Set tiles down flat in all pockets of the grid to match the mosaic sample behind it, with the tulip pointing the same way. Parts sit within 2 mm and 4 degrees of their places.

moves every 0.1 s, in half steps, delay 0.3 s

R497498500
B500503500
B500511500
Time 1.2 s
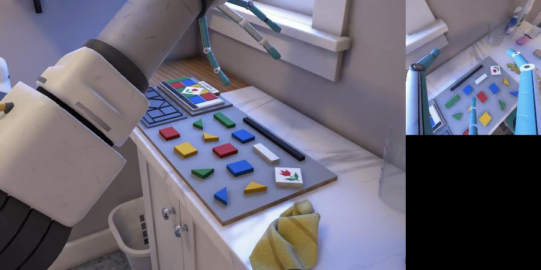C529 R530568455568573491449538423175t500404700i583548700m417548700e508505377

B500522500
B499533500
B499543500
B499551499
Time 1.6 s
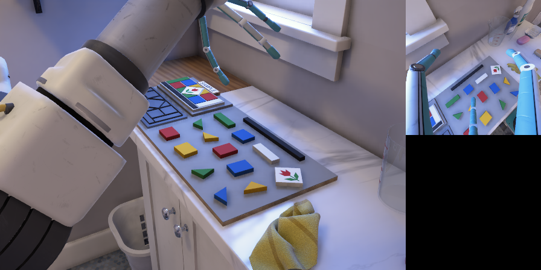C529 R530568456567573492449538423175t500404700i583548700m417548700e507505378

B499557499
B499561500
B499564500
B499565499
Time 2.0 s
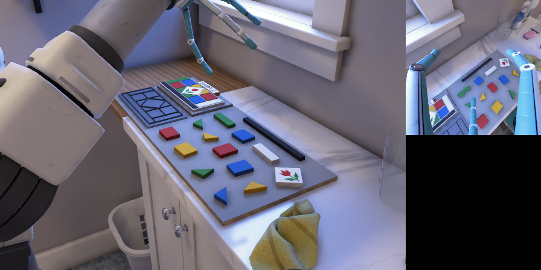C529 R519568475568573491449538423175t500404700i583548700m417548700e497505396

B499565499
B499563500
B499559500
B499553500
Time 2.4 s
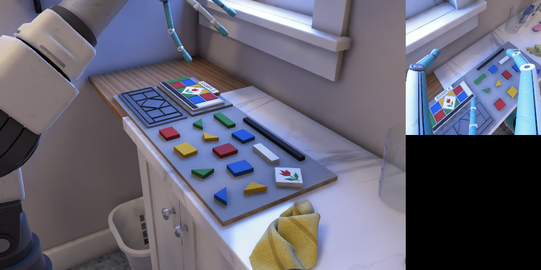C529 R504568503568573491449538423175t500404700i583548700m417548700e482505425

B499546500
B499538500
B499528500
B500517500
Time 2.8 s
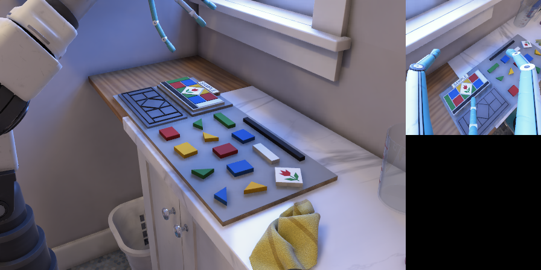C529 R494568523568573491449538423175t500404700i583548700m417548700e473505442

B500507500
hold
hold
hold
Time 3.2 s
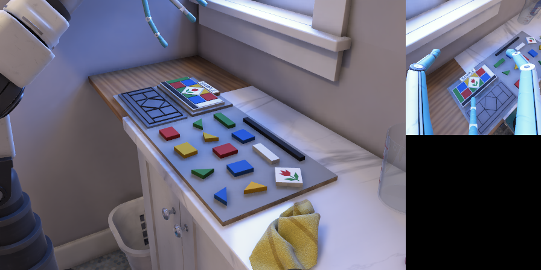C529 R489568533568573491449538423175t500404700i583548700m417548700e468505452

hold
hold
hold
hold
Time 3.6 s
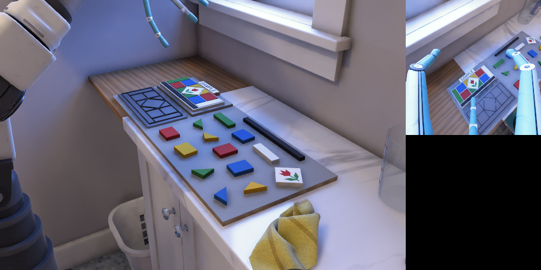C529 R490568531567573491449538423175t500404700i583548700m417548700e467505452

hold
R507508485503502508500t500503500i498499500m502499500
R517522469506506515500t500508500i493496500m507496500
R538544436512512528500t500512500i490494500m510494500
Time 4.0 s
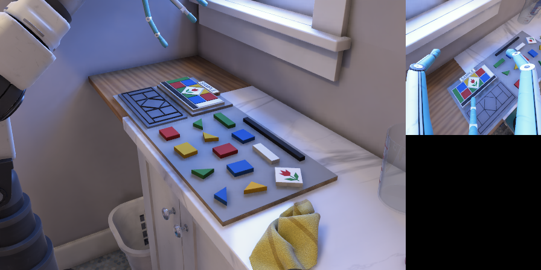C529 R489568532568573491449538423175t500404700i583548700m417548700e467505453

R554564410517516542500t500511500i490495500m510495500
R566576392521520551500t500511500i491495500m509495500
R572582383519522555500t500511500i491495500m509495500
R573586381517524556500t500511500i491494500m509494500
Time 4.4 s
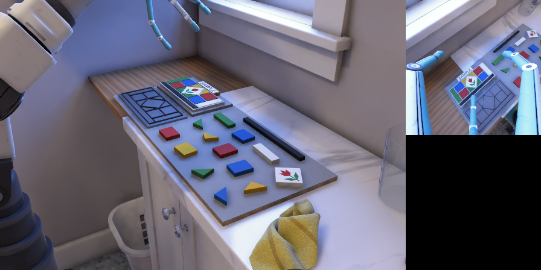C529 R492573526560580492442536427158t500415700i574543700m426543700e473506449

R571588382516526557500t500511500i491494500m509494500
R570586387514526554500t500511500i491494500m509494500
R564580396511524551500t500511500i490495500m510495500
R549564419507520541500t500511500i490495500m510495500
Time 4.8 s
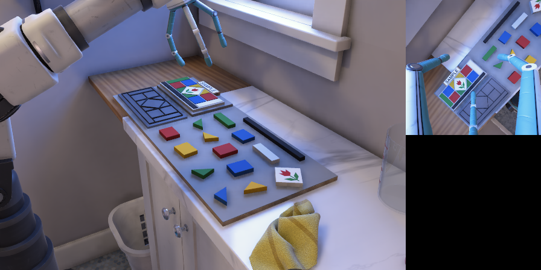C529 R502588508532595496425523438130t500429700i562536700m438536700e494516426

R533546443503514529500t500511500i490495500m510495500
R517528469501508516500t500511500i490494500m510494500
R505516487t500512500i490494500m510494500
Rt500512500i490494500m510494500
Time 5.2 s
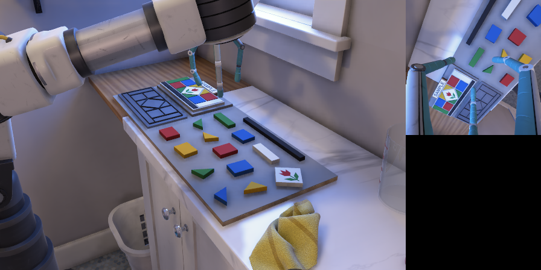C529 R511601491505600500414504450101t500444700i550529700m450529700e506531404

R497502500t500512500i490494500m510494500
R498500501t500511500i490494500m510494500
Rt500506500i495497500m505497500
Rt500504500i495497500m505497500
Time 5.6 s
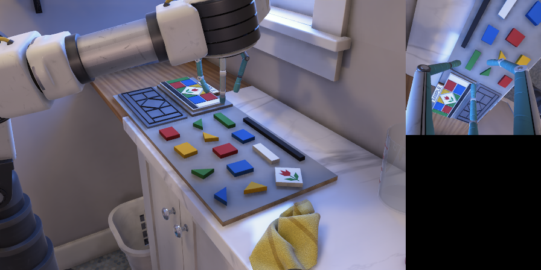C529 R512604489500600500413500452071t500460700i537522700m463522700e507535400

Rt500504499i495497499m505497499
Rt500512497i485491496m515491496
Rt500502499i497498499m503498499
Rt500496501i503502501m497502501
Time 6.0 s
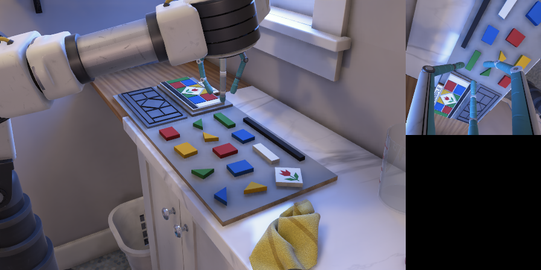C529 R512604489500600500412500452053t500469700i529517700m471517700e507535400

hold
R494496502
hold
R494496502
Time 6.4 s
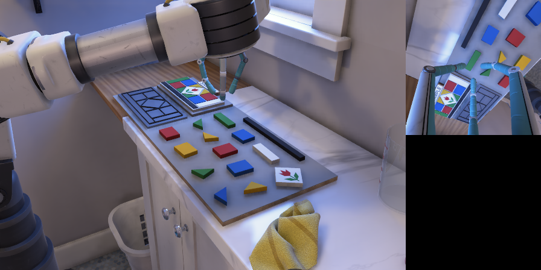C529 R512604489500600500412500452045t500471699i525514699m475514699e507535400

hold
hold
R497514500
R499534498500498500500
R500562497
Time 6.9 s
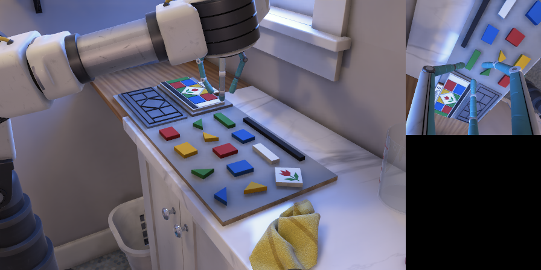C529 R512604489500600500412500452048t500470699i526515699m474515699e507535400

R500576497e507534493
R499566498500498500500
R497542500
R497520500
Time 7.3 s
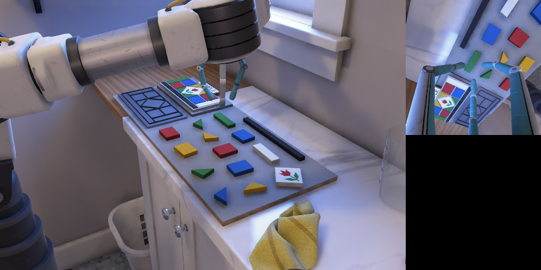C529 R512610489500600500413500451048t500470700i526515699m474515699e508538400

hold
hold
hold
hold
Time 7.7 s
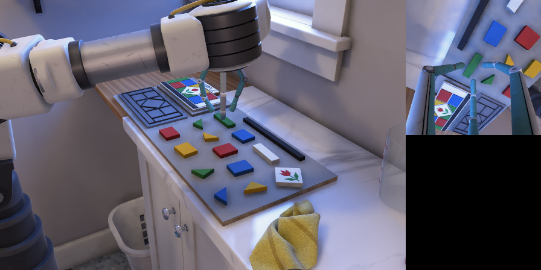C529 R512618488500600500413500450048t500470700i526515699m474515699e508541400

R500506500500502500500
R502512499500504500500
R500520497
R499522498
R497522500500502500500
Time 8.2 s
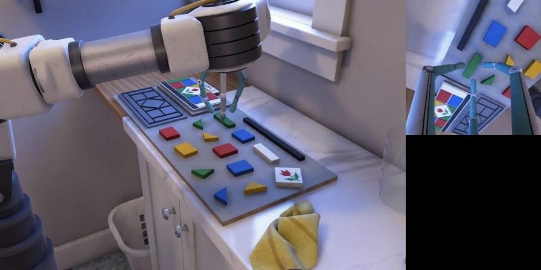C529 R512618488500600500413500450048t500470700i526515699m474515699e508541399

R498518501
R498512501
hold
R496500501
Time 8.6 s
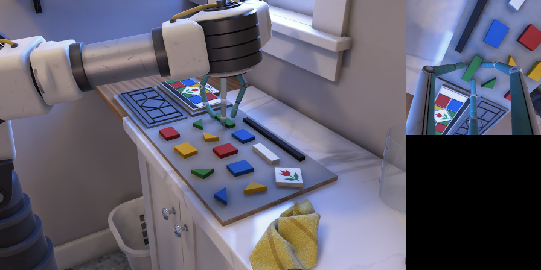C529 R513622488500600500412500452048t500470700i526515699m474515699e509543399

hold
hold
R497502502
R497506502
Rt500499500
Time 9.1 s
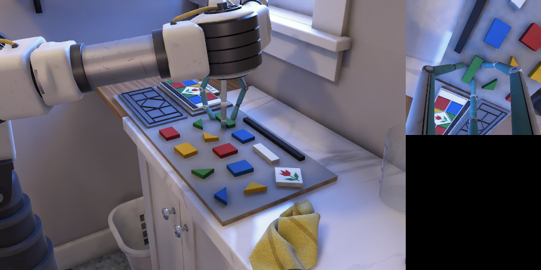C529 R513623488500600500412500452048t500469699i526515699m474515699e509544399

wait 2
R498500501t500505500i496498500m504497500
R498494501t500511500i491495500m509495500
Rt500512500i490495500m510494500
R496494501t500503499i497498499m503498499
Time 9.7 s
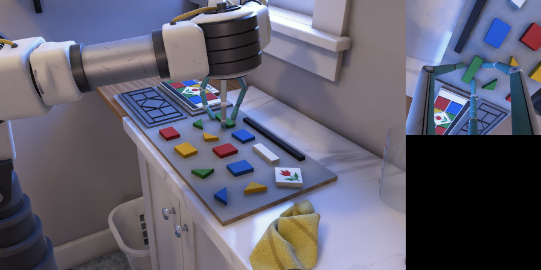C529 R513624488500600500412500452048t500469699i527515699m474515699e509544399

Rt500503499i496497499m504497499
Rt500505499i496496499m505496499
Ri495497499
hold
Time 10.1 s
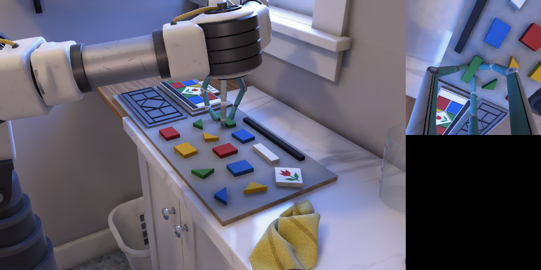C529 R513623488500600500412500452032t500477699i519512699m481511699e509544399

hold
Ri498497500
Rm502497499
hold
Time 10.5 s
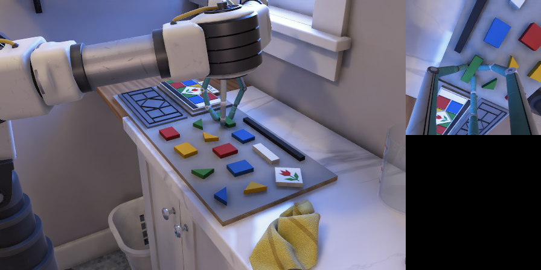C529 R513623488500600500412500452028t500478700i516511699m484510699e509544399

R498490501
R498482501
R498472501i499496499m502496499
R497468500
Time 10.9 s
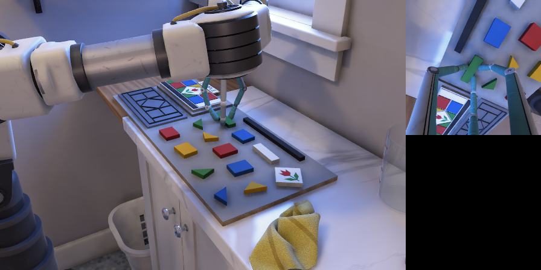C529 R513623488500600500412500452028t500478700i516511699m484510699e509544399

R497474500
hold
R496492501
hold
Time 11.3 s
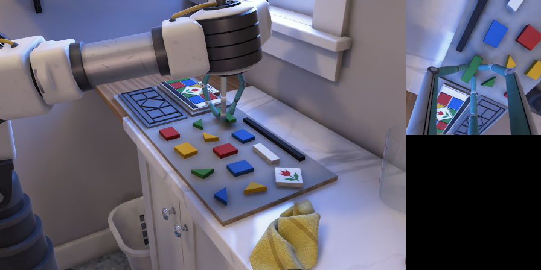C529 R513619488500600500412500452028t500478700i517510699m484510699e509542399

hold
hold
R485488513500490500500
R465478527500476500500
R435472553500456497500i500497499m501496499
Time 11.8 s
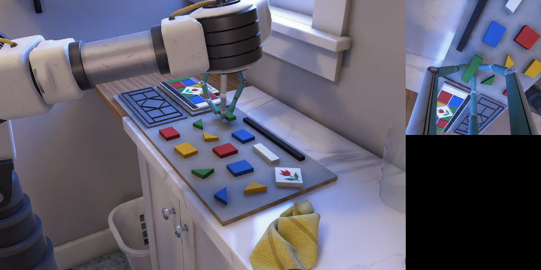C529 R513618488500600500412500452028t500478700i517510699m484510699e509542399

R407472573500436497500
R388476588500424497500
R382480593500418497500
R380484597502416499500e472494600
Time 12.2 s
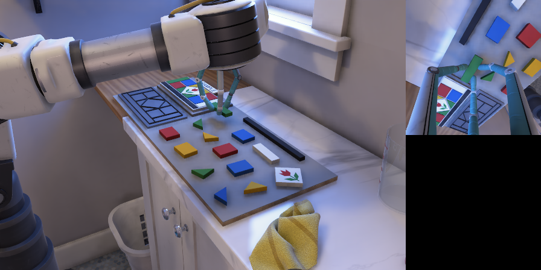C529 R508616491500600500418500443028t500478700i517510699m484510699e508541403

R379488595503416498500e468496601
R379492595504416499500e462496602
R379494595504416499500e458502600
R379498595503416500500
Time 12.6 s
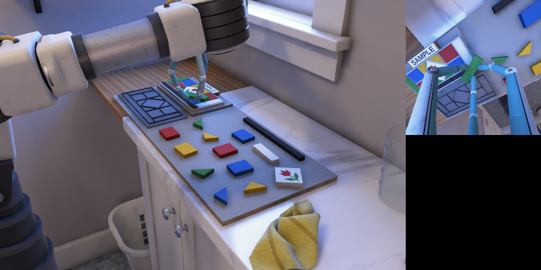C529 R491613506501600501450501413028t500478700i517510699m484510699e505539418

R380502594503416500500
R383508592503418500500
R392512586504424499500
R413516568504440499500
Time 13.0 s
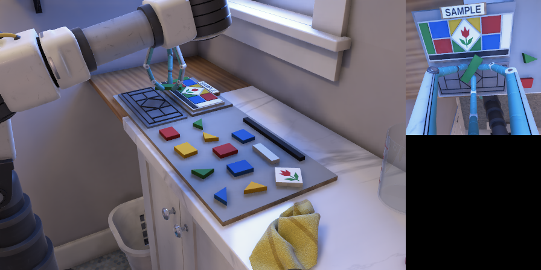C529 R471612522501600503495503400028t500478700i517510699m484510699e498538435

R438520548503456500500
R465524527
R482526513502488499500
R492522503
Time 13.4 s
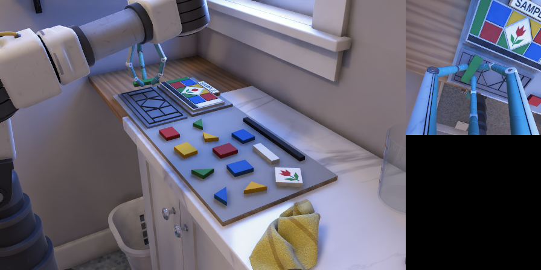C529 R454614536499600504538504407028t500478700i517510699m484510699e488541451

hold
R497506500
hold
hold
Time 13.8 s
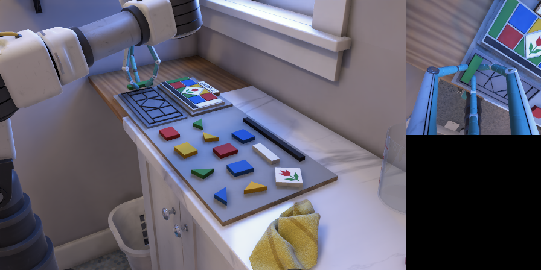C529 R450618539499600504548504412028t500478700i517510699m484510699e486544454

hold
R500500497
R502504496
R502506496
R500508497
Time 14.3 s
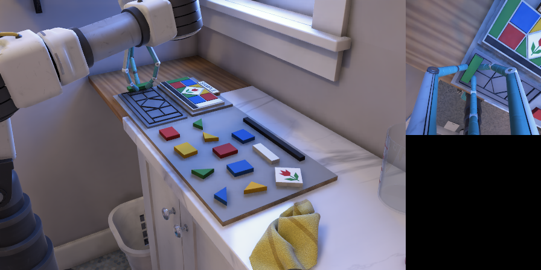C529 R450619539499600505548504412028t500478700i517510699m484510699e486544454

R499508498
R497508500
R497506500
hold
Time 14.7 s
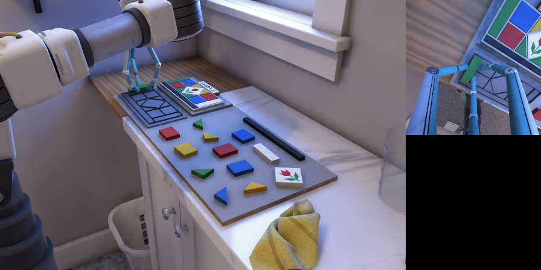C529 R450620539499600505548504412028t500478700i517510699m484510699e486545454

hold
Rt500503499i500499500m500498500
Rt500501500i500501500m500500501
Rt500499500i501501500m499501500
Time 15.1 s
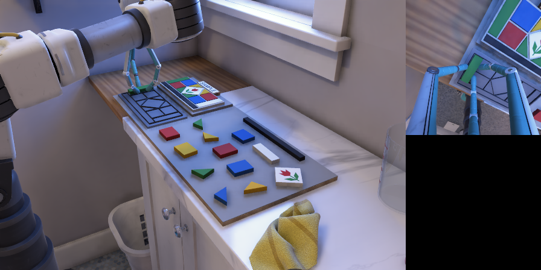C529 R450621539499600505548504412028t500478700i517510699m484510698e486545454

Rt500498500i502501500m498501500
Rt500498500i503501500m498501500
Rt500498500m497501500
Rm497501500
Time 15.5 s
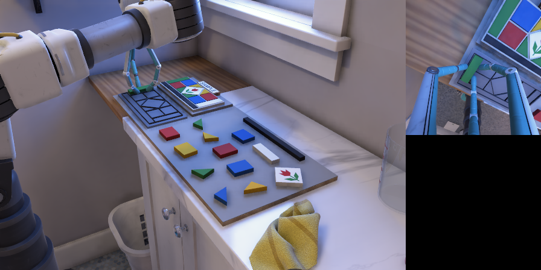C529 R450621539499600505548504412030t500477700i517511699m484511699e486545454

Ri501500501
R497494500i501500501m498501501
R497488500
R497476500i501500500
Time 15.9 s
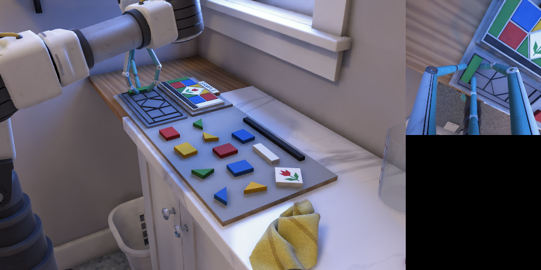C529 R450621539499600505548504412036t500474700i520512699m480512699e486545454

R498466501
R498464501
R498472501
R497482500
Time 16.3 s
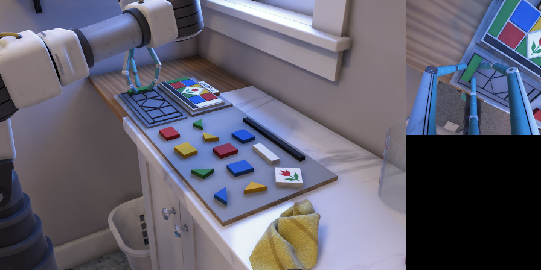C529 R450619539499600505548504412038t500474700i522512700m478513700e486545454

hold
hold
hold
hold
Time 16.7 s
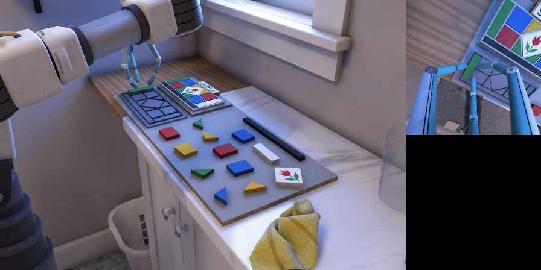C529 R450615539499600505548504412038t500474700i522512700m478513700e486542454

R510494483500494500500t500501500
R525488463498486501500
R550486426498472501500
R571486396497460500500
R587490373497454500500
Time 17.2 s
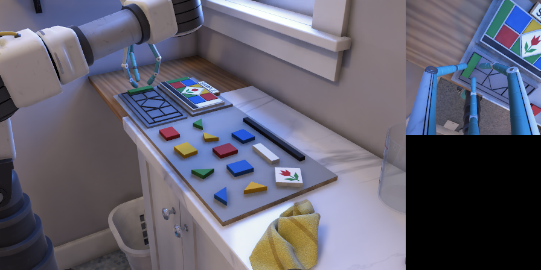C529 R451615538499600505549504413038t500475700i522512700m478513700e486542453

R593494364497450500500
R595496360497450500500
R593500361497448500500
R593502361496448498500
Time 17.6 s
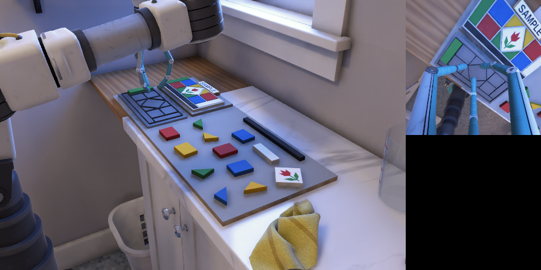C529 R463613521499600504566504425037t500475700i522512700m478513700e496542439

R593504361496448498500e533510355
R594504363496448498500e523508352
R593506364496450498500
R589510369496450498500
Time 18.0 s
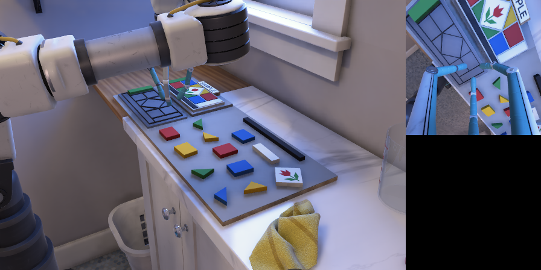C529 R479613498498600502585503447037t500475700i522512700m478513700e506544415

R582512377496454498500
R565512401496464498500
R544514430499474498500
R525514463499484498500
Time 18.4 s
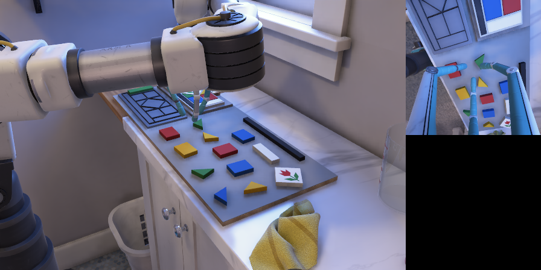C529 R494614476499600501596501473037t500475700i522512700m478513700e509545391

R510512486
R502508496
hold
hold
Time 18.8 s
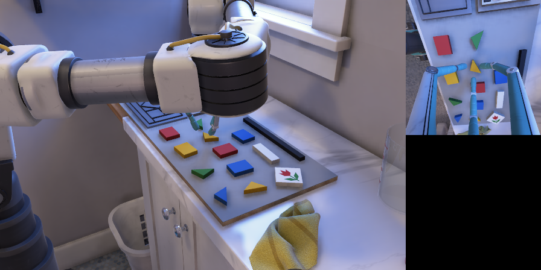C529 R502617465500600500599500488037t500475700i522512700m478513700e508548376

hold
R497508502
R495520503500502500500
R495526503
R497526502
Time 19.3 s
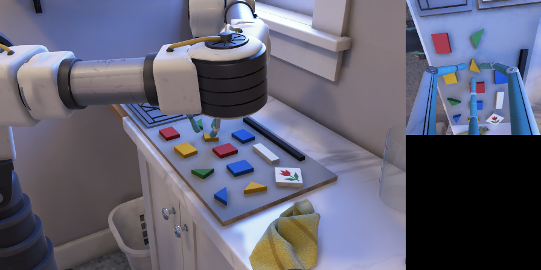C529 R502618464500600500599500488037t500475700i522512700m478513700e508549376

R498518501
hold
hold
hold
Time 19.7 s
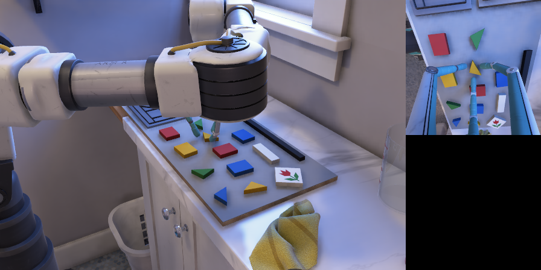C529 R502622465500600500599500487037t500475700i522512700m478513700e509551377

hold
Rt500507500i495497500m505497500
Rt500512500i490495500m510494500
Rt500504499i495498499m504497499
Rt500505498i493496498m506496498
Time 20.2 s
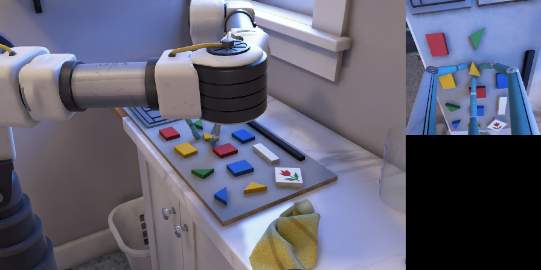C529 R502623465500600500599500487037t500475700i522512700m479513700e509551376

Rt500503500i497498500m503498500
Rt500504500i497498500m503498500
Rt500503499i496497499m504498499
Ri495497498
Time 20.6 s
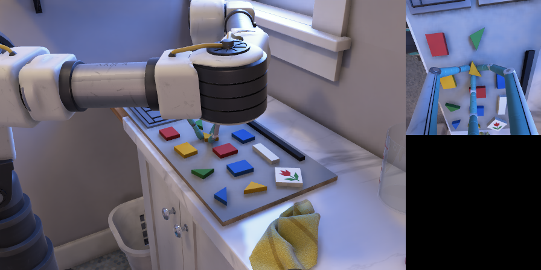C529 R502623465500600500599500487019t500485699i514508699m486508699e509551376

R496494501m504498498
R496488501
R497478502
R498468501
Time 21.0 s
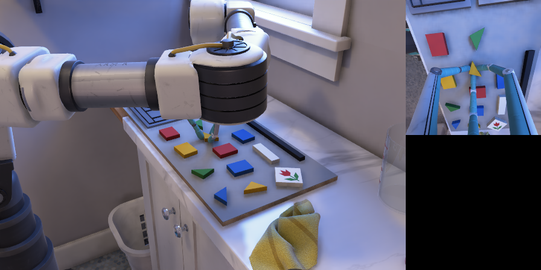C529 R502623465500600500599500487018t500485699i514508699m486508699e509551376

R498470501
R497478500
hold
hold
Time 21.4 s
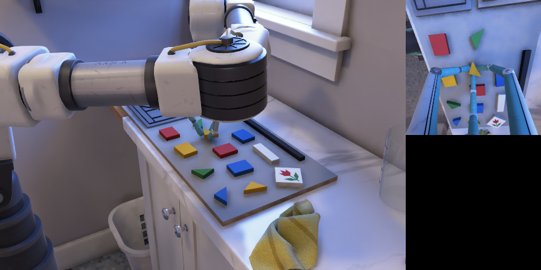C529 R502620465500600500599500487018t500485699i514508699m486508699e509550377

hold
hold
R491490511500512500500e500490507
R484482523499528498500
R472476544499554498500
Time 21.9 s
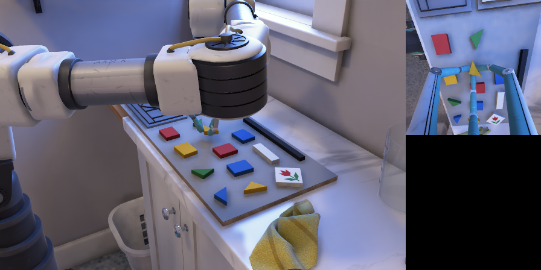C529 R502618465500600500599500487018t500485699i514508699m486508699e508549376

R460476562500578500500
R452480575500594500500
R451482581502600499500
R450486582502602499500
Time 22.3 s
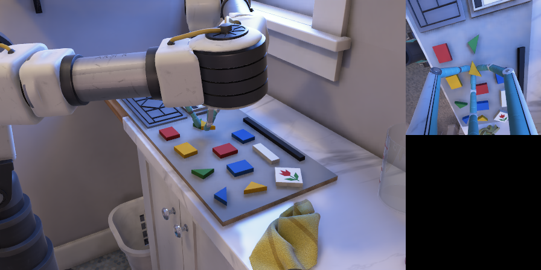C529 R500616469500600500595500469018t500485699i514508699m486508699e509547380

R449488580502604499500e494480582
R449492580500604500500
R449492580500604500500
R449494580500604500500
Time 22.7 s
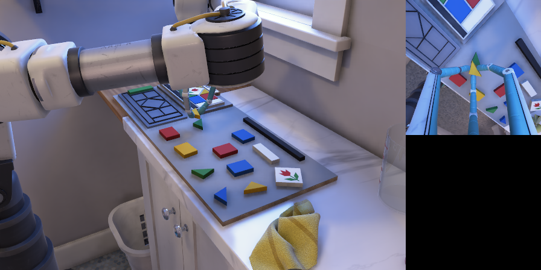C529 R492613482500600500565500424018t500485699i514508699m486508699e509544393

R449496580500604500500
R447496581500604500500
R447498581500604500500
R449500580502604499500
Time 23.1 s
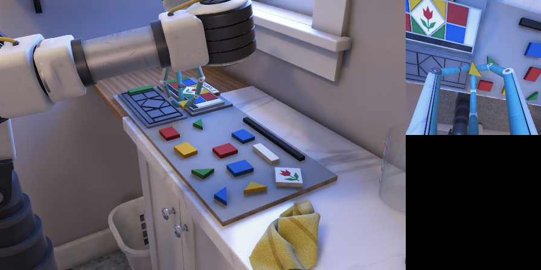C529 R484612495500600500512500401018t500485699i514508699m486508699e507541407

R449502580502604499500e469484581
R449504580500604500500
R449506580500604500500
R452510578500602500500
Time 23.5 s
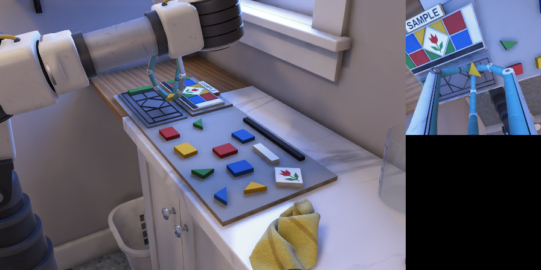C529 R476613509500600500449500414018t500485699i514508699m486508699e502539425

R456512573500594500500
R464516557502576499500
R473518541502554499500
R483522521
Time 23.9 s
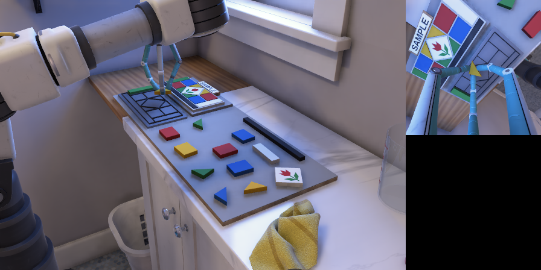C529 R469614521499600500414499449018t500485699i514508699m486508699e498537435

R492526510500514500500
R495522503
hold
hold
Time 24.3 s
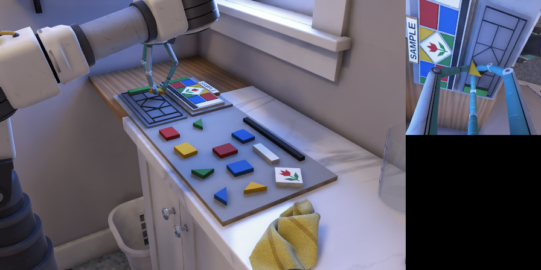C529 R465617527500600500403500476018t500485699i514508699m486508699e493538442

R497502500
hold
hold
hold
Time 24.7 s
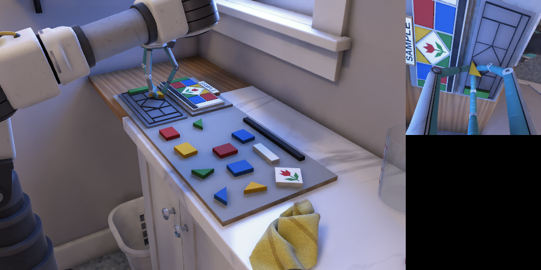C529 R465620527499600500403499478018t500485699i514508699m486508699e493540443

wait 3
R497504500
R497508500
hold
R498504501
hold
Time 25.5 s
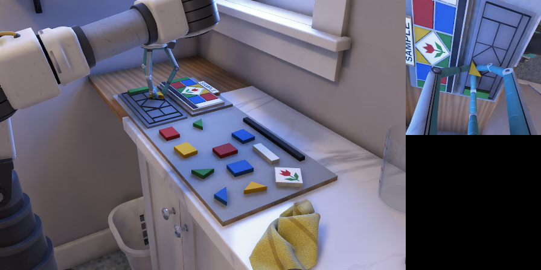C529 R465620527499600500403499478018t500485699i514508699m486508699e494540443

hold
hold
Rt500501500i497499499m502500500
Rt500499500i500500501m500500501
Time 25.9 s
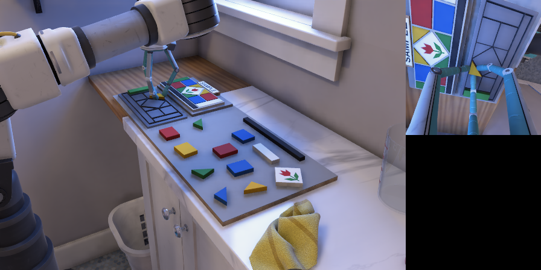C529 R465621527499600500403499478018t500485699i514508699m486508699e494540443

Ri501500500m499500500
Rt500498500i502501500m499501500
Rm499501499
hold
R496494501t500499500i501501500
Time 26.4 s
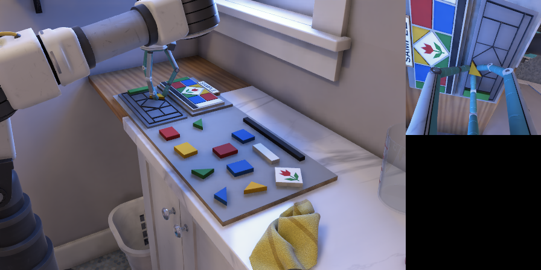C529 R465621527499600500403499478020t500484699i514508700m486508700e494540443

R496486501t500499500m499501501
R497476500t500499500
R497466500
R498466501
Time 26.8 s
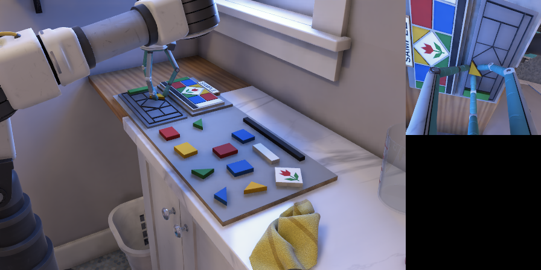C529 R465621527499600500403499478024t500482699i516509700m485509699e494540443

R498472501
R498482501
hold
hold
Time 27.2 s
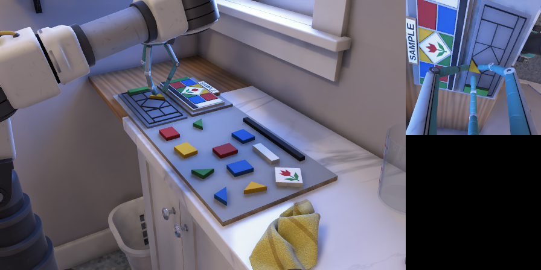C529 R465616527499600500403499478025t500481699i516510700m484510700e493538443

hold
hold
R508492487500502500500t500494500i505503500m495503500
R520486469500504500500
R541484437500506500500
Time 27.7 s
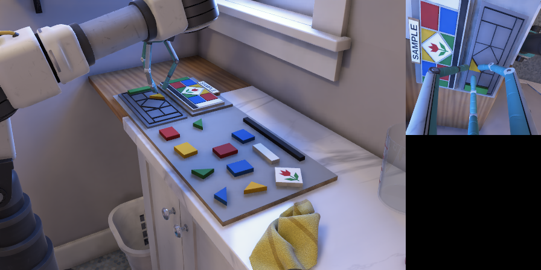C529 R465615527499600500403499478025t500481699i516510700m484510700e493537443

R560486411499510498500
R573492392499512498500
R580496385499512498500
R581502382498512501500
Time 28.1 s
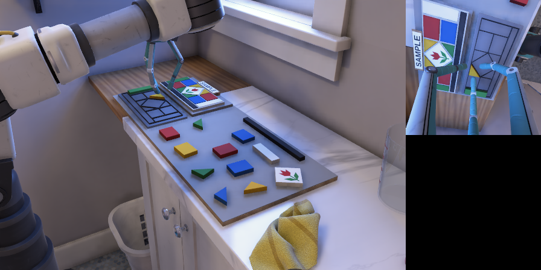C529 R469613521499600500402500480037t500475699i521513700m479513700e496536438

R579504383498512501500
R576510388497512500500
R570514395499510498500
R555516418499508498500e513510410
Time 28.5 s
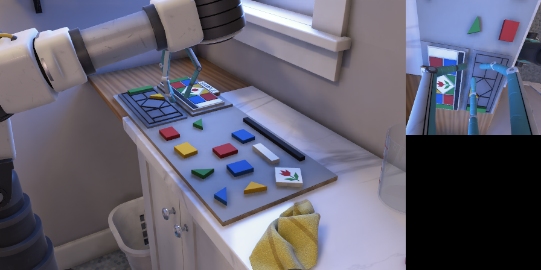C529 R483613502500600500401500487037t500475699i521513700m479513700e504536419

R537516442e507506437
R520514469
R508512487497502500500
R500508497
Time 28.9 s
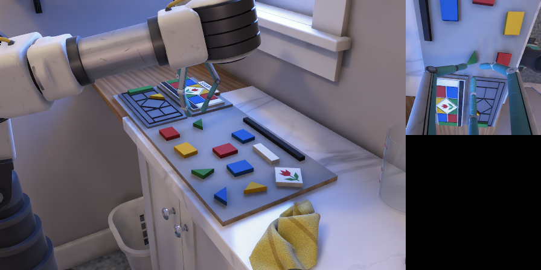C529 R494616486500600500400500492037t500475699i521513700m479513700e508538400

R498504501
hold
hold
hold
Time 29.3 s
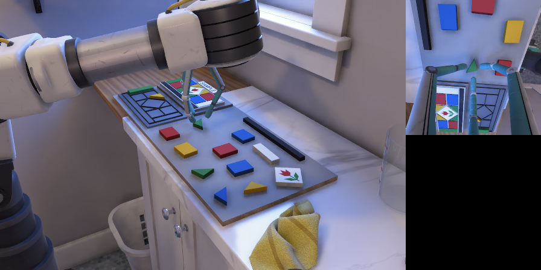C529 R496618483500600499400500493037t500475699i521513700m479513700e508538396

R497510500503500500500
R497520500
R497528500
R498528501
R498520501
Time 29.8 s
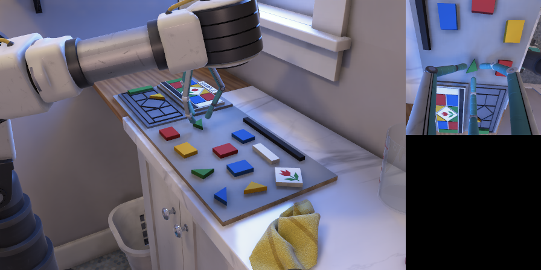C529 R496619483500600500400500493037t500475699i521513700m479513700e508538396

hold
hold
hold
hold
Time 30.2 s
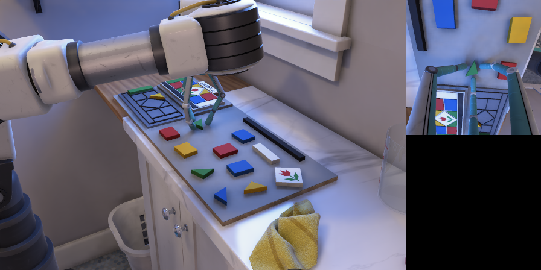C529 R496623483500600500400500493037t500475699i521513700m479513700e509541396

Rt500505500i495497500m505497500
Rt500510500i490494500m510494500
Rt500503500i499499499m501499499
Rt500504499i494496498m506496498
Rt500502500i497498500m503498500
Rt500504501i497498501m503498501
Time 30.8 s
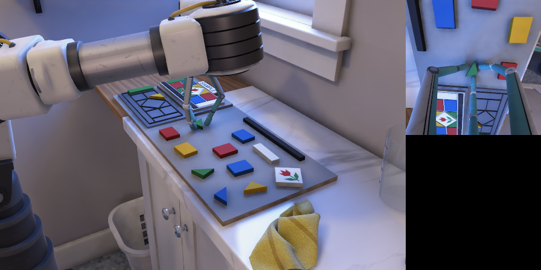C529 R496623483500600500400500493026t500481699i517510700m483510700e509541396

Rt500499500i499500500m501500500
Rt500502499i496498498m504498498
R497494500
R497488500t500506499i495497499m505497499
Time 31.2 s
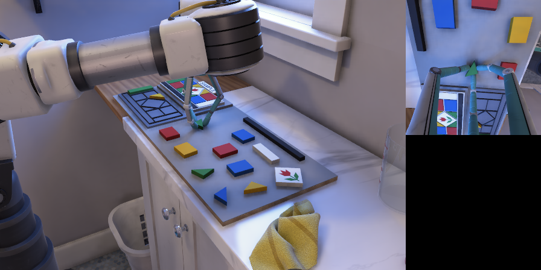C529 R496623483500600500400500493019t500484700i514508700m486508700e509541396

R497478500i495497499m505497499
R498470501t500505499
R498470501t500504499i495496498m505496498
R498478501
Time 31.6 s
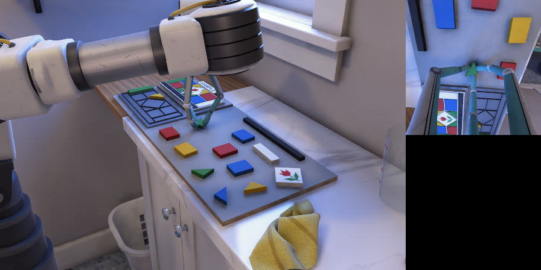C529 R496622483500600500400500493018t500484699i513508699m487508699e509541396

hold
hold
hold
hold
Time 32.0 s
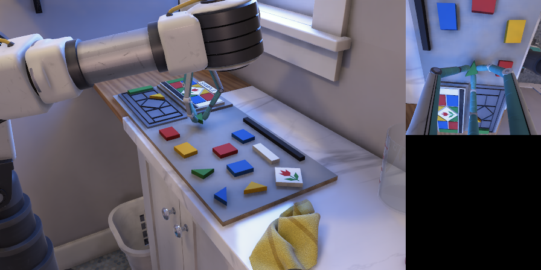C529 R496618483500600500400500493018t500484699i513507699m487508699e508539395

R482486513500504500500
R464476528500508500500
R433468554500514500500
R406470578499520498500
R389476593499524498500
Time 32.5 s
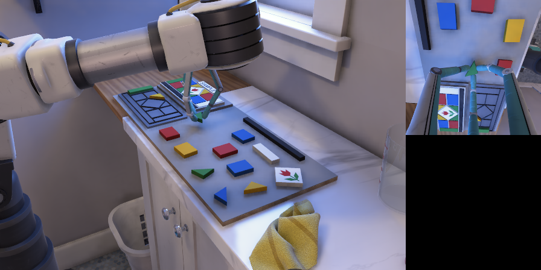C529 R495617484500600501400500494018t500484699i513507699m487508699e508539396

R381482598498526501500
R376490599498528501500e461480622
R379496599500528500500
R381504596500526500500
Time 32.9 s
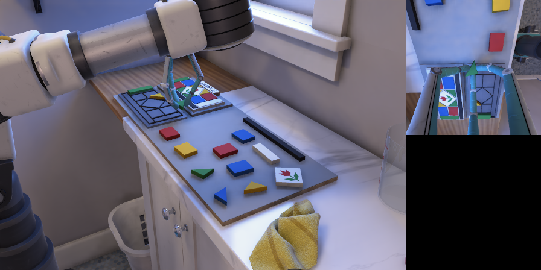C529 R481613496500600500400500505018t500484699i513507699m487508699e506535409

R391512589500524500500
R413518571500520500500
R437524549501514502500
R464528528
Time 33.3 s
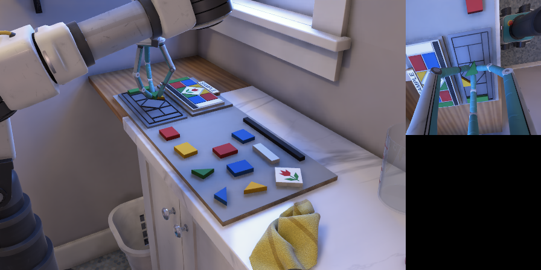C529 R462613512500600499402500520018t500484699i513507699m487508699e499532430

R482528513
R492522503
R496514501
R497508500
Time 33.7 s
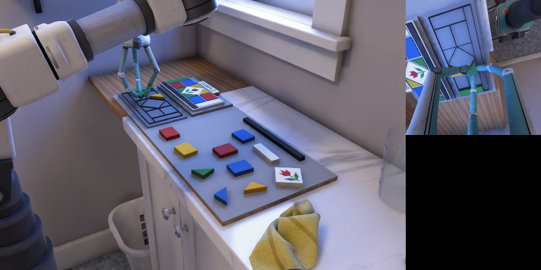C529 R452617520499600499404500528018t500484699i513507699m487508699e493534442

hold
hold
hold
R497498500500502500500
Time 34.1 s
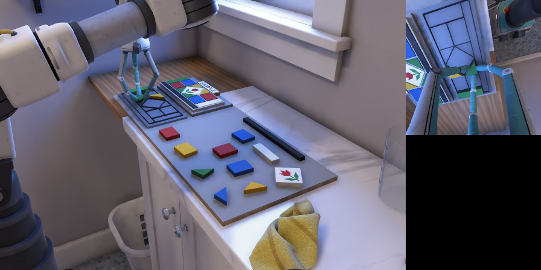C529 R452620520499600499404499528018t500484699i513507699m487508699e493535442

R497500500
R498504501
R498510501
hold
R496504501499500498500
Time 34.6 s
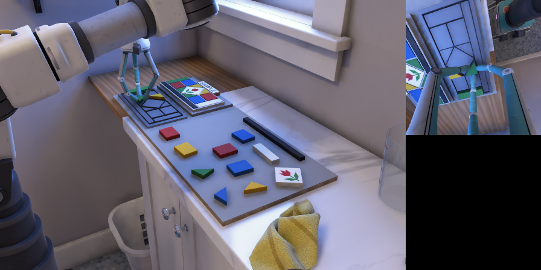C529 R452620520499600500404499529018t500484699i513507699m487508699e493536442

hold
hold
hold
Rt500503499i497497499m503497499
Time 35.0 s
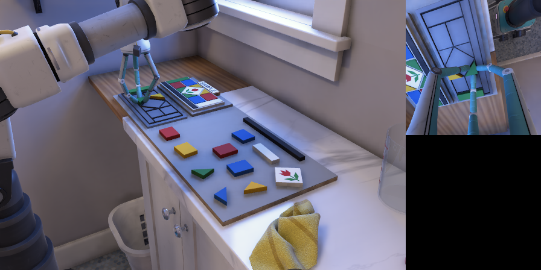C529 R452621520499600499404499529018t500484699i513507699m487507699e493536442

Rt500501500i499499500m501499500
Rt500499500i501500500m499500500
Rt500499500i501501500m499501500
Rt500498500i502501500m498501500
Rt500498500i502501500m498501500
hold
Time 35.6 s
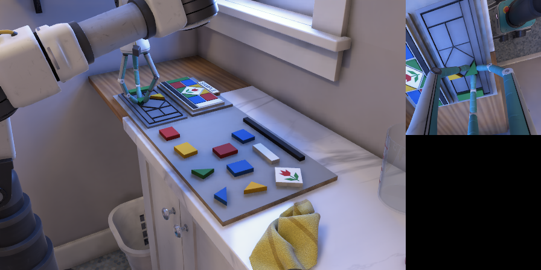C529 R452621520499600499404500529019t500483700i514508700m487508700e493536443

Ri501501500m499501500
R498498501i501501500m499501500
R498490501
R498482501
R498472501
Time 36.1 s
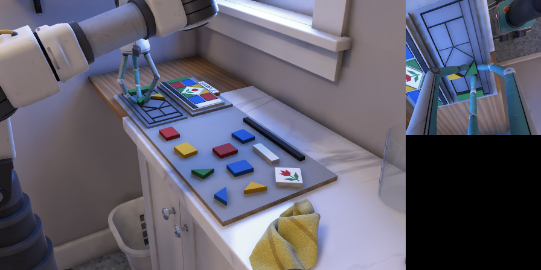C529 R452621520499600499404500529025t500481700i516509700m484509700e493536443

R497466500
R497468500
R497476500
hold
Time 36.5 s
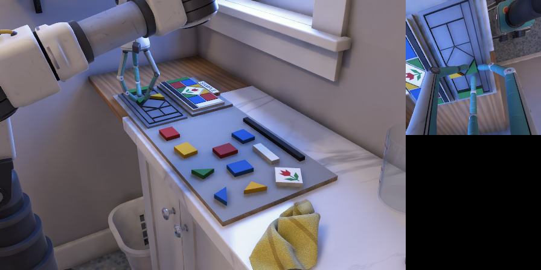C529 R452619520499600499404500529026t500480700i517510700m484510700e493535442

hold
R497496502
hold
hold
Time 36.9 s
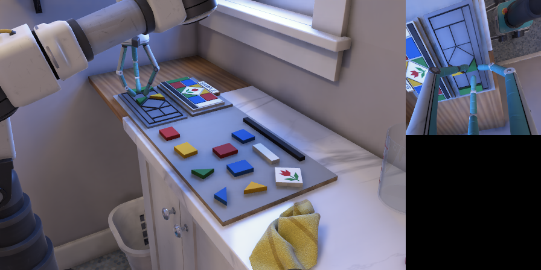C529 R452615520499600499404500529026t500480700i517510700m484510700e492533442

hold
R507494485500488500500t500497500i503502500m497502500
R520490466500472500500
R543488433500444500500
R564488404500420500500t500499500
R578492384500404500500
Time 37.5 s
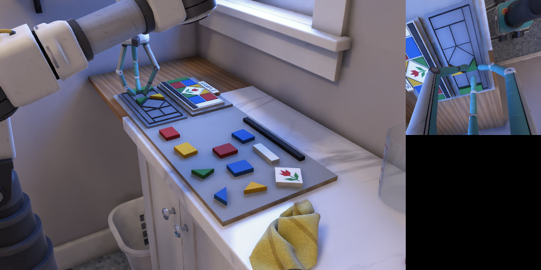C529 R452615520499600499404500528027t500480700i517510700m483510700e493533442

R584494375500398500500
R582496374500396500500
R582496374500394500500
R582496374500394500500
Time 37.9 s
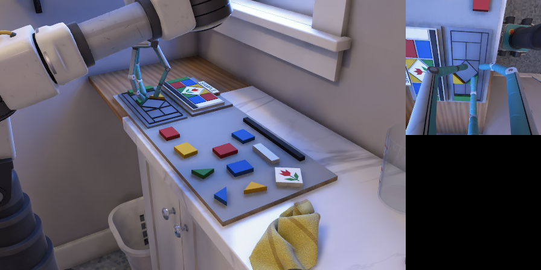C529 R461613507500600499401500490033t500477700i520512700m481512700e500534427

R584498375499394498500e517522351
R581498375499394498500e507524351
R581500375499392498500e497524350
R582500377500392500500e487526350
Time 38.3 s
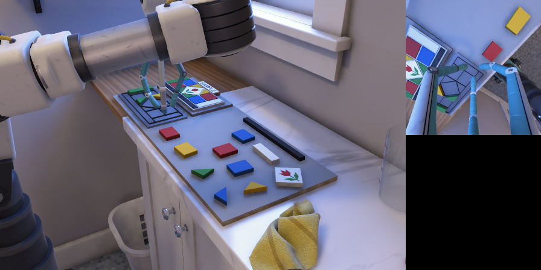C529 R475613486500600500423500436033t500477700i520512700m481512700e507538403

R584500375498392501500
R582500374497394500500
R582502374499394498500
R582504374499394498500
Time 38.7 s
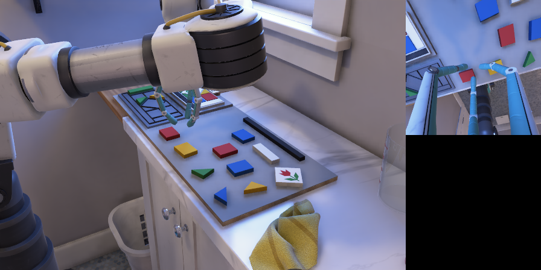C529 R491613463500600501479501402033t500477700i520512700m481512700e507542373

R584504375500392500500
R584504375500392500500
R584506375500394500500e445518401
R579508379499396498500e446514413
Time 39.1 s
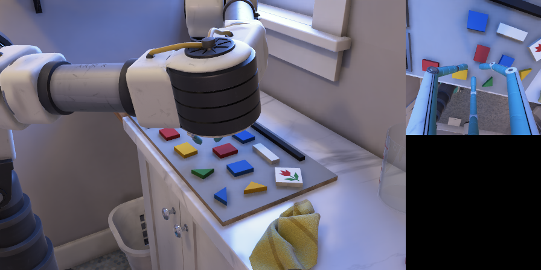C529 R503613445500600501530501405033t500477700i520512700m481512700e502546356

R574508387499404498500
R557510411499422498500
R541510437499444498500
R522510465499468498500
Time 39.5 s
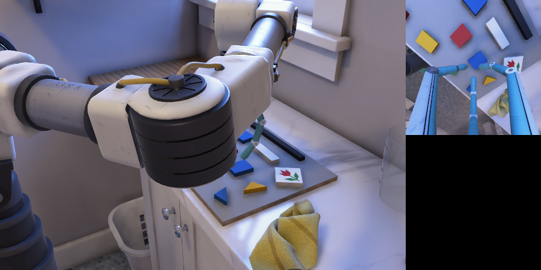C529 R517615425499600501578501438033t500477700i520512700m481512700e494550339

R508510484
hold
R498504501
hold
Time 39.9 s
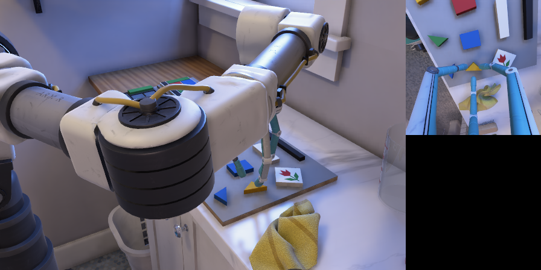C529 R526617412500600500595500470033t500477700i520512700m481512700e489551332

hold
hold
R493508507
R491518511
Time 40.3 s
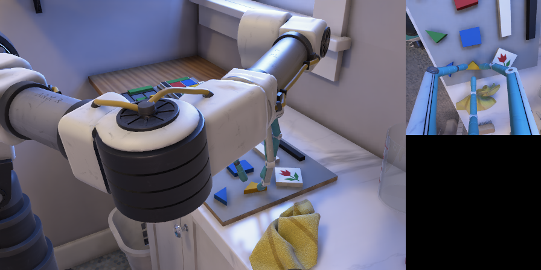C529 R526618411500600500596500472033t500477700i520512700m481512700e488552331

R491524511
R493524507
R495516503
hold
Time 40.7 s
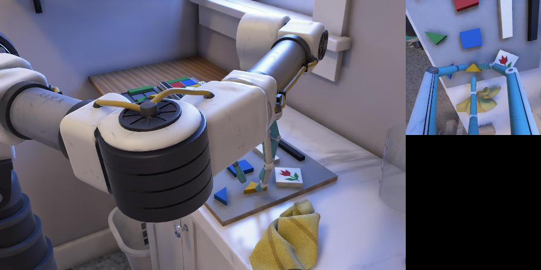C529 R526620412500600500596500472033t500477700i520512700m481512700e489552332

hold
hold
hold
Rt500506500i495497500m504497500
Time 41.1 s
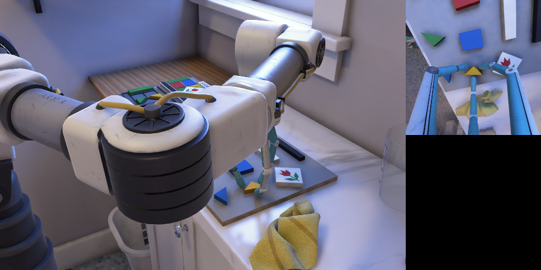C529 R525623413500600500596500472033t500477700i520512700m481512700e489553332

hold
Rt500506500i495497500m504497500
Rt500505500i495497500m505497500
Rt500502499i498499499m502499499
Rt500504498i494496498m506497498
R498494501
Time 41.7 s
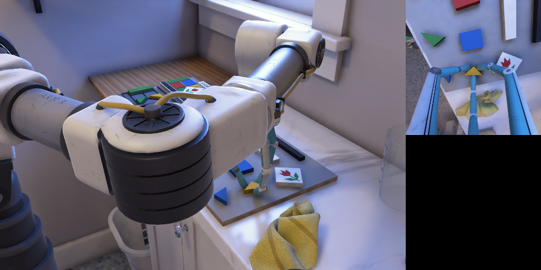C529 R525623413500600500596500472022t500483700i515509700m484509700e489553332

R498488501t500504499
R498478501m506497498
R497468502
R497468502
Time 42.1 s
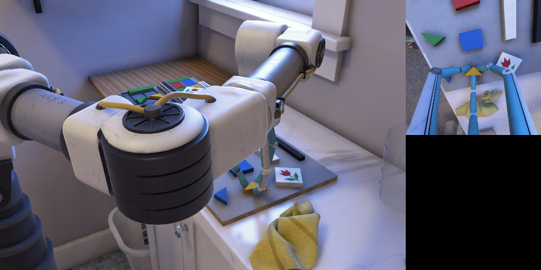C529 R525623413500600500596500472018t500485699i513507699m486508699e489553332

hold
hold
hold
hold
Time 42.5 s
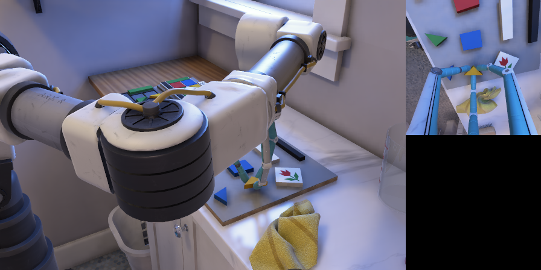C529 R525619413500600500596500472018t500485699i513507699m486508699e489552332

R488488518498510501500
R477480541498524501500
R458474579499546498500i494498498m505496498e533482547
R439474611499566498500e545478568
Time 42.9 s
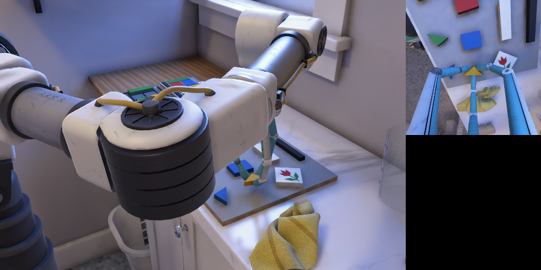C529 R525618413500600500596500472018t500485699i513507699m486508699e489552332

R427478632499578498500e554476591
R422482643500584500500e557480609
R420486644500588500500e554482619
R420488644500588500500e549482625
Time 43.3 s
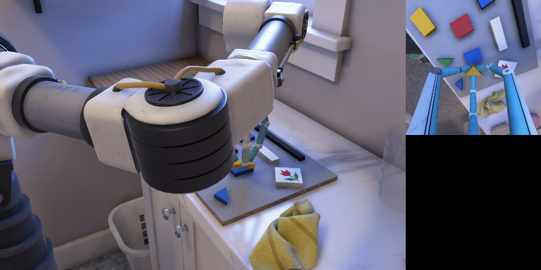C529 R519615426500600500585500448018t500485699i513508699m486508699e494550339

R420490644500590500500e541480632
R419492645500590500500e533478638
R419494645500590500500e525480644
R420496647502588499500e515480643
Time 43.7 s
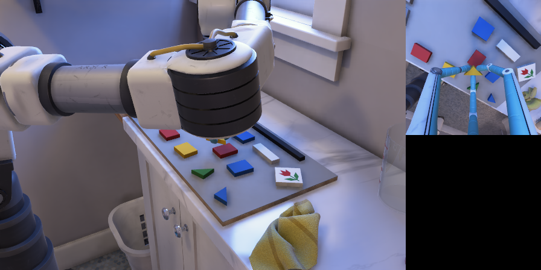C529 R506613449500600499551499414018t500485699i513508699m486507699e504546359

R420500647502588499500
R420500644502588499500
R420504644500588500500
R420506644500588500500
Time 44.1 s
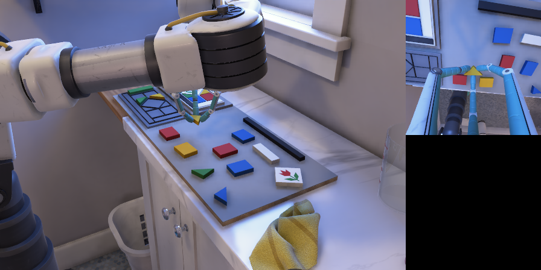C529 R494612473500600499504499400018t500485699i513508699m486507699e508542383

R422510640502586499500i495497498m506498498
R427512629502580499500
R442516602502564499500
R459518573503546500500
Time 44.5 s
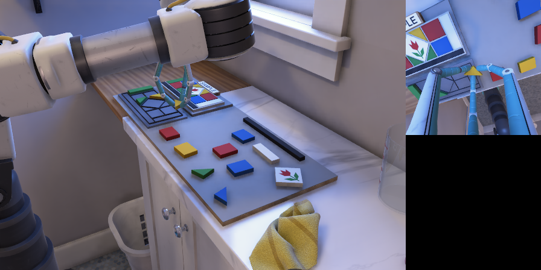C529 R482613497499600499456498410018t500485699i513508699m486507699e507540409

R477522541503526500500e486506539
R488524518
R495520506
R496514501
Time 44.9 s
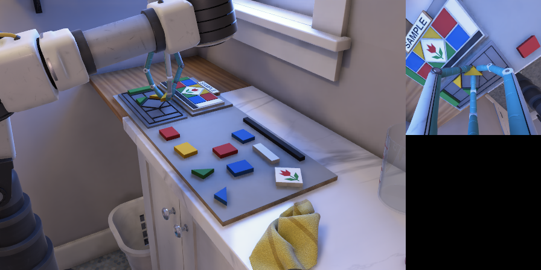C529 R473616513499600499428499430018t500485699i513508699m486508699e501540428

hold
hold
hold
hold
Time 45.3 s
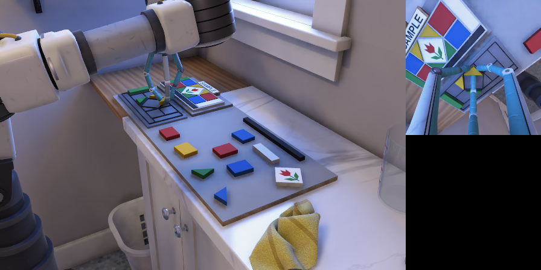C529 R472619514499600500426499433018t500485699i513508699m486508699e501541430

R498500501
R498502501
R498508501
R498510501
R498508501
hold
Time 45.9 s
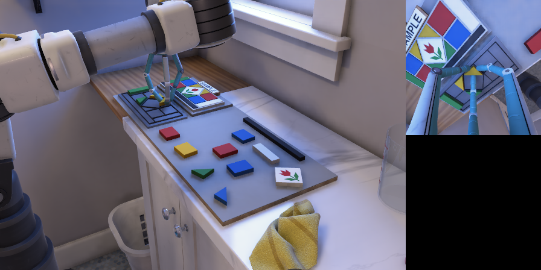C529 R472620514499600500426499433018t500485699i513508699m486508699e501541430

hold
hold
hold
Rm505496498
R498500501
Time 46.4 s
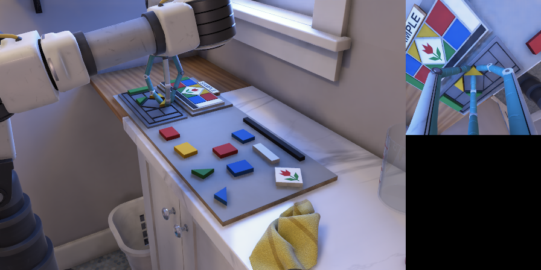C529 R472621514499600500426499432018t500486699i513508699m486508699e501542430

hold
hold
Rt500502499i497499499m503498499
Rt500499500i499500500m500500501
Ri501500500m499500500
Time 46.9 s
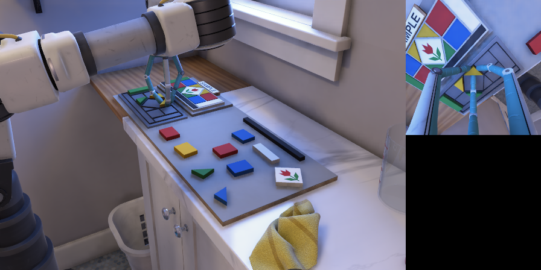C529 R472621514499600500426499432018t500486699i513508699m486508699e501542430

Rt500498500i502501500m498501500
R497500500t500498500
hold
R497494500
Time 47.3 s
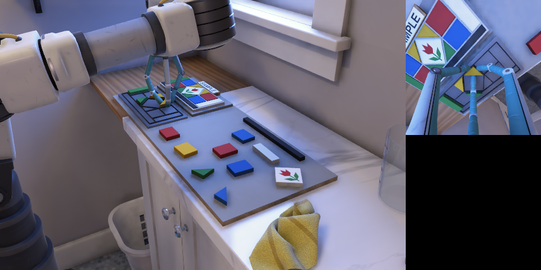C529 R472621514499600500426499432021t500484699i514508699m485509699e501542430

R498486501
R498476501
R497466502t500499500i501501500
R496466501
R496472501t500499500
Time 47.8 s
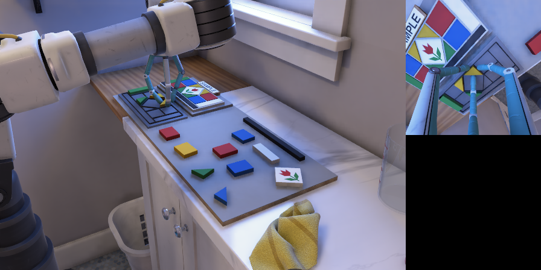C529 R472621514499600500426499433023t500483699i515509699m484509699e501542430

R497482500
R498490501t500499500
R498494501
hold
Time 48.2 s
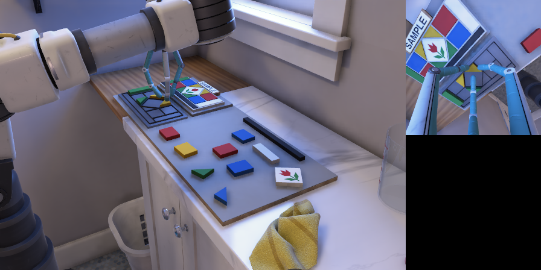C529 R472616514499600500426499432025t500481699i516510699m484509699e501539429

hold
hold
R511494488499488498500t500494500i506503500m494503500
R529488472499474498500t500488500i511506500m489506500
R559486444499452498500t500487500i512507500m488507500
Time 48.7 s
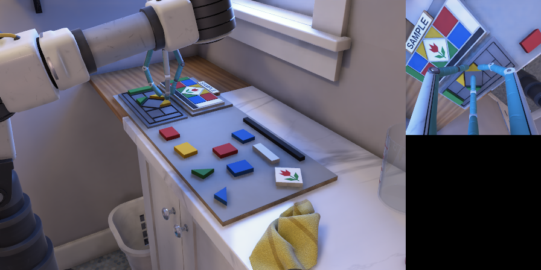C529 R472615514499600500426499433025t500481699i516510699m484509699e500539429

R586486420500434500500
R603490403500420500500
R610494396500414500500
R612498395500410500500
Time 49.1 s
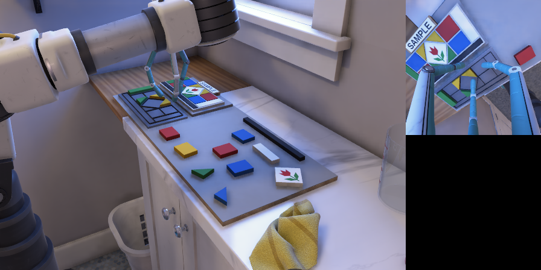C529 R478614509500600500438500421051t500468699i528516700m472516699e502539425

R612500395499410498500
R612504395499410498500
R610506396499410498500e505514389
R607508398500414497500
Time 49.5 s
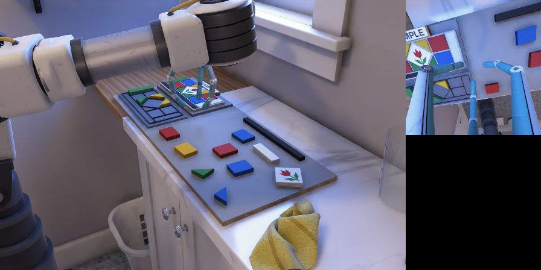C529 R497613492499600500482500402055t500466699i529517700m470517699e508541406

R600512405500420497500
R579514425500436500500
R555516447500452500500
R530514469
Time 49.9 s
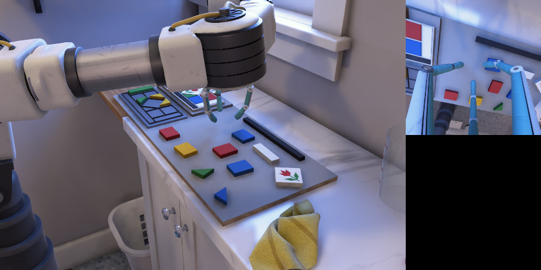C529 R515614475500600500530500405055t500466699i529517700m470517699e509544388

R512512486499486498500
hold
R498504501
hold
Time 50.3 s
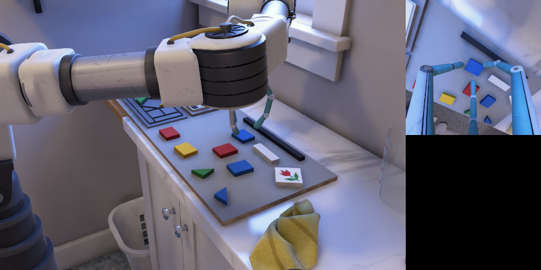C529 R524617466500600501553501415055t500466699i529517700m470517699e508546379

hold
hold
hold
hold
R497496502
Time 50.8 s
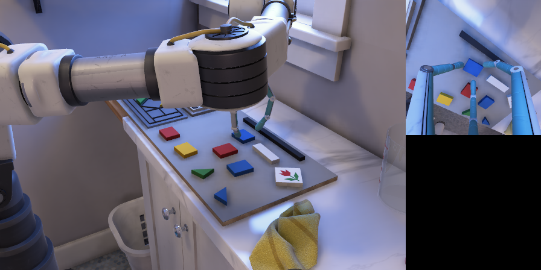C529 R525618466500600500555500416055t500466699i529517700m470517699e508547378

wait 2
R494506502
R492516503500502500500
R492524503
R495526503
R496518501
hold
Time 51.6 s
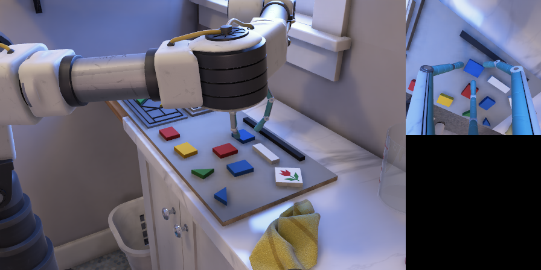C529 R524620466500600500554500416055t500466699i529517700m470517699e509547379

hold
hold
R498498501t500502500i498498500m502499500
R498500501t500508500i496497500m507496500
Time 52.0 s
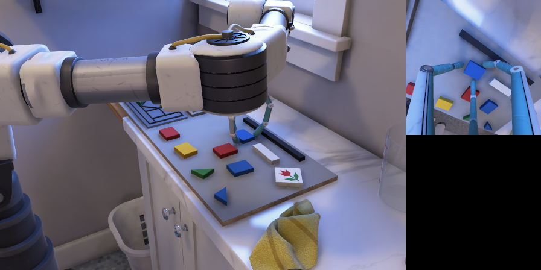C529 R524623466500600500554500416055t500466699i529517700m470517699e509549379

Rt500504500m504498500
Rt500504500i495498500m504498500
Rt500504500i495498500m504498500
Rt500501500i498499500m501499500
Rt500502499i495497498m505497498
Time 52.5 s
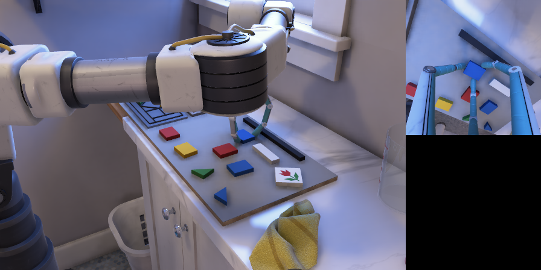C529 R524623466500600500554500416044t500472699i525514700m475514699e509549379

hold
Rt500504500i494497499m506497499
hold
Rt500504499
R497496502m506498499
R497490502
R497482502
R497472500
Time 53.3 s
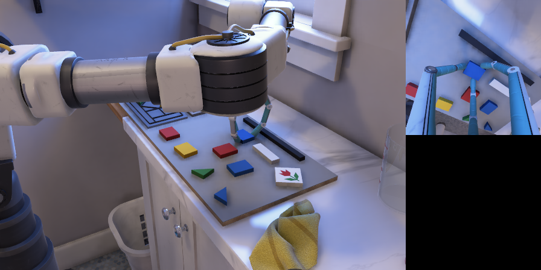C529 R524623467500600500554500416041t500474699i524513700m476513699e509549379

R497468500
R497474500
hold
hold
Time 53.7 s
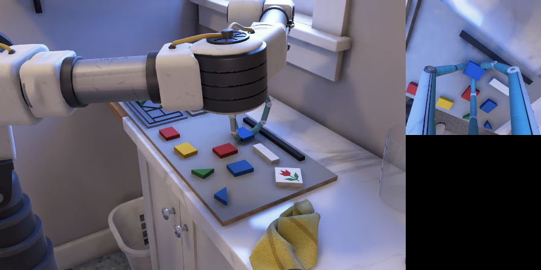C529 R524621467500600500554500416041t500474699i524513700m477513699e509548379

hold
hold
R483486517
R464476535501500502500
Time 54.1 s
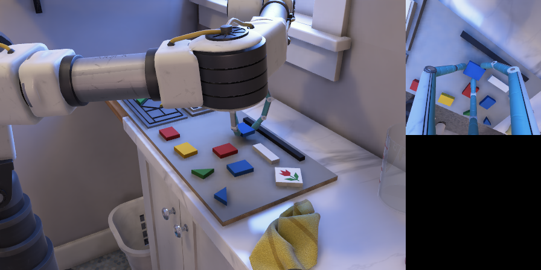C529 R524618467500600500554500416041t500474699i524513700m477513699e509547379

R432470567504502502500
R405470594505504504500e504488568
R385474615508504504500e502486587
R378478622509504506500e498488599
R376484626509504506500t500502500i493498498
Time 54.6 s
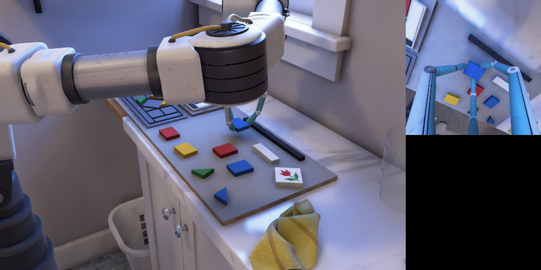C529 R520616471499600501554501416041t500474699i524513700m477514699e509546383

R375488625509504506500
R375492625509504506500
R375494625509504506500
R375498625509504506500
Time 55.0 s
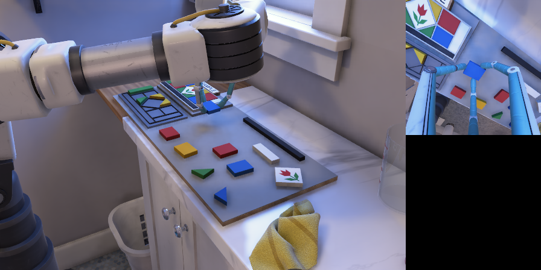C529 R498612493497600506551507414041t500474699i524514700m477513699e508544403

R374500623511504505500
R379506619511504505500
R387510611510504503500
R410516588508504504500
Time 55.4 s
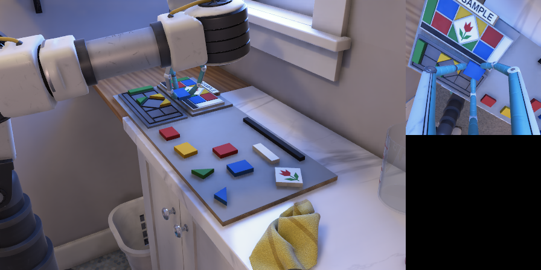C529 R481612511494599510549512414041t500474699i523514699m476513699e505544418

R434520563e471510560
R463524534
R482526515
R493522505
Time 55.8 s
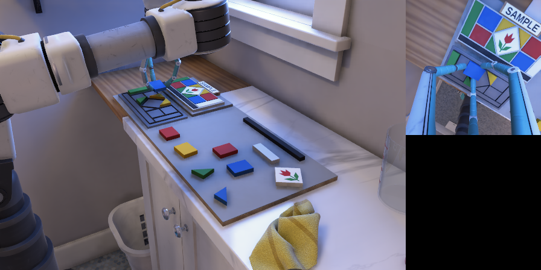C529 R463613530492599514547517413041t500474699i523514699m476513699e499545436

R496514501i495497499
hold
hold
hold
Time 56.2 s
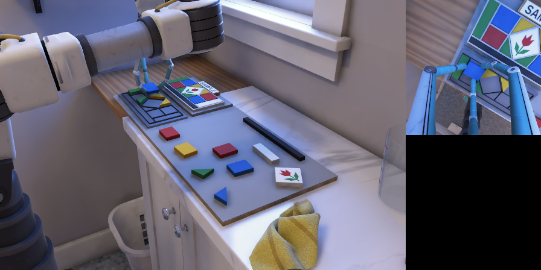C529 R458617534491598516546518413041t500474699i523514699m476513699e497547440

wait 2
R498500501
R501504502500498500500
R501508502
R498510501
R498508501
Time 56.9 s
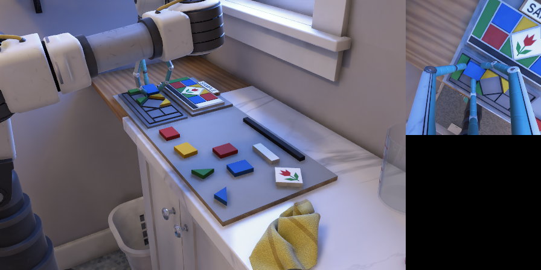C529 R458618534491598516546518413041t500474699i524513700m477513699e497548440

hold
hold
hold
hold
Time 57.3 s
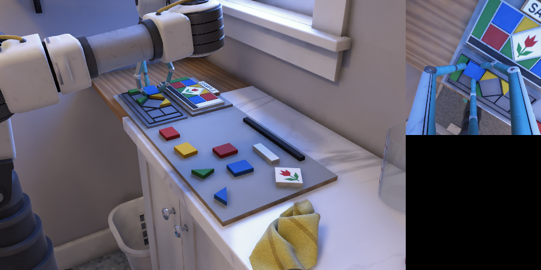C529 R459620534491598516547518414041t500474699i524513700m476513699e497549440

hold
R497500500
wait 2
Rt500502500i497499499m503499499
Rt500501500i500501500m500500501
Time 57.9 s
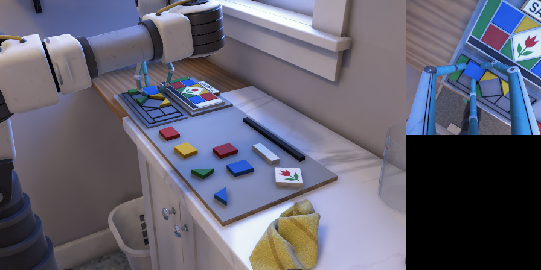C529 R459620534491598516547518414041t500474699i524513700m476513699e497549440

Rt500499500i501501500m499501500
Rt500498500i501501500m499501500
Rt500497500i502501500m498501500
Rm498501500
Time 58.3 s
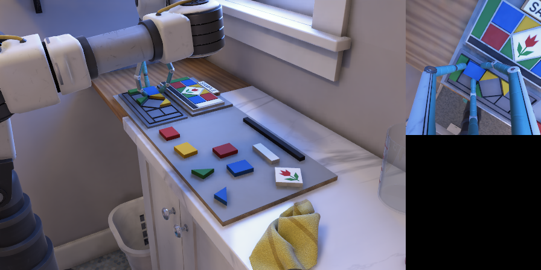C529 R459620534491598516547518414042t500473699i524513700m476513700e497549440

hold
Rt500499500
R498494501
R498488501
R498478501i500501500
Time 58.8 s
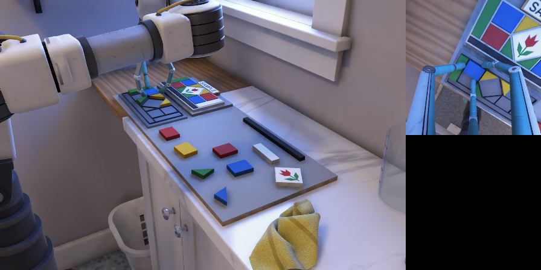C529 R459620534491598516547518414048t500470699i526515700m473515700e497549440

R497468500m500501500
R496466501
R497470502
R497480502
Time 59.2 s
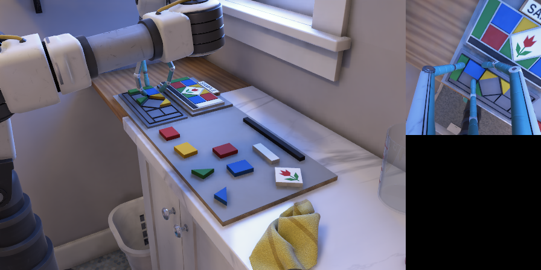C529 R459618534491598516547518414048t500470699i526515700m473515700e497548439

hold
hold
R497498500
hold
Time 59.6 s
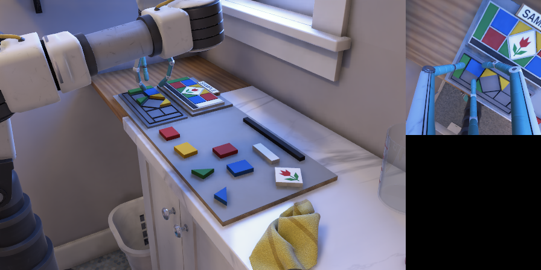C529 R459614534491598516547518414049t500470699i526516700m473516700e497546440

hold
R503492480499500498500t500496500i503502500m497502500
R511488456496500498500
R524486412494500495500i503501500
R535488375491500494500m499500500
R542494348488500494500
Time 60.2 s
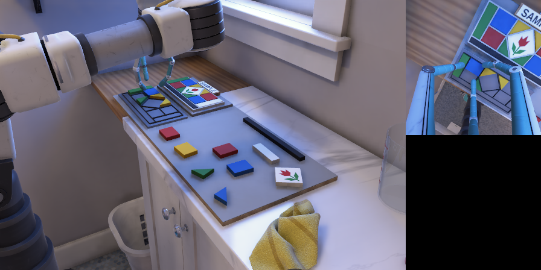C529 R459613532491598515547518414054t500466699i529517700m471517700e498545437

R544498337485500493500
R544504337485500493500
R544508337485500493500e528494366
R543512342485500493500e521496366
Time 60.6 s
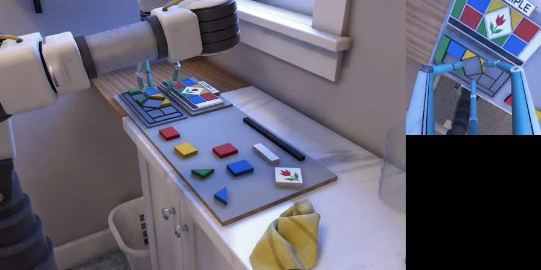C529 R465612513495599511548513413056t500466699i530517700m470517700e503543425

R539514353487500495500e512498372
R530516383489500495500
R520518417492500496500
R509518454
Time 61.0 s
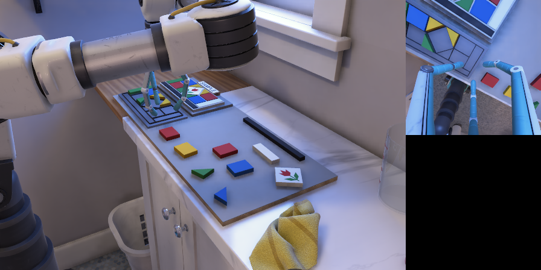C529 R474614483499600504548504412056t500466699i530517700m470517700e509542398

R503514480
R499508496497500500500
R497504500
hold
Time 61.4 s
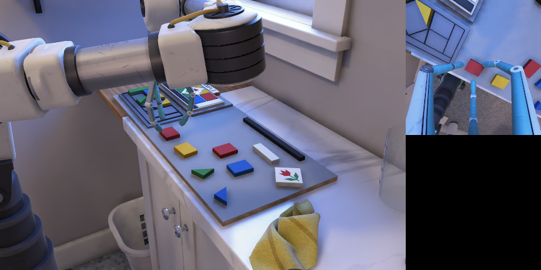C529 R477617472500600501548501412056t500466699i530517700m470517700e509542390

hold
hold
R497508502
R497518502500498500500
R497526502
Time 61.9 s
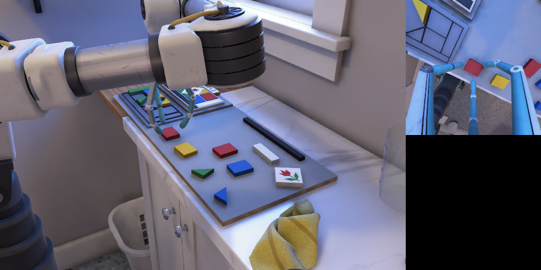C529 R477618472500600500548500412056t500466699i530517700m470517700e509543389

R497526502
R498518501500500500500
hold
R498502501
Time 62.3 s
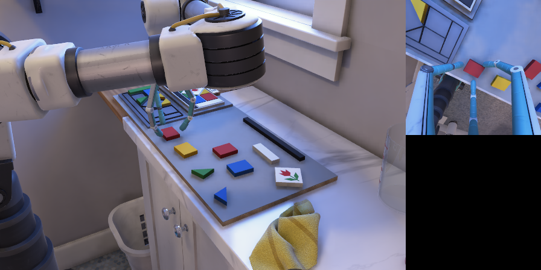C529 R477621472500600500549500413056t500466699i530517700m470517700e509545390

hold
hold
hold
Rt500505500i495498500m505497500
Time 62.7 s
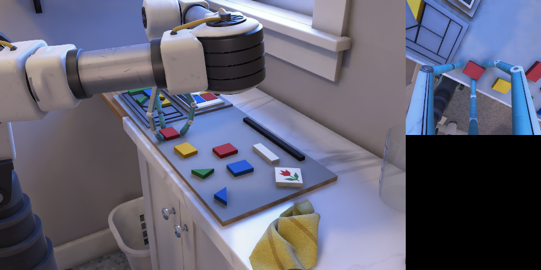C529 R477623472500600500548500413056t500466699i530517700m470517700e509546390

hold
Rt500505500i495497500m505497500
Rt500505500i496497500m505497500
Rt500501500i499499500m501499500
Rt500503499i494497498m506497498
R497494502
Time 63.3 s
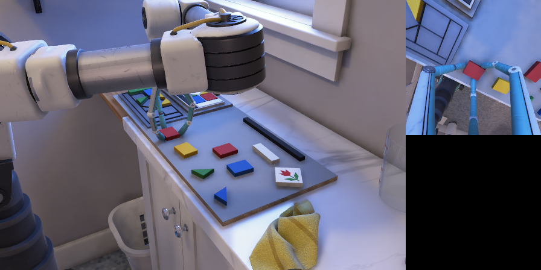C529 R477623472500600500548500413045t500471699i525515700m475514700e509546390

R497488502t500505499i494497498m507497498
R497478502i494497499m506497499
R497470500
R497470500
R497478500
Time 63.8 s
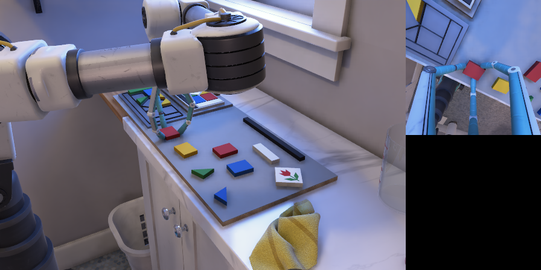C529 R477623472500600500548500413042t500473699i524514699m477513699e509546390

hold
hold
hold
hold
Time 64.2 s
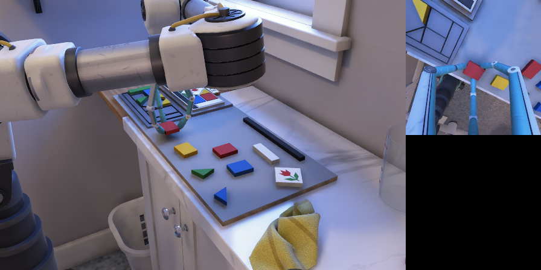C529 R477618472500600500548500413041t500473699i524514699m477513700e509544390

R488486518502500499500
R475474542503500498500
R455466583507500495500
R438466617510500493500e488472611
R427472639513500491500e478470633
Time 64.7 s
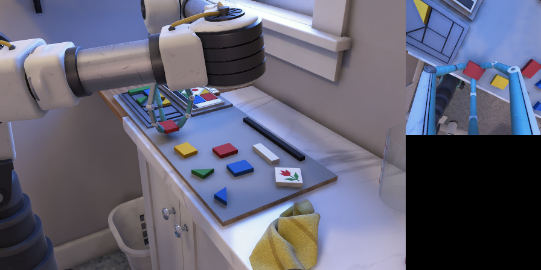C529 R477618472500600500548500412041t500473699i524514699m477513700e509543390

R420480647516500491500e467472641
R416488649516500491500e462482637
R418494648516500491500
R420502644516500491500
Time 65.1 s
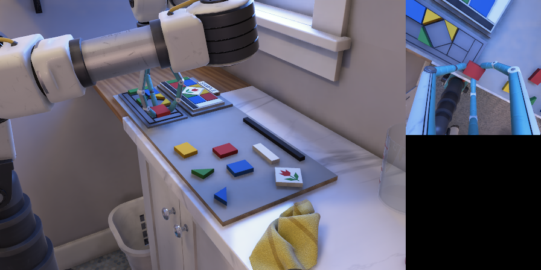C529 R469613489503600505548503413041t500473699i524514699m477513700e507539407

R426508635516500491500
R441516607513500494500
R457522574509500496500
R475526542
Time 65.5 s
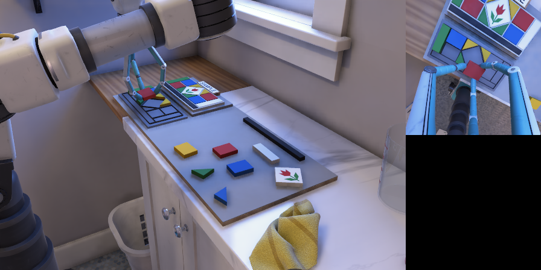C529 R457612513508599513549507413041t500473699i524514699m477513700e500536430

R488528518m507498498
R495522506
R497514502
R496506501502500499500
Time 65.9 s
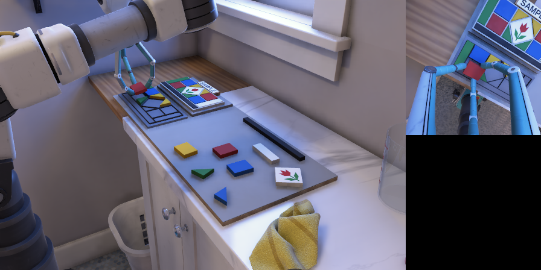C529 R449615528511598518549510413041t500473699i524514699m477513700e493538443

hold
Rt500503500i493498499m506497499
R498498501
hold
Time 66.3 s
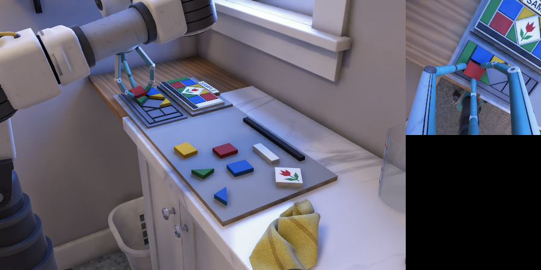C529 R449618529511598519549511413041t500474699i524514700m477514699e493539444

hold
R498500501500502500500
R498502501
R498506501
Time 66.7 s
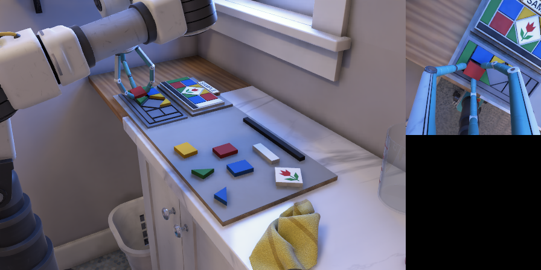C529 R449618529511598519549511413041t500474700i524514700m477514700e493539444

R498508501500502500500
R497508500
R497504500
hold
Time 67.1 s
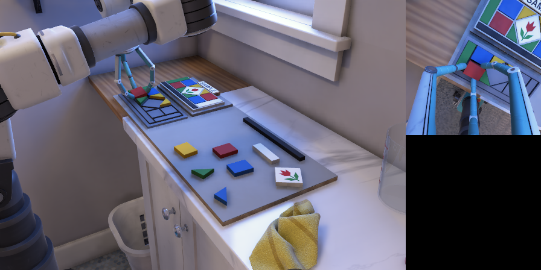C529 R449619529511598519548511413041t500474700i524514700m477514700e493540444

hold
Rt500502499i495498499m505498499
Rt500501500i499499500m501499500
Rt500499500i501500500m499500500
Rt500499500i501501500m499501500
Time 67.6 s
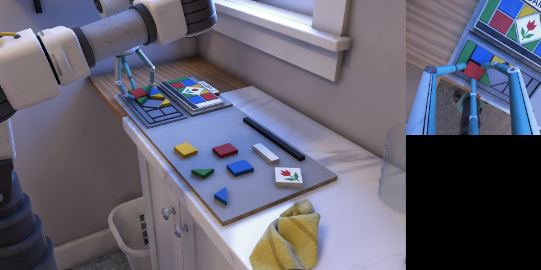C529 R449620529512597519547511413041t500473700i524514700m477514700e493540444

Rt500498500i502502500m499501500
Rt500497500i503502500m498502500
Rt500496500i504503500
hold
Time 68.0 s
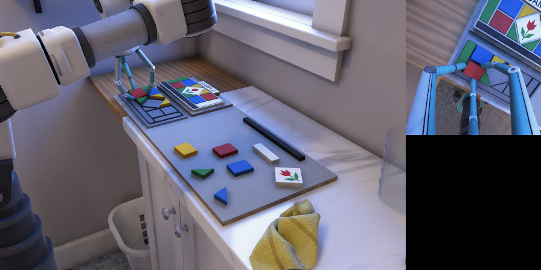C529 R449620529512597519547511413044t500472699i524514700m475514700e493540444

R498498501t500499500i504503501
R498492501
R498482501
R498470501
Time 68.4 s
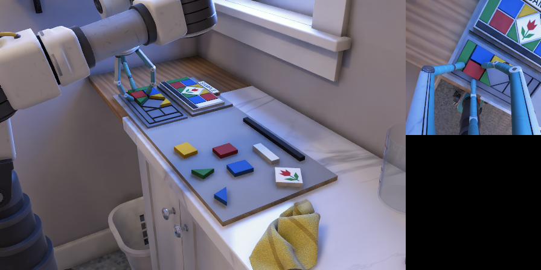C529 R449620529512598519547511413049t500468700i526515699m473516700e493540444

R497464502i499499500
R498468501i498498499
R497476500t500501500
hold
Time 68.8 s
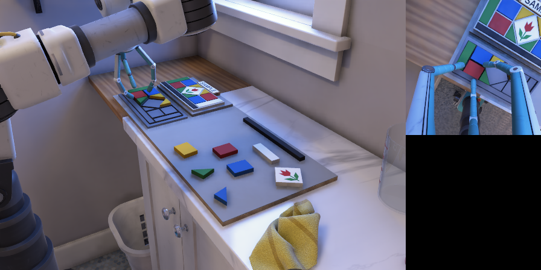C529 R449617529511598519547511413052t500468700i529517700m473516700e493539444

Rm500500499
hold
hold
R500498500t500499500m499500500
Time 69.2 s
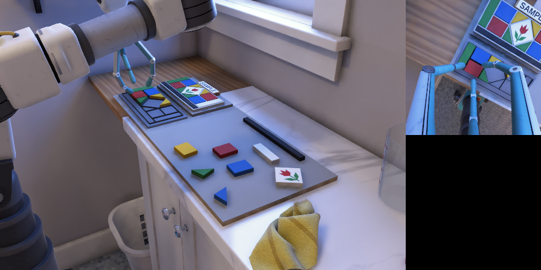C529 R449613529511598519547511413049t500469700i527516699m473516700e493537443

R511494488498500501500t500493500i505503500m494503500
R529492468t500488500i510506500m490506500
R557490435497500502500t500489500i510506500m490506500
R583490405495500503500
R600492385493500505500
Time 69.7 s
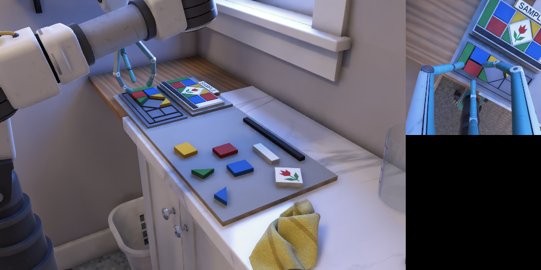C529 R450613528511598519547511413057t500465700i530517699m470517699e493537443

R607494378493500505500
R608496375492498503500e546510350
R608498375492498503500e535508348
R608498375492500503500
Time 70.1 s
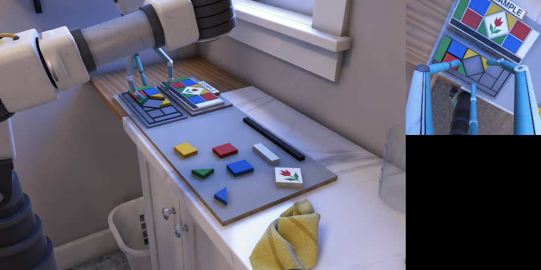C529 R464612513509598516547510412075t500456700i538522699m462522699e501537428

R609500377492500503500
R611500376492500503500
R611502376492500503500
R608502375492500503500
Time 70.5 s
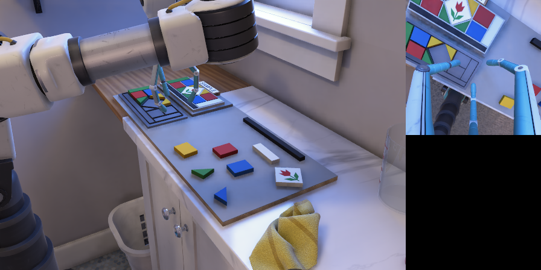C529 R482612492507599513548508412075t500456700i538522699m462522699e508539403

R608502375492500503500
R609502377492500503500e477512380
R609504377492500503500
R611504376492500503500
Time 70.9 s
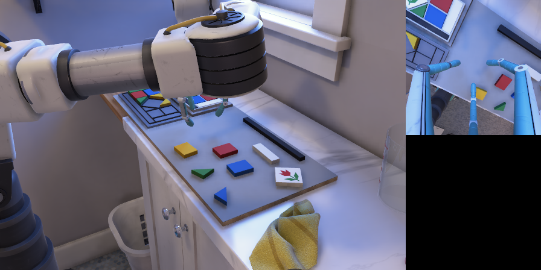C529 R500612472505599510548506412075t500456700i538522699m462522699e508543380

R611506376492500503500
R611506376492500503500
R609508377492498503500
R604508380492498503500
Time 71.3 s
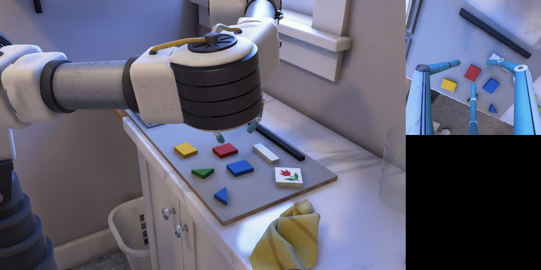C529 R518613451503600506548504412075t500456700i538522699m462522699e504545361

R597510388492500503500e479508456
R577510412e485502472
R554510438e490500482
R527510466e495504489
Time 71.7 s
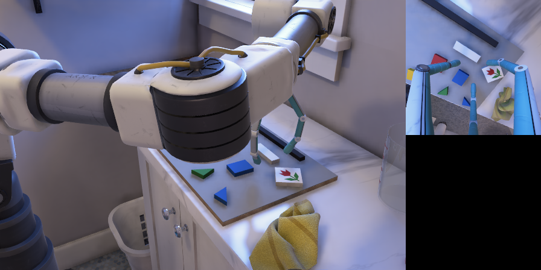C529 R536615431500600502548502412075t500456700i538522699m462522699e500548349

R511512485e498510494
Re499510496
R500502500499500498500
hold
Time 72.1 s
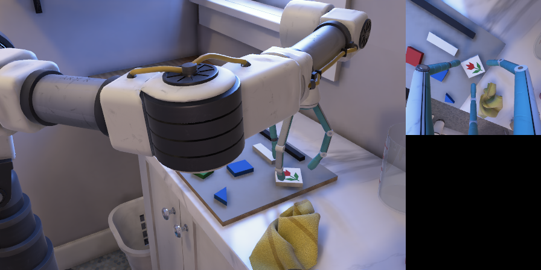C529 R545617421499600501548501412075t500456700i538522699m462522699e498548345

hold
hold
hold
hold
R497494502
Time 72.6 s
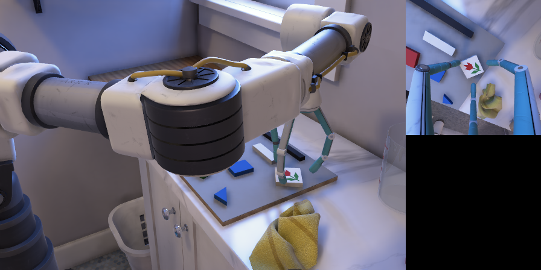C529 R546618420500600500548500412075t500456700i538522699m462522699e498549345

hold
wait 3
R489508505500508500500
R484520509500516500500
R484528509500516500500
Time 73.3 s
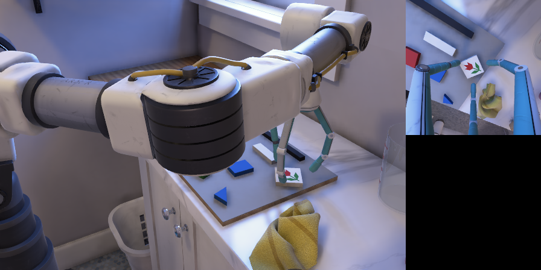C529 R546618420500600500548500412075t500456700i538522699m462522699e498549345

R490526507
R494518502
hold
hold
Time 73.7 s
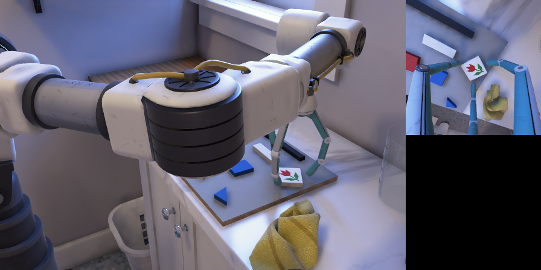C529 R544621421500600500542500409075t500456700i538522699m462522699e498550345

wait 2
Rt500505500i495497500m505497500
Ri492495500m509495500
Rt500505500i496498500m504498500
Rt500505500i496498500m504498500
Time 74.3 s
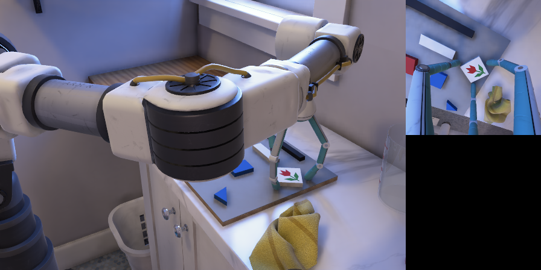C529 R544623421500600500541500409075t500456700i538522699m462522699e498551345

Rt500501500i499499500m501499500
Rt500503499i494496499m506496499
R497492502
R497486502t500504499i494497499m506496499
R497476502
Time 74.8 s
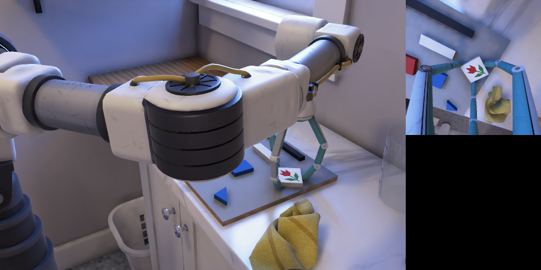C529 R544623422500600500541500409062t500462700i532519699m468519699e498551345

R498468501i496498499
R498468501
hold
hold
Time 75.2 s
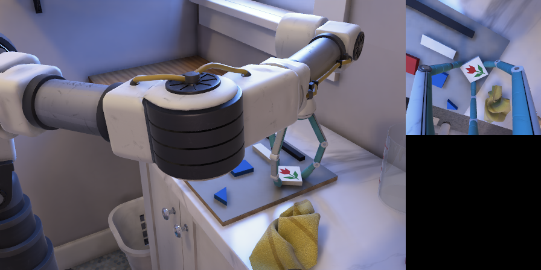C529 R544622422500600500541500409060t500462699i531518699m469518699e498550345

hold
hold
R484488516498508501500
R468480535498518501500
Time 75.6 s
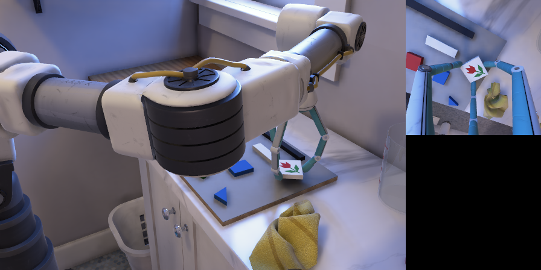C529 R544618422500600500541500409060t500462699i531518699m469518699e498549345

R441474566500534503500
R419474594501548504500e521482547
R403476612502558506500
R396480620502562506500i495499500m505495499
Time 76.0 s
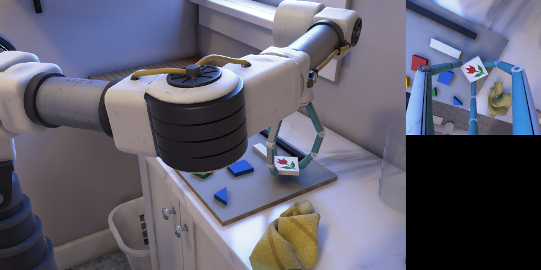C529 R541617425499600500535500406060t500462699i531518699m469518699e498549347

R391484620503564508500
R391486620505566507500
R391488620505566507500e523492574
R391490620505566507500e520484581
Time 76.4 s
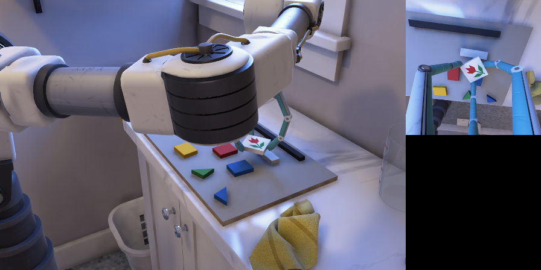C529 R526613442497600501505501400060t500462699i530518699m468518699e502546355

R391492620506566505500
R391492620506566505500
R391494620508564504500i497497499m506497499
R391494620507564503500
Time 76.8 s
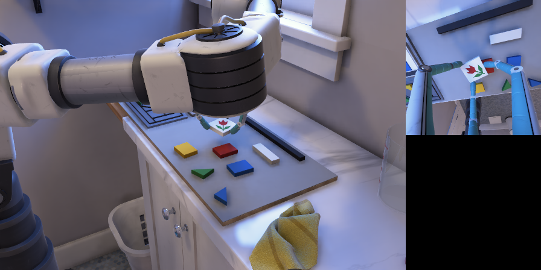C529 R509612462494600505468503405060t500462699i530518700m468518699e506544368

R390496621507566503500
R390498621507566503500e497480617
R390502621508566501500e487472624
R390504619508564501500
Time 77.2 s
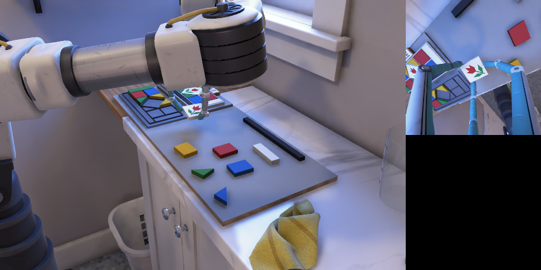C529 R492611482496599511437506423060t500462699i530518699m469518699e508541385

R392506615508562501500
R399510607507558500500
R421514585506548501500i496499499m506495499
R443518562504534499500
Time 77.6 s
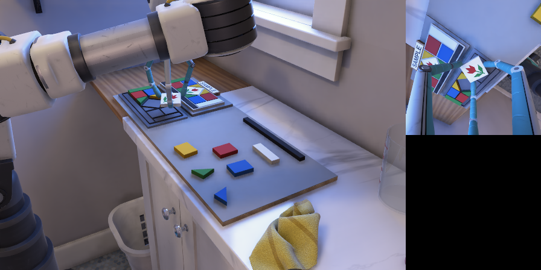C529 R475612502500599515413507450060t500462699i531517699m469518699e507537406

R467522533503520500500
R484524516
R492520506
R497514502
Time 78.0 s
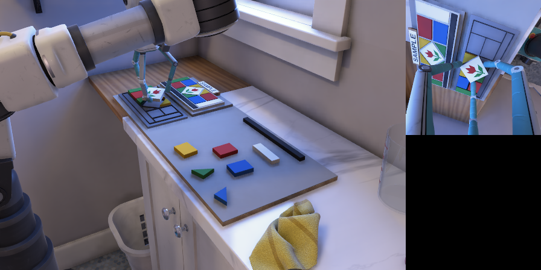C529 R463615516504598517404509474060t500462699i530518699m469518699e502534424

R497506500502500499500
hold
hold
hold
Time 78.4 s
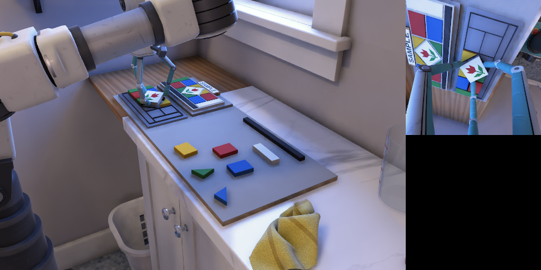C529 R462618517504598518403508477060t500462699i530518699m469518699e501536427

hold
R498500501
R498502501
R498506501
R498510501
hold
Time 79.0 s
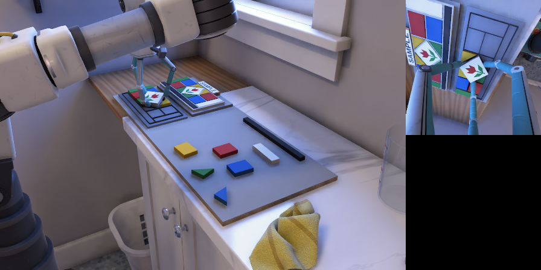C529 R462618517504598519403509477060t500462699i530518699m469518699e501536426

hold
hold
hold
hold
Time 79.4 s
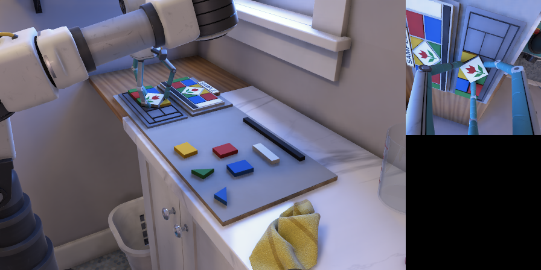C529 R462620517504598519403509477060t500462699i530518699m469518699e501537427

hold
R497500500
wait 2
R498502501t500503500i498499500m504497500
Rt500501500i499500500m501499500
Rt500499500i501500500m499500500
Rt500499500i501501500m499501500
Rt500498500i502501500m498501500
hold
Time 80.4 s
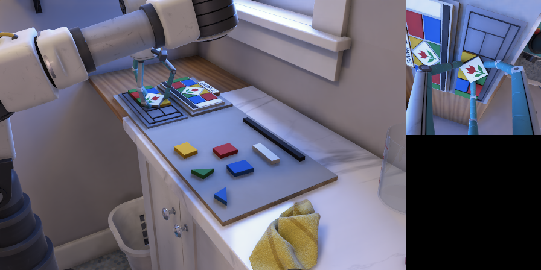C529 R462620517504598519403509477061t500462699i531518699m468518699e501537426

R497498500i502501500
R497492500t500501500m498501501
R496482501t500501500i503501500m498502501
R497470502i502501500m498502500
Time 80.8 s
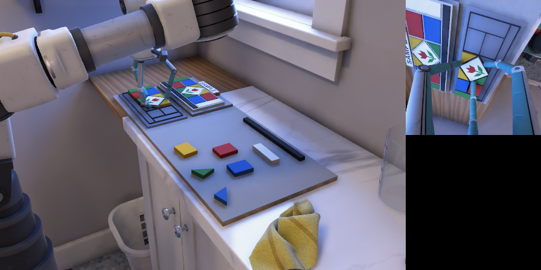C529 R462620517504598519403509477063t500460699i531518699m467518699e501537426

R497464502i502501500m499501500
R498468501t500499500
R498476501
hold
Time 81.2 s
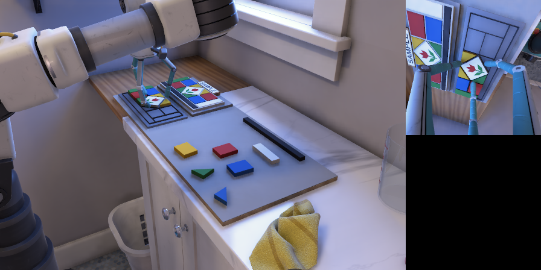C529 R462618517504598519403509477066t500460699i534520699m465520700e501536426

hold
hold
R498498497500498500500
R505494482498492501500t500506500i495497500m505497500
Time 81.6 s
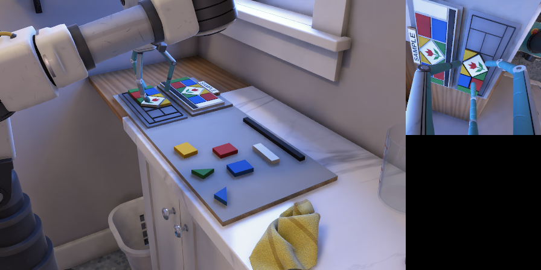C529 R462614517504598519403509477068t500460699i535520699m465520700e501534426

R514490461497482500500t500511500i490494500m510494500
R530488425496466501500t500512500i490494500m511494500
R545488390493450500500t500512500i490494500m511494500
R555492366491442501500t500505499i494496499m507496498e533514362
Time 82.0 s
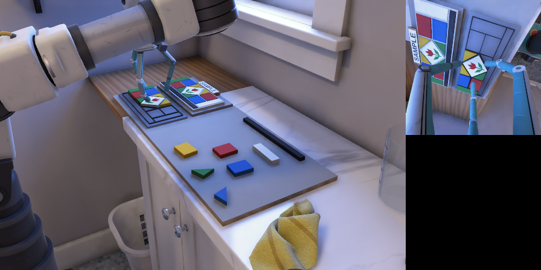C529 R463613515504598518404508473057t500466699i530517699m469518700e502534423

R558494357490436500500t500517495i478487493m522487492e527520351
R557496355492436499500t500501500i499499500m501499500e516518352
R557498355490434497500t500510498i488493497m512493497e508526355
R555500356490434497500t500493503i510506504m490506504e498522357
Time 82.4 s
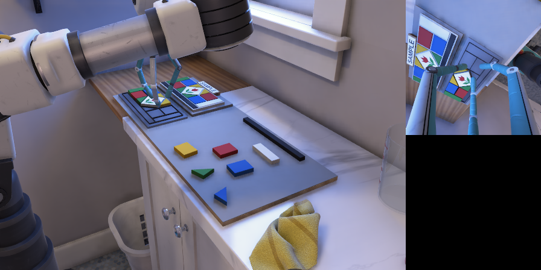C529 R470612498499599515414507450033t500476699i520511699m481511698e506536409

R555502356489434495500
R556504358489434495500
R555506356491434494500
R555508356491434494500
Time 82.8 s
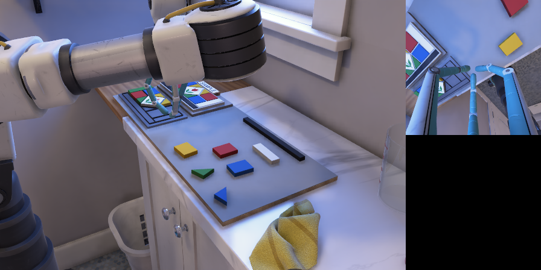C529 R480612474496599510438505422021t500481698i514508698m486508698e508539385

R555508356493434493500
R553510360493436493500e445520365
R548512371493440493500
R538512398494452495500
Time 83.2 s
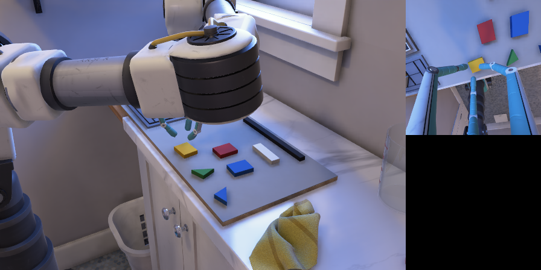C529 R490614450497600504470503405033t500477699i520511700m480511699e504543362

R524514427497466495500
R513514459
R505512482
hold
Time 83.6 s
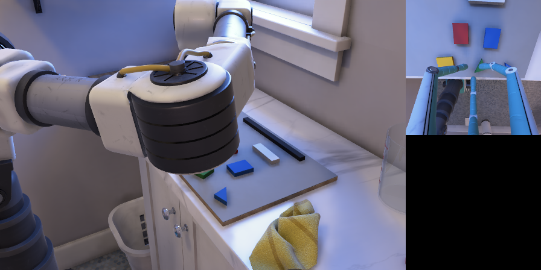C529 R498616428500600501503501400033t500477699i520511700m480511699e494547340

R500504500
hold
hold
hold
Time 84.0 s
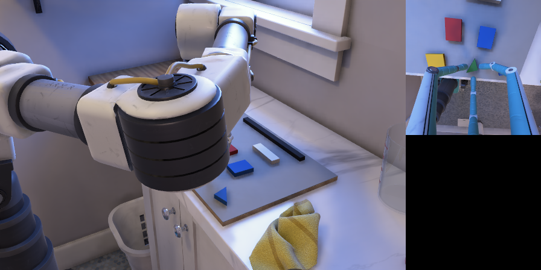C529 R499618426500600500507500400033t500477699i520511700m480511699e493548338

R497508502498500501500
R497518502
R498526501
R498524501500502500500
R497516500
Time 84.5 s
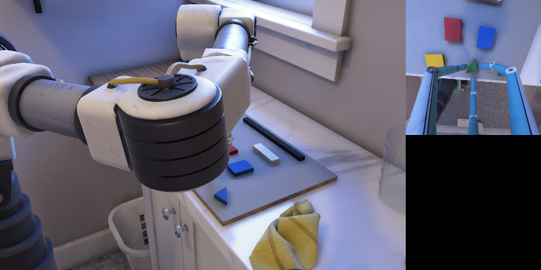C529 R499618426500600500507500400033t500477699i520511700m480511699e493548338

hold
hold
hold
R497498502
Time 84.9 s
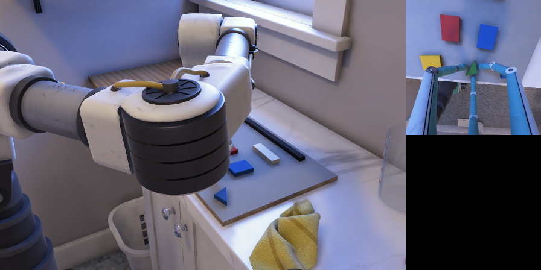C529 R499623426500600500506500400033t500477699i520511700m480511699e493550338

hold
Rt500505500i496498500m504497500
Rm508495500
Rt500505500i495497500m504498500
Rt500505500i496497500m504498500
Rt500505500i496497500m503499500
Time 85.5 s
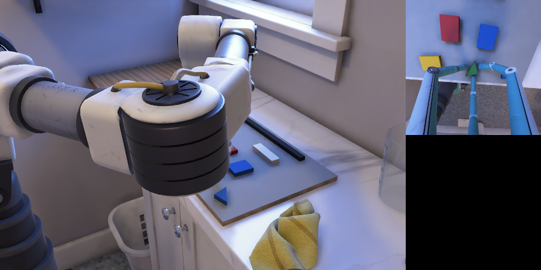C529 R499623426500600500506500400028t500480699i518510700m482510699e493550338

Rt500503499i496498499m504498499
Rt500503498i495497497m505497498
hold
R498494501i496497498
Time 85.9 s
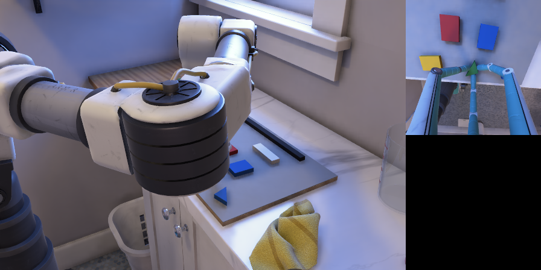C529 R499623426500600500506500400019t500485700i514508700m487508700e493550338

R498488501
R498478501
R498470501
R497470502
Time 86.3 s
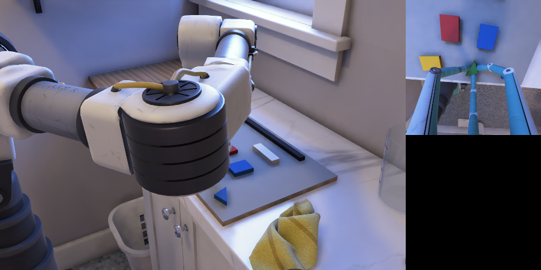C529 R499623426500600500506500400018t500484699i514508699m488507699e493550338

R496478501
hold
hold
hold
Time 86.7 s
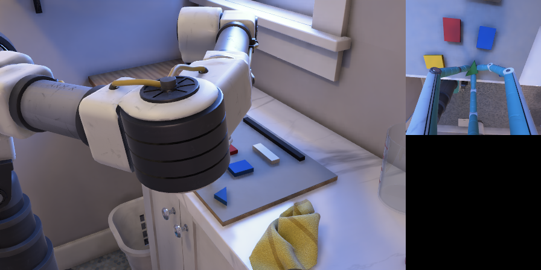C529 R499619426500600500506500400018t500484699i514508699m488507699e493549338

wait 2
R489488520501502502500
R478478542504504502500
R460472579508510504500e531486554
R442472612512514506500e541482576
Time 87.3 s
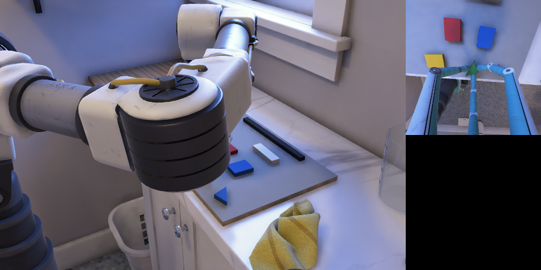C529 R499618426500600500506500400018t500484699i514508699m488507699e493549338

R431476634514518510500e547480594
R425480643517518510500
R424484646517520510500
R423488644519520509500
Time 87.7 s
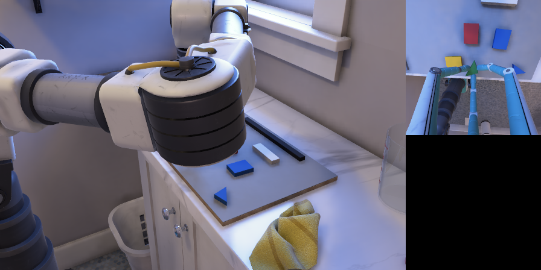C529 R493614439497600504500504400018t500484699i514508699m488507699e498546346

R423492644519520509500e529496614
R423496644519520506500e523494616
R421500646519520506500e518498617
R423504644519520506500e512502618
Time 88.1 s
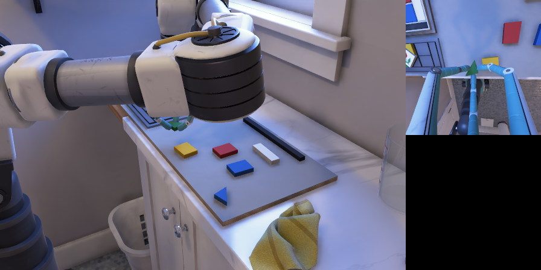C529 R481612463493599514489513401018t500484699i514508699m488507699e505544365

R425508641519518506500e505506619
R430512630519516506500e500510608
R442516605515514504500e498512584
R459520573512510504500m503497498e495512559
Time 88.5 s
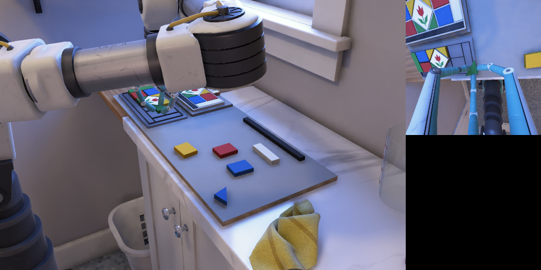C529 R469612488492597524477522405018t500484699i514508699m488507699e509542386

R475524542e499516530
R488526518
R495522506
R497514502
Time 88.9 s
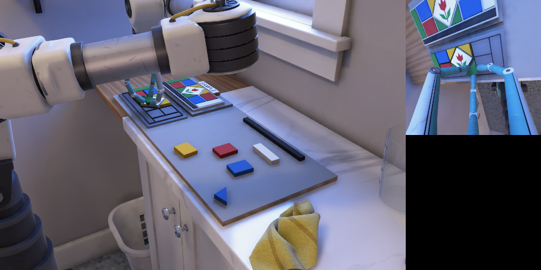C529 R460615505491594532470528409018t500484699i514508699m487507699e508543403

hold
R497502500
hold
hold
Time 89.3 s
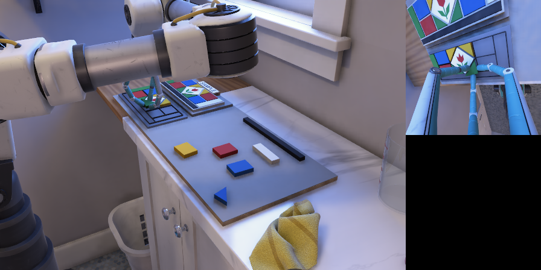C529 R459619506491594533469529409018t500484699i514508699m487507698e509546404

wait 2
R497500502500502500500
hold
R496506501
R496508501
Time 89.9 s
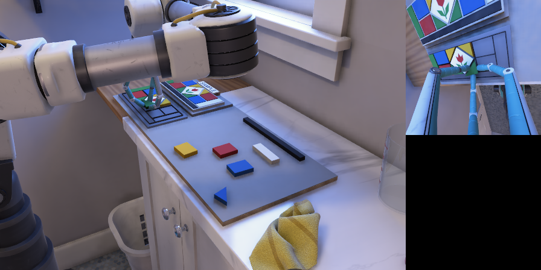C529 R460619506491594534469529409018t500484699i514508699m487507698e509546404

R496508501
hold
hold
hold
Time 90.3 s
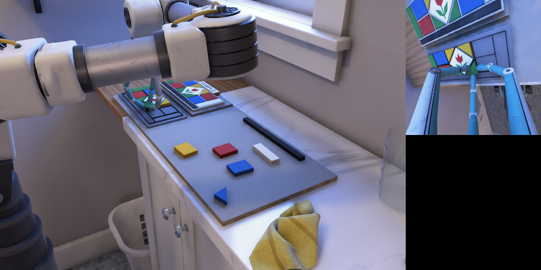C529 R459620506491594534469530410018t500484699i514508699m487507698e509546405

hold
Rt500502500i498498500m502499500
Rt500501500i501500500m501500500
R497494500t500499500m499500500
R497488500t500498500i501501500m499501500
R498476501
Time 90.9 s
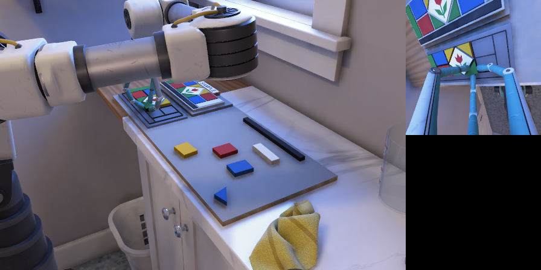C529 R459620506491594534469530410018t500484699i514508699m487507699e509547405

R498466501
R498464501i501500500m498501500
R498472501t500499500i501501500
R497480500
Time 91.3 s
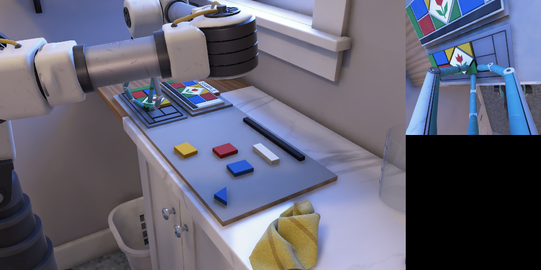C529 R459619506491594534469529410022t500482699i515509699m486508699e509546404

hold
Ri501500500m499501500
R497498502
hold
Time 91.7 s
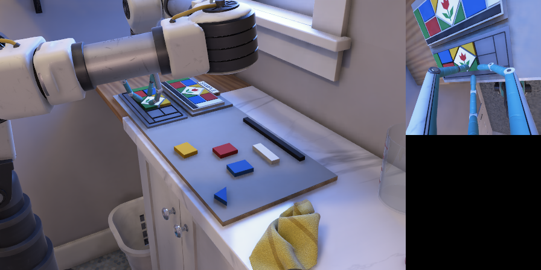C529 R459614506491594534469529410024t500481699i516509699m484509699e508544404

hold
hold
R511494485497498500500t500496500i503502500m497502500
R529488468493496497500t500491500i508505500m492504500
R560486436488490496500t500486500i512507500m488507500
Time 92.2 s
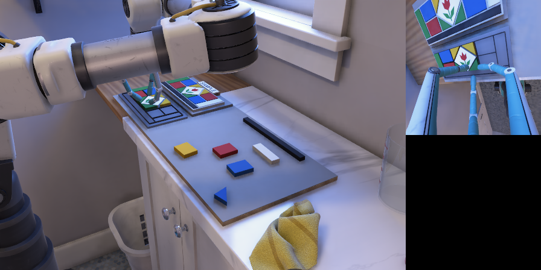C529 R459614506491594534469529410026t500481699i517510699m483510699e508543404

R585488409484486494500
R602492392481484494500e500496395
R609494384478482493500i502501500
R611498380477482492500
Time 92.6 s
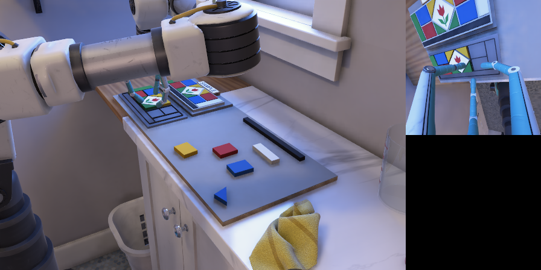C529 R465613499492595529472526408049t500469699i527515699m474515699e509543400

R611502380477482492500
R611506380479482491500
R610508381479482491500
R607512384480482489500e481502421
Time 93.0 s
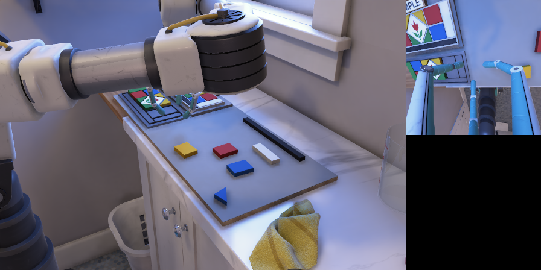C529 R484612480493598518482516403055t500466699i530517699m471517699e509543383

R598514392480484489500
R577516414484488492500
R552516439488490494500
R530514467
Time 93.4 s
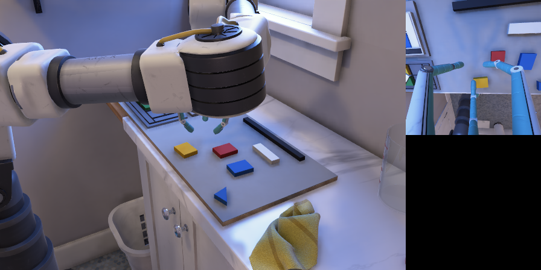C529 R502614460497600506493506400055t500466699i530517699m471517699e506544368

R514512485
R502508496
R497504500499500498500
hold
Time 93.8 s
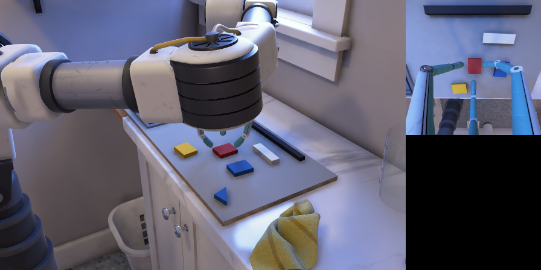C529 R512617449500600501498501400055t500466699i530517699m471517699e504545361

hold
hold
hold
hold
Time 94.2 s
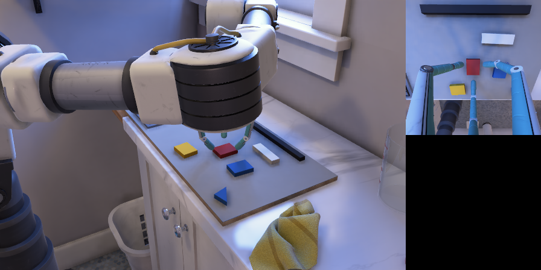C529 R512618449500600500498500400055t500466699i530517699m471517699e504545361

hold
R497496502
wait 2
R497506502
R497516502
R497524502
R497526502
hold
R497508502
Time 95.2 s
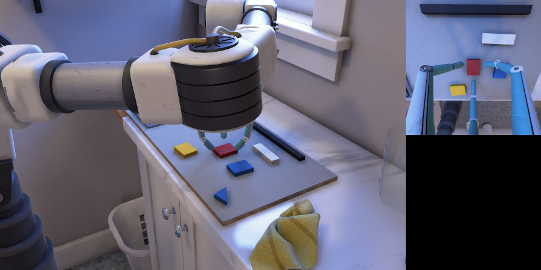C529 R512619449500600500498500400055t500466699i530517699m471517699e504545361

hold
hold
hold
R497500500t500502500i498499500m502499500
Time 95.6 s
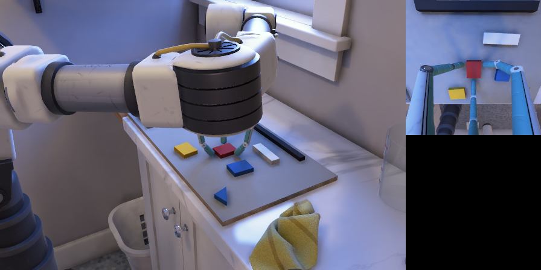C529 R512623449500600500498500400055t500466699i530517699m471517699e504547361

Rt500508500i493496500m506496500
Rt500502500i497499500m502499500
R498498501t500504499i494497499m505497499
Rt500503500i497498500m502499500
Ri496498500m503498500
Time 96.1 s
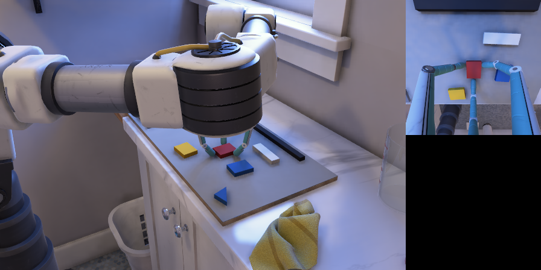C529 R512623449500600500498500400046t500471699i526515699m474515699e504547361

Rt500499500i499499500m501500500
Rt500502499i495497498m504497499
hold
Rt500505499i495497499m505497499
Rm505498499
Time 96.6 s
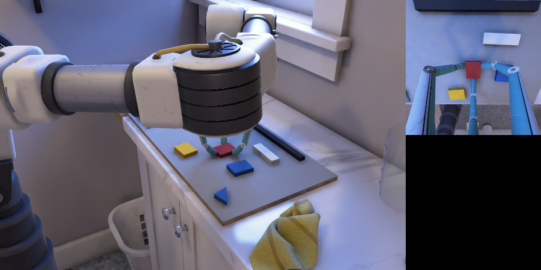C529 R512623449500600500498500400043t500471699i524514699m476514699e504547361

hold
R497492500i495496499
R497484500t500503500
R497472500
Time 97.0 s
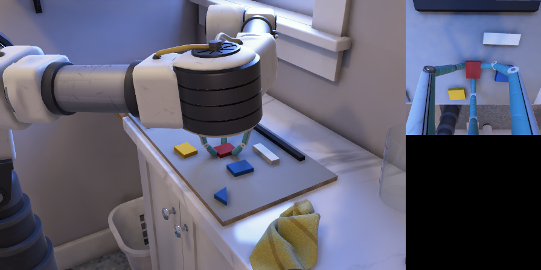C529 R512623449500600500498500400041t500472699i523514699m477513699e504547361

R497466502
R497472502
R497482502
hold
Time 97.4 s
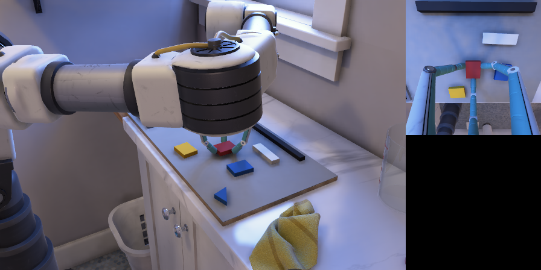C529 R512621449500600500498500400041t500472699i523513699m477513699e504547361

hold
hold
R487486516500488500500
R475476534500472500500
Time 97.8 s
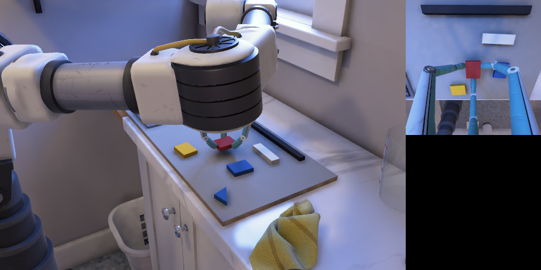C529 R512618449500600500498500400041t500472699i523513699m477513699e504545361

R454470567500448500500e515484560
R436472594500426500500e519480587
R423478613500410500500
R417482619500404500500t500504499i496497499m503497500
R414486621500402500500
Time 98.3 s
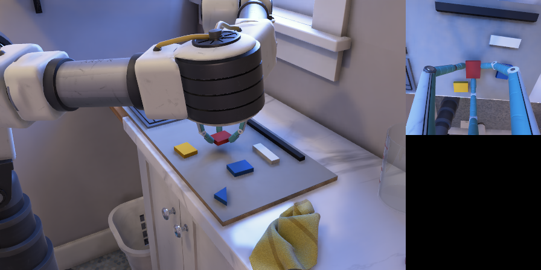C529 R509616454500600500511500401041t500472699i523513699m477513699e505544366

R414490621500402500500
R414496621500402500500
R414502621501402502500e490500629
R417508619501404502500e484504626
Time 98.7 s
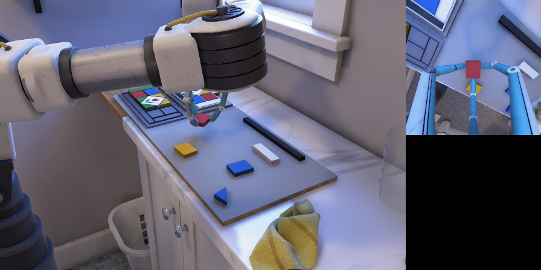C529 R497613472500600500559499419041t500472699i523514699m477513699e508541385

R423512610503410500500e480510617
R439518587503428500500
R455522561502450499500
R474526533502472499500
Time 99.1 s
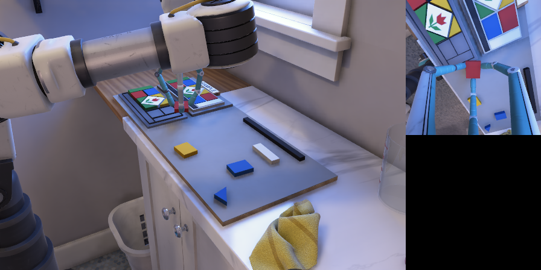C529 R483613492500600499592500462041t500472699i523514699m477513700e507541408

R486528515i496496499m504498499
R493522505
R497514502
hold
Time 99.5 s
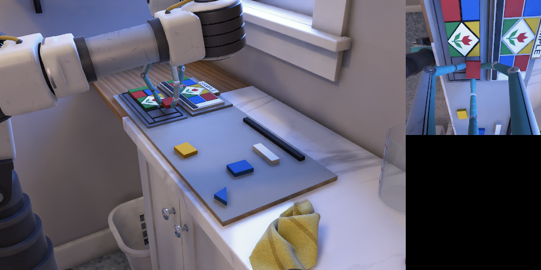C529 R475617504500600500600500494041t500472699i523514699m477513700e505544420

hold
hold
R497498500
hold
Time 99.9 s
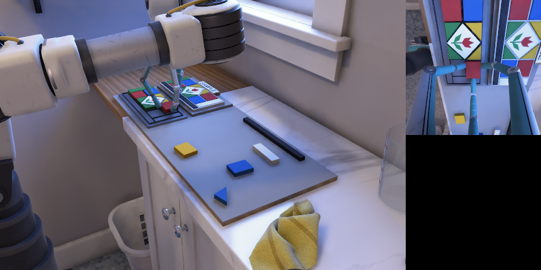C529 R475620505500600500600500496041t500472699i523513699m477513699e505545421

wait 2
R497500500500498500500
hold
R496506501
R496508501
R497508502
hold
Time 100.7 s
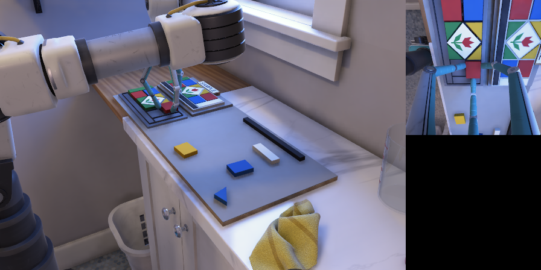C529 R475620504500600500600500497041t500472699i523513699m477513699e505546421

hold
hold
hold
hold
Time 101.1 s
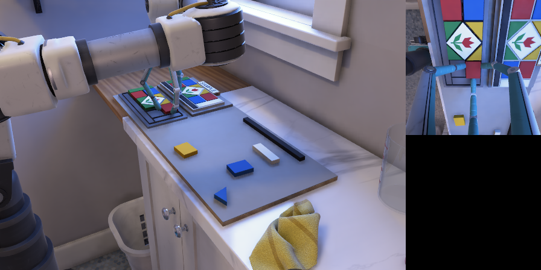C529 R475621505500600500600500497041t500472699i523513699m477513699e505546421

Rt500502499i498498499m502499499
Rt500501500i499500500m500500501
Rt500499500i501501500m499501500
Rt500498500i502501500m498501500
Rt500498500i502501500
R497498500t500498500
R497494500t500499500i501501500m498501500
R497486500
R498476501i501500500
R498466501
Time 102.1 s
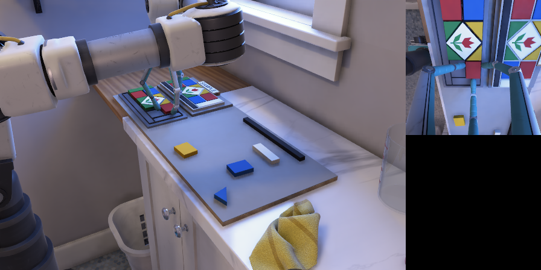C529 R475621505500600500600500497047t500470699i525515699m475515699e505546421

R498466501
R496472501
R496482501
hold
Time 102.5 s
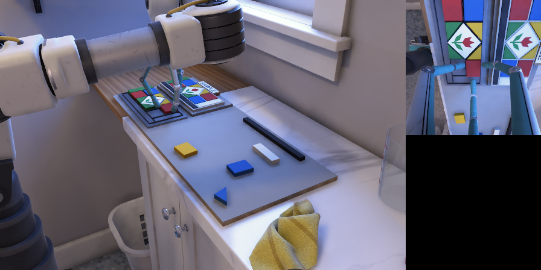C529 R475619504500600500600500497049t500469699i526515699m473515699e505545421

R498494501
hold
hold
hold
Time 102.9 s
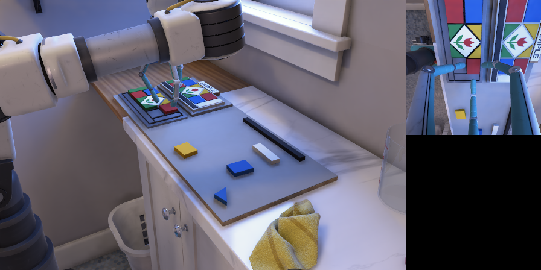C529 R475615504500600500600500497049t500469699i526515699m473515699e505543421

R507494483500504500500t500496500i503502500m497502500
R520488462500508500500
R542486427500516500500
R562486397500524500500
R576490376498530501500
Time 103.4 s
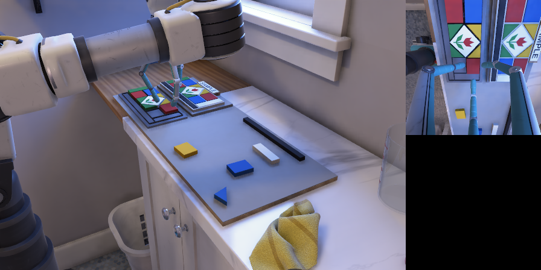C529 R475615504500600500600500497050t500468699i527516699m473516699e505543420

R581494365498532501500e513500349
R582496362498532501500
R580498363497532500500
R580500363497532500500
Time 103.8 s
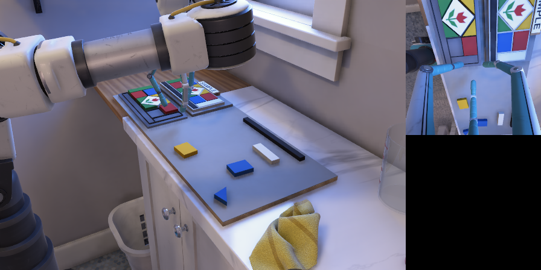C529 R484613490500600501599500486056t500465699i529517699m470517699e508543404

R581504365497532500500
R583506364499532498500
R580506363499530498500e462514366
R578508367500530500500e457516376
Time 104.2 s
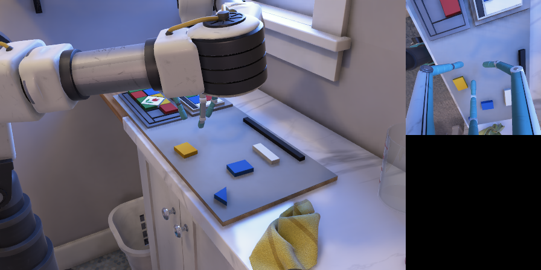C529 R498613467500600500595500468056t500465699i529517699m470517699e508544379

R572510376498528501500e457514393
R557512404498522501500
R541514432499516498500
R521514463
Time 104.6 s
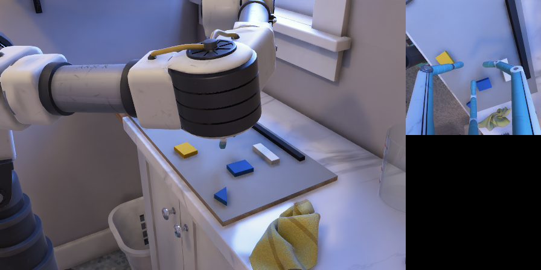C529 R512614445500600500588500452056t500465699i529517699m470517699e503546357

R508512484499504498500
hold
R497504500
hold
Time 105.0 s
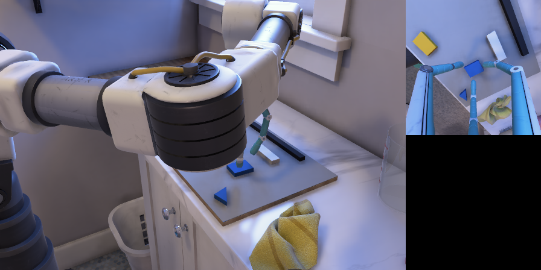C529 R520617432500600500582500443056t500465699i529517699m470517699e498548346

hold
R498498501
hold
hold
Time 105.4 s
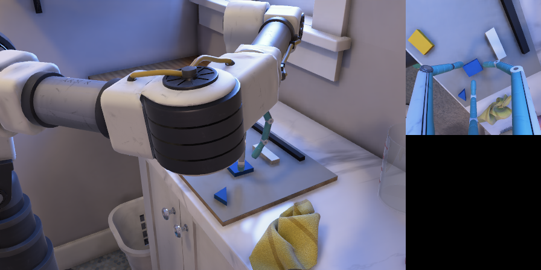C529 R520618431500600500582500442056t500465699i529517699m470517699e498549345

R498508501
R496518501
R496524501
R497524500
R498516501
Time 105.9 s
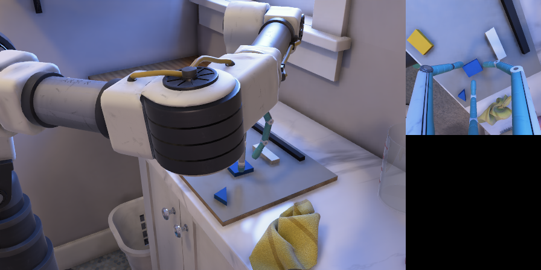C529 R520619431500600500582500442056t500465699i529517699m470517699e498549345

hold
hold
hold
hold
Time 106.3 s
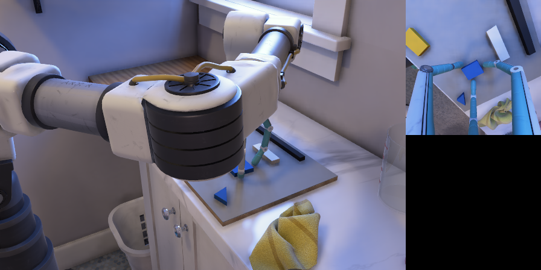C529 R520623431500600500582500442056t500465699i529517699m470517699e498551345

Rt500505500i496497500m504497500
Rt500510500
Rt500504500i496498500m504497500
Rt500504500i496498500m504498500
Rt500503500i496498500m504498500
Rt500501500i498499500m502499500
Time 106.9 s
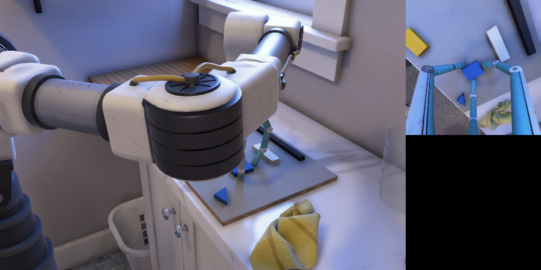C529 R520623431500600500582500442047t500471699i526515699m473515699e498551345

Rt500503499i495497498m505497498
hold
R496494501t500505499i495497499m506496499
R496488501
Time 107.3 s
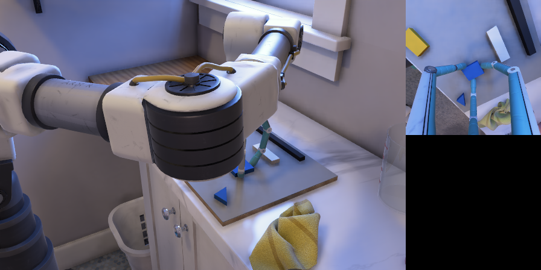C529 R520623431500600500582500442043t500473700i524514700m475515700e498551345

R497478500m505496499
R498468501
R498468501
hold
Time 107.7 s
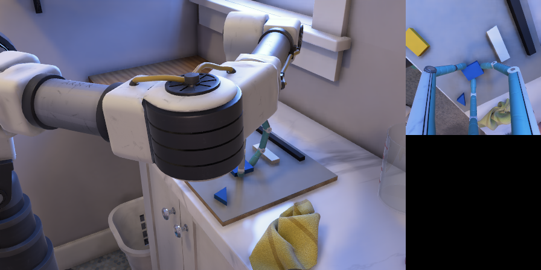C529 R520623431500600500582500442041t500473699i523513699m476514700e498551345

hold
hold
hold
R484486516500510500500
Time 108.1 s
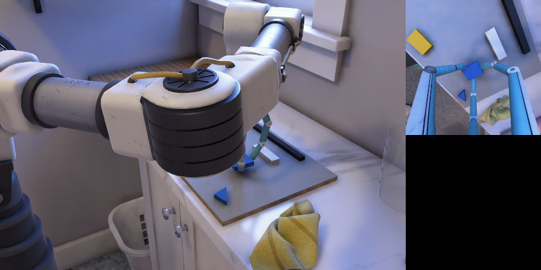C529 R520618431500600500582500442041t500473699i523513699m476514700e498549345

R468476535503522500500
R442470567506544501500e518484539
R419470596508562501500e525480556
R403474617508574501500e531476576
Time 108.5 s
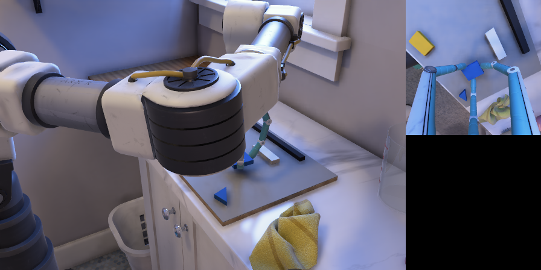C529 R519617432500600500580500440041t500473699i523513699m476514700e498549346

R395480625511578502500
R392484625511582502500
R390488626512582499500
R390492626510584498500
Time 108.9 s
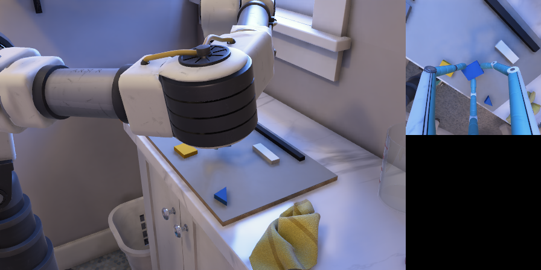C529 R507613447500600504556504417041t500473699i523513699m476514700e502546354

R390494626510584498500m505495498e518468634
R389498627511582495500e510464647
R390502626511582495500e496458662
R393506622510580493500e486468668
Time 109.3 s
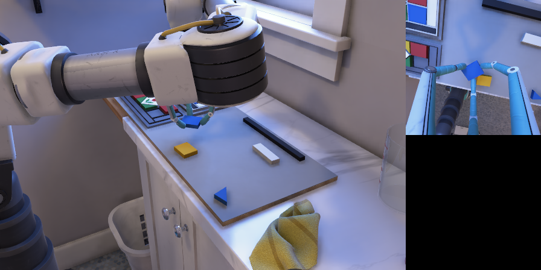C529 R490612468504599509514509401041t500473699i523513699m476514700e507542373

R401512613508576494500e474472665
R420516591507560495500
R443520565505542497500
R466524536503524498500
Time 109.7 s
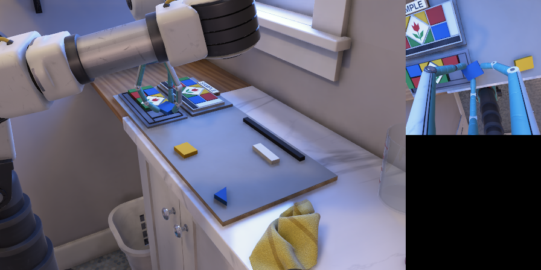C529 R474612489512599511470514406041t500473699i523513699m476513699e507535400

R484526516
R493522505502504499500
R496514501
hold
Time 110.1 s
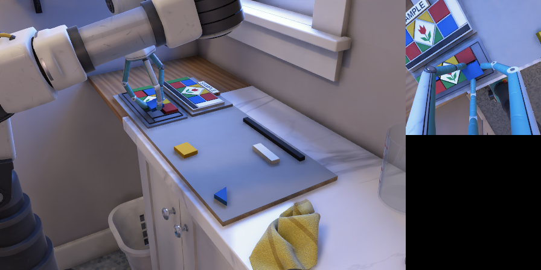C529 R465616499516598510449517416041t500473699i523513699m476513699e503533419

hold
hold
hold
R498500501
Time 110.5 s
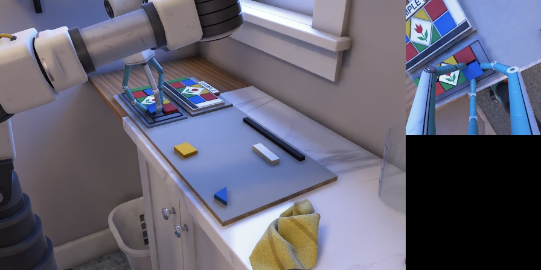C529 R465619499517598510448517416041t500473699i523513699m476513699e503535420

R497502502500498500500
R498508504
R497510502
R498508501
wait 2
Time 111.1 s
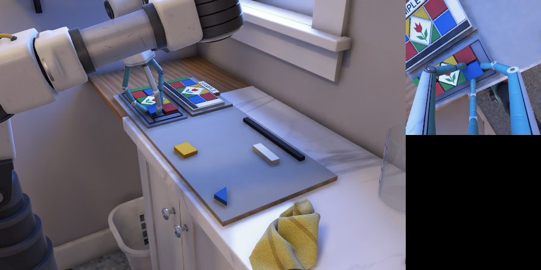C529 R465620499517598510449517416041t500473699i523513699m476513699e503535420

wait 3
R497500500
hold
hold
R498500501t500503499i498498499m503497499
Rt500501500i499500500m501499500
Rt500499500i501500500m499500500
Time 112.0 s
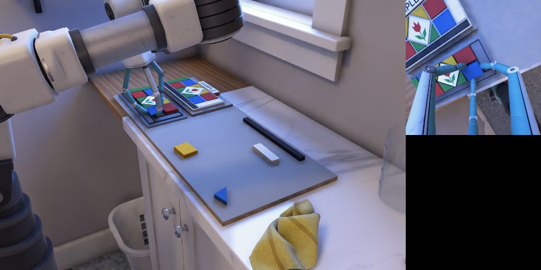C529 R465620499517598510449518416041t500473699i523513699m476513699e503536420

Rt500498500i501501500m499501500
Rt500498500i502501500m498501500
Rt500498500i502501500
Rt500498500
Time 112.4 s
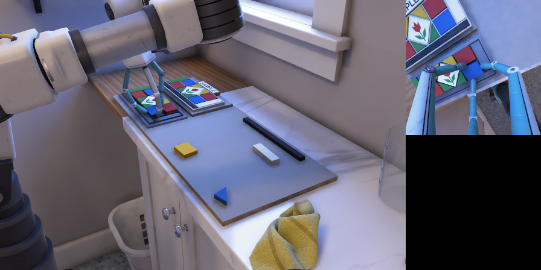C529 R465620499517598510449518416043t500472699i523514700m475514700e503536420

R497492500t500498500m498501500
R496482501
R497470502i501501500
R497464502m501500500
R498468501m501500500
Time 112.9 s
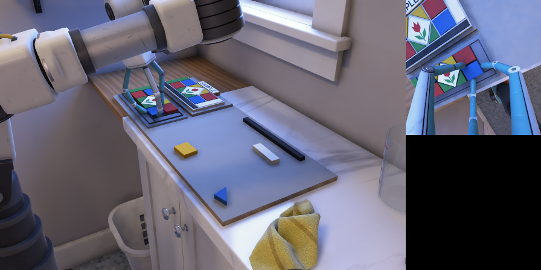C529 R465620499517598510449517416047t500470699i525515700m474515699e503536420

R497476500
R497486500
hold
hold
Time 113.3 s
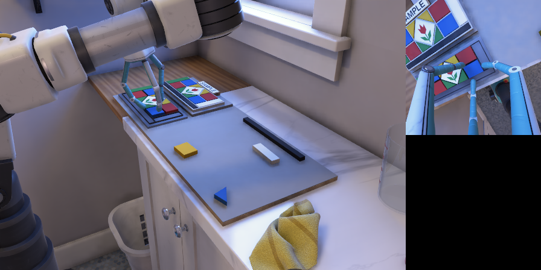C529 R465616499517598510449518416049t500469699i526515700m473515699e503534420

hold
R514494488498504501500t500502500i499499500m502499500
R533488474498508501500t500505499i492495498m508495498
R568486447498516504500t500501500i499499500m501499500
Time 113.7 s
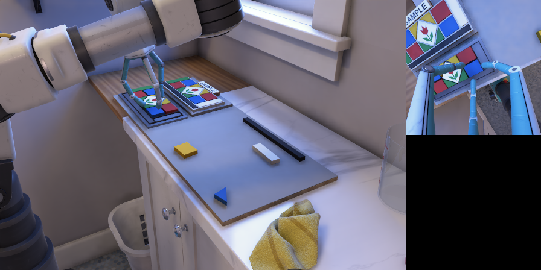C529 R465614499517598510449517416049t500469699i526515700m473515699e503533419

R596488425497522507500t500506499i491495498m508495498
R619492409496528508500t500498501i503502501m497502501
R626496401494530509500t500498501e517516364
R628498400494530509500i506503501
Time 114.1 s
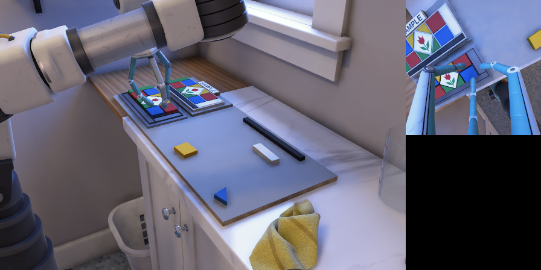C529 R472613494516598509444516418040t500472699i522513699m477513699e504533414

R628500400494530509500
R628502400497530510500
R630504399497530510500
R630506399497530510500
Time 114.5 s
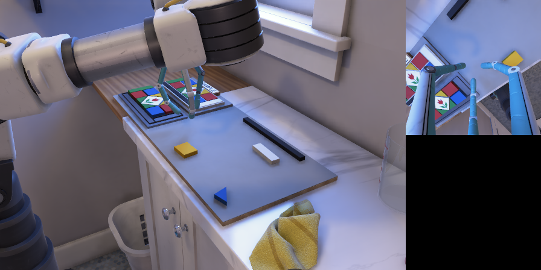C529 R493612478511599504431511428044t500471699i525514699m476514699e508536392

R630508399497528510500e485522413
R625510403497528510500e484518425
R615512410499526508500
R590514427499522506500
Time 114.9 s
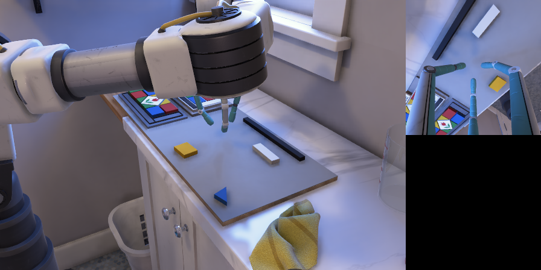C529 R514613461506600501419505441045t500471699i525514699m475514699e507540374

R564516448498516504500
R534514471498508501500
R514512488
R503506498
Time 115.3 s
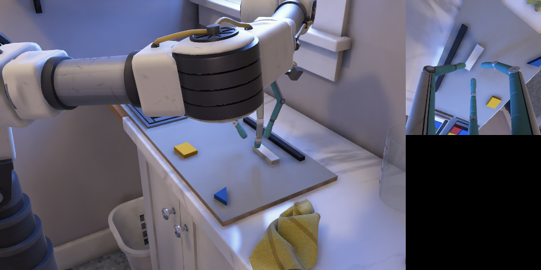C529 R532616447500600500412500453045t500471699i525514699m475514699e505543363

hold
R498500501
hold
hold
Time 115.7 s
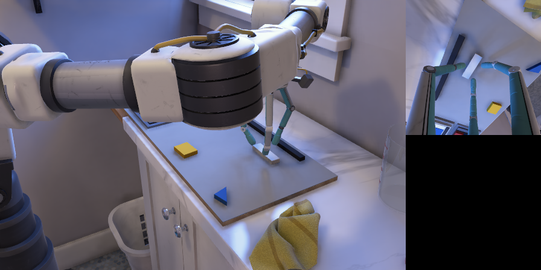C529 R535618445500600500411500455045t500471699i525514699m475514699e504545361

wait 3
R497496502
hold
hold
R496506501
R496516501502502499500
R496524501
R496524501
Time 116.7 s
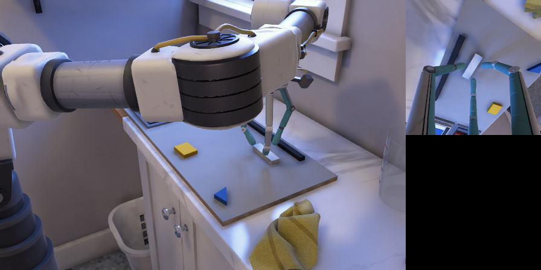C529 R535618445500600499411500455045t500471699i525514699m475514699e504545362

R498518501500500500500
R498508501
hold
hold
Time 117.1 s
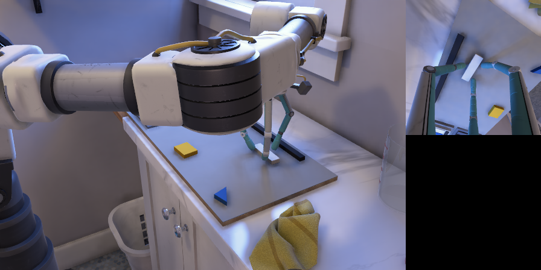C529 R535622445500600500411500455045t500471699i525514699m475514699e504547361

hold
Rt500505500i495498500m504498500
Ri491495500
Rt500505500i496498500m504498500
Rt500505500i496498500m504498500
Rt500505500i498499500m504498500
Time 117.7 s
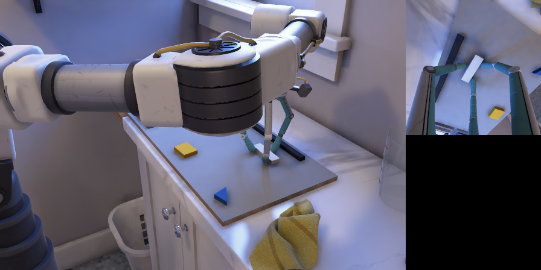C529 R535623445500600500411500455043t500472700i524514699m476514699e504547361

Rt500501500i499499500m500499500
Rt500504498i495496498m504497498
hold
R496494501t500505499m505497499
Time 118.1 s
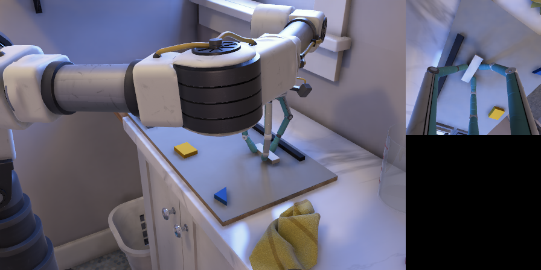C529 R535623445500600500411500455031t500478700i518511700m481512699e504547361

R496486501m503497500
R496478501m502497500
R498468501
R498468501
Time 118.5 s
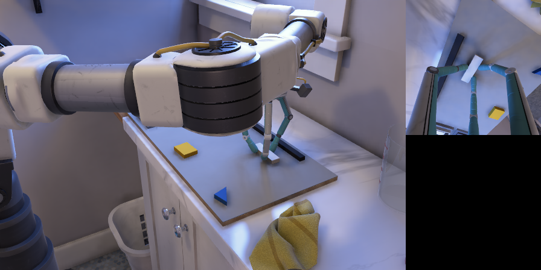C529 R535623445500600500411500455028t500478699i516511699m483511698e504547361

Ri498496499m501496499
hold
hold
hold
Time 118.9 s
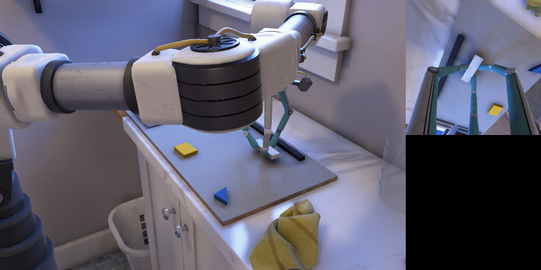C529 R535619445500600500411500455028t500478700i516511699m483511699e504545361

R480486514500488497500
R459476529504472495500i499495500
R426470555507446493500e501486509
R398470577510424490500e504484519
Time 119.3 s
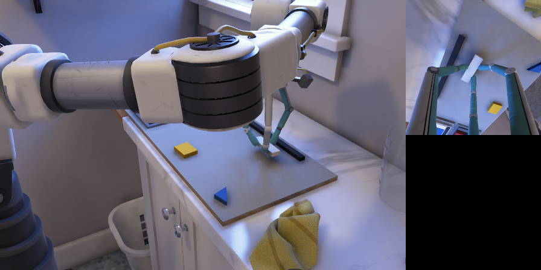C529 R535618445500600500411500455028t500478700i516510699m483510699e504545361

R378476591514408488500
R369480599516400489500
R366488599519398492500
R368492598518398495500m500496500
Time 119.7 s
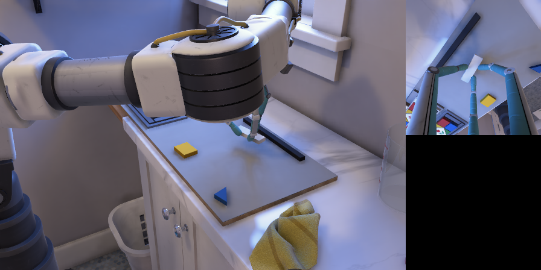C529 R523614454504600505429506430028t500478700i517510699m483510699e504543363

R369498599520398498500e514518551
R372500600522400499500e514522558
R375506597521402502500e514530566
R385512590518410505500e513538571
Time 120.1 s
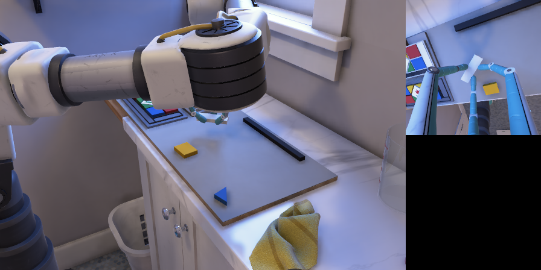C529 R502612471503599516478517404028t500478700i517510699m483510699e506543370

R409518572513428505500e510538559
R434522552511448505500e505532543
R462526529507470503500e504528519
R480528514
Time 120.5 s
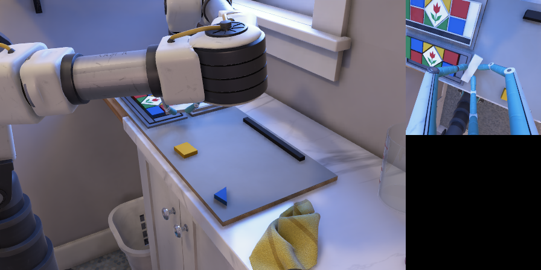C529 R482613487491596525530526408028t500478700i516510699m483510699e509546381

R493522505
R497514502
hold
hold
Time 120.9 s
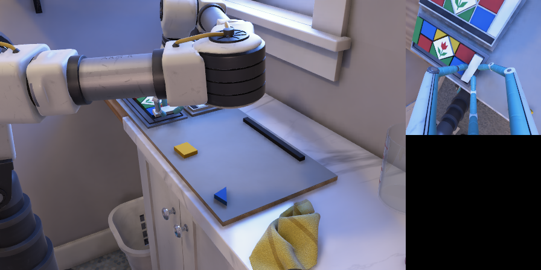C529 R476618492485595526545530416028t500478700i516510699m483510699e510551388

hold
hold
R497498500
R499500498
R499506498
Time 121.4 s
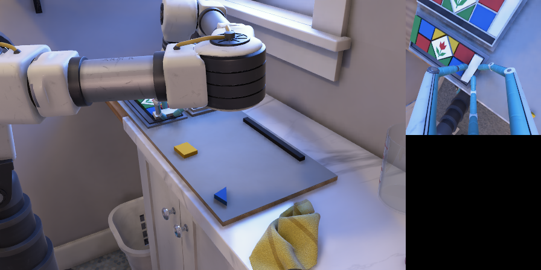C529 R476619492485595526545530416028t500478700i516510699m483510699e510552388

R499510498
hold
hold
hold
Rt500505499i499498500m500498500
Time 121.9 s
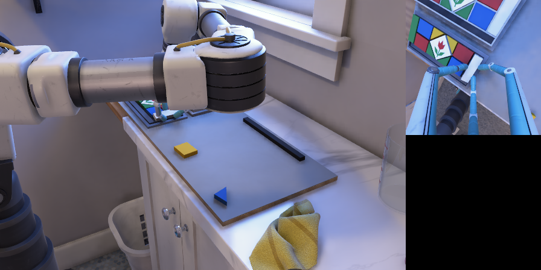C529 R476620492485595526545530416028t500478700i516509699m483510699e510552387

Rt500502500i500499500m500499500
Rt500499500i501500500m499500500
Rt500499500i501501500m499501500
Rt500498500i502501501m498501500
Rt500498500i503502501m497502500
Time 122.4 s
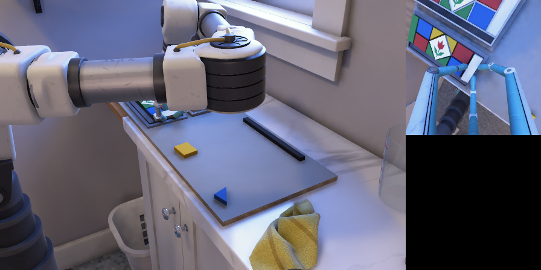C529 R476620492485595526545530416028t500477700i516509699m483510699e510553387

Rt500498500i504503501
Ri505503501
Ri505504501
Rt500501499i503502500m499501500
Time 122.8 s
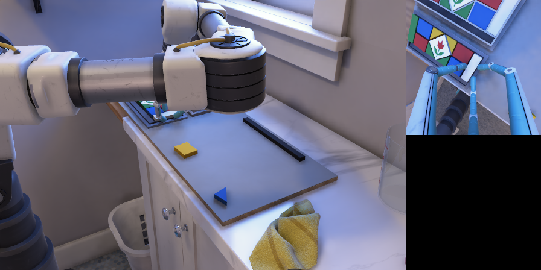C529 R476621492485595526545530416032t500474700i517509699m481511699e510553387

hold
R497492502m499500500
R498482501i502501500
R498470501i501501500
R497464500
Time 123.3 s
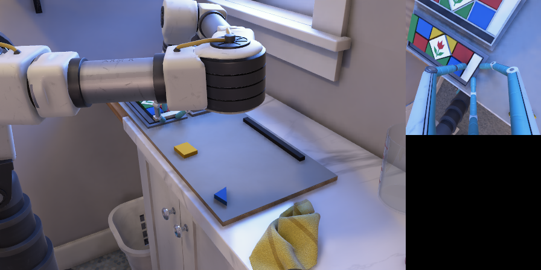C529 R476621492485595526545530416037t500474699i521512699m479512699e510553387

R496468501i499500500
R497476502m500501500
hold
R498492501
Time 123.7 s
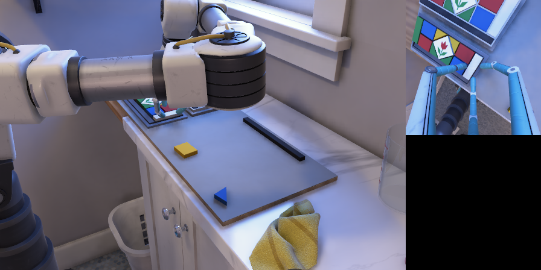C529 R476617492485595526545530416038t500474699i522513699m479512699e510551387

Rm499500500
hold
hold
R513492494497512500500t500502500i499499500m502499500
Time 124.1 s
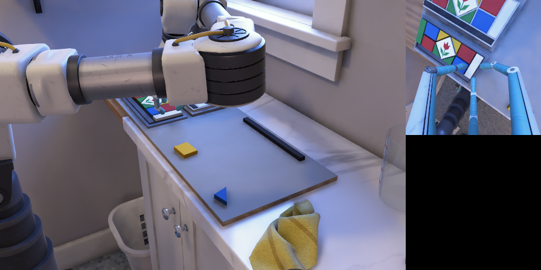C529 R476614492485595526545530416038t500474699i522513699m479513699e510550387

R534488486496528498500t500507498i493496498m508495498
R570486471490554497500t500502500i499499500m501499500
R599488457487574495500t500507499i492495498m508495498
R624490450482590495500t500498501i503502501m497502501e492464457
R633494446479596498500i503502501
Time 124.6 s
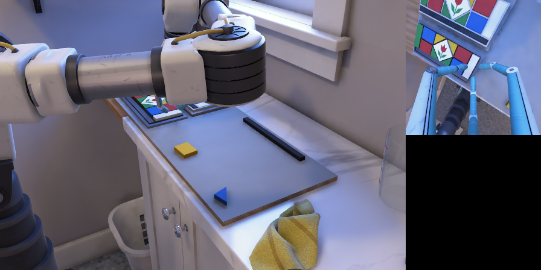C529 R479613490487596526538529412029t500479698i518510698m483510698e509549386

R636496446480598499500
R637500445480598502500
R639504447481600504500t500499500
R639506447481598508500
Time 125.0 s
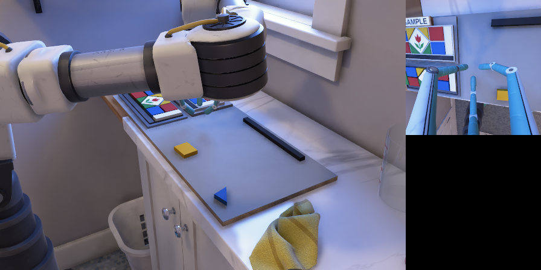C529 R500613482500598519491519402032t500478699i520511699m481511699e508544380

R635510449482596510500
R628512452485588510500
R600514462489570508500
R570514471493550505500
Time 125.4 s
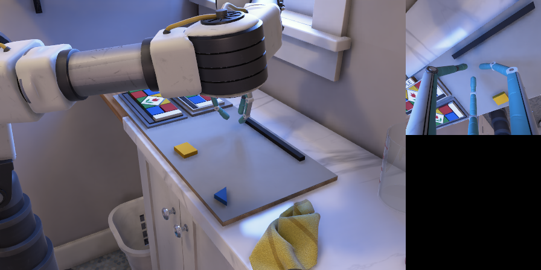C529 R523614472504600508440508420034t500476699i520512699m480511699e508542379

R537514484496528501500
R517512493497514500500
hold
R498504501
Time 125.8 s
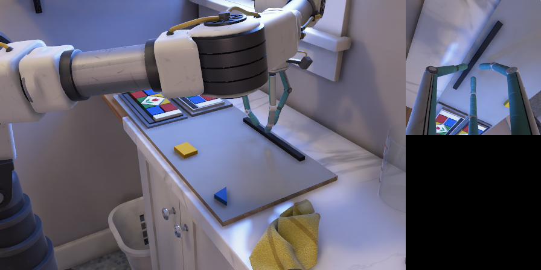C529 R539616466500600501414500448034t500476699i520512699m480511699e508544381

hold
hold
hold
R498508497
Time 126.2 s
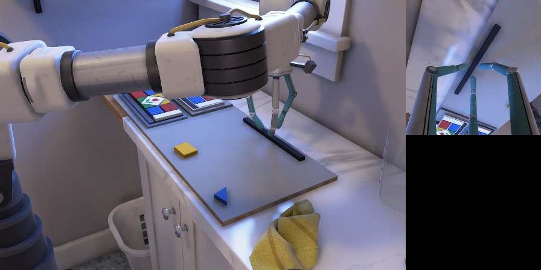C529 R541618465500600500412500452034t500476699i520512699m480511699e509544382

R500516493
R500524493
R499524496
R497518500
Re500502500
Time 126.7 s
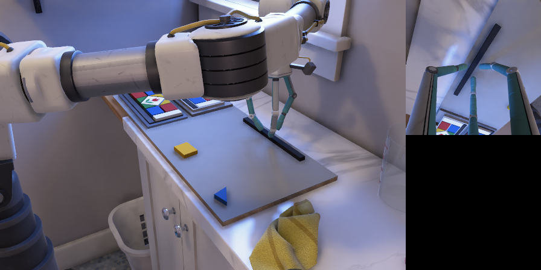C529 R541619464500600500412500452034t500476699i520512699m480511699e509545381

hold
hold
hold
hold
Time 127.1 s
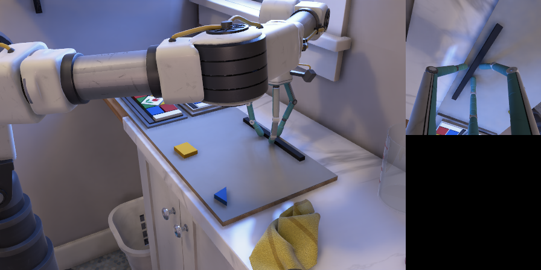C529 R541623464500600500412500452034t500476699i520512699m480511699e509546381

Rt500505500i496498500m504498500
Rt500510500i491495500m508495500
Rt500504499i495497499m505497499
Rt500501500i500500501m501500500
Ri498498500
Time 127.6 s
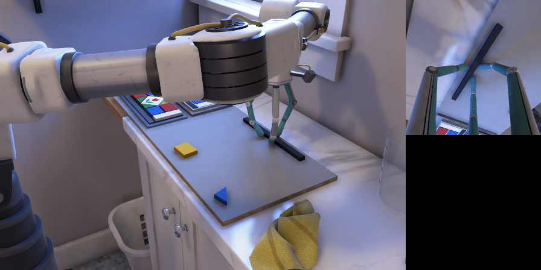C529 R541623464500600500412500452032t500478699i520511699m481511699e509546381

Rt500504499i496497499m504498499
R498494501i495497498m505497499
R498488501t500504499
R498478501
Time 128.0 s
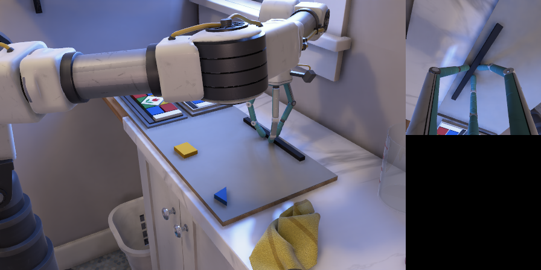C529 R541623464500600500412500452022t500482699i514509700m485509699e509546381

R496468501m502497499
R496468501t500504499i498497499
R496476501
hold
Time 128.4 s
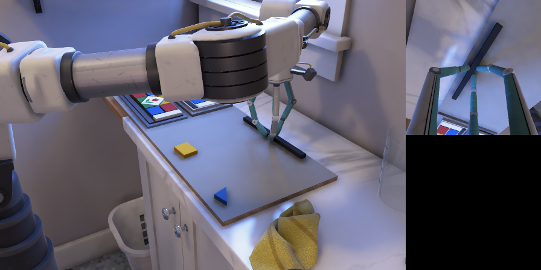C529 R541621464500600500412500452018t500483699i512508698m488508699e509545381

hold
hold
R480486509500500497500
R456478521504500495500i499497500m501497499
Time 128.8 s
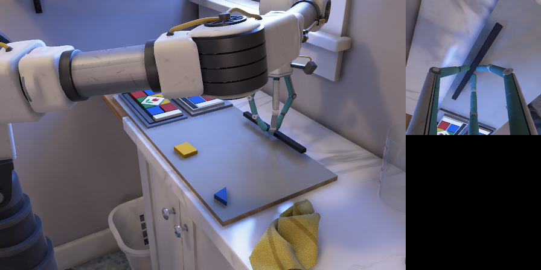C529 R541618464500600500412500452017t500483699i512508698m488508699e508544381

R416472540506500491500
R380472555506500488500
R356476567507500485500
R345478572508500484500e498472536
R344484573510500486500e497468548
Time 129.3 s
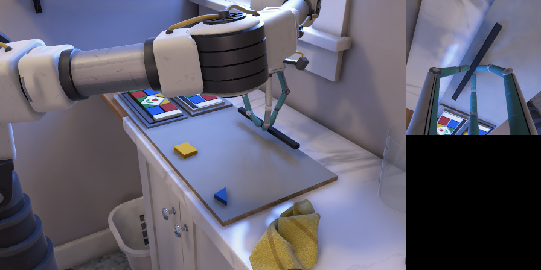C529 R536616467502600502412503452017t500483699i512508699m488508698e508542380

R344486573510500486500
R344490573510500486500
R344492573510500486500
R342496572510502486500
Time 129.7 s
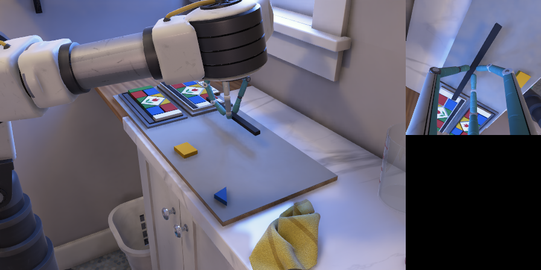C529 R513612478511599506413513452017t500483699i512508699m488508698e508538385

R342498572510502486500
R344502573510500486500
R344504573508500484500e450466648
R349508570508500487500e438470649
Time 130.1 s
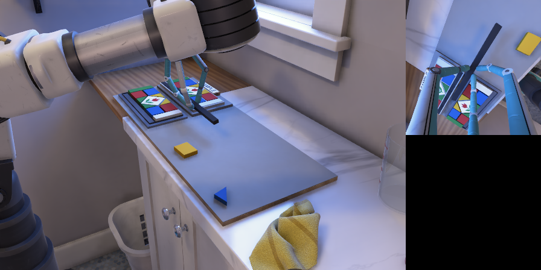C529 R489611491520597511414523453017t500483699i512508699m488508698e506532401

R358512566508500487500i500497499m500497500
R388516552508500490500
R420520536
R454524518502500496500
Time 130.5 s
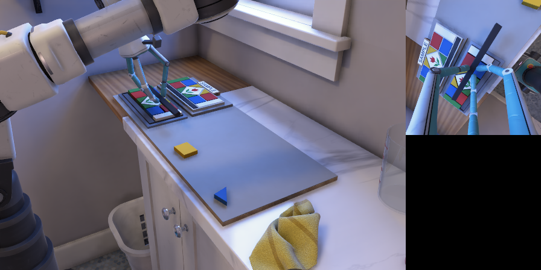C529 R464612503528595515417532455017t500483699i512508699m488508698e499526425

R479526508
R492520503
R496514501
hold
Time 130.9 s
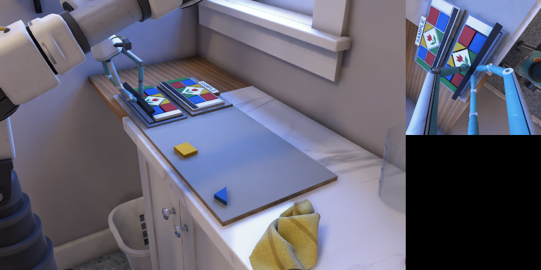C529 R450615510533593518418537456018t500483699i512508699m488508699e491525440

hold
hold
hold
hold
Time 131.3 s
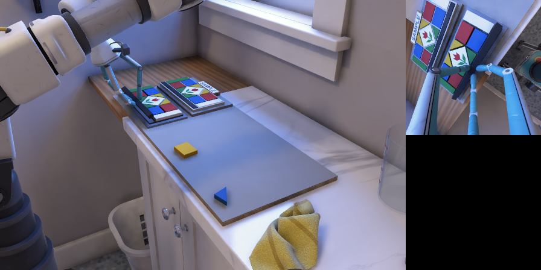C529 R449618510533593518418538456018t500483699i512508698m488508699e490527442

R498500501
R498504501
R498508501
R497510500
R496510501
R496510501
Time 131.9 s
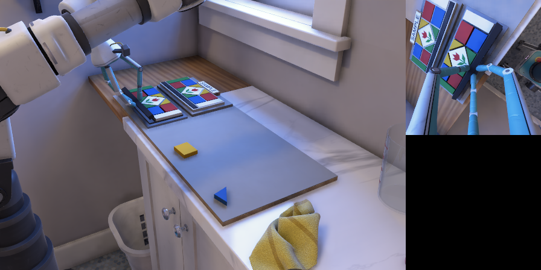C529 R449619510533593518418538456018t500483699i512508698m488508699e490527442

hold
hold
hold
Rt500502499i500499500m500498500
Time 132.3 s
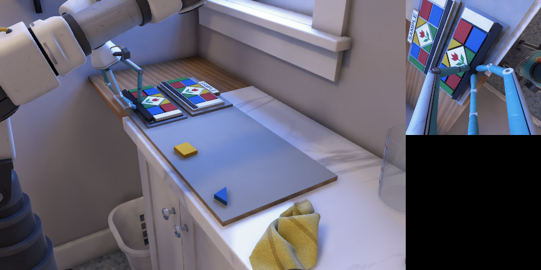C529 R449621510533593518418538456018t500483699i512507698m488507699e490528443

R498500501t500501500i500501500m500501500
Rt500499500i501501500m499501500
Rt500498500i502501500m498501500
Ri502500500
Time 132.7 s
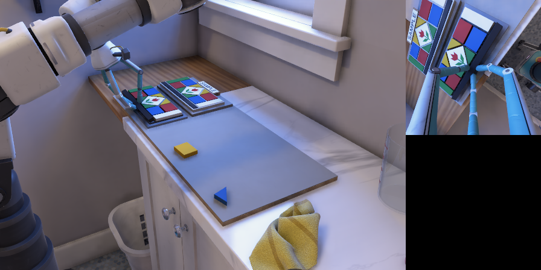C529 R449621510533593518418538456018t500482699i512507698m488507698e490528443

hold
R498494501i502501500m497501500
R497488500
R497476500
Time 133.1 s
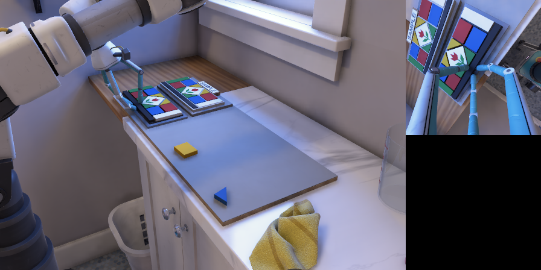C529 R449621510533593518418538456022t500480699i514509699m486509699e490528443

R497468500i502501501m499501501
R498466501
R498472501
R497480502
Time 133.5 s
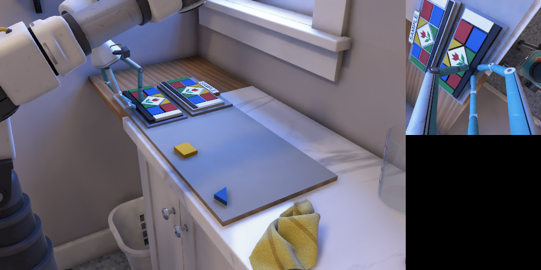C529 R449619510533593518418537456025t500480699i516509699m484509699e490528442

hold
Rm499500500
hold
hold
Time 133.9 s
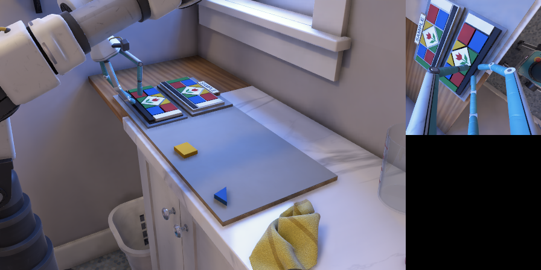C529 R449615510533593518418538456027t500480699i517510699m483510700e490525441

R514454492505500497500t500494500i505503500m495503500
R533412481511498492500t500488500i510506500m490505500
R567384463521496485500t500484500i514508500m487508500
R592384447529494479500t500483500i515508500m485508500
R614396440534492476500t500484500i515508500m485509500e543456325
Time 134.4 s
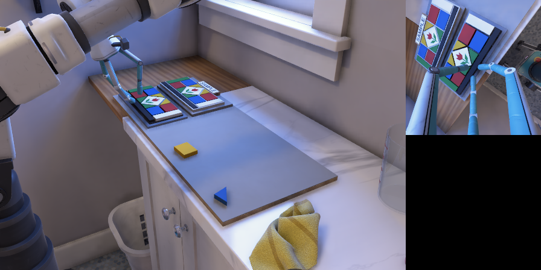C529 R449613510533593519419538456030t500479699i518511700m481511700e490524440

R622408434536492475500t500484500i515508500m485509500e541472308
R625422434538492474500t500484500i515509500m485509500
R624436433538492474500t500488500i511507500m489506500
R620452438536492475500
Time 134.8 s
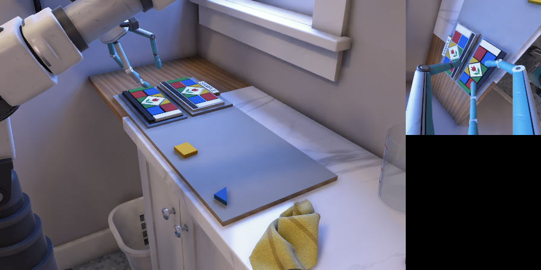C529 R463595504541585533424552460072t500457699i536521700m464521700e496515420

R611470442534494476500e509556315
R587492454528494480500
R560510467518496485500
R533514484
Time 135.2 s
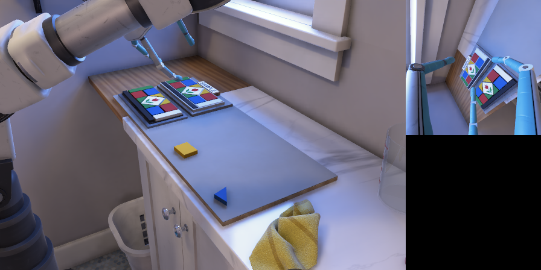C529 R487582493550568554436571471107t500440699i552530700m448530700e502519380

hold
hold
hold
hold
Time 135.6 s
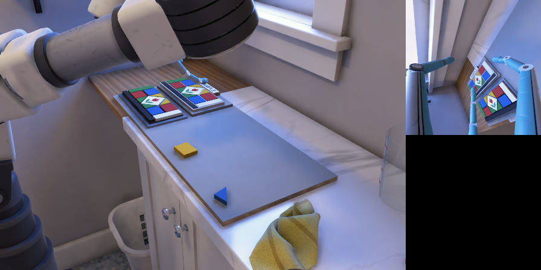C529 R497582489554558561442578477107t500440699i552530700m448530700e502525369

hold
hold
hold
hold
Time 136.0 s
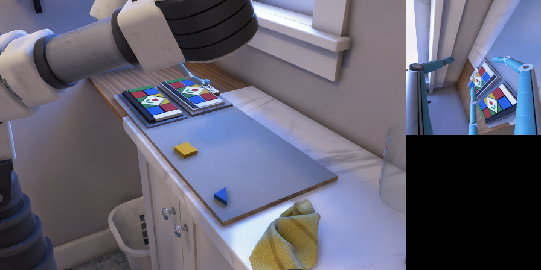C529 R498582489554557562442579478107t500440699i552530700m448530700e502525368

hold
hold
hold
hold
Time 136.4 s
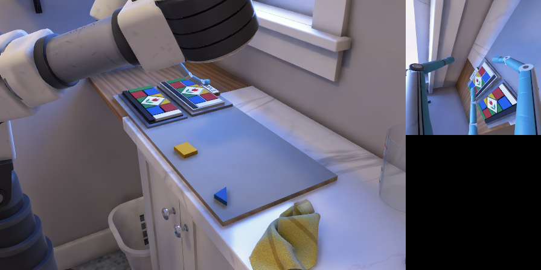C529 R498583489554557562442578478107t500440699i552530700m448530700e502525368

hold
hold
hold
hold
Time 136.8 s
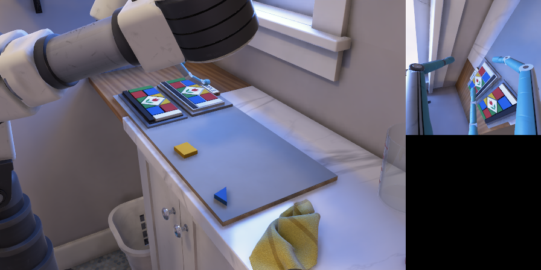C529 R498583489554557562442578478107t500440699i552530700m448530700e502525368

done
